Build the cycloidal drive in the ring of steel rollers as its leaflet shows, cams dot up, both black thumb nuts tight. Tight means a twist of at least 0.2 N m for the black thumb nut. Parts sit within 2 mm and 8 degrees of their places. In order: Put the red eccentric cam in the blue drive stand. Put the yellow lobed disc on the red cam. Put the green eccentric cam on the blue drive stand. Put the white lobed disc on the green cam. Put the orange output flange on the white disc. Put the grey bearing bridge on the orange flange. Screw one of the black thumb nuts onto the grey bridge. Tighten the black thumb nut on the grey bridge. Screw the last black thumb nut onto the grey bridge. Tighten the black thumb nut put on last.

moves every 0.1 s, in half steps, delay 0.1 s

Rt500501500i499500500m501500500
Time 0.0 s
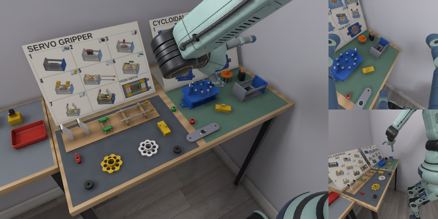C545 R544579379561542568569514429142t500418647i571541647m429541647e567497311

R502504499501504504500t500512500i490494500m510494500
R503512500503510513500
R504522499508516522500t500510499i491495499m509495499
R506532498510524531500t500507499i491495499m509495499
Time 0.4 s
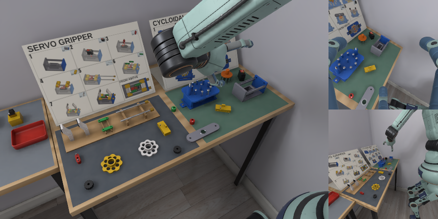C545 R544581379561544566564520426125t500429647i561535647m439535647e567497312

R506536495511530535500t500506500i490495500m510495500
R505536496514532535500t500505500i490494500m510494500
R505534496514532535500t500506500i489494500m511494500
R503532495513532534500t500507500i490494500m510494500
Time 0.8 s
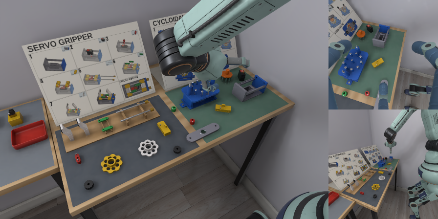C545 R546589378562554557539542418103t500437647i550529647m450529647e566498313

R502532493513534534500t500508500i490494500m510494500
R500532494513534531500t500509500i490494500m510494500
R502530496513536531500t500509500i490494500m510494500
R500528494513536531500t500509500i490494500m510494500
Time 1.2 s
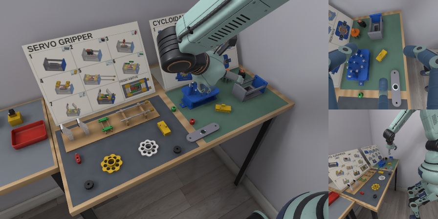C545 R546597377561563547505556418077t500447646i538522647m462522647e565499315

R500526494515536530500t500511500i490494500m510494500
R498526494515536527500t500512500i489494500m511494500
R496526495513538528500t500512500i491495500m509495500
R496524495512540527500t500512500i495497500m505497500
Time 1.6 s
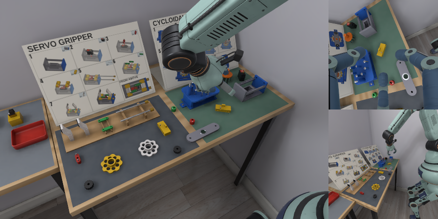C545 R546603375559571538470563428049t500461647i525515647m475515647e565500317

R496522495514540525500t500512500i497498500m503498500
R496522495514540525500t500502500i496497499m504497499
R495522497512540524500t500506498i489494496m511494496
R495520497514542522500t500503499i496498499m504498499
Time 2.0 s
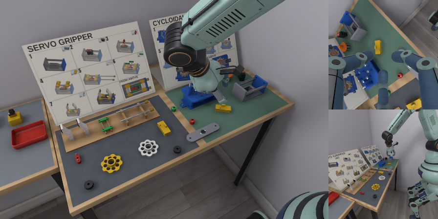C545 R545608374555579528439561449034t500471647i520511646m480511646e565500319

R492520496514542522500t500509498i493496497m507496497
R492518496512542521500t500501501i506503502m494503502
R493516498512542521500
R492516499512544521500
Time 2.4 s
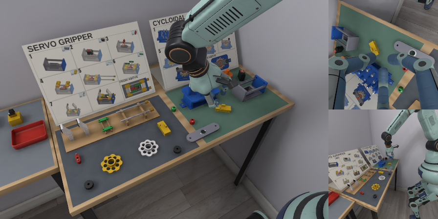C545 R543612373549585520418553478024t500477646i517509645m483509645e565501321

R490516501511544519500i503502501m497502501
R490516501511544519500
R490514501511542517500
R490514501511544517500
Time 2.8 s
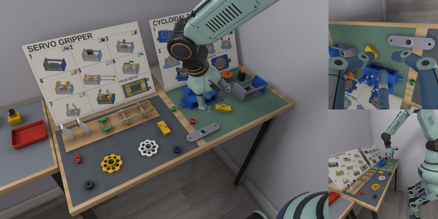C545 R541616372543590513410541512032t500476646i521512647m479512647e565502323

R488514502510544518500
R490514503509546516500
R488514505510546515500
R488514505510546515500
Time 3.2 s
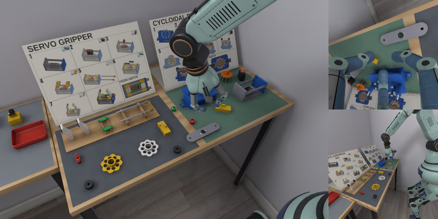C545 R538619373535593507416528546032t500476646i521512647m479512647e565503325

R490512506510544515500
R490512506507546515500
R488514508507546515500
R488514510508546512500
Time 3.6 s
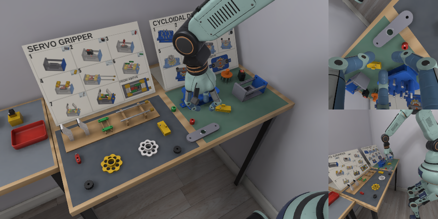C545 R535622374527596503435516574032t500476646i521512647m479512647e565504327

R488514510508546512500
R488514510506546513500
R489514512506546513500
R489516512506548513500
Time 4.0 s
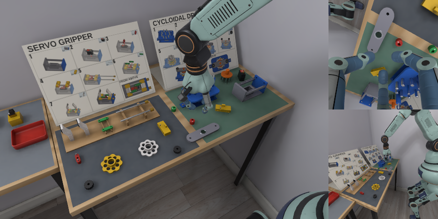C545 R533625376520598500460508591032t500476646i521512647m479512647e565505329

R490516513506548513500
R489518515505548512500
R489518515503546510500
R490518516505546512500
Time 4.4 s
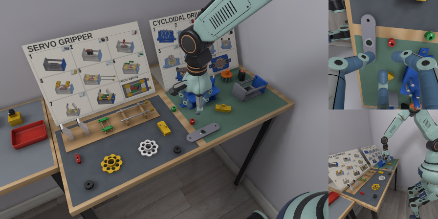C545 R530629379510599499499501600032t500476646i521512647m479512647e565506332

R491518518505546512500
R493518516503546510500
R493516514502540509500
R495512512502530506500
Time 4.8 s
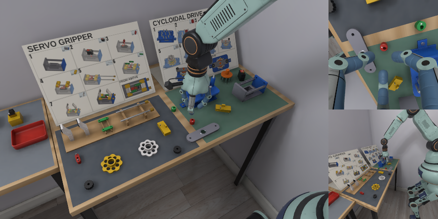C545 R528633383502600499533500594032t500476646i521512647m479512647e565509335

R498506507501518504500
hold
R500500500
hold
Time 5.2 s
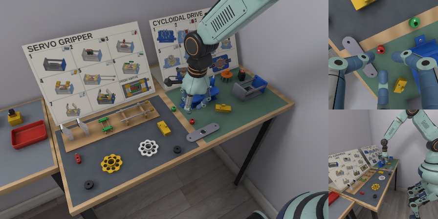C545 R527635384500600500544500590032t500476646i521512647m479512647e565509336

hold
R502512499
R505530496500502500500
R508542494500504500500
R508548494500504500500
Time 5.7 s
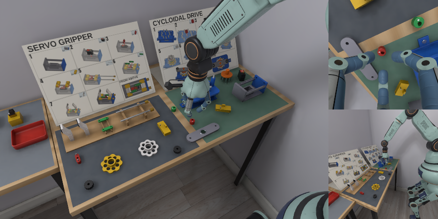C545 R528639383500600500545500589032t500476646i521512647m479512647e564511337

R506548495500504500500
R505544496
R503534497
R502524499
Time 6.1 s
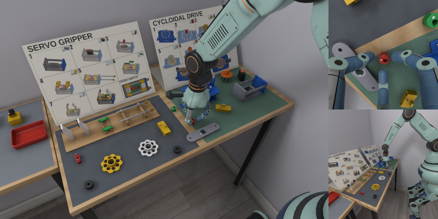C545 R529649382500600500547500588032t500476646i521512647m479512647e561515341

R502514499
R500506500
hold
hold
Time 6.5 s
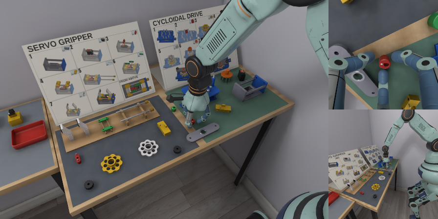C545 R529651382500600500547500588032t500476646i521512647m479512647e560517342

Rt500501500i499500500m501499500
Rt500504500i496498500m504498500
hold
Rt500504500i496497500m504498500
Rt500504500i496497500m504497500
Rt500504500i496497500m504497500
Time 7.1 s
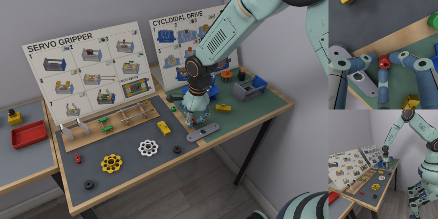C545 R529651382500600500547500588024t500480646i517510647m483510647e560517342

Rt500504500i495498500m504497500
Rt500504500i495498500m505498500
Rt500503498i495497497m505497497
Rt500509495i488493492m513493492
Rt500515492i481489487m519489487
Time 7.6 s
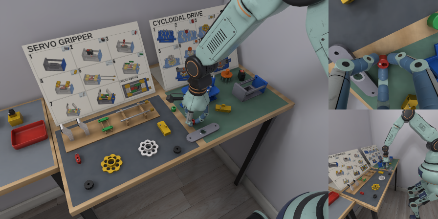C545 R529651382500600500547500588017t500484647i514508648m486508648e560517342

R500490500500496500500t500515492i480489487m519489487
R500474503500490500500i481489488m519490488
R502456509500470500500
R507444518502442499500m518490489
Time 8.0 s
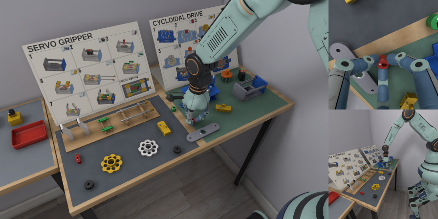C545 R529649382500600500544500590014t500484646i513507646m487507646e561516341

R510440528502422499500
R513446534499416498500
R513454537499414498500
R512458539502412499500
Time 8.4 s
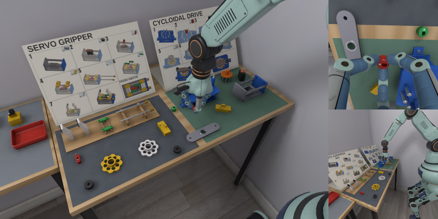C545 R531637388500600500493500600014t500485646i513507646m487507646e566511338

R515464542502412499500
R516468544500412497500
R516474547500412497500
R516476550502414499500
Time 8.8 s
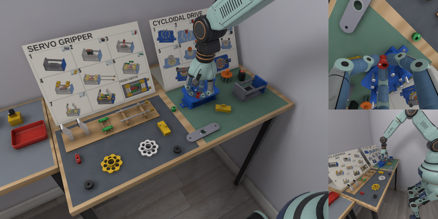C545 R534628397500600500433500574014t500485646i513507646m487507646e569510339

R520482554502414499500
R522486560502412499500
R519500557502422499500
R516514550502436499500
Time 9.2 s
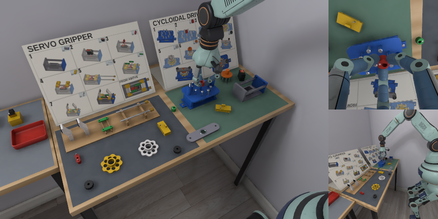C545 R538624409500600500401500517014t500485646i513507646m487507646e571513344

R512516532502458499500
R504508515
hold
R499500498500500500500
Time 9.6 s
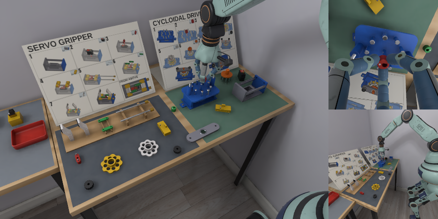C545 R541627416500600500401500485014t500485646i513507646m487507646e571517349

hold
hold
R498506501
R497514503
R495518504499502498500
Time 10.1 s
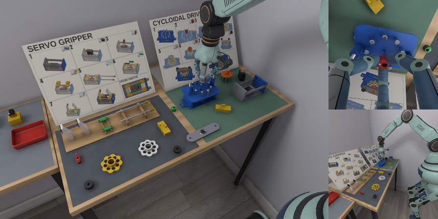C545 R540627416500600500401500485014t500485646i513507646m487507646e571517349

R498518504
R500516503
R500514500
R500516500
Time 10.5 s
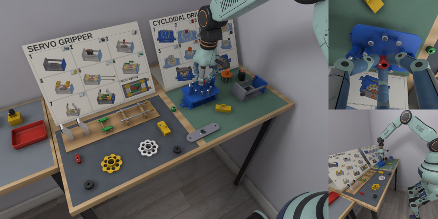C545 R540631417501600499401500485014t500485646i513507646m487507646e570520351

R500520500
R500522500
R500522500
R500516500
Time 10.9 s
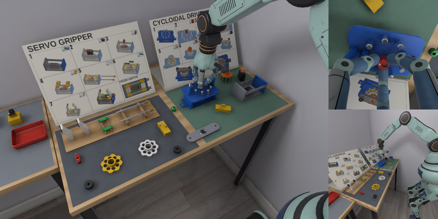C545 R540635417500600499401500485014t500485646i513507646m487507646e569521352

hold
Ri482488488m517489489
hold
Rt500514493i483488489m516489490
Rt500507497i491494495m508495496
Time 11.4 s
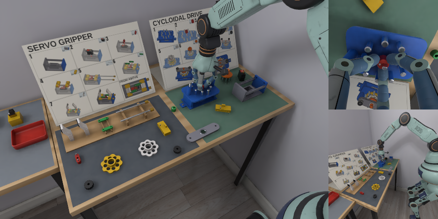C545 R540637417500600499401500485014t500484646i513507646m487507646e569522353

R500498500t500499500i500501500m500501500
Rt500498500i502501500m498501500
R500496500t500496500i504502500m497502500
R500488500t500490500i510506500m490506500
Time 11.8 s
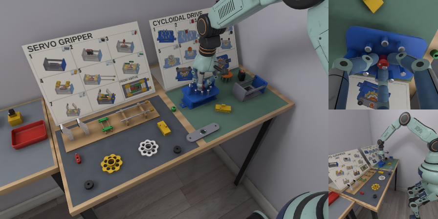C545 R540637417500600499401500485019t500482646i515508646m485508646e569522353

R500476500t500490500
R495454494t500494500
R488432486
R469432466507500505500
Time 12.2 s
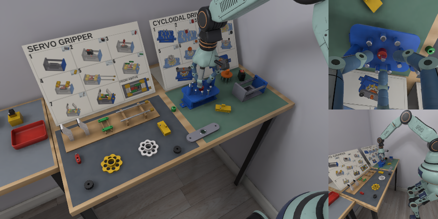C545 R539629416500600500401500485039t500473646i524514646m476513646e569519351

R446448443518500511500
R432470426524500516500
R426486422524500519500
R427498423520500520500
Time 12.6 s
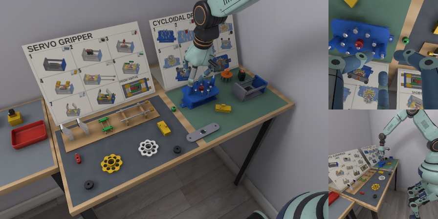C545 R527619404492599514401494485040t500472646i525514646m476514646e570508337

R427504423514500520500
R427510423511500519500
R427514426507500518500
R427518426503500516500
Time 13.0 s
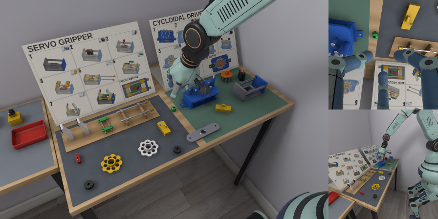C545 R511621387478594525403482484040t500472646i525514646m476514646e569502327

R425522424498498513500
R427526426494498508500
R428528427491498505500
R426530429490500501500
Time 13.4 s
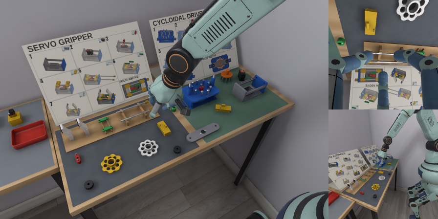C545 R496625373472593524405475484040t500472646i525514646m476514646e563503323

R425532427486500496500
R425534427485500492500
R426538429484500487500
R426540429484498482500
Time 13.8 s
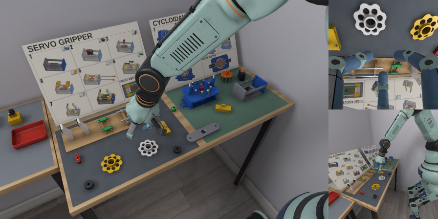C545 R480632357475595516404477487040t500472646i525514646m476514646e551509321

R428540430485498479500
R434540438485500476500
R447536450485500473500
R466524469490500479500
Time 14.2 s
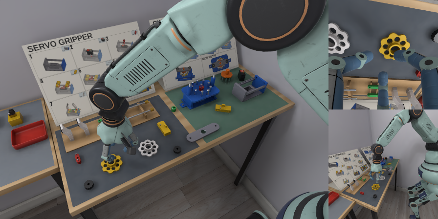C545 R464641341493600503401494488040t500472646i525514646m476514646e536522319

R486510486
hold
hold
hold
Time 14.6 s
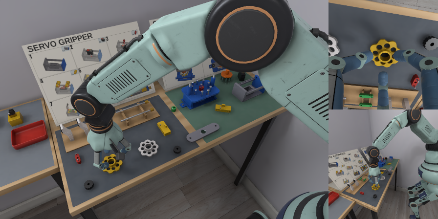C545 R462644337500600500401500488040t500472646i525514646m476514646e529530318

hold
hold
R500500503
hold
R498502501
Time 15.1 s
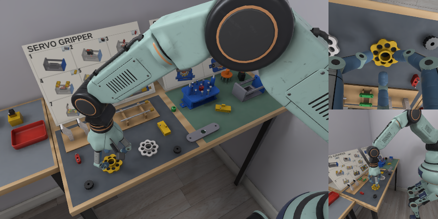C545 R461644338500600500401500488040t500472646i525514646m476514646e530529318

hold
hold
R496520501500502500500
R491538502500504500500
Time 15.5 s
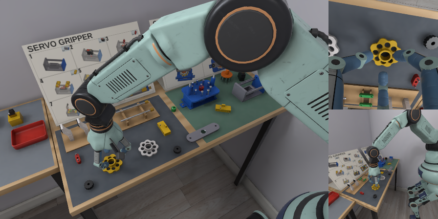C545 R461644338500600500401500488040t500472646i525514646m476514646e529530318

R494538502
R500526500
R502514499
hold
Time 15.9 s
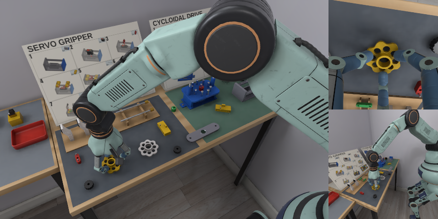C545 R460651338500600500400500490040t500473646i524514646m476514646e527534319

Rt500499501
Rt500501500i498498499m503499499
R500506500t500504499i493496498m507496498
Rt500508497i490494496m511494496
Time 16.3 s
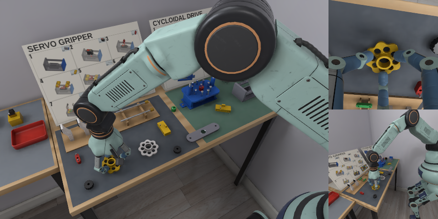C545 R460651338500600500400500490038t500473646i523514646m477513646e527534319

Ri491495497
Rt500505499i493496498m507496498
R500498500t500503500
R503486503
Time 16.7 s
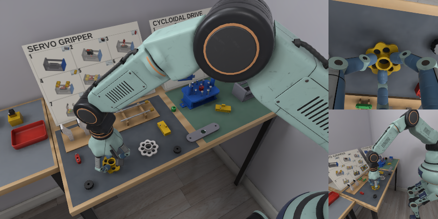C545 R460651338500600500400500490025t500480644i519510644m482509644e526535319

R509470508
R528454526
R546446545
R560444559
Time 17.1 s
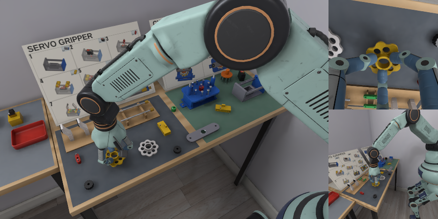C545 R464644342500600501401500490024t500480644i518510645m482508645e530530320

R566446565499498498500t500503499
R567450566
R570454567
R571458568
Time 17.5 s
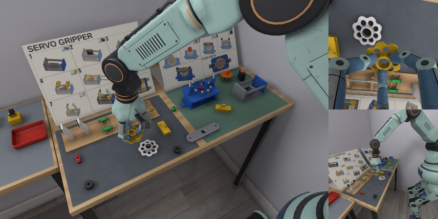C545 R478632356499600500401499489024t500480645i518510645m482508645e541520325

R572460570502498499500
R574462571m507499497
R572464573
R572468573
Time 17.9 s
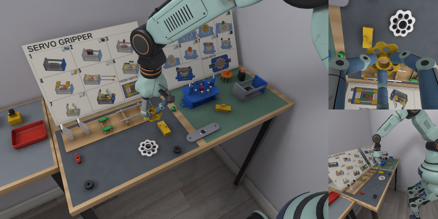C545 R494624371499600500401499488024t500480644i519510645m482509645e552513329

R575470573500498497500i493497497
R574476571
R573478574
R575484573502498499500
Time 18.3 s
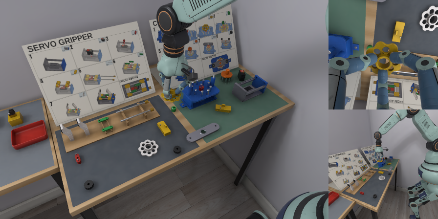C545 R508618386500600500401500487024t500480644i519510645m483509644e561510333

R576490574
R576498574i492498497m506498498
R576510574
R572526570
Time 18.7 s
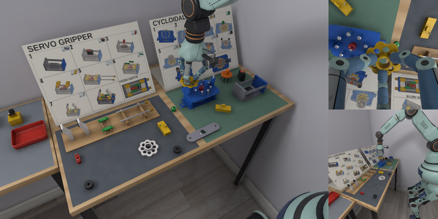C545 R527616404500600500401499486024t500480644i519510645m482509645e567510339

R566540565
R547546546502498499500i493497497m507498497
R529544528
R512526514
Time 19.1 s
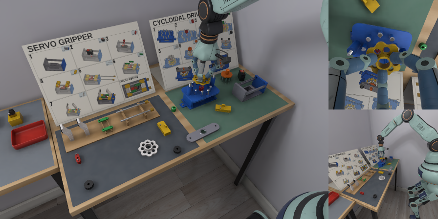C545 R539625416500600499401500485024t500480644i518510645m482509645e570516348

R504508505
hold
hold
hold
hold
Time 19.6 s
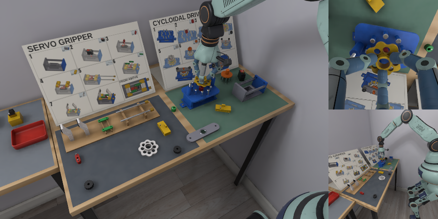C545 R540627417500600500401500485024t500480644i518510645m482509645e571518350

R497508500502500496500
R496516498502498493500
R497518500
R498514501502500496500
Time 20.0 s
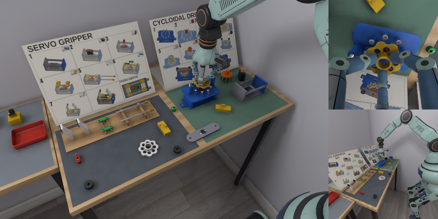C545 R540629417503600501401503485024t500480644i518510645m482509645e569519350

R500512500m507499497
R499512498
R500514500
R500516500
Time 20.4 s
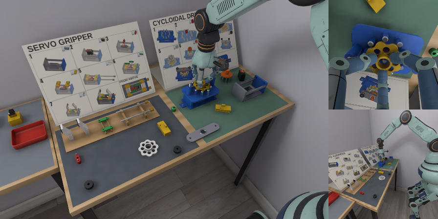C545 R540632417505600502401505485024t500480644i518510645m482509645e568520351

R500520500i493498498
R499520498m506498497
Ri494498497
R499504498t500502499
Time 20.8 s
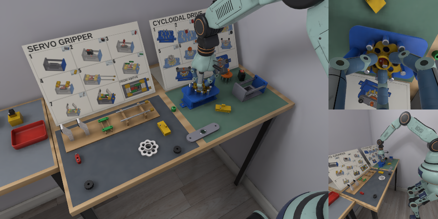C545 R540636417505600502401505485023t500481644i518509645m482509644e568522352

hold
Ri494498498
Rt500502499i496499498m505499498
R500500500t500501500i498500500m502500500
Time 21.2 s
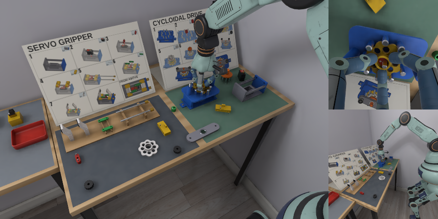C545 R540636417505600502401505485024t500480644i518509644m482508644e568522352

R500498500t500499500i501501500m499501500
Rt500497500i503502500m497502500
R500496500t500496500i503502500m497502500
R500486500i503502500m497502500
R499472498t500496501i503502501m496503501
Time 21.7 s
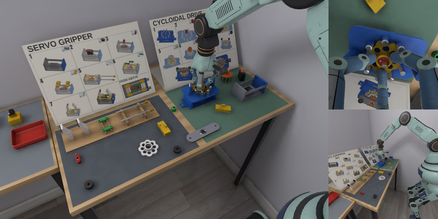C545 R540636417505600502401505485029t500477644i520510644m480510644e568522352

R493450495501508502500t500496502i503503502m496503502
R482436489500518503500t500496502i503503502m497503502
R458440472500532503500
R435454458500548503500m499502500
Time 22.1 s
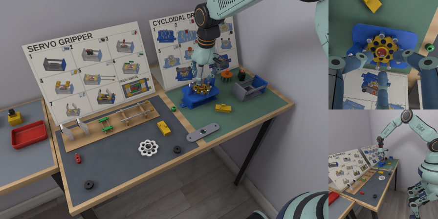C545 R538626416504600502400504491039t500473646i524513646m476513646e569517348

R425480451500558503500t500499500
R420504450498564504500
R427534454500566506500
R441558461500562506500
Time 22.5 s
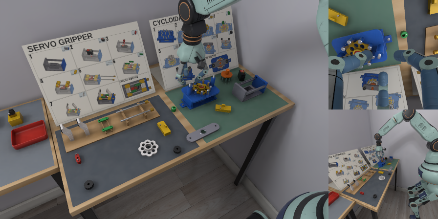C545 R523621405503600501405502532042t500471646i525514647m475515646e564515342

R458578472498556504500
R474588482498550504500
R488578492500532503500
R497560497501514502500
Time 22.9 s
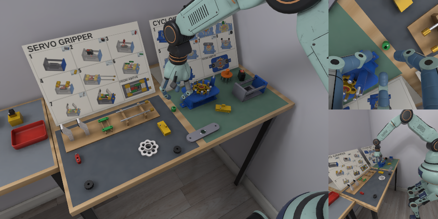C545 R513636399501600500427501569042t500471646i525514647m475515646e557522345

R500532500
hold
hold
hold
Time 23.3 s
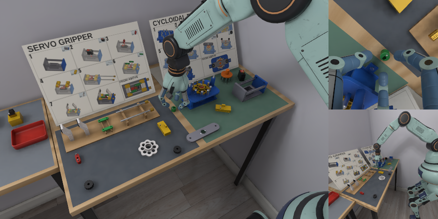C545 R512644399500600500432500573042t500471646i525514647m475515646e555525347

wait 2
R498520504500502500500
R498538507
R498538504500502500500
R500526500
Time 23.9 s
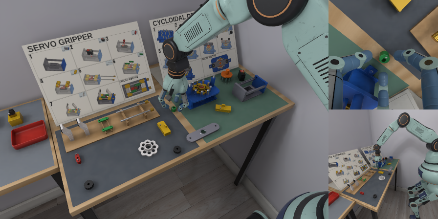C545 R512648399500600500432500574042t500471646i525514647m475515646e554528348

R500512500
hold
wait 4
R502500499
hold
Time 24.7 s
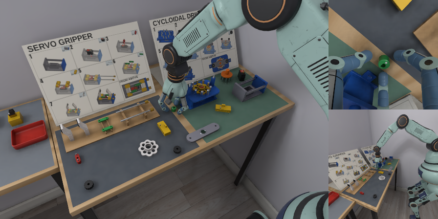C545 R512652400500600500433500574042t500471646i525514647m475515646e553530349

hold
hold
Rt500504500i496497500m503498500
hold
Rt500504500i495497500m503498500
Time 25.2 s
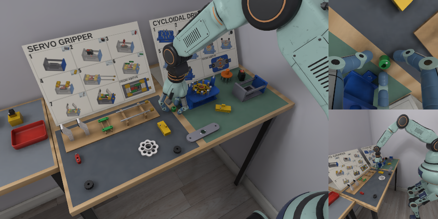C545 R512652399500600500433500574040t500472646i524514647m475514646e553530349

Rt500504500i495498500m503498500
Rt500504500i495498500m503498500
Rt500504500i495497500m504498500
Rt500504500i495497500
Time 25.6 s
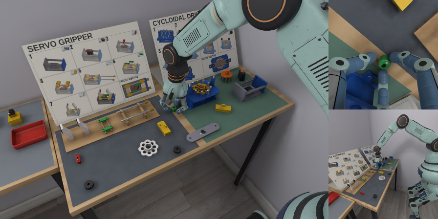C545 R512652399500600500433500574028t500478646i517510647m480512646e553530349

Rt500504500i495497499m504498500
Rt500504500i495497499
Rt500504500i496497500m504498500
Rt500504500i496498500m504498500
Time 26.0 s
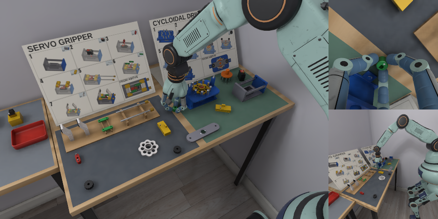C545 R512652399500600500433500574018t500483646i512507646m483510646e553530349

Rt500503499i496498498m504497498
Rt500509495i488493492m512493493
Rt500515492i482489487m519489488
R500492500t500515491i482489487
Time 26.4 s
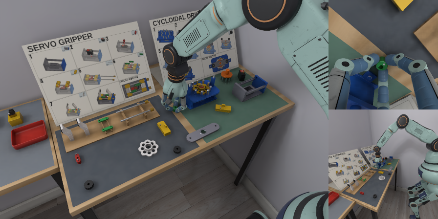C545 R512652399500600500433500574014t500484646i510506646m485509646e553530349

R500476500t500515492i483490488m518489489
R503450500i483491489
R507422502500502500500t500514493
R515406508500504500500
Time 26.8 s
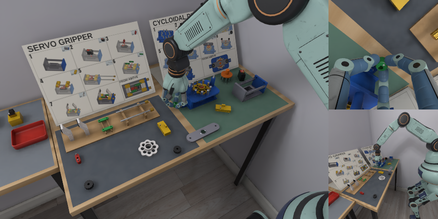C545 R513644400500600501433500574013t500485646i510506645m485509646e554527348

R526400515500504500500
R539410524497504500500
R558426535499506498500
R573458546
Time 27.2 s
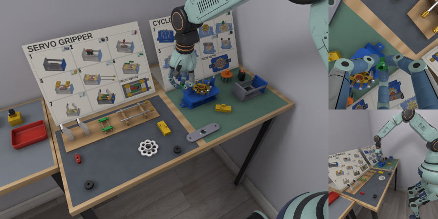C545 R518626403500600500435500576013t500485646i510506645m485509646e562516343

R582496551499504498500
R578522549499504498500
R558536537
R534532521m517487489
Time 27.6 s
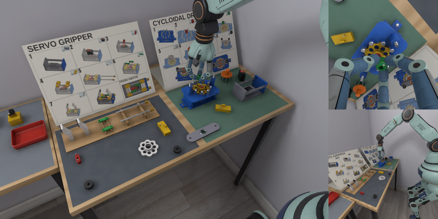C545 R534623413500600500437500578013t500485646i510506645m485509646e569515346

R515516508
hold
R500500500
hold
R497504500500498500500
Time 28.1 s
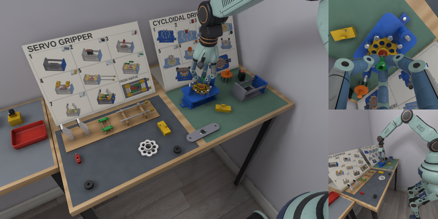C545 R539627416500600500438500578013t500485646i509506645m485508646e570517349

R494512500500494500500
R494516500500490500500
R494516500500490500500
R497514500500492500500
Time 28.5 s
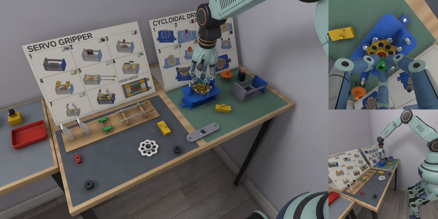C545 R538629416500600500434501575013t500485646i509506645m485508646e569518350

R497512500
R500512500i485491490m518488489
R500512500
R500514500
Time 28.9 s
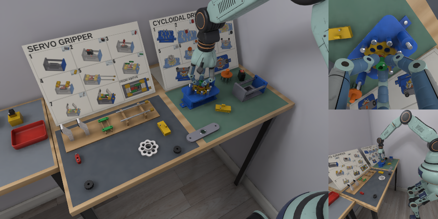C545 R538632416500600500432501573013t500485646i509506645m485508646e569520351

R498518501
R500514500
R500506500
hold
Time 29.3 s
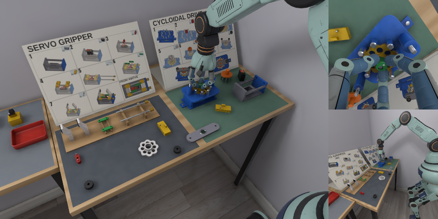C545 R538635416500600500432501573013t500485646i510506645m485508646e568521352

hold
Rt500508497i492495496m510494495
R500500500t500501500i499500500m501500500
Rt500498500i502501500m498501500
R500498500t500496500i503502500m497502500
R500486500t500489500i512507500m491505500
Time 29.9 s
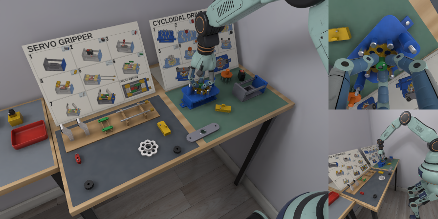C545 R538635416500600500432500573017t500483646i511507646m483510646e568521352

R499470498t500489500i513507500m491505500
R495450494t500493500m495503500
R489436483504500502500t500498500i505502501
R469442458515498508500
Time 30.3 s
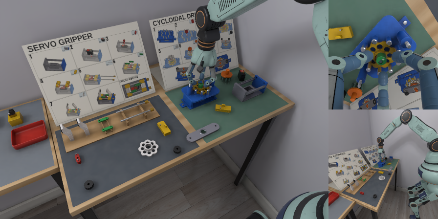C545 R537628415500600500432500573039t500472646i523513646m475514646e569518349

R453462432526498515500
R445482420528498521500
R441498419524498522500
R444512422518498519500
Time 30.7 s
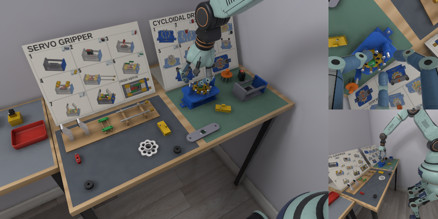C545 R528619403490598516432481571040t500472646i524514647m475514646e571505334

R442520423511496517500
R442524423503496513500
R444528424498496507500
R442536426490496501500
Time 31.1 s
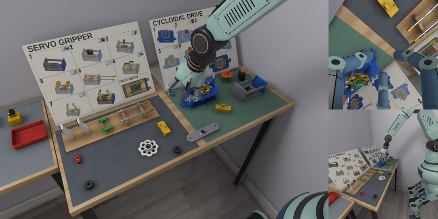C545 R515623386478594525434467567040t500472646i524514647m475514646e570501326

R441540427484496493500
R440542430480498486500
R442546431478498480500
R443550430476498475500
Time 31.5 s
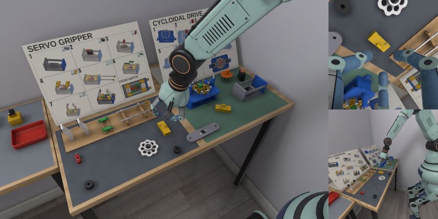C545 R503631370483597516431477568040t500472646i524514647m475514646e561505325

R445550432475498474500
R454542442484498482500
R465530459
R483516477
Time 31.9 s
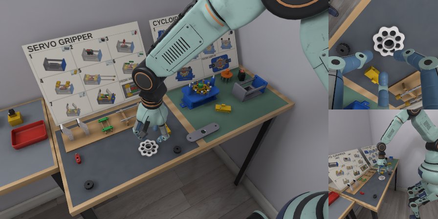C545 R492642355500600501428500569040t500472646i524514647m475514646e546516326

R495506491
R500500500498500501500
hold
hold
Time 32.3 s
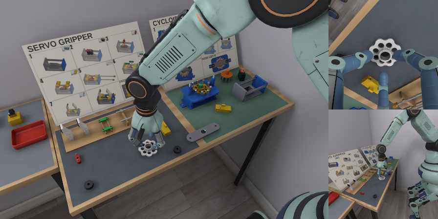C545 R490644352500600500428500569040t500472646i524514647m475514646e544518326

R498518501
R497536503500502500500
R497536503
R500528503
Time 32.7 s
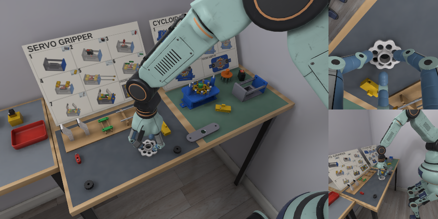C545 R489647353500600500428500570040t500472646i524514647m475514646e542520327

R501514502
Ri500501500
hold
hold
Rt500504500i496498500m503498500
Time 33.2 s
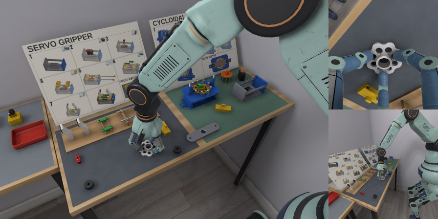C545 R489650353500600500428500570040t500472646i524514646m475514646e541522328

hold
Rt500504500i496498500m503498500
Rt500504500i496498500m503498500
Rt500504500i496498500m503498500
Rt500504500i499500500m503498500
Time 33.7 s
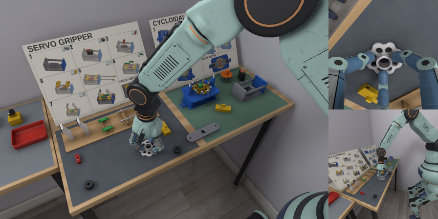C545 R489650353500600500428500570032t500476646i521511646m479512646e541522328

Rt500504500i501501500m503498500
Rt500504500m503498500
Rt500504500m503498500
Rt500501500i498499500m501499500
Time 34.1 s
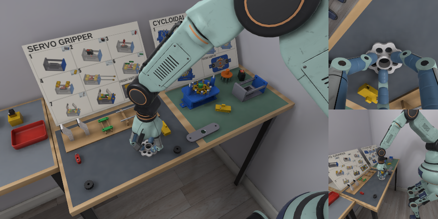C545 R489651353500600500428500570026t500480646i520511646m481510646e541522328

Rt500503498i493496497m505497497
Rt500506497i490494496m509495495
Rt500507497i490495496m510494495
Rt500507497i490495496
R500496500
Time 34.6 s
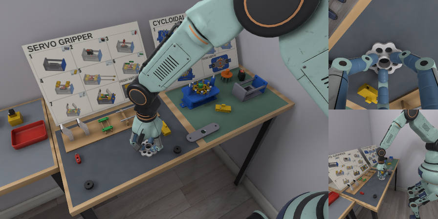C545 R489651353500600500428500570023t500482646i518510646m483509645e541522328

R503482503
R513466515500502500500
R528452534500506500500
R540444550500510500500
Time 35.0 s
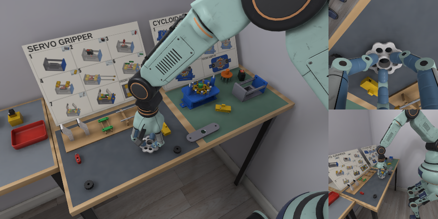C545 R491646355500600500429500571023t500482646i518510646m483509645e543520327

R548442559500514500500
R552446564500516500500
R554448567502516499500
R555452568502516499500
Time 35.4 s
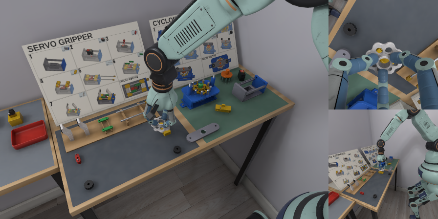C545 R502633368499600500437500578023t500482646i518510646m483509645e553513329

R554456567499516498500
R555458571499518498500
R556460573502518499500
R558466571502518499500
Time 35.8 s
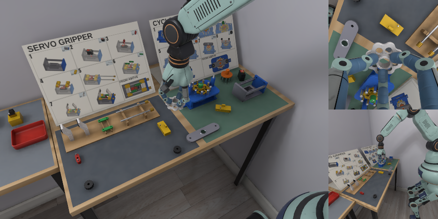C545 R514624384500600499448500585023t500482646i518510646m483509645e561509332

R561470574502518499500
R559478576500516500500
R560486577500516500500
R560500577502514499500
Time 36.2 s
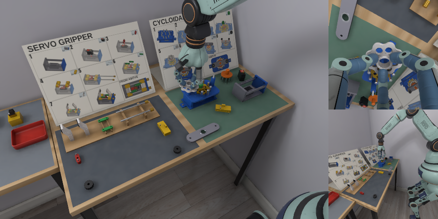C545 R525618398499600500457500591023t500482646i518510646m483509645e567509337

R558520571502512499500
R546534558502512499500
R531542539502508499500
R515534521502504499500
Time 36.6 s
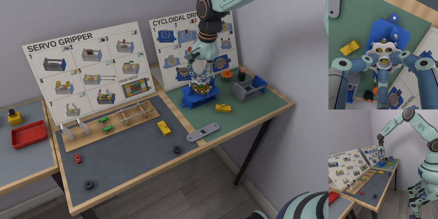C545 R538623414500600500468500595023t500482646i518510646m483509645e570514346

R505516506
hold
hold
R500508500m509494496
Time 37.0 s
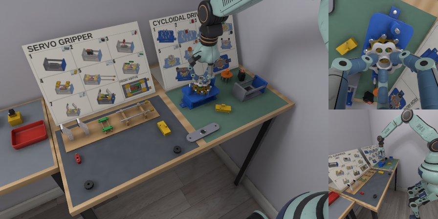C545 R539626416500600500469500595023t500482646i518510646m483509645e570517349

R501518502
R501518502
R500514500
R502514499
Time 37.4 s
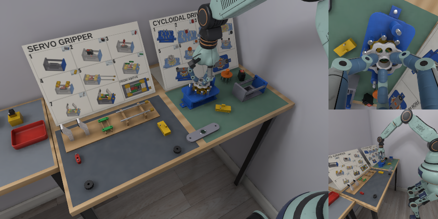C545 R539629416500600500469500595023t500482646i518510646m483509646e570518349

R500516500
R500518500
R500518500
R500512500
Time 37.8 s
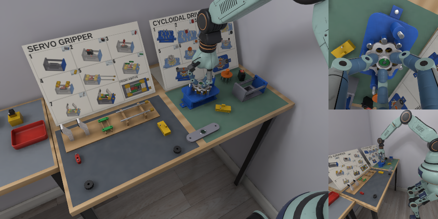C545 R539633416500600500469500595023t500482646i518510646m483509646e569519351

hold
hold
Rt500503499i496497498m505497498
R500500500t500499500i499500500m501500500
Rt500498500i502501500m498501500
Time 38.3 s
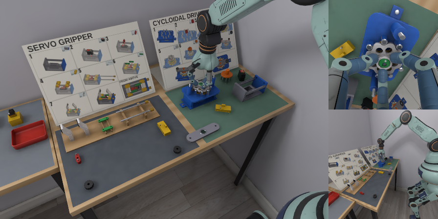C545 R539633416500600500469500595023t500482645i518510646m483509646e569520351

R500498500t500496500i503502500m497502500
R500488500
R501474502t500497500m498501500
R511454509500496500500t500497500m498501500
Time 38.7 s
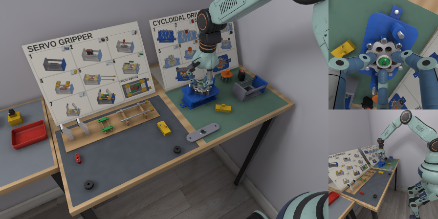C545 R539631416500600500469500595030t500478646i521512646m480511646e569519351

R524442522500494500500t500497501m499502501
R545452541500492500500i501500501m499502501
R562472558500490500500
R570494567500488500500
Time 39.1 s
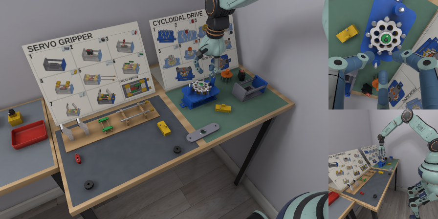C545 R544622421500600501465500594034t500475646i522513646m478512647e573517350

R570510567499488498500
R568520565500488497500
R567528564502488499500
R566536562500488500500
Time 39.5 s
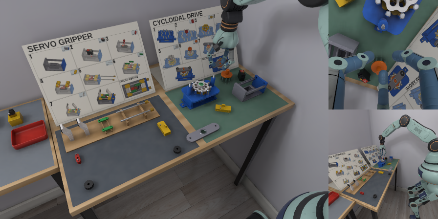C545 R561624437500600500455500589035t500475647i523513647m478513647e579524358

R560542559500488500500
R547542546502492499500
R533536532503496500500
R517520517503498500500
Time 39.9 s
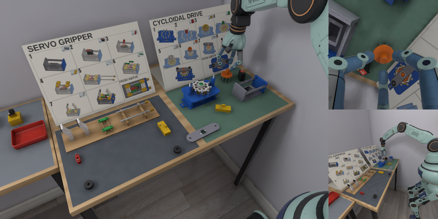C545 R573632448500600499449501586035t500475647i523513647m478513647e584536368

R507506505
hold
R499500498
hold
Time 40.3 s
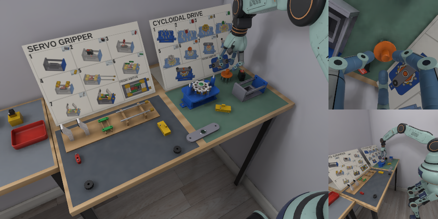C545 R574634449500600500449500586035t500475647i523513647m478513647e585538369

hold
R501520504500502500500
R499538508500506500500
R501538507
R500526503
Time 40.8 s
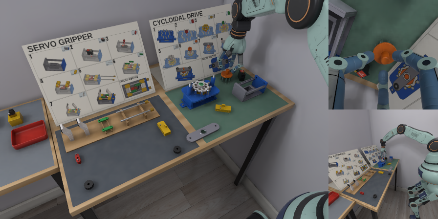C545 R574638450500600500450500587035t500475647i523513647m478513647e585541371

R500514500
hold
hold
Rt500505500i495498500m505497500
hold
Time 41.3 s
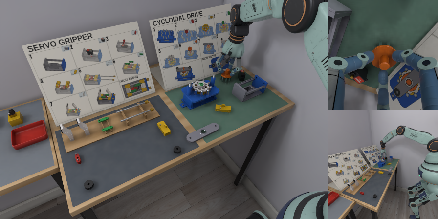C545 R574642451500600500451500587035t500475647i523513647m478513647e585543372

Rt500505500i495497500m505497500
Rt500505500i495497500m505497500
Rt500505500i495497500m505497500
Rt500505500i495497500m505497500
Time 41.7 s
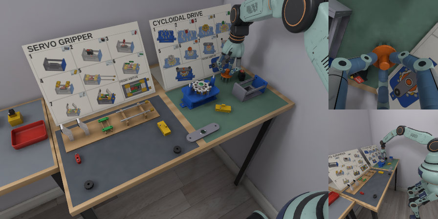C545 R574642451500600500451500587022t500481647i517510647m484510647e585543372

Rt500505500i495497500m505497500
Rt500505500i499499499m501499499
Rt500503500i499500499
Rt500506497i490495495m510494495
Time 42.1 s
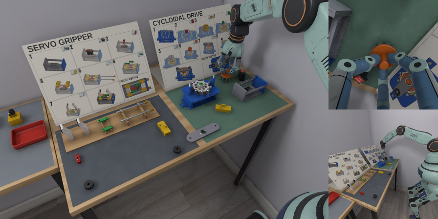C545 R574642451500600500451500587014t500486647i514508648m487507648e585543372

Rt500511494i482490490m518490490
Rt500515491i477487486m523487486
R500496500m522488486
R499482498
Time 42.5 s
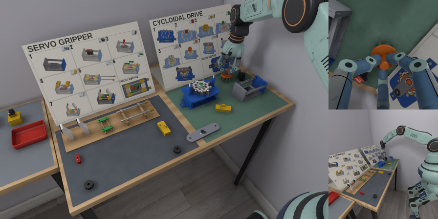C545 R574642451500600500451500587011t500488646i513507647m488506647e585543372

R496464495
R484440485500502500500
R471422472500504500500
R459414458500504500500
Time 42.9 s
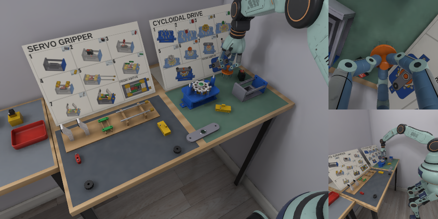C545 R573634449500600500451500587011t500488646i513507647m488506647e585538369

R449420449499506498500
R441428443497506500500
R437436438498506501500
R433448434498506501500
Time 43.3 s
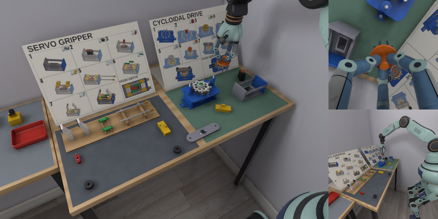C545 R562617439500600500455500589011t500488646i513507647m488506647e580523359

R428462427498506501500
R426490429498506501500
R430516433
R449538452497502500500i478489486m522490486
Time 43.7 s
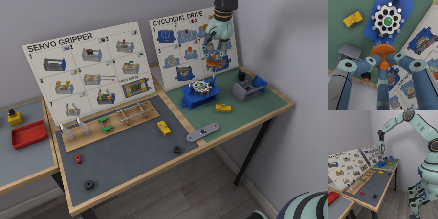C545 R547609423500600501459499591011t500488646i513507647m488506647e576513347

R471546472
R488532489500502500500
hold
hold
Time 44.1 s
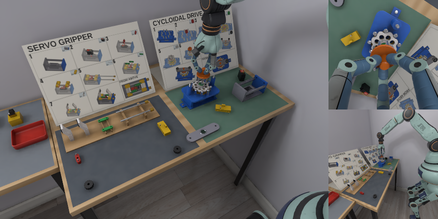C545 R539617416501600500460500592011t500488646i513507647m488507647e572514346

hold
R502510499501502502500
R502518499505502503500
R502520499i477490487
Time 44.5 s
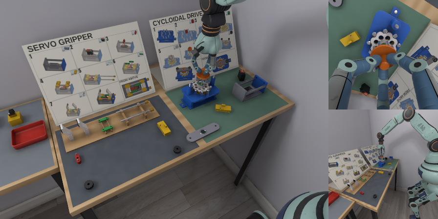C545 R540618416500600501461500592011t500488646i513507647m488507647e572514346

R502516499503500500500
R500516500
R498514501
R500518500
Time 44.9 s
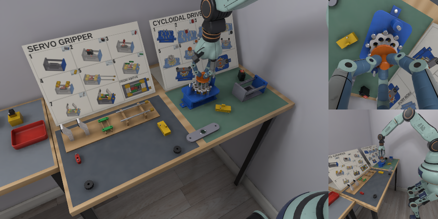C545 R540622416499600503461497592011t500488646i513507647m488507647e572514346

R500520500
R500522500
R500520500
R500512500
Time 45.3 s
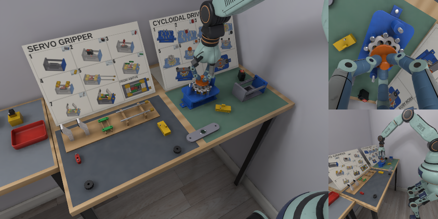C545 R540626416499600503461497592011t500488646i513507647m488507647e571516348

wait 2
Rt500507496i488495494m511495494
Rt500499500i499500500m501500500
R500498500t500498500i502501500m498501500
R500496500t500496500i503502500m497502500
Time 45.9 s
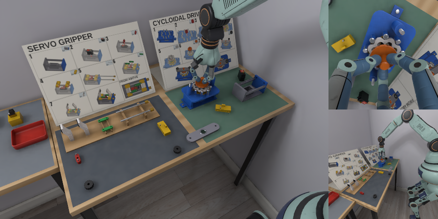C545 R540628416499600503461497592012t500487646i513507647m487507647e571516348

R500490500t500490500i508505499m492505499
R500480500t500487500i511507499m489507499
R502468499i508505500m491505500
R502464499
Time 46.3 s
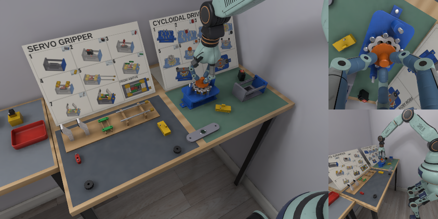C545 R540625416499600503461497592030t500477646i520512647m480512646e571515347

R500476500m499501500
hold
hold
hold
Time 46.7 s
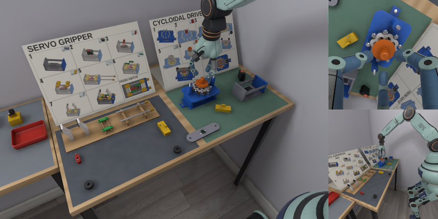C545 R540620416499600503461497592040t500473646i524514647m476514646e572513345

Rt500499501
Rt500492503i507504502m493504503
Rt500479505i522513504m478512505
Rt500457502i536521502m464520502
Rt500456497i535521498m462522497
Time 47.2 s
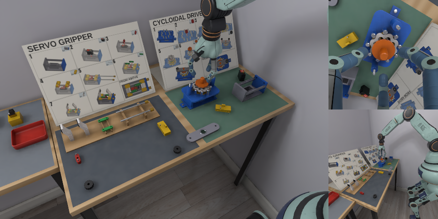C545 R540620416499600503461497592071t500457651i538522651m463522651e572513346

Rt500471496i526515495m473516495
Rt500486496i514508496m486508496
Rt500494498
hold
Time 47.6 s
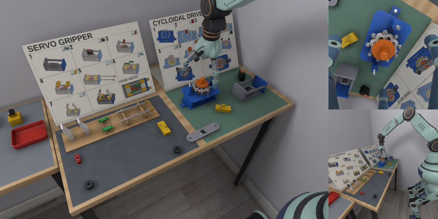C545 R540620416499600503461497592142t500420647i568540647m431540647e572513346

Rt500499500
R500498500t500507501i495497500m505497500
R500492500t500514500i490494500m510494500
R500486500i490494500m510494500
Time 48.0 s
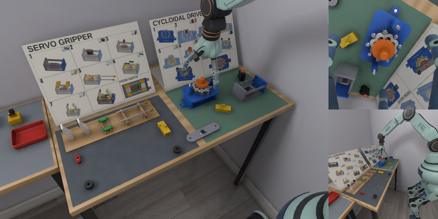C545 R540620416499600503461497592140t500422647i567539647m433539647e572513346

R499482490t500509499i491495499m509495499
R501482476t500506500i491495500m509494500
R498490457500498500500t500505500i491494500m510494500
R498500442t500505500i490494500m511494500
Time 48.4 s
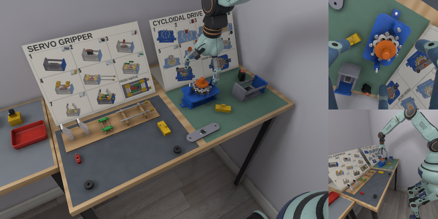C545 R540617412499600503461497592112t500435647i555532647m445531647e573511343

R497510437499496498500t500506500i490494500m510494500
R497518437497496500500t500508500i490494500m509495500
R497524437497496500500t500509500i496498500m504498500
R497528437497494500500t500509500i496498500m504498500
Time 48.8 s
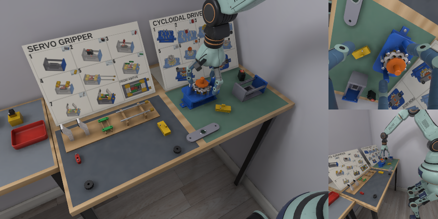C545 R539619400499600503459497591091t500441647i544525647m456525647e573505336

R497530437497494500500t500509500m502499500
R497536437497496500500t500498500i496498500m504498500
R497538444499496498500t500505499i488493498m511493498
R496540446500494500500t500504500i496498500m504498500
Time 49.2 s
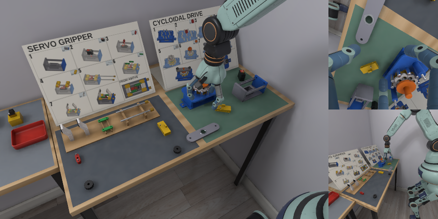C545 R539625387500600501456499590079t500450647i540523647m460523647e573503332

R497544447498494501500t500512499i491495498m509495498
R498546452497496500500t500501501i506504501m494504501
R498550460497496500500
R497554469t500496500m493504501
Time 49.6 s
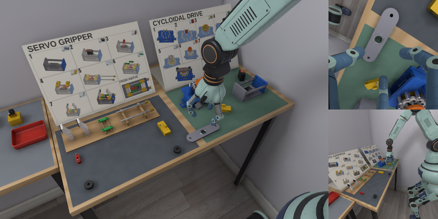C545 R538635375500600501452499588063t500458646i533519646m467519646e570504331

R500548482
R499536493
R500520497500498500500
hold
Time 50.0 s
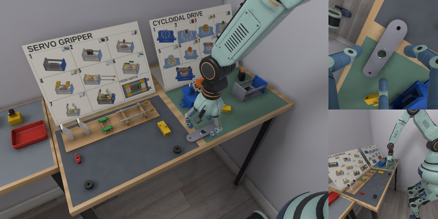C545 R538645371500600500451500587076t500454646i540523647m460523647e566508334

hold
hold
R502506499t500492500i507504500m493504500
R502512499
R502516499m494503500
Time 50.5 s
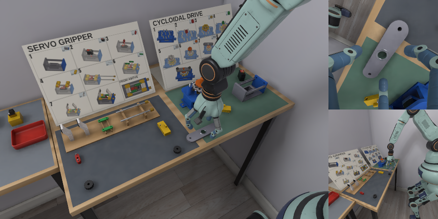C545 R538646370500600500450500587080t500452646i541524647m459524647e566508335

R500516497
R500514497
R502510499
R500508500
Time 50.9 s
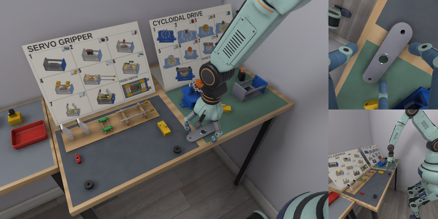C545 R538649370500600500450500587092t500446646i546527647m453527647e564510337

R500508500
hold
hold
hold
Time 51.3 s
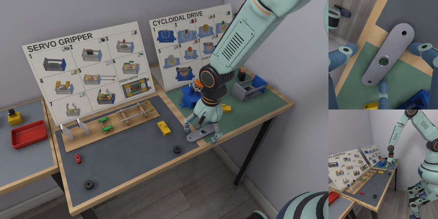C545 R538651370500600500450500587092t500446646i546527647m453527647e564511337

R500502500t500512498i490494498m510494498
hold
R500502500t500512495i490494495m511494495
Rt500505500i494496500m506497500
Rt500508499i490494498m510494498
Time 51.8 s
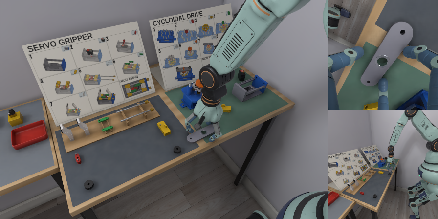C545 R538651370500600500450500587069t500458644i537522644m463521644e564511338

Rt500502498i498499499m502499499
Rt500507496i493496497m507496497
Rt500510495i488493495m512493495
R500504500t500512495i486491494m514491494
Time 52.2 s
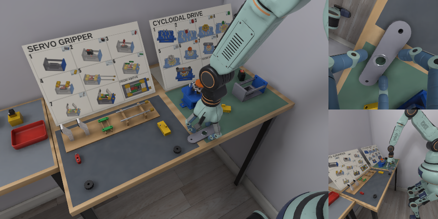C545 R538651370500600500450500587055t500464641i530518642m470518642e564511338

R500508500t500496501i505502500m496502500
R500510500t500489502i512507501m488507501
R500512500t500486503i514509502m487508502
R500518500t500486503m492505501
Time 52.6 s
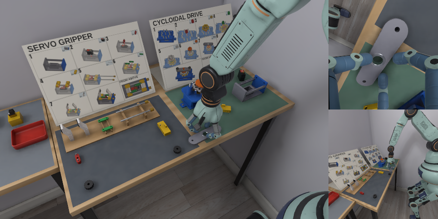C545 R538652370500600500450500587043t500471637i526515640m474515639e563512338

R500518500t500486504i503502500
R502516499t500486506
Rt500486506
hold
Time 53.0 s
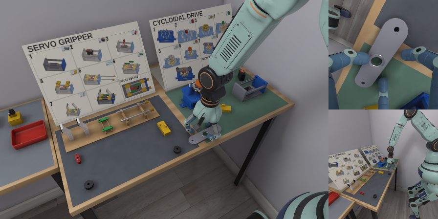C545 R538653370501600499450501587057t500468634i534520640m466519640e563513339

Rt500486506
Rt500494503
Rt500502501
Rt500506499i495497494m505498494
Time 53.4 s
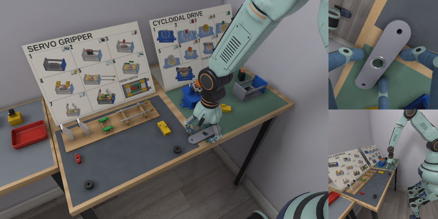C545 R538654370501600500450501587064t500458639i533519640m467519640e562513339

R500512500t500509495
R498514501t500507495i496497494m504497494
Rt500505497i496498497m504497497
Ri496498499m504497499
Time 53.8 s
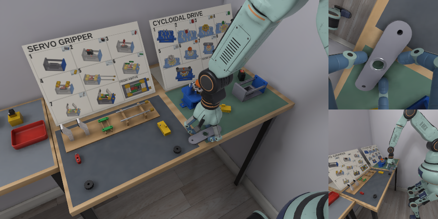C545 R539655370501600499450501587051t500466634i528516634m472517634e562514340

Rt500497505m504498499
Rt500497506i496497500m505497500
Ri496497500m500500499
Ri496497500m499500500
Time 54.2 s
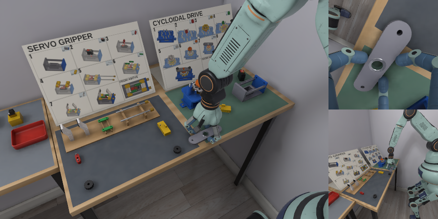C545 R538655370501600500450501587047t500465635i525515633m475515633e562514340

Ri495497500
hold
Ri495497499
Ri495496499
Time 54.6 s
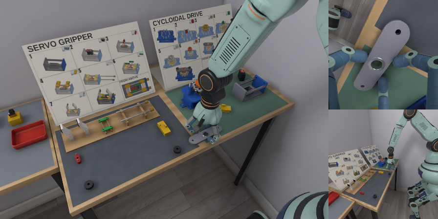C545 R538654370501600499450501587044t500464637i521513633m475514633e562514340

Rt500501501i499498499m501499500
Rt500507495i497496497m504498498
R500508500t500508495i497496497m505497498
R498498501t500508495
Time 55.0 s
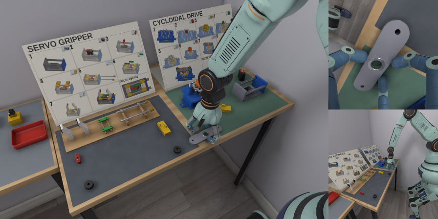C545 R538655370501600499450501587041t500464636i519512633m476514632e562514340

R500484500i497495498
R500470500t500506497
R501456502
R501434510500502500500
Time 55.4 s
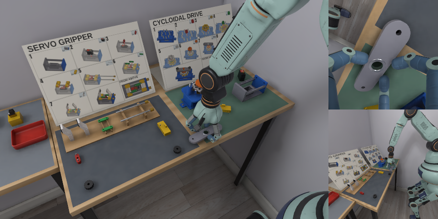C545 R538652370500600500450500587038t500466634i517513632m479514632e563512338

R500416521
R500412540
R501418560
R501432578
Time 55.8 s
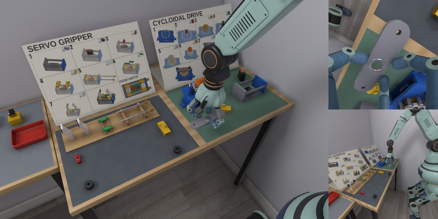C545 R538635375500600500451500587038t500466633i517513632m479514632e570504331

R501446591500502500500
R501462597t500505499i498493497m501496498
R502472601
R501486604
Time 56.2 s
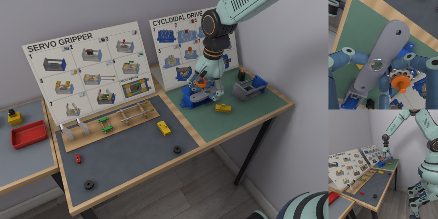C545 R538623394500600500452500588038t500466633i517513632m479514632e573505335

R502496601502502499500
R499512582
R500524558
R499518530
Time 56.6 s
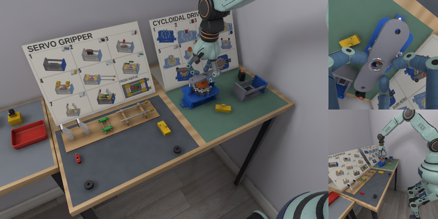C545 R538621413500600500453500588038t500466634i518513632m479514631e571515347

R499506508
hold
hold
R500502500507502505500
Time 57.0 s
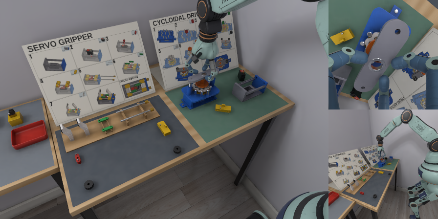C545 R538624419500600500453500588038t500466634i518512632m479514631e570518350

R500506500512504508500
R499506498513504510500
R497506500511502509500m500496499
R500510500
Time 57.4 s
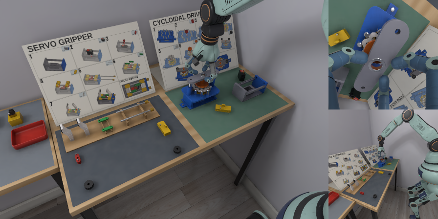C545 R538625419495600507455492589038t500465634i518512632m479514631e571515347

R500512500501502502500
R500516500
R500518500
R500522500
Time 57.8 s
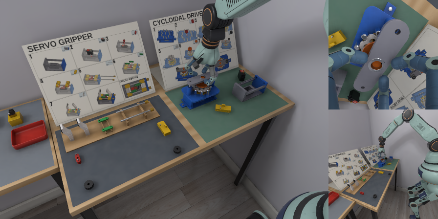C545 R538627419493599509456489589038t500465634i517512632m479513631e571515348

R500522500
R502514499
R502504499
hold
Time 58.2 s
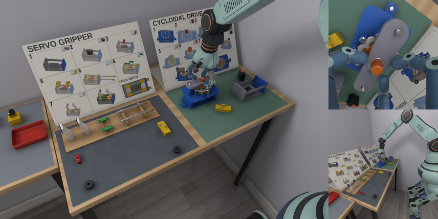C545 R538632419493599509456489589038t500465634i517512632m479514631e571517349

hold
Rt500503499i499497499m500498500
R500500497t500501500i499500500m501500500
R500498497t500498503i502501500m498501500
R500496500t500494506i504502500m496502500
R500494500t500491509i515507507m489505508
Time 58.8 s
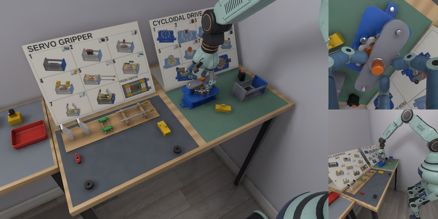C545 R538631419493599509456489589040t500465636i518514632m478515631e571517349

R500494500t500491509i516507509m489505510
R500492500i512504507m492503507
R500490500t500496503i505501503
R500480500t500498500
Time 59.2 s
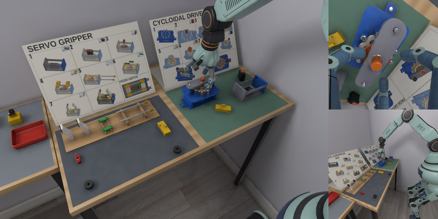C545 R538629419493599509456489589064t500458645i533520640m467520640e571516348

R500468500t500503496
R502462499t500503496
R500464500
R500478500
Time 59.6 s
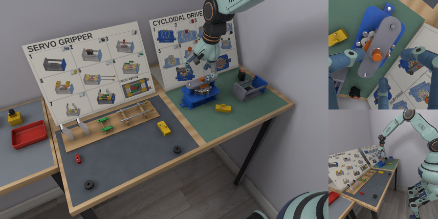C545 R538623419493599509456488589062t500460642i534520641m467519640e572513346

hold
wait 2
Rt500498501i502500501m498501501
Rt500488506i510505506m489506506
Rt500473508i523513508m479512508
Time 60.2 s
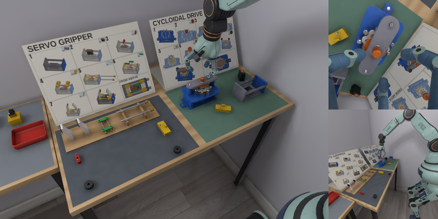C545 R538620419493599509456489589062t500461641i534520641m467519640e573512345

Rt500465504i531518504m470517505
Rt500471500i522513501m473515501
Rt500485498i515509498m483510498
Rt500494498
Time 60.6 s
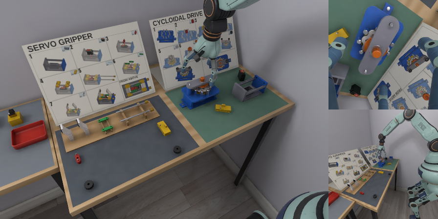C545 R538620419493599509456489589124t500429649i561535649m441534649e573512345

Rt500498499m498501499
hold
hold
R499492498t500513501i490494500m510494500
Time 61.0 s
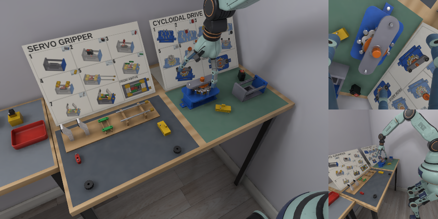C545 R538620419493599509456489589142t500418646i571541647m429541647e573512345

R496484495t500513500
R483482480508500504500t500511499i491495499m509495499
R469486463514500507500t500506499i492495499m509495499
R456490448515498508500t500505500i491495500m510494500
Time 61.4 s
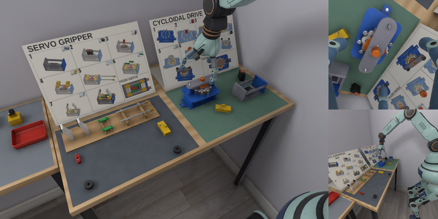C545 R537618418493599510456488589125t500430647i561535647m439535647e573510342

R450498441513498510500t500505500i490494500m511494500
R444502437512500511500t500506500i490494500m511494500
R444504437509500511500t500507500i490494500m511494500
R446506436509498511500t500508500i490494500m511494500
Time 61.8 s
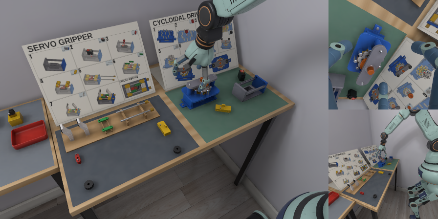C545 R527617407486597521457475587103t500437646i551529647m450529647e572504332

R447506437508498512500t500508500i490494500m510494500
R444508437505500512500t500509500i490494500m510494500
R445510439503498510500t500509500i489494500m510494500
R445512439501498510500t500511500i489494500m510494500
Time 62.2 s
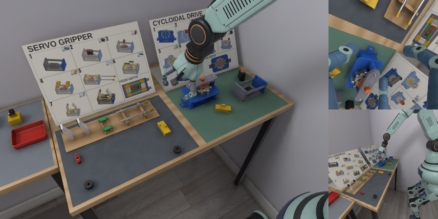C545 R513618392478593528459465584075t500448646i537521647m464521647e570501326

R445512439499498508500t500512500i490494500m509495500
R444514437498498507500t500512500i495497500m504497500
R444514437495498507500t500512500i496498500m503498500
R445514439494498505500t500501499i497498499m502499499
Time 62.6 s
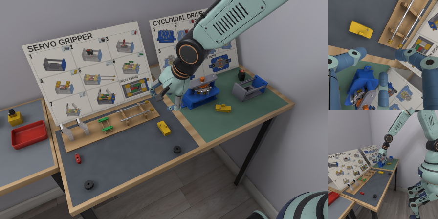C545 R501621378472592528460462584048t500462647i526515647m475515647e567501322

R447516440493498504500t500503499i492496498m507496498
R445516439491498502500t500501500i499499500m501500500
R444518440492498499500t500506500i496498499m504498499
R444518440490498498500t500506499i496498498m504498498
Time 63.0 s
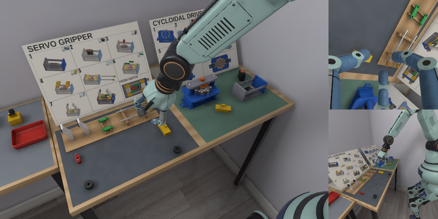C545 R490624365470592523460466585038t500468646i521512646m479512645e561503320

R447520440489498496500t500499500i502501500m498501500
R444520440489498493500t500501501m496502502
R444522440489498491500i505503502
R444522440488498489500
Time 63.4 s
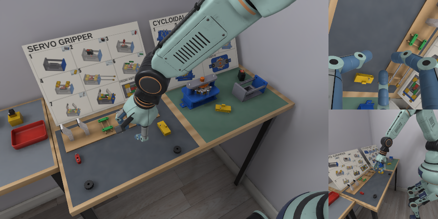C545 R477628351473595516458473587037t500470646i521512645m478513645e552507318

R445522442488498489500
R445524442490498488500
R445526442490500485500
R444528440489500483500
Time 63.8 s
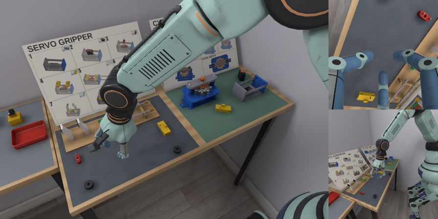C545 R466633338482598509455484588039t500472647i524514647m477514647e541515315

R444530440490500482500
R446530443493498482500
R450532448494498484500
R459528458497500490500
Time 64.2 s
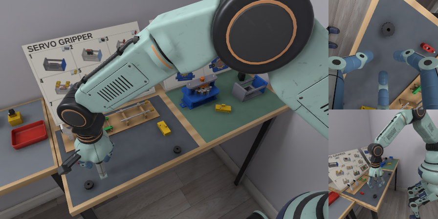C545 R454640325496600502453496588039t500473647i524514647m477514647e528528311

R471522469
R486512483498500501500
hold
hold
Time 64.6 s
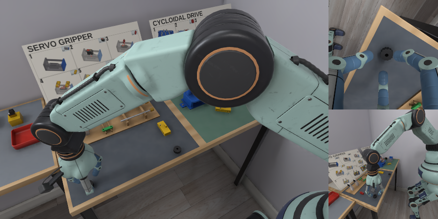C545 R448644318501600500453500588039t500473647i524514647m477514647e522537308

hold
R495518504
R493536504
R494538502
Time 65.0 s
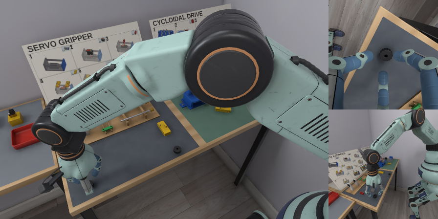C545 R448645318500600500453500588039t500473647i524514647m477514647e521537308

R498526501
R501514502
R500504500
hold
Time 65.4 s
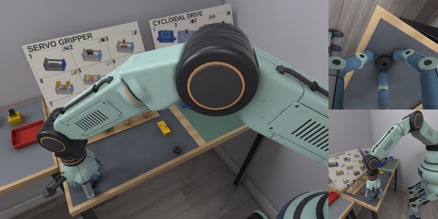C545 R447652319500600500453500588039t500473647i524514647m477514647e519541309

hold
Rt500505500i496497500m505497500
hold
Rt500505500i495497500m505497500
Rt500505500i495498500m505497500
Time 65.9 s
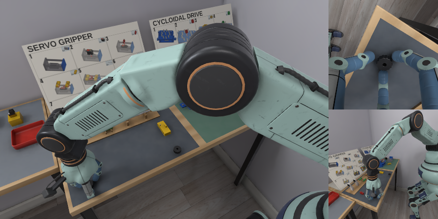C545 R447652319500600500453500588032t500476647i521512647m480512647e519541309

Rt500505500i495498500m505497500
Rt500505500i498499500m503499500
Rt500501500i497499499m503499499
Rt500507496i489494494m511494494
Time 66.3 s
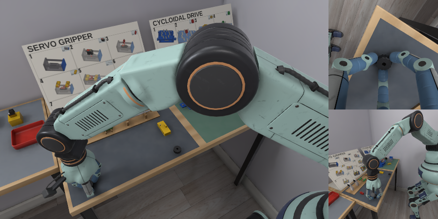C545 R447652319500600500453500588024t500481647i518510647m483510648e519541309

Rt500513493i481489489m519489489
Rt500517491i477487486m523487486
R501498502
R503484503500498500500
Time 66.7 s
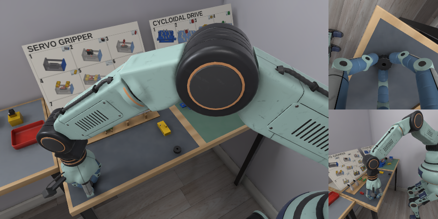C545 R447652319500600500453500588021t500482646i517510646m484509647e519541309

R508468509500490500500
R525452529500474500500i479487487
R544444549502458499500
R557446564502446499500
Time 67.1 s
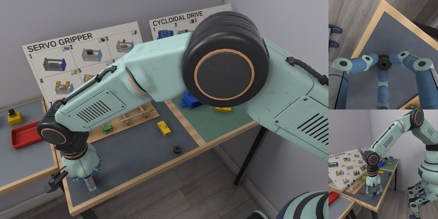C545 R448647320500600500448500585021t500482646i517510646m484509646e523536310

R564454572502438499500
R568460576502430499500
R569464578500426497500
R569468578500422497500
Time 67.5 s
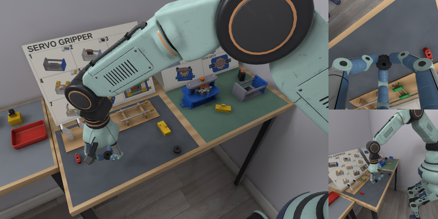C545 R461636335499600500417499556021t500482646i517510646m484509646e533524317

R570472580503418497500
R570474580503416497500
R570476580502414499500
R570480580502414499500
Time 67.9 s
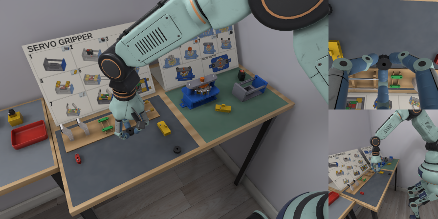C545 R478628354499600500400499491021t500482646i517510646m484509646e544517323

R570480582503412497500
R570482580502412496500
R571482581503414497500
R571484581503416497500
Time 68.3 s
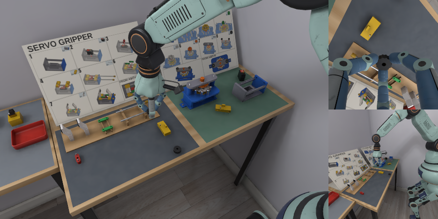C545 R493624372500600500426499433021t500482646i517510646m484509646e552513329

R571486581502420499500
R573488583502422499500
R571492581503428497500
R571496581502434496500
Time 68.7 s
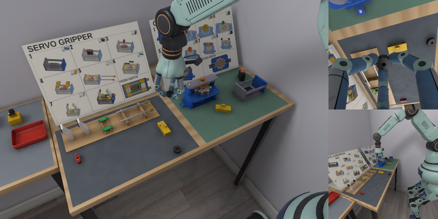C545 R507621387499600499471499404021t500482646i517510646m484509646e560512336

R569498578500440497500
R561504569502452499500
R547510552502466499500
R523506527502482499500
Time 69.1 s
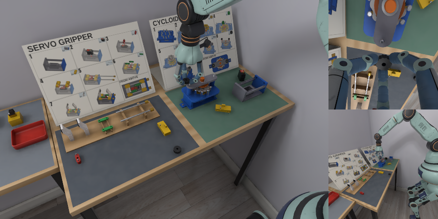C545 R522620405500600499518499402021t500482646i517510646m484509646e565515343

hold
R500500500
hold
R500502500
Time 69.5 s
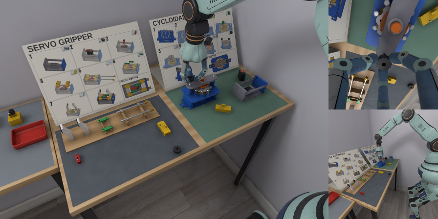C545 R526621410500600500530500404021t500482646i517510646m484509646e566516345

R502508499
R502516499
R502518499
R500516500500508500500
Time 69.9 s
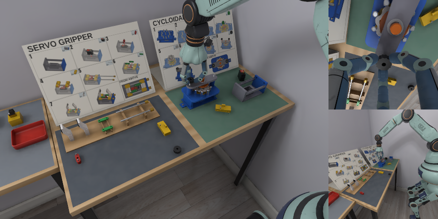C545 R527624410500600500529500404021t500482646i517510646m484509646e566516345

R500508500501550502500
R503502500500594503500i480487488m522490487
R503500500498614501500
R503500500498620501500
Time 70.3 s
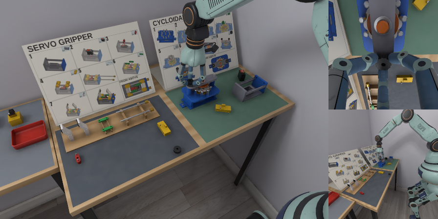C545 R527625410500600500483500401021t500482646i517509646m484509646e565517346

R503500500500620500500
R504500499498618501500i479490489m521487487
R504500499498620501500
R504500499498620501500
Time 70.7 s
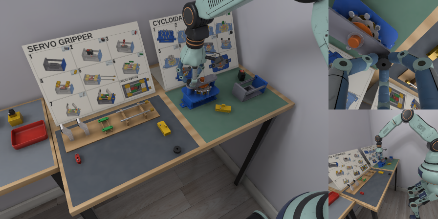C545 R527625410500600500413500452021t500482646i517508646m485510647e565517346

R504500499500620500500i479489488m521485486
R505500496500618500500
R503500497500620503500
R503500497500620503500
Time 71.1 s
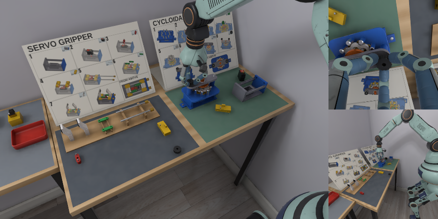C545 R527625410500600500404500528021t500483646i517509646m485511647e565517346

R503500497498620501500
R502500496498618501500i478490488m520484486
R502500496498620501500
R502500496498618501500
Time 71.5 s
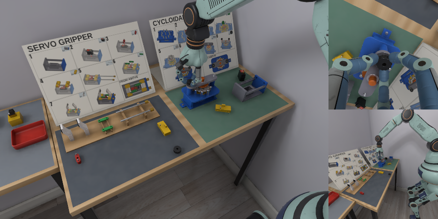C545 R527625409500600500473500596021t500483646i517509646m485510647e565517346

R500500497498620501500
R500500497498620501500
R500500497498618501500
R500500497498620501500
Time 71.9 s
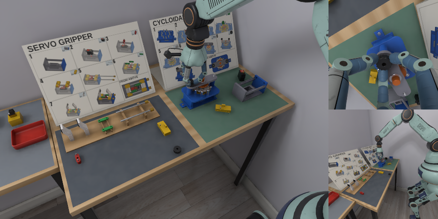C545 R527625409500600500557500582021t500482646i517510646m484509646e565517346

R500500497498622501500
R502500499500618500500
R500500500500618500500i478488488m520487487
R500500500498620501500
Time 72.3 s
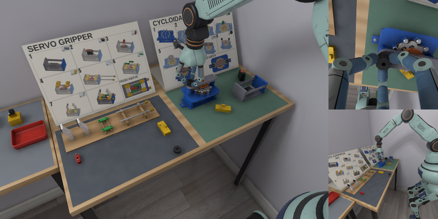C545 R527625409500600500600500505021t500482646i517510646m484508646e565517346

R500500500500618503500
R500500500500612503500
R500500500500570500500
hold
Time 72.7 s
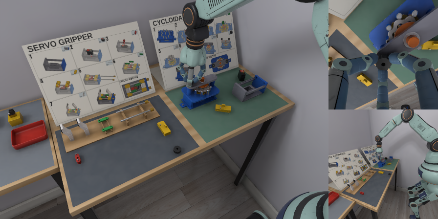C545 R527625410500600500572500430021t500482646i516509646m484508646e565517346

R500500500500504500500
hold
Rt500517491i480488488m521489487
R500500500500498500500t500513494i485491492m516491491
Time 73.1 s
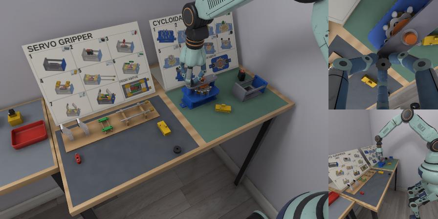C545 R527625410500600500568500427021t500482646i516510646m484508646e565517346

R500500500500494500500t500505499i494497498m506497498
R502500499500490500500t500499500i501500500m499500500
R502502499500482500500t500497500i503501500m498502500
R500502500500466500500t500496499i504502499m497503499
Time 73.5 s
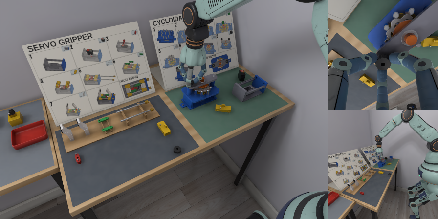C545 R527625410500600500572500431024t500479647i517510647m482508647e565517346

R501502502500434500500i503502500
R501500502500402500500m497502500
R500500500502386499500t500499500
R500500500502384499500i501500500m499502500
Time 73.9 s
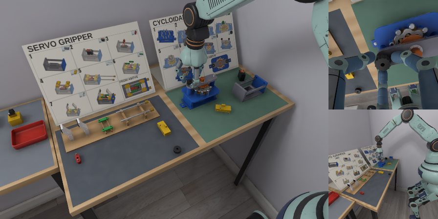C545 R527626410500600500598500481031t500476646i520512646m479511646e565517346

R500500500500384497500t500499500
R500500500500384497500i501500500m499501500
R500500500500384500500
R500500500500384500500
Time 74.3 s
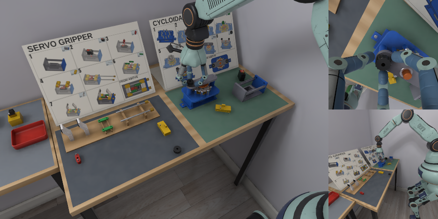C545 R527626410500600500584500555033t500475646i521512646m479512646e565517346

R500500500502384499500
R500500500500382497500
R500500500500384497500
R500500500502384499500
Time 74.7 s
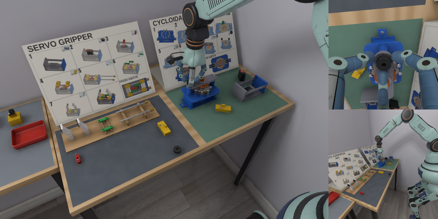C545 R527626410500600500500500600033t500475646i521512646m478512646e565517346

R500500500500384500500
R500500500499382498500
R500500500500384497500
R500500500502384499500
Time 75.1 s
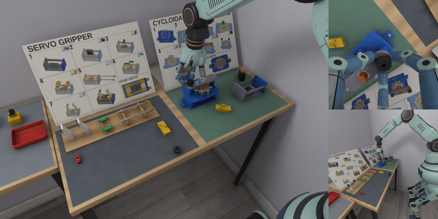C545 R527626410500600500430500572033t500475646i521512646m478512646e565517346

R500500500502384499500
R500500500502382499500
R500500500500382497500
R500500500500384497500
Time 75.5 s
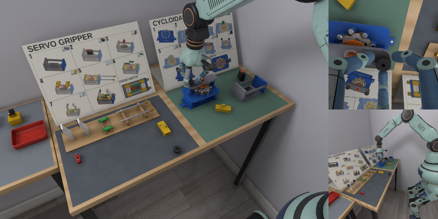C545 R527626410500600500402500481033t500475646i521512646m478512646e565517346

R500500500502384499500
R500500500502382499500
R500500500500384497500
R500500500500384497500
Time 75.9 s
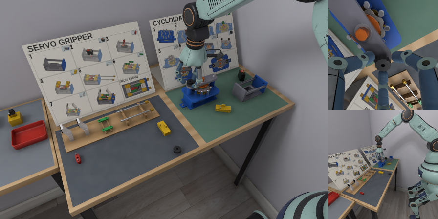C545 R527626410500600500452500412033t500475646i521512646m478512646e565517346

R500500500500382500500
R500500500500390500500
R500500500502432499500
hold
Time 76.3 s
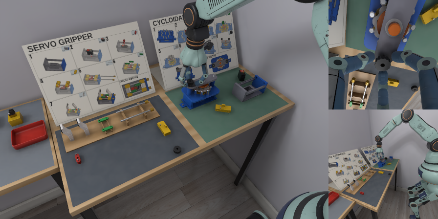C545 R527626410500600500531500405033t500475646i521512646m478512646e565517346

hold
hold
R500500500500502500500t500504500i496498500m504498500
R500500500500504500500
R500500500500510500500i496498500
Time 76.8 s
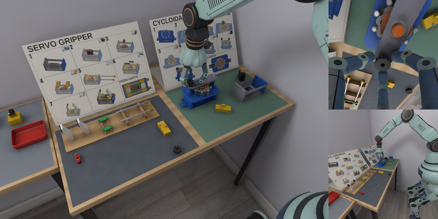C545 R527626410500600500534500406032t500476646i521512646m479512646e565517346

R500500500498516501500t500504500i497498500m504498500
R500500500498532501500t500501499i498499499m502499499
R500500500500554500500t500507497i491495495m509495496
R500500500500582500500t500512494i484491491m515491491
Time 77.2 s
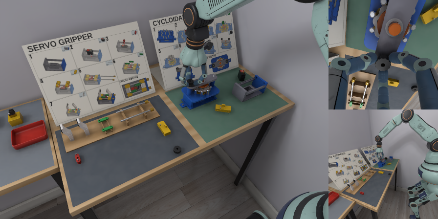C545 R527626410500600500520500402024t500479646i517510647m483510646e565517346

R498500501498604501500t500510496i486493493m513491493
R498498501498610501500t500511495i485493492m514490492
R500498500500614500500t500513494i483492491m515489491
R500498500501614502500t500514493i481491489m517487489
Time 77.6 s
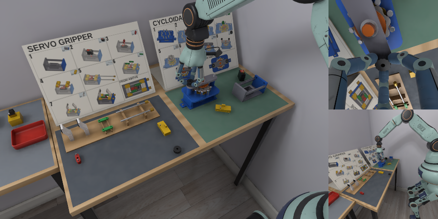C545 R527626410500600500451500413021t500481645i516508645m484510645e565517346

R500498500500614503500
R501498502498614501500
R501498502498614501500
R501498502500614503500
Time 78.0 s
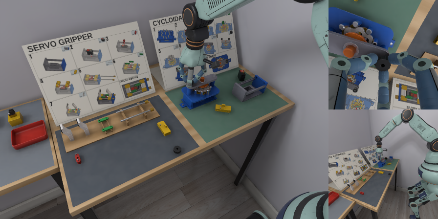C545 R527626409500600500405500469021t500481645i515509645m484510645e565517346

R501498502500614503500
R501498502500614500500
R500498500500614500500
R500498500498614501500
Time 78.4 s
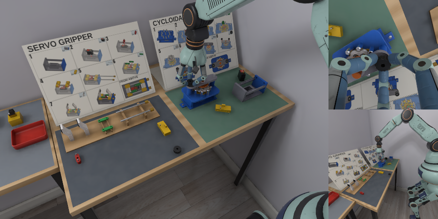C545 R526626410500600500421500561021t500481645i516509645m484510645e565517346

R503498500500614503500
R503498500500616503500
R502498499498614501500
R502498499498614501500
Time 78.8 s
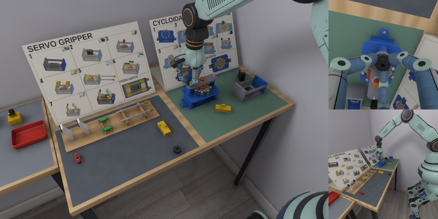C545 R526626410500600500495500600021t500481645i516509645m484510645e565517346

R502498499500614500500
R502496499501614502500
R502498499501616502500
R502498499500614503500
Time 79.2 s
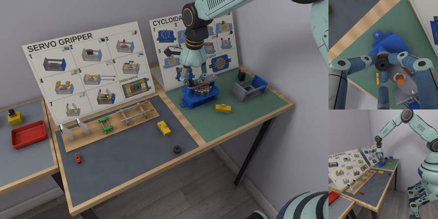C545 R527626410500600500572500569021t500481645i516509645m484510645e565517346

R500496500498614501500i481492490m517486489
R499496498498612501500
R499498498500614500500
R499498498501614502500
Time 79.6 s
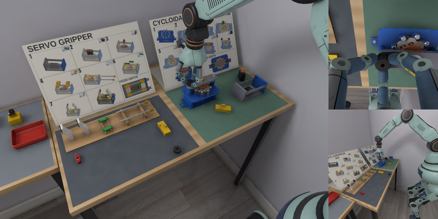C545 R527626410500600499600500500021t500481645i515509645m484510645e565517346

R499496498501606502500
R499496498500566500500
R499496498500522500500
hold
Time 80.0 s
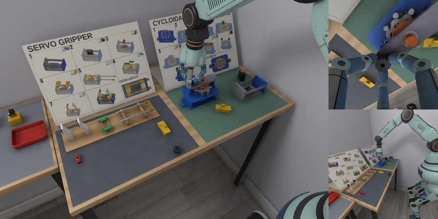C545 R527626410500600500569500428021t500481645i515509645m484509645e565517346

hold
R498498501500494500500t500511495i486493492m513490492
R500496500500488500500t500504499i495498498m505496498
R499496498500480500500t500499500i501500500m499500500
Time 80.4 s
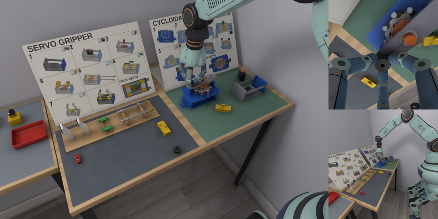C545 R527626410500600500568500427021t500481645i515509645m484509645e565517346

R499498498500466500500t500497500i503501500m498502500
R499498498500434500500
R500500500502402499500
R500500500502386499500
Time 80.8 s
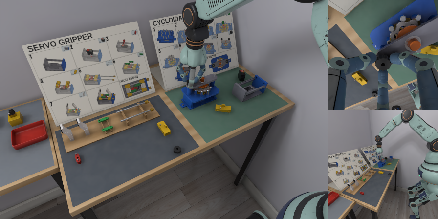C545 R527626410500600500582500443026t500478646i517511646m481510646e565517346

R500500500500382497500
R500500500499384498500
R500500500499384498500
R500500500502384499500
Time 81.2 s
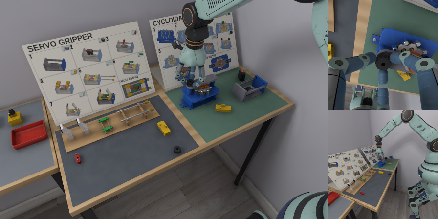C545 R527626410500600500597500524028t500478646i518511646m481511646e565517346

R500500500502384499500
R500500500500384500500
R500500500499382498500
R500500500500382497500
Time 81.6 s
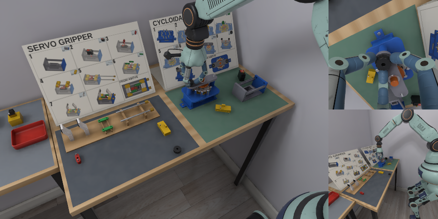C545 R527626410500600500534500594028t500478646i518511646m481511646e565517346

R500500500502382499500
R500500500502384499500
R500500500500384497500i502501500m499500500
R500500500500382497500t500499500m499501500
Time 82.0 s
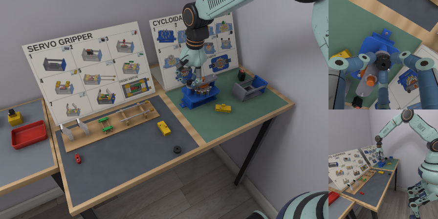C545 R527626410500600500458500591028t500478646i518511646m481511646e565517346

R500500500499382498500m499501500
R500500500500384500500t500498501i502501501m498501501
R500500500502384499500
R500500500502384499500t500498501
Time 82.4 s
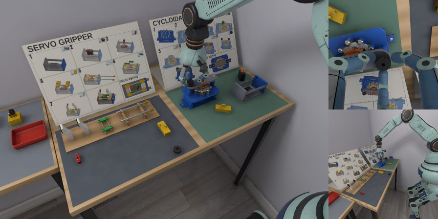C545 R527626410500600500401500514031t500477646i520512646m480512646e565517346

R500500500500384497500i501500500
R501500502500384497500
R500500500502382499500
R500500500502384499500
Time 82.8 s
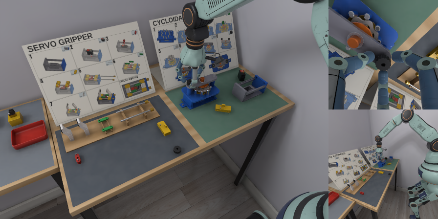C545 R527626410500600500426500433033t500475647i521512646m479512647e565517346

R500500500502384499500
R500500500500382497500
R500500500500392497500
R500500500500434500500
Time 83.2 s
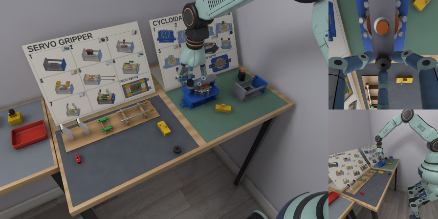C545 R527626410500600500505500400034t500475647i522512646m479512647e565517346

R500500500500476500500
R500500500500496500500
hold
hold
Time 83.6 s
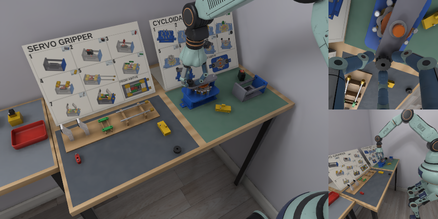C545 R527626410500600500535500406034t500475647i522512646m479512647e565517346

R500500500500502500500t500505500i496498500m504498500
R500500500500506500500
R500500500500510500500t500505500i496498500m505498500
R500500500500516500500t500502500i498499500m502499500
R502500499500532500500t500505498i494496497m507496497
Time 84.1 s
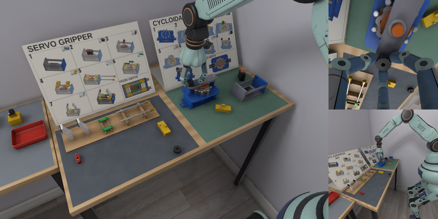C545 R527626410500600500531500405026t500479647i518511646m482510647e565517346

R502500499500554500500t500512495i486492493m514491492
R500500500498580501500t500517491i479489488m520487487
R500498500500602503500
R500498500500612503500
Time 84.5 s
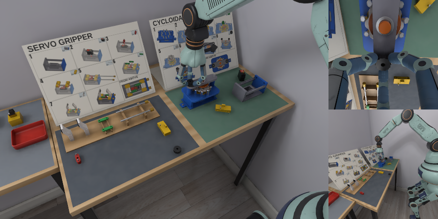C545 R527626410500600500491500400021t500481646i516509646m484509646e565517346

R500498500498614501500
R500498500498616501500
R500498500500616500500
R500498500500614500500
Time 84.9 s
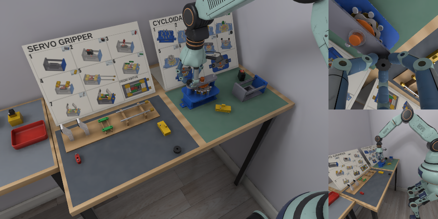C545 R527626410500600500426500433021t500482646i516509646m484509646e565517346

R500498500500612503500
R500498500500614503500
R500498500498612501500
R500498500498614501500
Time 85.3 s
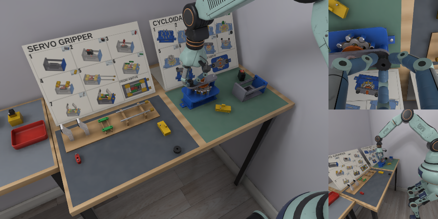C545 R527626410500600500403500523021t500482646i516509646m484510646e565517346

R500498500501614502500
R502498499501614502500
R500498500498612501500
R500498500498614501500
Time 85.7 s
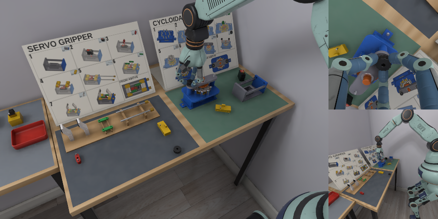C545 R527626410500600500445500583021t500482646i516509646m484510646e565517346

R500498500500616503500
R502498499501616502500
R502496499500612500500
R500498500498614501500
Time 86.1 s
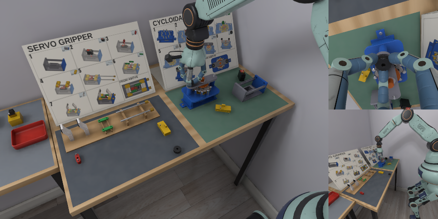C545 R527626410500600500538500593021t500482646i516509646m484510646e565517346

R500498500500614503500t500515493i480491489
R502496499501614502500
R502496499500614500500
R500498500498614501500
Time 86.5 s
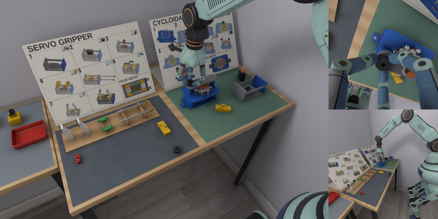C545 R527626410500600500595500532021t500482646i516509646m484509646e565517346

R502498499500614503500
R502496499501614502500
R500496500500606500500
R500498500500568500500
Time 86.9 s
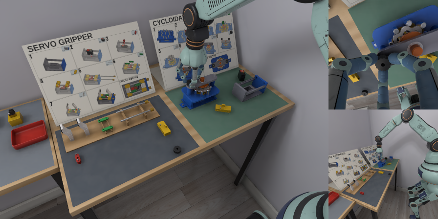C545 R527626410500600500587500450021t500481646i516509646m484509646e565517346

hold
hold
R500496500500500500500
hold
Rt500512494i485493492m514490492
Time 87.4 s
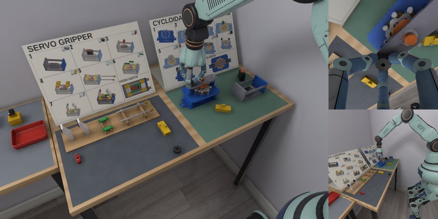C545 R527626410500600500568500426021t500482646i516509646m484509646e565517346

R502498499500496500500t500504499i495497498m505497498
R502498499500490500500t500499500i501500500m499500500
R500498500500480500500t500497500i503502500m498502500
R500498500500466500500t500497500i503502500m497502500
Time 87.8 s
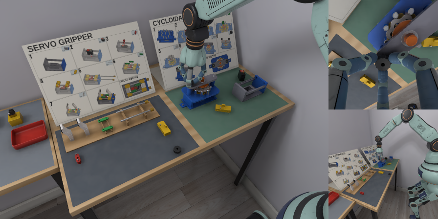C545 R527626410500600500572500430024t500480647i517510646m482509646e565517346

R500498500500434500500
R502500499499402498500t500498500
R500500500500388497500t500498500i501501500m499501500
R500500500502384499500i502501500m499501500
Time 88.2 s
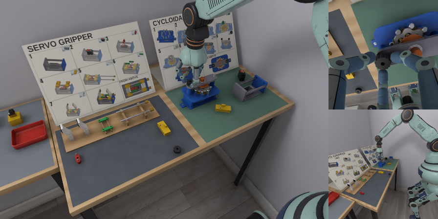C545 R527626410500600500598500480030t500477647i520511646m480511646e565517346

R500500500500382500500t500499500
R500500500500382500500t500499500m499501500
R500500500502384499500
R500500500502382499500
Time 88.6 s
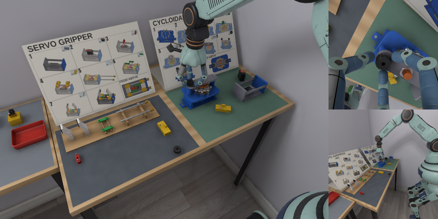C545 R527626410500600500578500563033t500475647i521512646m479512646e565517346

R500500500500382497500
R500500500500384497500
R500500500500382497500
R500500500500382500500
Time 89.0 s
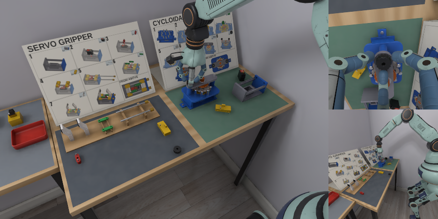C545 R527626410500600500501500600034t500475647i522512646m479513646e565517346

R500500500500384500500
R500500500500386497500
R500500500500382497500
R500500500502384499500
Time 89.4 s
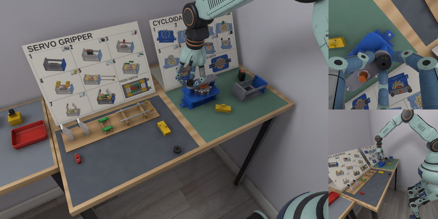C545 R527626410500600500424500564034t500475647i522512646m479513646e565517346

R500500500502382499500
R500500500500382497500
R500500500500384497500
R500500500499382498500
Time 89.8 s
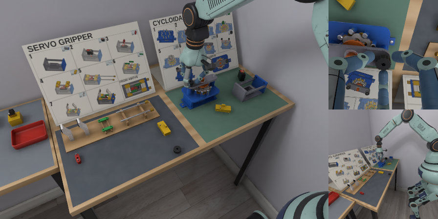C545 R527626410500600500402500482034t500475647i522512646m479513646e565517346

R500500500500382500500
R500500500502382499500
R500500500502382499500
R500500500502384499500
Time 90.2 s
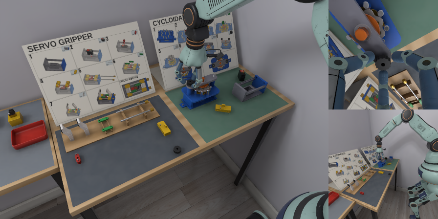C545 R527626410500600500452500412034t500475647i522512646m479513646e565517346

R500500500502384499500
R500500500500392497500
R500500500502430499500
R500500500500476500500
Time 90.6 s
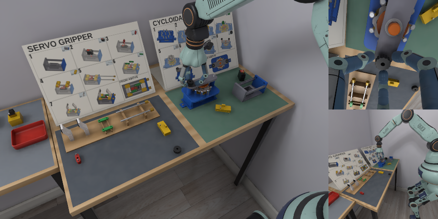C545 R527626410500600500530500405034t500475647i522512646m479513646e565517346

hold
hold
R500500500500502500500t500505500i497498500m504498500
R500500500500504500500
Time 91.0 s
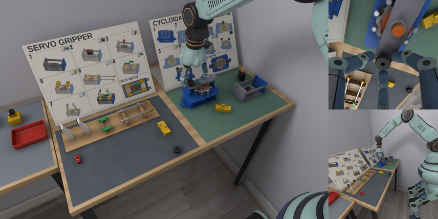C545 R527626410500600500534500406034t500475647i522512646m479513646e565517346

R500500500500510500500t500505500i497498500m504498500
R500500500500516500500t500504500i496498500m504498500
R500500500500534500500t500501500i499500500m501499500
R500500500500554500500t500505497i495497497m505496497
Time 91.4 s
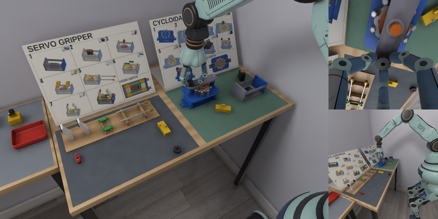C545 R527626410500600500524500403025t500480647i518510646m483511647e565517346

R500502500498580501500t500510495i489494494m511493494
R500500500500602503500t500513494i487493493m513491492
R502500499501612502500t500514494i485492493m515490492
R502498499500614500500t500515493i483491491m516488490
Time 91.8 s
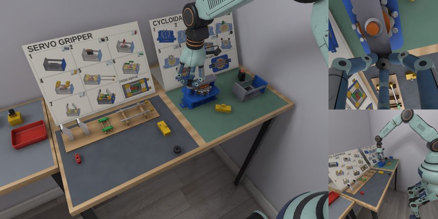C545 R527626410500600500471500404022t500481646i517509645m485511646e565517346

R500498500498614501500t500516492i482490490m518487489
R500500500500614503500
R500498500500614503500
R500498500498614501500
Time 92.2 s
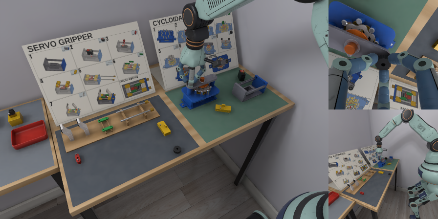C545 R527626410500600500408500460021t500482646i516509645m485510646e565517346

R500498500498614501500
R500498500498614501500
R500498500500614503500
R500498500501614502500i482491490m517486488
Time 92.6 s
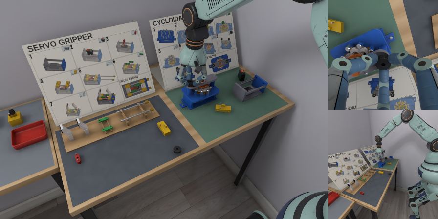C545 R527626410500600500410500543021t500482646i516509645m485510646e565517346

R502498499498616501500
R500498500498614501500
R500498500500614503500
R502498499501614502500
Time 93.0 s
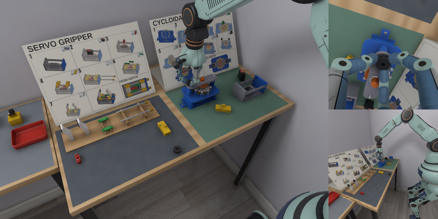C545 R527626410500600499485501599021t500482646i516509645m484510645e565517346

R502498499500614500500
R500498500498614501500
R500498500500614503500
R502498499501614502500
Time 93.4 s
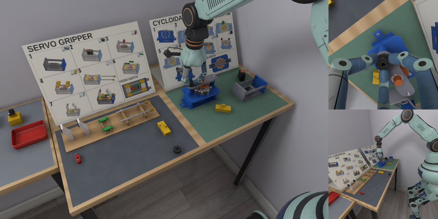C545 R527626410500600499565500576021t500482646i516509645m485510645e565517346

R502498499500614500500
R500498500498614501500
R500498500500614503500
R502498499501614502500
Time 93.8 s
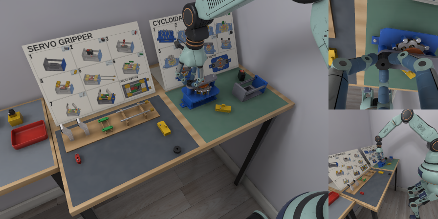C545 R527626410500600499600500501021t500482646i516509645m485510645e565517346

R500498500500614500500
R500498500498608501500m516485489
R500498500500568500500
hold
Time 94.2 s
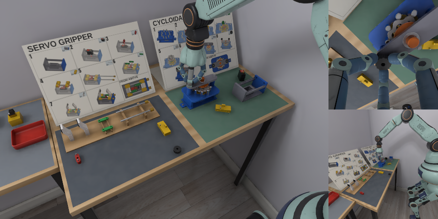C545 R527626410500600500570500429021t500481646i516509645m484510645e565517346

Rt500514494i486492492m514488491
Rt500511495i489493494m511489493
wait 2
R500498500500496500500t500506498i494497498m506495497
R500498500500490500500t500501500i499500500m501500500
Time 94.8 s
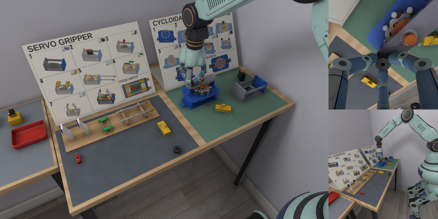C545 R527626410500600500568500426021t500481646i516509645m484509645e565517346

R500498500500480500500t500498500i502501500m498501500
R500498500500468500500t500496500i503501500m497502500
R500500500500434500500
R500500500500402500500
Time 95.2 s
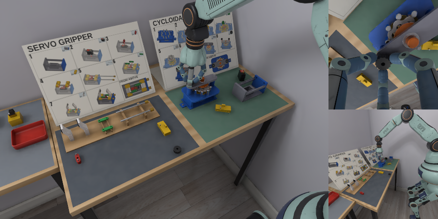C545 R527626410500600500576500435025t500479647i517511646m482510646e565517346

R500500500500388497500i501501500
R502500499500386497500t500499500i502501500m499501500
R500502500500384500500
R500500500500382500500t500499500i502501501m499501501
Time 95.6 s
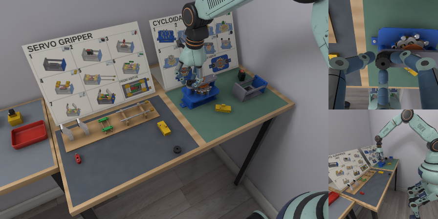C545 R527626410501600500600499501030t500476647i519511646m480512646e565517346

R500500500502384499500
R500500500502386499500
R500500500500384497500m499500500
R500500500500382497500
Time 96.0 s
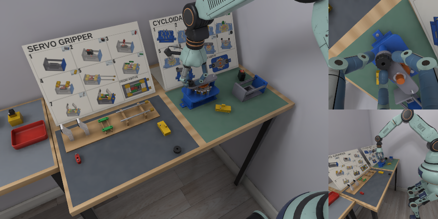C545 R527626410500600500555500583033t500475647i521512647m479513647e565517346

R500500500499384498500
R500500500500384500500
R500500500502386499500
R500500500502384499500
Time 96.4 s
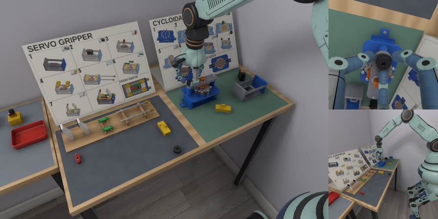C545 R527626410500600500482500598034t500475647i522512647m478513647e565517346

R500500500500384497500
R500500500500386497500
R500500500500384497500
R500500500500384500500
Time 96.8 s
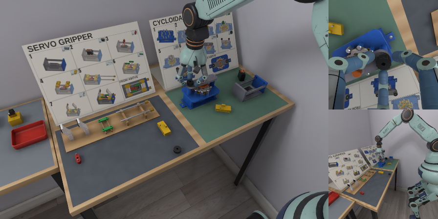C545 R527626410500600500408500539034t500475647i522512647m478513647e565517346

R500500500500384500500
R500500500500386497500
R500500500500384497500
R500500500502394499500
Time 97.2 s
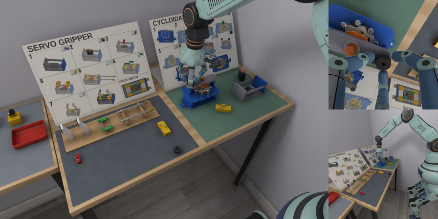C545 R527626410500600500411500454034t500475647i522512647m478513647e565517346

R500500500502434499500
R500500500500476500500
hold
hold
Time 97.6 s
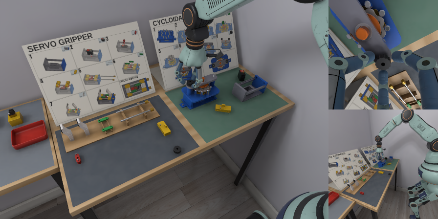C545 R527626410500600500445500416034t500475647i522512647m478513647e565517346

R500500500500502500500t500505500i495497500m505497500
R500500500500506500500
R500500500500510500500t500505500i495497500m505497500
R500500500500516500500t500503499i496498498m503498498
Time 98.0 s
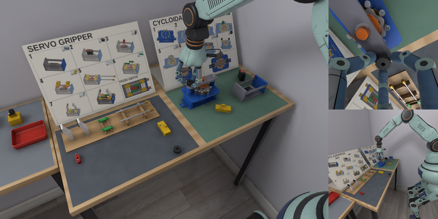C545 R527626410500600500444500417029t500478647i520511647m480511647e565517346

R500500500500534500500t500508496i489494494m511494494
R500500500500554500500t500514493i482490490m517490490
R500498500500576500500t500515493i480489489m519488489
R500498500500596503500t500515493i479489488m519488489
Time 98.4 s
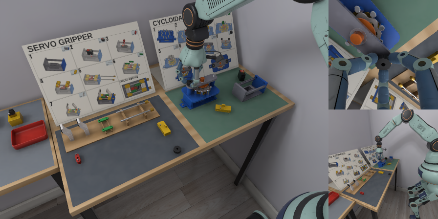C545 R527626410500600500425500434022t500481646i517509646m484510646e565517346

R500498500500604503500
R500498500498604501500
R500498500498604501500
R500498500500606500500i479490488
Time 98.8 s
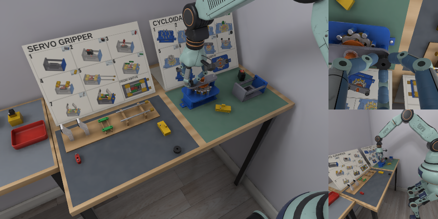C545 R527626410500600500400500503021t500482646i516508646m484509646e565517346

R500498500500606500500
R500498500500606503500
R502498499500604503500
R502498499498604501500
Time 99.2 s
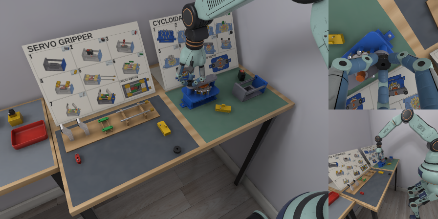C545 R527626410500600500432500573021t500482646i516509646m484509646e565517346

R500498500500606500500
R500498500501606502500
R500498500500606503500
R503496500500606503500
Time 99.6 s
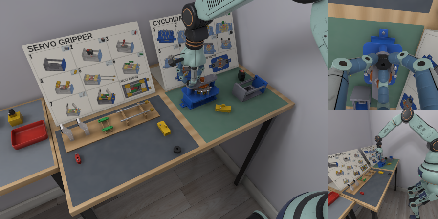C545 R527626410500600500504500600021t500482646i516509646m484510646e565517346

R502496499500604500500
R500498500500604500500
R500498500500598503500i477493488m515486490
R500498500500588503500
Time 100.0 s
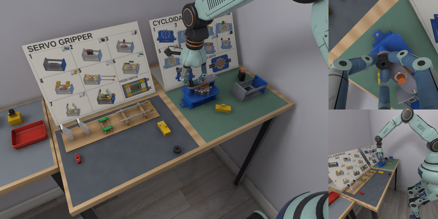C545 R527626410501600500574500568021t500482646i518506646m487512645e565517346

R500498500500578500500t500514493i477497489m511482491
R500496500500570500500t500513493i477498489m510482491
R500496500500560500500i477500489m509481491
R503498500500550500500t500513494i476501489m508480491
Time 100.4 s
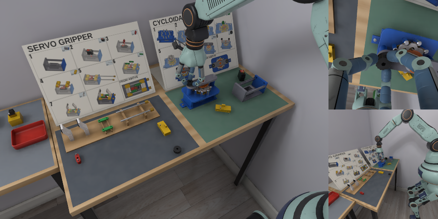C545 R527626410500600500599500515021t500482646i518505646m488514645e565517346

R502498499500530500500i475501489m509478491
R502496499500512500500t501515493i474501488m509477490
hold
Rt501515493i476504489m509475489
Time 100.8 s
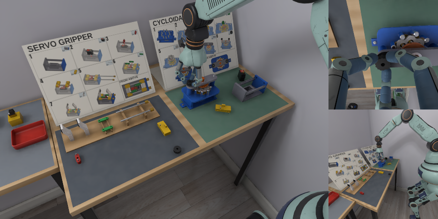C545 R527626410500600500600500492020t500481646i517504645m487514646e565517346

R500498497500504500500t501514493i477505490m508476490
R500498497500520500500
R500498497500536500500
R500498497500528500500
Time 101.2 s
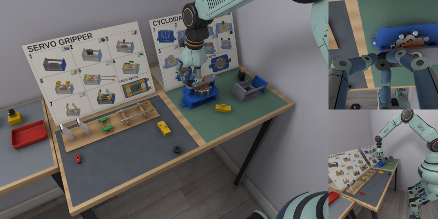C545 R527626410500600500599500485021t500481646i517504645m487514646e565517346

hold
hold
R500496497t501511495i484497493m510484492
Rt500504498i494500498m503494498
Rt500499500i501501500m499500500
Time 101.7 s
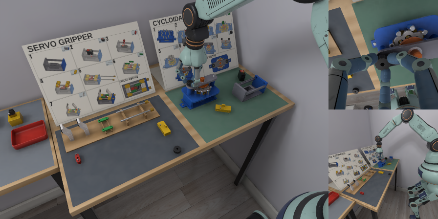C545 R527626410500600500597500474021t500481646i516507646m487513646e565517346

R499492498t500497500i502503500m497501500
R499482498t500496500i503503500m495502500
R499472493501498502500t500493500i506505500m491502500
R497464471515478508500t500495500m493500500
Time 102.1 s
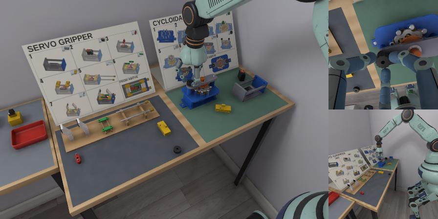C545 R527624410500600500596500474027t500478646i519509646m484514646e565516345

R490464445529454515500
R486480422534434513500i501502500
R486502415534424506500m499499500
R484518419530420501500
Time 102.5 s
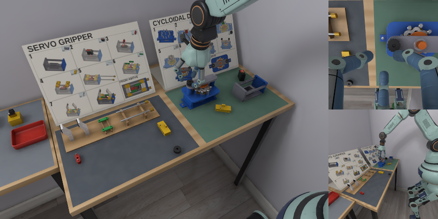C545 R525618400489598516599510505038t500473646i524513646m477514646e571504332

R483524425526420496500
R486528431522420489500
R486532434517422483500
R484536435509422479500
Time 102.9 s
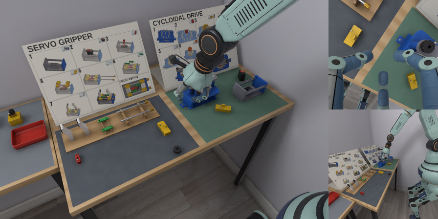C545 R522621385479594526583503556038t500473646i523514646m477514646e573498323

R484538438502422475500
R483542436495420470500
R483548433488418468500
R481552432483420467500
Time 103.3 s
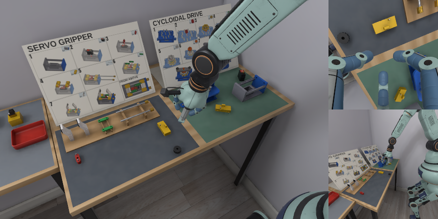C545 R518631369483597517528488595038t500473646i523514646m477514646e568500323

R480556427481422469500
R483548436488438479500
R489538449495454491500
R495520473499476498500
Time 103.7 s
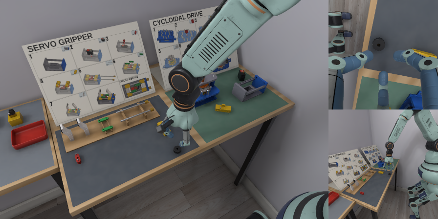C545 R515642353500600501471499596038t500473646i523514646m477514646e557507325

R498506491
hold
hold
R501518502
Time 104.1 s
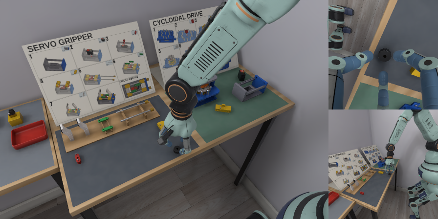C545 R514644350501600500461500592038t500473646i523514646m477514646e555509325

R500536503
R500536503
R498526501
R500512500
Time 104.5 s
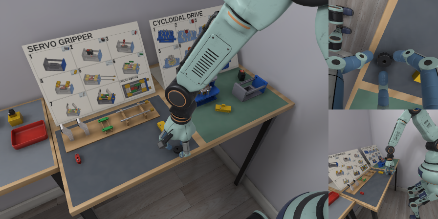C545 R514650350501600500462500592038t500473646i523514646m477514646e552512327

hold
R500500500
hold
Rt500504500i496498500m503498500
hold
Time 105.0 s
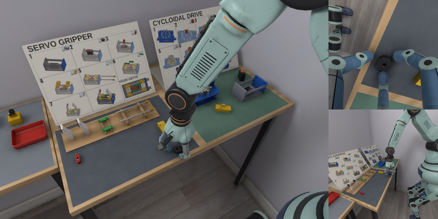C545 R514652350500600500462500592038t500473646i523514646m477514646e551513328

Rt500504500i496497500
Rt500504500i496497500m503498500
Rt500504500i496497500
Rt500504500i496498500m503498500
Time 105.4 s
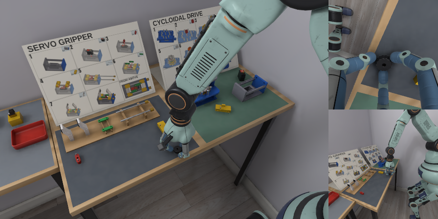C545 R514652350500600500462500592029t500478646i519511646m480512646e551513328

Rt500504500i496498500m503498500
Rt500500499i499500499m500500501
Rt500506497i491495495m508496496
Rt500512494i483490490m516491491
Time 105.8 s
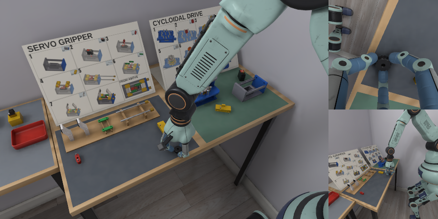C545 R514652350500600500462500592024t500480647i517510647m481511647e551513328

R501498502t500516492i479488487m521488487
R504486505500494500500i480489488
R508470512500486500500m519489489
R518456537500464500500t500515493
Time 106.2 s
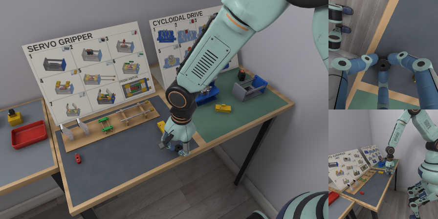C545 R515650351500600500459500591021t500482645i515508645m483510645e552512328

R532448559500440500500
R539446574502424499500
R542452577502416499500
R541458576502412499500
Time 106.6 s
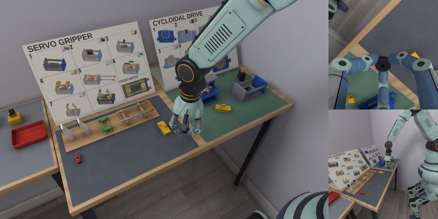C545 R520640362500600500427500569021t500482645i515508645m483510645e561507328

R539460574503410497500
R537464571503408497500
R537468568500410497500
R537470568500410497500
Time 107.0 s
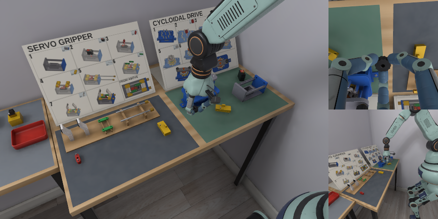C545 R530630380499600500400499500021t500482645i515508645m483510645e567505331

R537470568503410497500
R537472571503410497500
R538474573502410499500
R541476576502410499500
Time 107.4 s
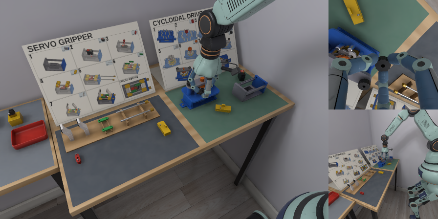C545 R538624395500600500422500438021t500482645i515508645m483510645e571506336

R543478579502410499500i481490489m519488489
R546482585502412499500
R545490587503416497500
R541504576503432497500
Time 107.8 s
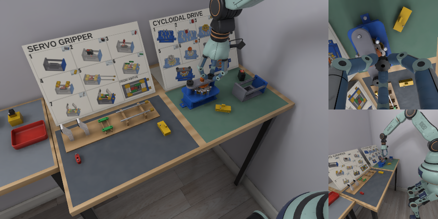C545 R547619413499600499477499403021t500482645i515508645m483510645e575510343

R531516558502452499500
R517512533502474499500
hold
hold
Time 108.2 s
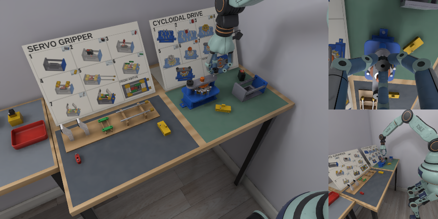C545 R553622423500600499507499400021t500482645i515508645m483510645e576516351

R499500498
R500502500
R500508500
R500516500
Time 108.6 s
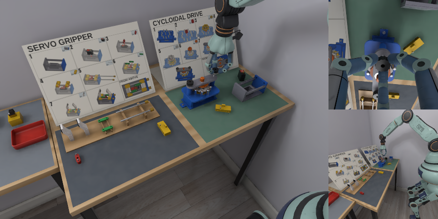C545 R553622423500600500507500400021t500482645i515508645m483510645e576516351

R500518500
R500516500500508500500
R500510500498550501500
R500504497500594503500
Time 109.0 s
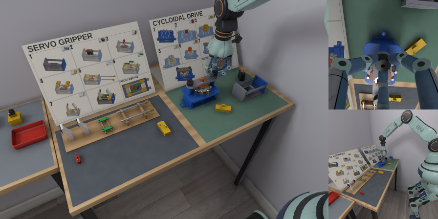C545 R553625423500600500505500400021t500482645i515508645m483510645e576518352

R502500496501614502500
R502500496498618501500
R500500497498620501500
R500500497498618501500i483490490m520488488
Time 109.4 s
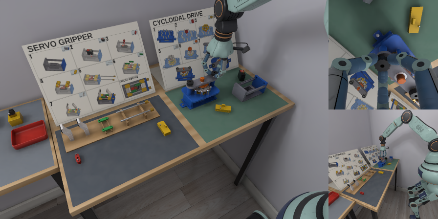C545 R552625423500600500432500426021t500481646i514508645m482509646e576518352

R500500497500618503500
R500500497498618501500
R500500497498618501500
R499500496498620501500
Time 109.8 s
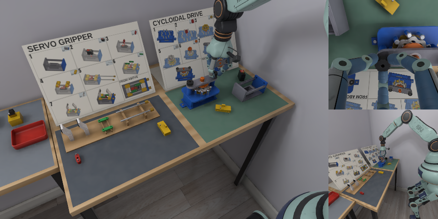C545 R552626423500600500402500518021t500482646i514508645m482510646e576518352

R499500496498618501500
R500500497498618501500
R500500497501620502500
R499500498501620502500m520486488
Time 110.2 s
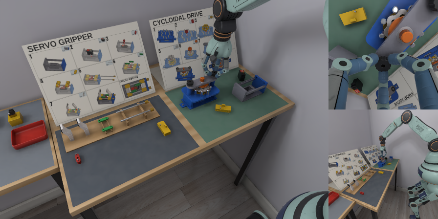C545 R552626423500600500451500587021t500483645i515509646m483511646e576518352

R499500498498620501500
R499500498497618503500
R500500500500618503500
R500498500501618502500
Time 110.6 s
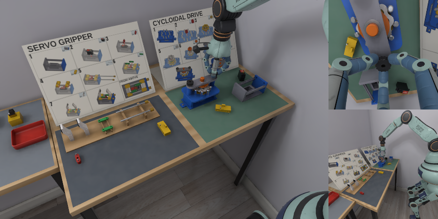C545 R551626424500600500539500592021t500483645i515509646m483511646e575518352

R500498500500620503500
R500500500500620503500
R502500499498618501500
R502500499498618501500
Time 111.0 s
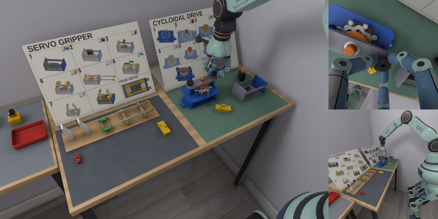C545 R552626424500600500593500538021t500482646i515508646m483510645e576518352

R502500499500618503500i480490489m518485488
R502498499501618502500
R502498499500620500500
R502500499498610501500
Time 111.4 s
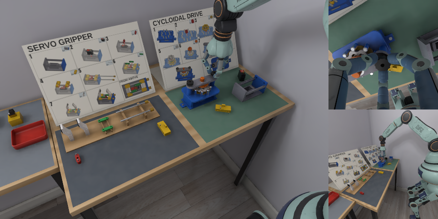C545 R552626424500600500582500442021t500481646i515508646m483509645e576518352

R502500499500570503500
R500498500500526500500
Ri482491490
R500500500500500500500
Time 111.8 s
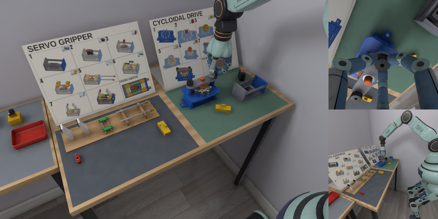C545 R552626424500600500550500414021t500481646i515508646m483509645e576518352

hold
Rt500512494i486493493m514490492
R500500500500496500500t500504498i495498498m505496498
R499500498500490500500t500499500i501501500m499500500
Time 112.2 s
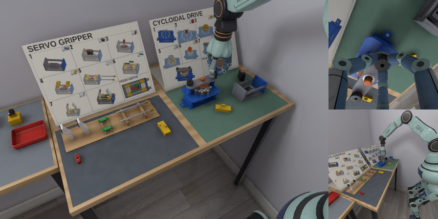C545 R552626424500600500551500414021t500481646i515508646m483509645e576518352

R497500500500480500500t500497500i503502500m498502500
R496500498500466500500t500497500i503502500m497502500
R497502500500434500500
R500500500502402499500m499500500
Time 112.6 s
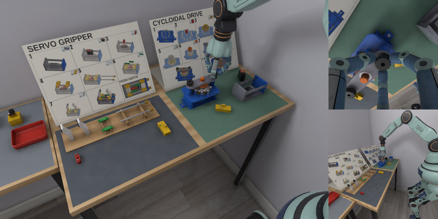C545 R552626423500600500563500423027t500478646i518510646m480510646e576518352

R500500500500386497500m501500500
R500500500500384497500
R500502500499384498500
R500500500500384500500
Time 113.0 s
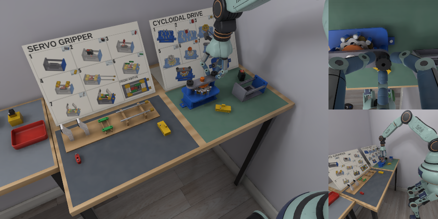C545 R552626423500600500600500491029t500477646i519511646m480511646e575518352

R500500500500384500500
R500500500502382499500
R500500500500384497500i502501500
R500500500500384497500m499500500
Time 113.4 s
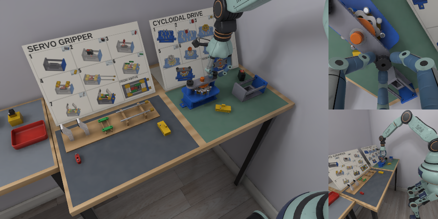C545 R552626423500600500562500578029t500477646i519511646m480511646e576518352

R500500500499382498500t500499500m499501500
R500500500499384498500
R500500500502386499500t500499500i501501500
R500500500502384499500m499501500
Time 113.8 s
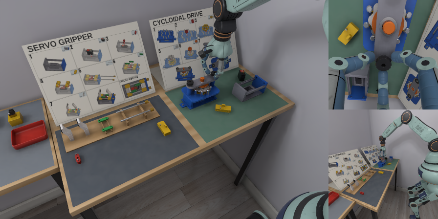C545 R552626423500600500479500598032t500476646i521512646m479512646e576518352

R500500500499384498500
R500500500499382498500t500499500m499501500
R500500500500382497500m499500500
R500500500502382499500m500500501
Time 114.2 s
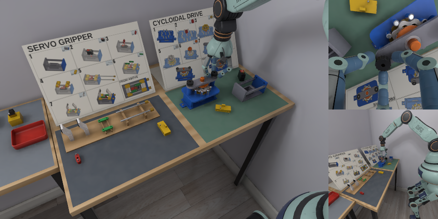C545 R552626423500600500411500546033t500475646i521512646m479512646e576518352

R500500500502384499500
R500500500500386497500
R500500500500384497500
R500500500499382498500
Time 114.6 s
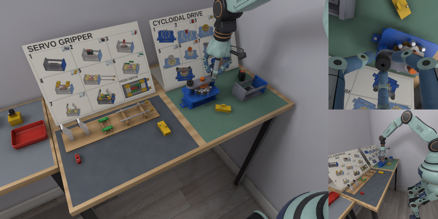C545 R552626423500600500408500462034t500475646i521512646m478512647e576518352

R500500500499382498500
R500500500502384499500
R500500500502384499500
R500498500502392499500
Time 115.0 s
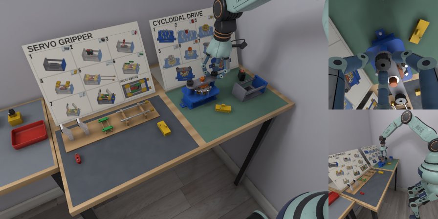C545 R552626423500600500471500404034t500475646i521512646m479512647e576518352

R500500500500432500500
R500500500500476500500
hold
hold
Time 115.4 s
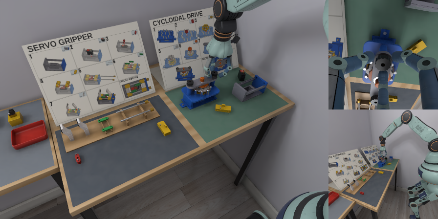C545 R552626423500600500512500401034t500475646i521512646m479512647e576518352

R500500500500502500500t500504500i496498500m505497499
R500500500500506500500m505497499
R500500500500510500500t500504500i496498500m504497500
R500500500500516500500t500504500i496498500m503498500
R500500500500534500500t500502499i497498498m503498498
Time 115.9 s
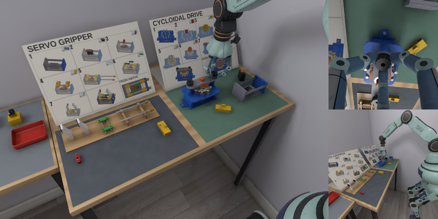C545 R552626423500600500508500400026t500479646i518511646m482510646e576518352

R500500500500554500500t500506497i491495495m509495495
R500500500498580501500t500510495i486492492m514491492
R500500500500602503500t500511495
R501498502501610502500t500512494i484492491m515490491
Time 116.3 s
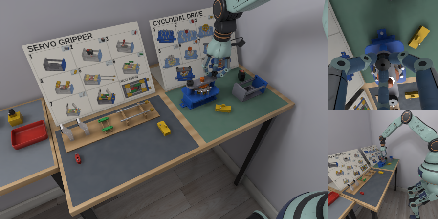C545 R552626423500600500468500405022t500480646i517509645m484510646e576518352

R500498500500614500500t500513494i482491490m517489490
R500498500498614501500t500514493i481490489m519488488
R500498500500612503500
R500498500500614503500m518488489
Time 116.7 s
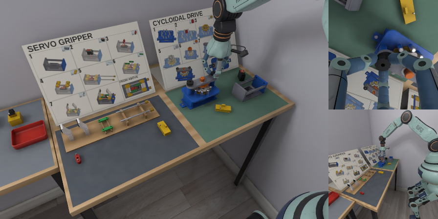C545 R552626424500600500408500462021t500481645i516509645m484510645e575518352

R500498500498614501500
R502498499498614501500
R502498499501614502500
R502498499501614502500
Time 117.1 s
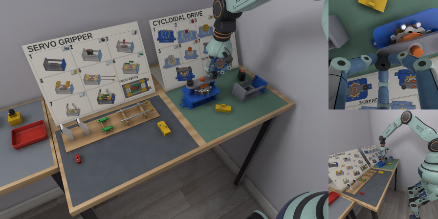C545 R552626424500600500411500545021t500481645i516509645m484510645e576518352

R500498500500614503500
R500498500498614501500
R502498499498612501500
R502498499500614503500
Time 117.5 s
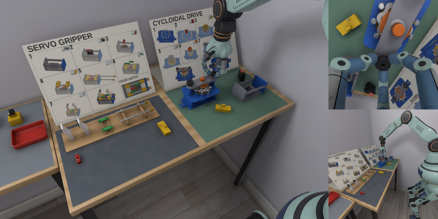C545 R552626424500600500476500597021t500481645i516509645m484510645e575518353

R500498497501614502500i481491490m518487489
R499498498501614502500
R499498498500614503500
R500498500500614503500
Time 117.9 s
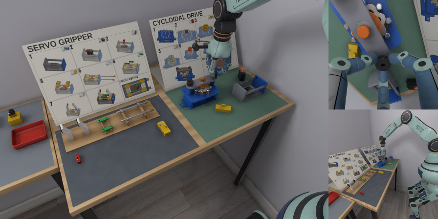C545 R552626424500600500558500582021t500481645i516509645m484509645e576518352

R500498500498614501500
R499498498500612500500
R499498498501614502500
R499498498501616502500
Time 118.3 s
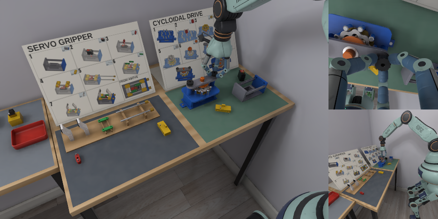C545 R552626424500600500599500510021t500481645i516509645m484509645e575518353

R500498500500614503500
R500498500500614503500
R500498500500606500500
R497498500500566500500
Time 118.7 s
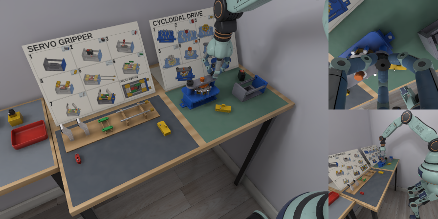C545 R552626424500600500572500431021t500481645i515509645m484509645e576518352

R498498501500524500500
hold
hold
R500498500500496500500t500510496i485493492m514490492
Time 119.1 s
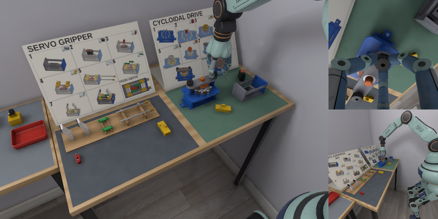C545 R552626424500600500549500413021t500481645i515509646m484509645e575518353

R500498500500490500500t500504499i495497498m505497498
R500498500500480500500t500499500i501500500m499501500
R498498501500466500500t500497500i503501500m498502500
R499498498500432500500m498501500
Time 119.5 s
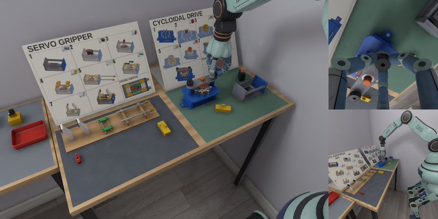C545 R552626424500600500556500417023t500480646i516510646m483510646e576518353

R499500498502400499500
R500500500502388499500t500501500
R500500500499384498500
R500500500499384498500
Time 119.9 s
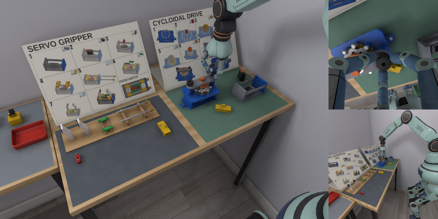C545 R552626423500600500591500458028t500478646i518511646m481510646e576518352

R500502500502384499500
R500500500502384499500
R500500500499384498500t500499500i501501500m499501500
R500500500499382498500i502501500
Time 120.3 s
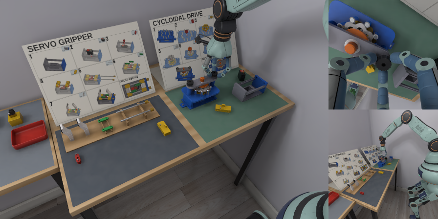C545 R552626424500600500590500543027t500479646i519511646m481510646e576518352

R501500502500382500500t500498500m499501500
R500500500502382499500t500498500m499501500
R500500500500384497500t500498501i501501501
R500500500500382497500t500498501i501501501m499501501
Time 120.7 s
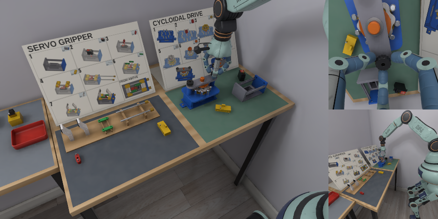C545 R552626424500600500524500597030t500477646i520512646m480511646e576518352

R500500500499384498500
R500500500499384498500i501500500
R500500500502384499500
R500500500502384499500
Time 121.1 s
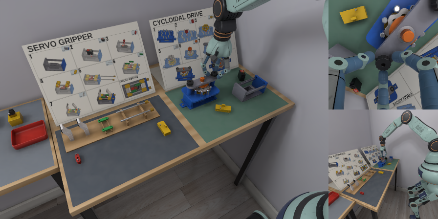C545 R552626424500600500440500580033t500475647i521513647m479512647e576518352

R500500500500384497500
R500500500500382497500
R500500500499384498500
R500500500499384498500
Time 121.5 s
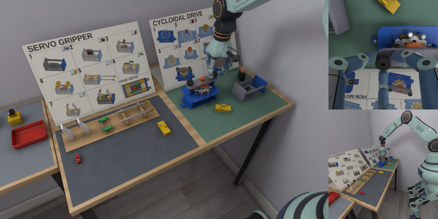C545 R552626424500600500400500494034t500475647i522513647m479513647e576518352

R500500500502382499500
R500500500502382499500
R500500500502382499500
R500500500500384497500
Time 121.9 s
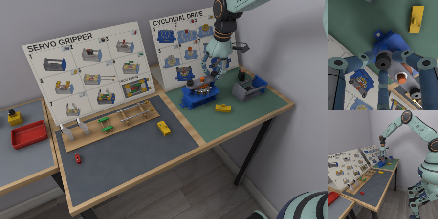C545 R552626424500600500433500426034t500475647i522513647m479513647e576518352

R500500500500392497500
R500500500500432500500
R500500500500476500500
hold
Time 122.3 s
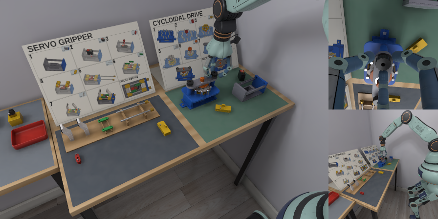C545 R552626424500600500507500400034t500475647i522513647m479513647e576518352

hold
R500500500500502500500t500505500i496498500m505497500
R500500500500504500500
R500500500500510500500t500505500i496498500m505497499
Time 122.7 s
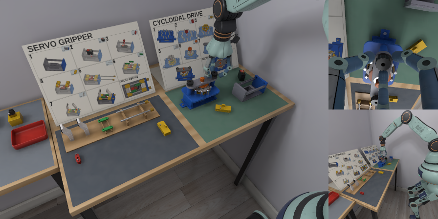C545 R552626424500600500512500401034t500475647i522513647m479512647e576518352

R500500500500518500500t500501500i499499500m502499499
R500500500500534500500t500505498i493496497m508495496
R500500500498554501500t500508496i490495495m510493495
R500500500500580503500
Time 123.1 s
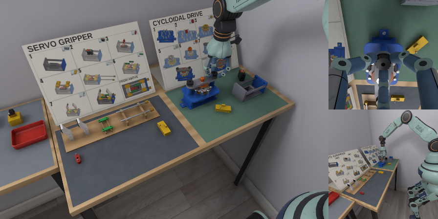C545 R552626424500600500496500400024t500480647i518510646m484510647e575518352

R502498499501602502500t500509496i489494495m511493494
R502498499500612500500t500510496i488493494m513491493
R500498500498612501500t500512494i486492492m515490491
R500498500500614503500t500514493i484491491m517489490
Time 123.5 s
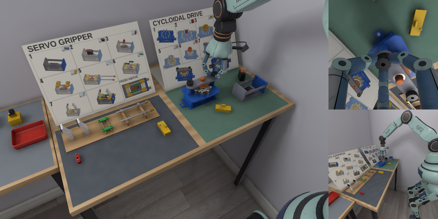C545 R552626424500600500440500420022t500481646i517509646m484510646e576518352

R502498499500616503500t500516492i482490489m519488488
R502498499498614501500i481489489m519487488
R502498499498614501500
R500498497500614500500i482489489
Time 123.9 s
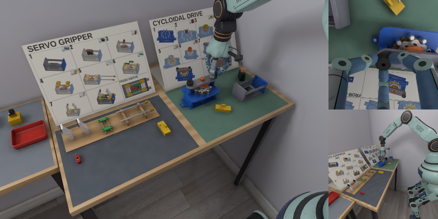C545 R552626424500600500400500503021t500481646i516510645m485509646e576518353

R500498497501614502500
R499498498500614503500
R499498498500614503500
R499498498498614501500
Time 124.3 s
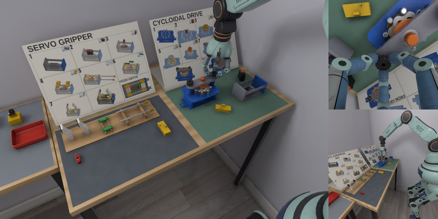C545 R552626424500600500438500578021t500481646i516510645m485509646e576518352

R499496498498614501500
R499498498500614503500
R499498498501614502500
R499496498501614502500
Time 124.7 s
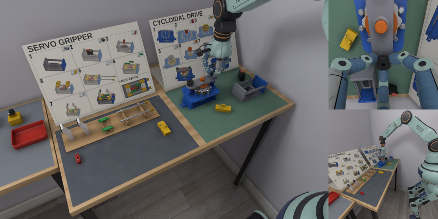C545 R552626424500600500518500598021t500482646i516510645m485509646e576518353

R499496498500614503500
R500496500500614503500
R500498500501614502500
R499496498501614502500
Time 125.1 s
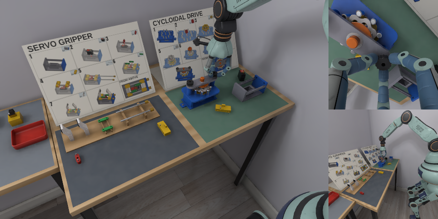C545 R552626423500600500586500550021t500481646i516509645m485509646e576518352

R498496501500614503500
R498498501498614501500
R500496500500614500500
R500496500501612502500i482489489m518486488
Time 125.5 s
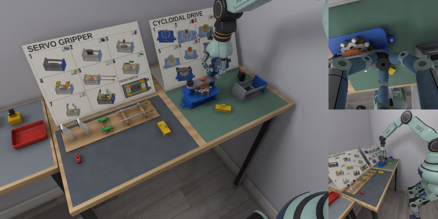C545 R552626423500600499594500467021t500481646i517509646m485509646e576518353

R500496500501606502500
R500496500500566500500
R500496500500524500500
Rt500513494i485490492m515488491
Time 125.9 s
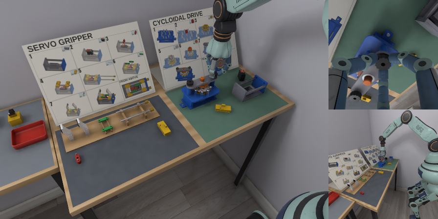C545 R552626423500600500551500414021t500481646i517509646m485509646e575518352

Rt500511495i488492494m512490493
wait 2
Ri487492493m512490493
R501494502
hold
Rt500512494i487491492m513489491
Rt500514493i485490491m515488490
Rt500516492i483489489m517487488
R500494500500498500500t500508496i491494495m509493495
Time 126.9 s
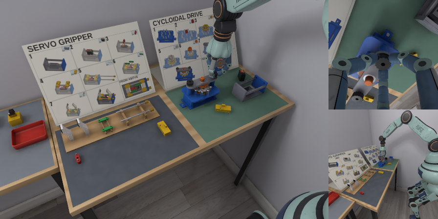C545 R552626423500600500549500413021t500481646i517509646m484509646e576518352

R500494500500494500500t500499500i500500501m500500501
R501494502500486500500t500498500i502501500m498501500
R500496500500476500500t500496500i504502500m497502500
R500500500500450500500m498501499
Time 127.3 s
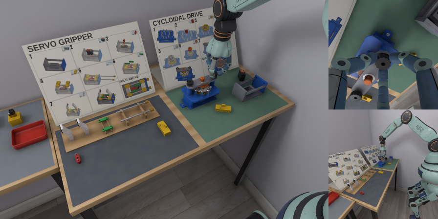C545 R552625424500600500554500416025t500479646i518510647m482510647e576518352

R500502500502416499500t500498500i502501500
R502500499502392499500m497502500
R500500497500384497500t500499500i501501500
R500500500500384497500
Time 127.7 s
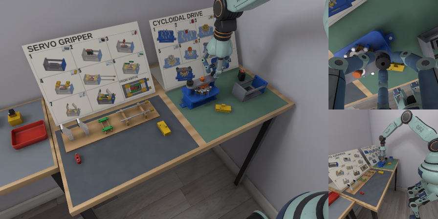C545 R552625424500600500591500458030t500476646i521512646m480511646e576518352

R498502501499382498500
R500500500499384498500
R500500500500382500500
R500500500502382499500
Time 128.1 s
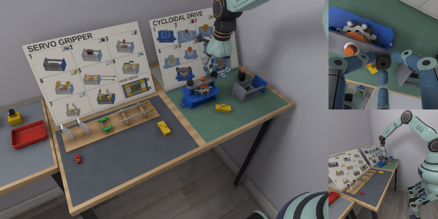C545 R552625424500600500590500543033t500476646i521512646m478513647e576518352

R500500500500382497500
R500500500500382497500
R500500500499384498500
R500500500499384498500
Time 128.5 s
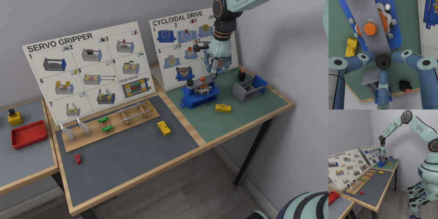C545 R552625424500600500534500594033t500476646i521512646m478513647e576518352

R500500500500382500500
R500500500502382499500
R500500500500384497500
R500500500500384497500
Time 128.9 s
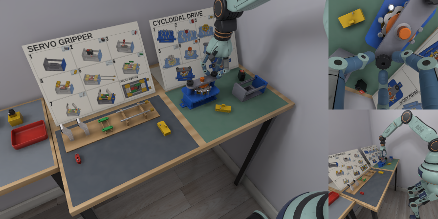C545 R552625424500600500440500580033t500476646i521512646m478513647e576518352

R500500500499384498500
R500500500499384498500
R500500500502384499500
R500500500502382499500
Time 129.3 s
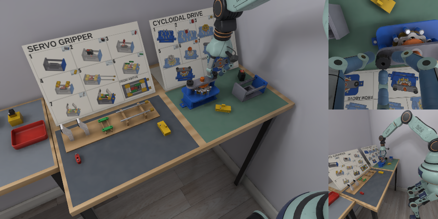C545 R552625424500600500400500505033t500476646i521512646m478513647e576518352

R500500500502382499500
R500500500500384497500
R500500500500384497500
R500500500499382498500
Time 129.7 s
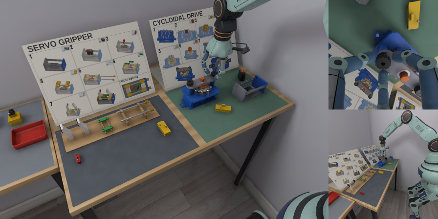C545 R552625424500600500432500426033t500476646i521512646m478513647e576518352

R500500500500384500500
R500500500502410499500
R500500500502458499500
R500500500500490500500
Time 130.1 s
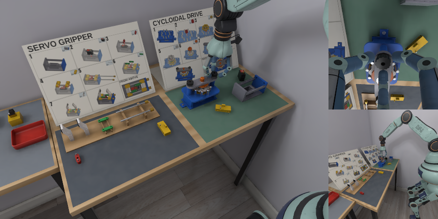C545 R552625424500600500507500400033t500476646i521512646m478513647e576518352

hold
hold
R500500500500502500500t500504500i496498500m504497500
R500500500500504500500
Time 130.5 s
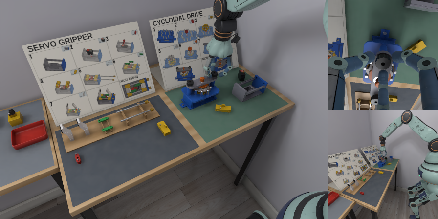C545 R552625424500600500512500401033t500476646i521512646m478513647e576518352

R500500500500510500500t500504500m505497500
R500500500500518500500t500504501i496498501m504498500
R500500500500534500500t500504499i495497498m506497497
R502500499500554500500t500509496i489493494m512493493
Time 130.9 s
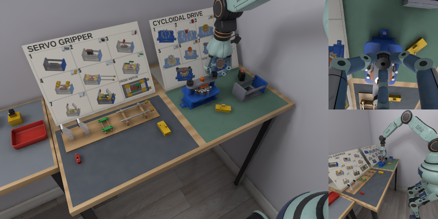C545 R552625424500600500506500400025t500479646i518511646m482510647e576518352

R502500499498580501500t500510495i488493493m513491493
R500498500500602503500t500508496i490495495m511492494
R500498500501612502500t500511494i486494492m514490491
R500498500500614500500t500513493i483492490m517488489
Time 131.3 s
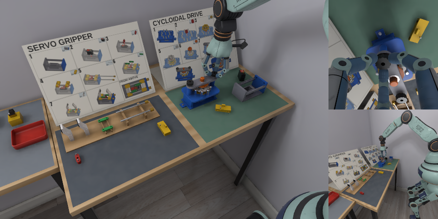C545 R552625423500600500459500409022t500481646i516509646m484510646e576518352

R500498500498614501500t500515492i482490489m519487488
R501498502500614503500
R503498500500616503500
R502496499500614503500t500514493i482491489
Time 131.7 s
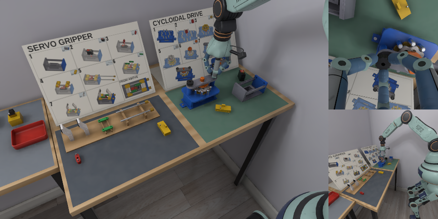C545 R552626424500600500402500483021t500481645i516509645m484510646e576518352

R500496500500614500500
R500498500500614500500
R502498499500614503500m518486488
R503496500500612503500
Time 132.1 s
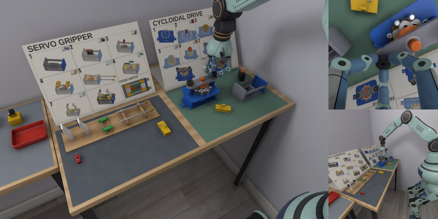C545 R552626424501600500423500564021t500482645i516509645m484510646e575518352

R503496500498614501500
R502496499498614501500
R502496499501614502500
R502496499501614502500
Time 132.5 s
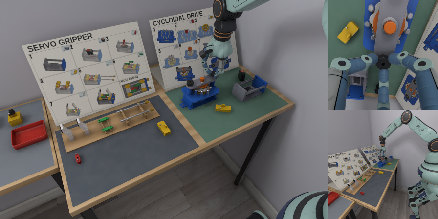C545 R552626424500600499497501600021t500482645i516509645m484510646e576518352

R502496499500612503500i481491489m517485488
R502496499500614503500
R502496499500616500500
R502496499500614500500
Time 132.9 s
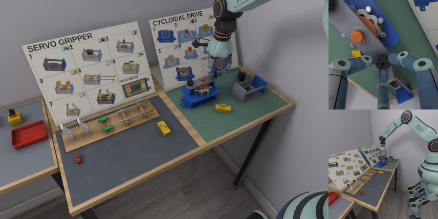C545 R552626424500600500574500567021t500481645i516509645m484509646e576518352

R502496499501614502500
R502496499500614503500
R500496500500614503500
R500496500500612500500
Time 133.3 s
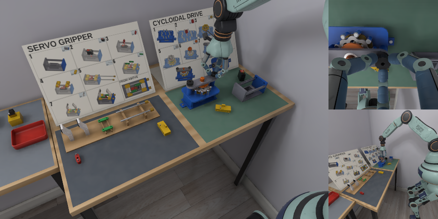C545 R552626424500600500599500488021t500481645i516509645m484509646e576518352

R499496498500614500500
R499496498501606502500
R500496500501566502500
R500496500500524500500
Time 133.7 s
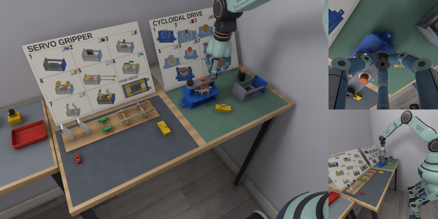C545 R552626424500600500558500418021t500481645i515509645m484509646e576518352

Rt500513494i485493492m514488491
Rt500510495i488495494m511489493
Rt500508497i491496496m509492495
R500496500500496500500t500503499i497498499m503497499
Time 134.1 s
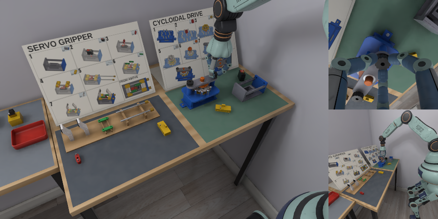C545 R552626424500600500549500413021t500481646i515509645m483509646e576518352

R500496500500490500500t500499500i501500500m500501500
R500498500500480500500t500497500i503501500m498502500
R500498500500466500500
R500500500500434500500m499501499
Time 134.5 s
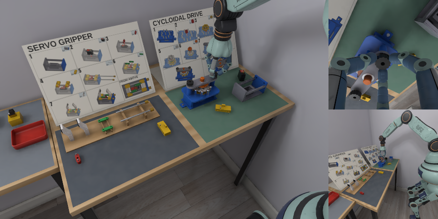C545 R552625424500600500556500417026t500479646i517510646m481510647e576518352

R500500500502402499500t500500499
R500502500500386497500t500499500i502501500m498501500
R499500498500384497500
R500500500499386498500t500498501i502501501m498501501
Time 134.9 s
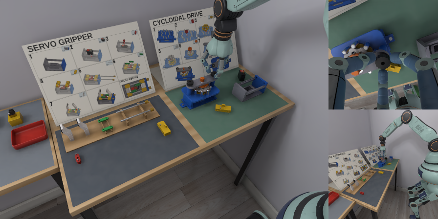C545 R552625424500600500591500458028t500477646i519511646m481511646e576518352

R502500499500382500500i502501501m499501501
R502502499500382500500
R500500500502384499500
R500500500500384497500
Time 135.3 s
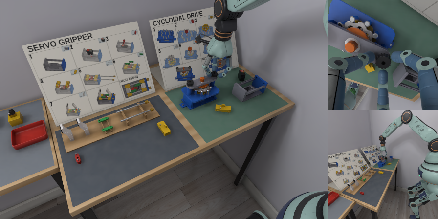C545 R552625423500600500585500553033t500476646i521512647m479512647e576518352

R500500500500384497500
R500500500499384498500
R500500500499386498500
R500500500502384499500
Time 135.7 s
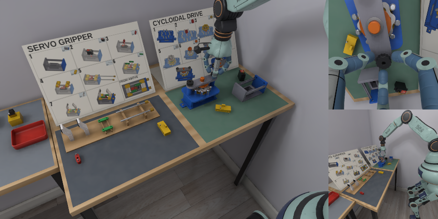C545 R552625423500600500514500599033t500476646i521512647m479512647e576518352

R500500500502384499500
R500500500500384497500
R500500500499384498500
R500500500499384498500
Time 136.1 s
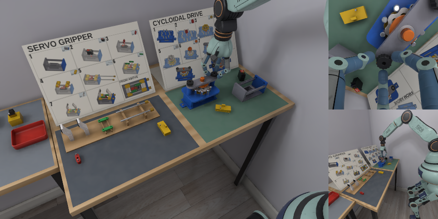C545 R552625423500600500433500574033t500475646i521512647m479512647e576518352

R500500500500384497500
R500500500502384499500
R500500500502384499500
R500500500500386497500
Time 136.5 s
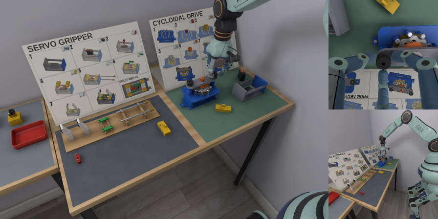C545 R552625423500600500400500495033t500475646i521512647m479512647e576518352

R500500500500392497500
R500500500500432500500
hold
hold
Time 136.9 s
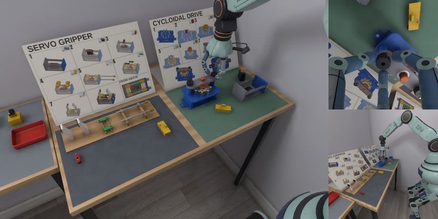C545 R552625423500600500428500431033t500475646i521512647m479512647e576518352

hold
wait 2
R498502501
R498504501
hold
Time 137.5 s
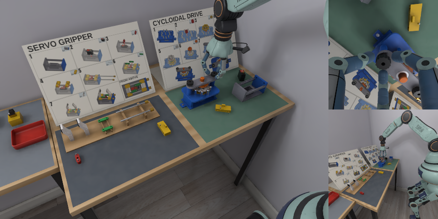C545 R552625424500600500429500430033t500475646i521512647m479512647e576518352

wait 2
Rt500505500i495497500m505497500
R500500500500504500500
R500500500500510500500t500505500i495497500m505497500
R500500500500516500500t500502499i497498498m504498498
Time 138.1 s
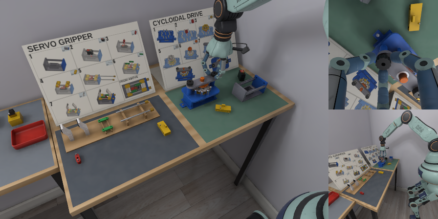C545 R552626424500600500428500430028t500478646i519511647m481511647e576518352

R502500499500532500500t500507496i489494494m511494494
R502500499500554500500t500513494i482491490m518490490
R502498499500578500500t500515493i480490489m520488488
R502498499498594501500i480490488m520487487
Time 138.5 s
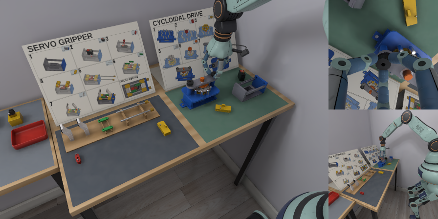C545 R552626424500600500413500451022t500481645i517509646m483510646e576518352

R500498500500602503500i480490488
R500498500500606503500
R500498500500604500500
R500498500498604501500
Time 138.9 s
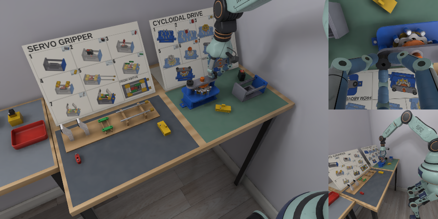C545 R552626423500600500403500523021t500482645i516508646m484510646e576518352

R502498499500604503500
R502498499501604502500
R502498499500604500500
R502498499498604501500
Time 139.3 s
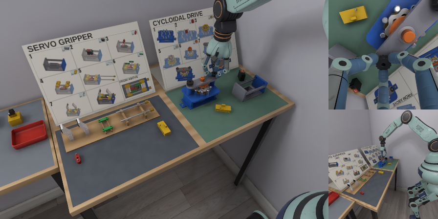C545 R552626423500600500448500585021t500482645i516508646m484510646e576518352

R502498499500604503500
R502496499501604502500i479491488
R502496499501604502500
R502498499500604503500
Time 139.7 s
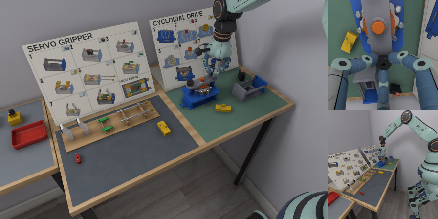C545 R552626423500600500524500597021t500482645i517508646m484510646e576518352

R502498499500606503500
R502496499498604501500
R502496499500596500500t500514493i477493488m518486489
R500498500500586500500i476494488m516485489
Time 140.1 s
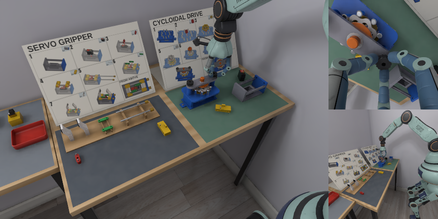C545 R552626423500600500586500552021t500482645i518507646m486511646e576518352

R500496500501578502500i475496487m514483489
R502496499501570502500
R502496499500560500500i474498487m513480489
R502496499500550500500
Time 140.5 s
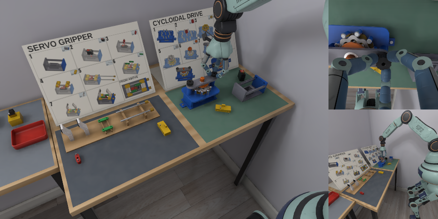C545 R552626423500600500600500501021t500482645i518505646m487513645e576518352

R502496499500530500500i473500488m511478489
hold
Rt501515493i473502488m510476489
hold
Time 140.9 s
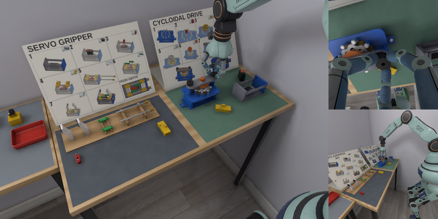C545 R552626424500600500596500473021t500482646i518504646m488513645e576518352

R502498499500504500500t501515492i473503487m510475488
R502498499500522500500
R502496499500536500500t501515493i473504488m510474488
R502496499500528500500
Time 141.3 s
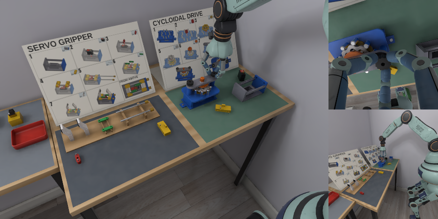C545 R552626424500600500594500467021t500481646i518505646m487513646e576518352

R500498497t501516492i474504488
hold
hold
R497496497t501509496i490498495m507487494
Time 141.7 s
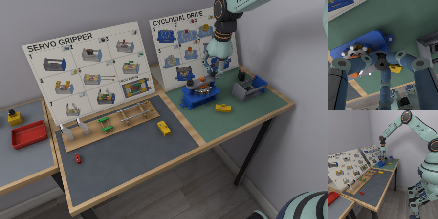C545 R552626424500600500590500456020t500480646i514509645m487513646e576518352

Rt500501499i507491501m500501500
R497496500t500499499i514490503m499504500
R498494501t500498499i514492502m497505500
R498486501t500491500i514502502m489506501
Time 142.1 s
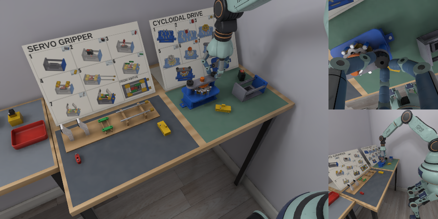C545 R552625423500600500589500455023t500477646i510514644m486512646e576518352

R498476501t500488501i516505501m488505501
R499456498501500502500t500492500i511506501m490502500
R502442496504500502500t500497500i505503500m494500500
R504446489515500505500
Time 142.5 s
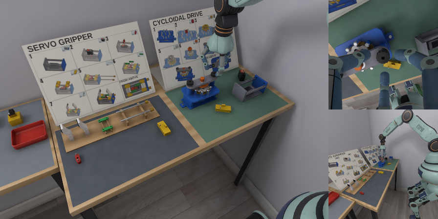C545 R552620423500600501589501455048t500467646i528515646m475517647e576515350

R504460483525500508500i499501500
R506464476531500508500
R508464472532500510500
R513464468532498510500
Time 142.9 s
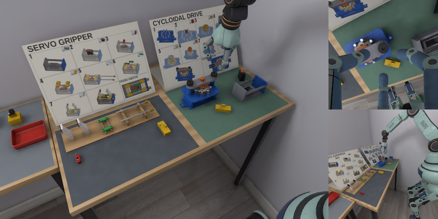C545 R553610421495598517589512456050t500467646i529517646m472517647e580505338

R514464464530498511500
R514464461530500511500
R515464456531500508500
R517466452531500508500
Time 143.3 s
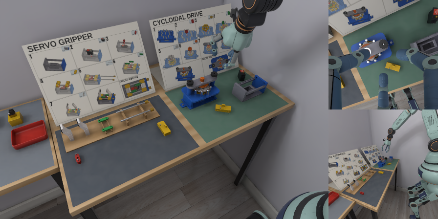C545 R555602414487591540588529462050t500467646i528517646m472517647e586494321

R518468450529500509500
R518474459523500509500
R513482468517500504500
R507492484510500502500
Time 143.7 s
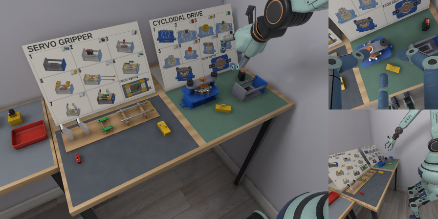C545 R559594404481579558585543470050t500467646i528517646m472517647e592489304

hold
hold
hold
hold
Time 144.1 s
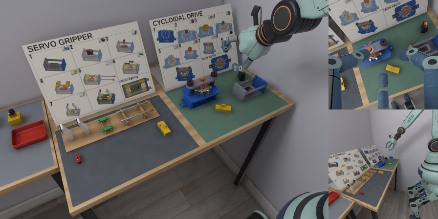C545 R560593402480576562585545472050t500467646i528517646m472517647e593488301

hold
hold
hold
hold
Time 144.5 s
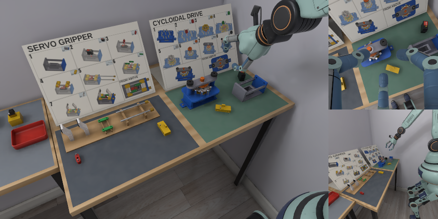C545 R560593402480576562585545471050t500467646i528517646m472517647e593488301

hold
hold
hold
hold
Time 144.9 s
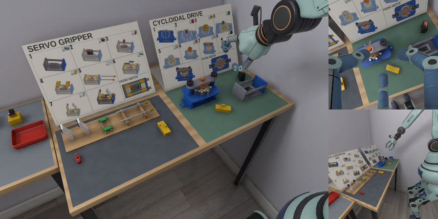C545 R560593402480576561585545471050t500467646i528517646m472517647e593488301

done
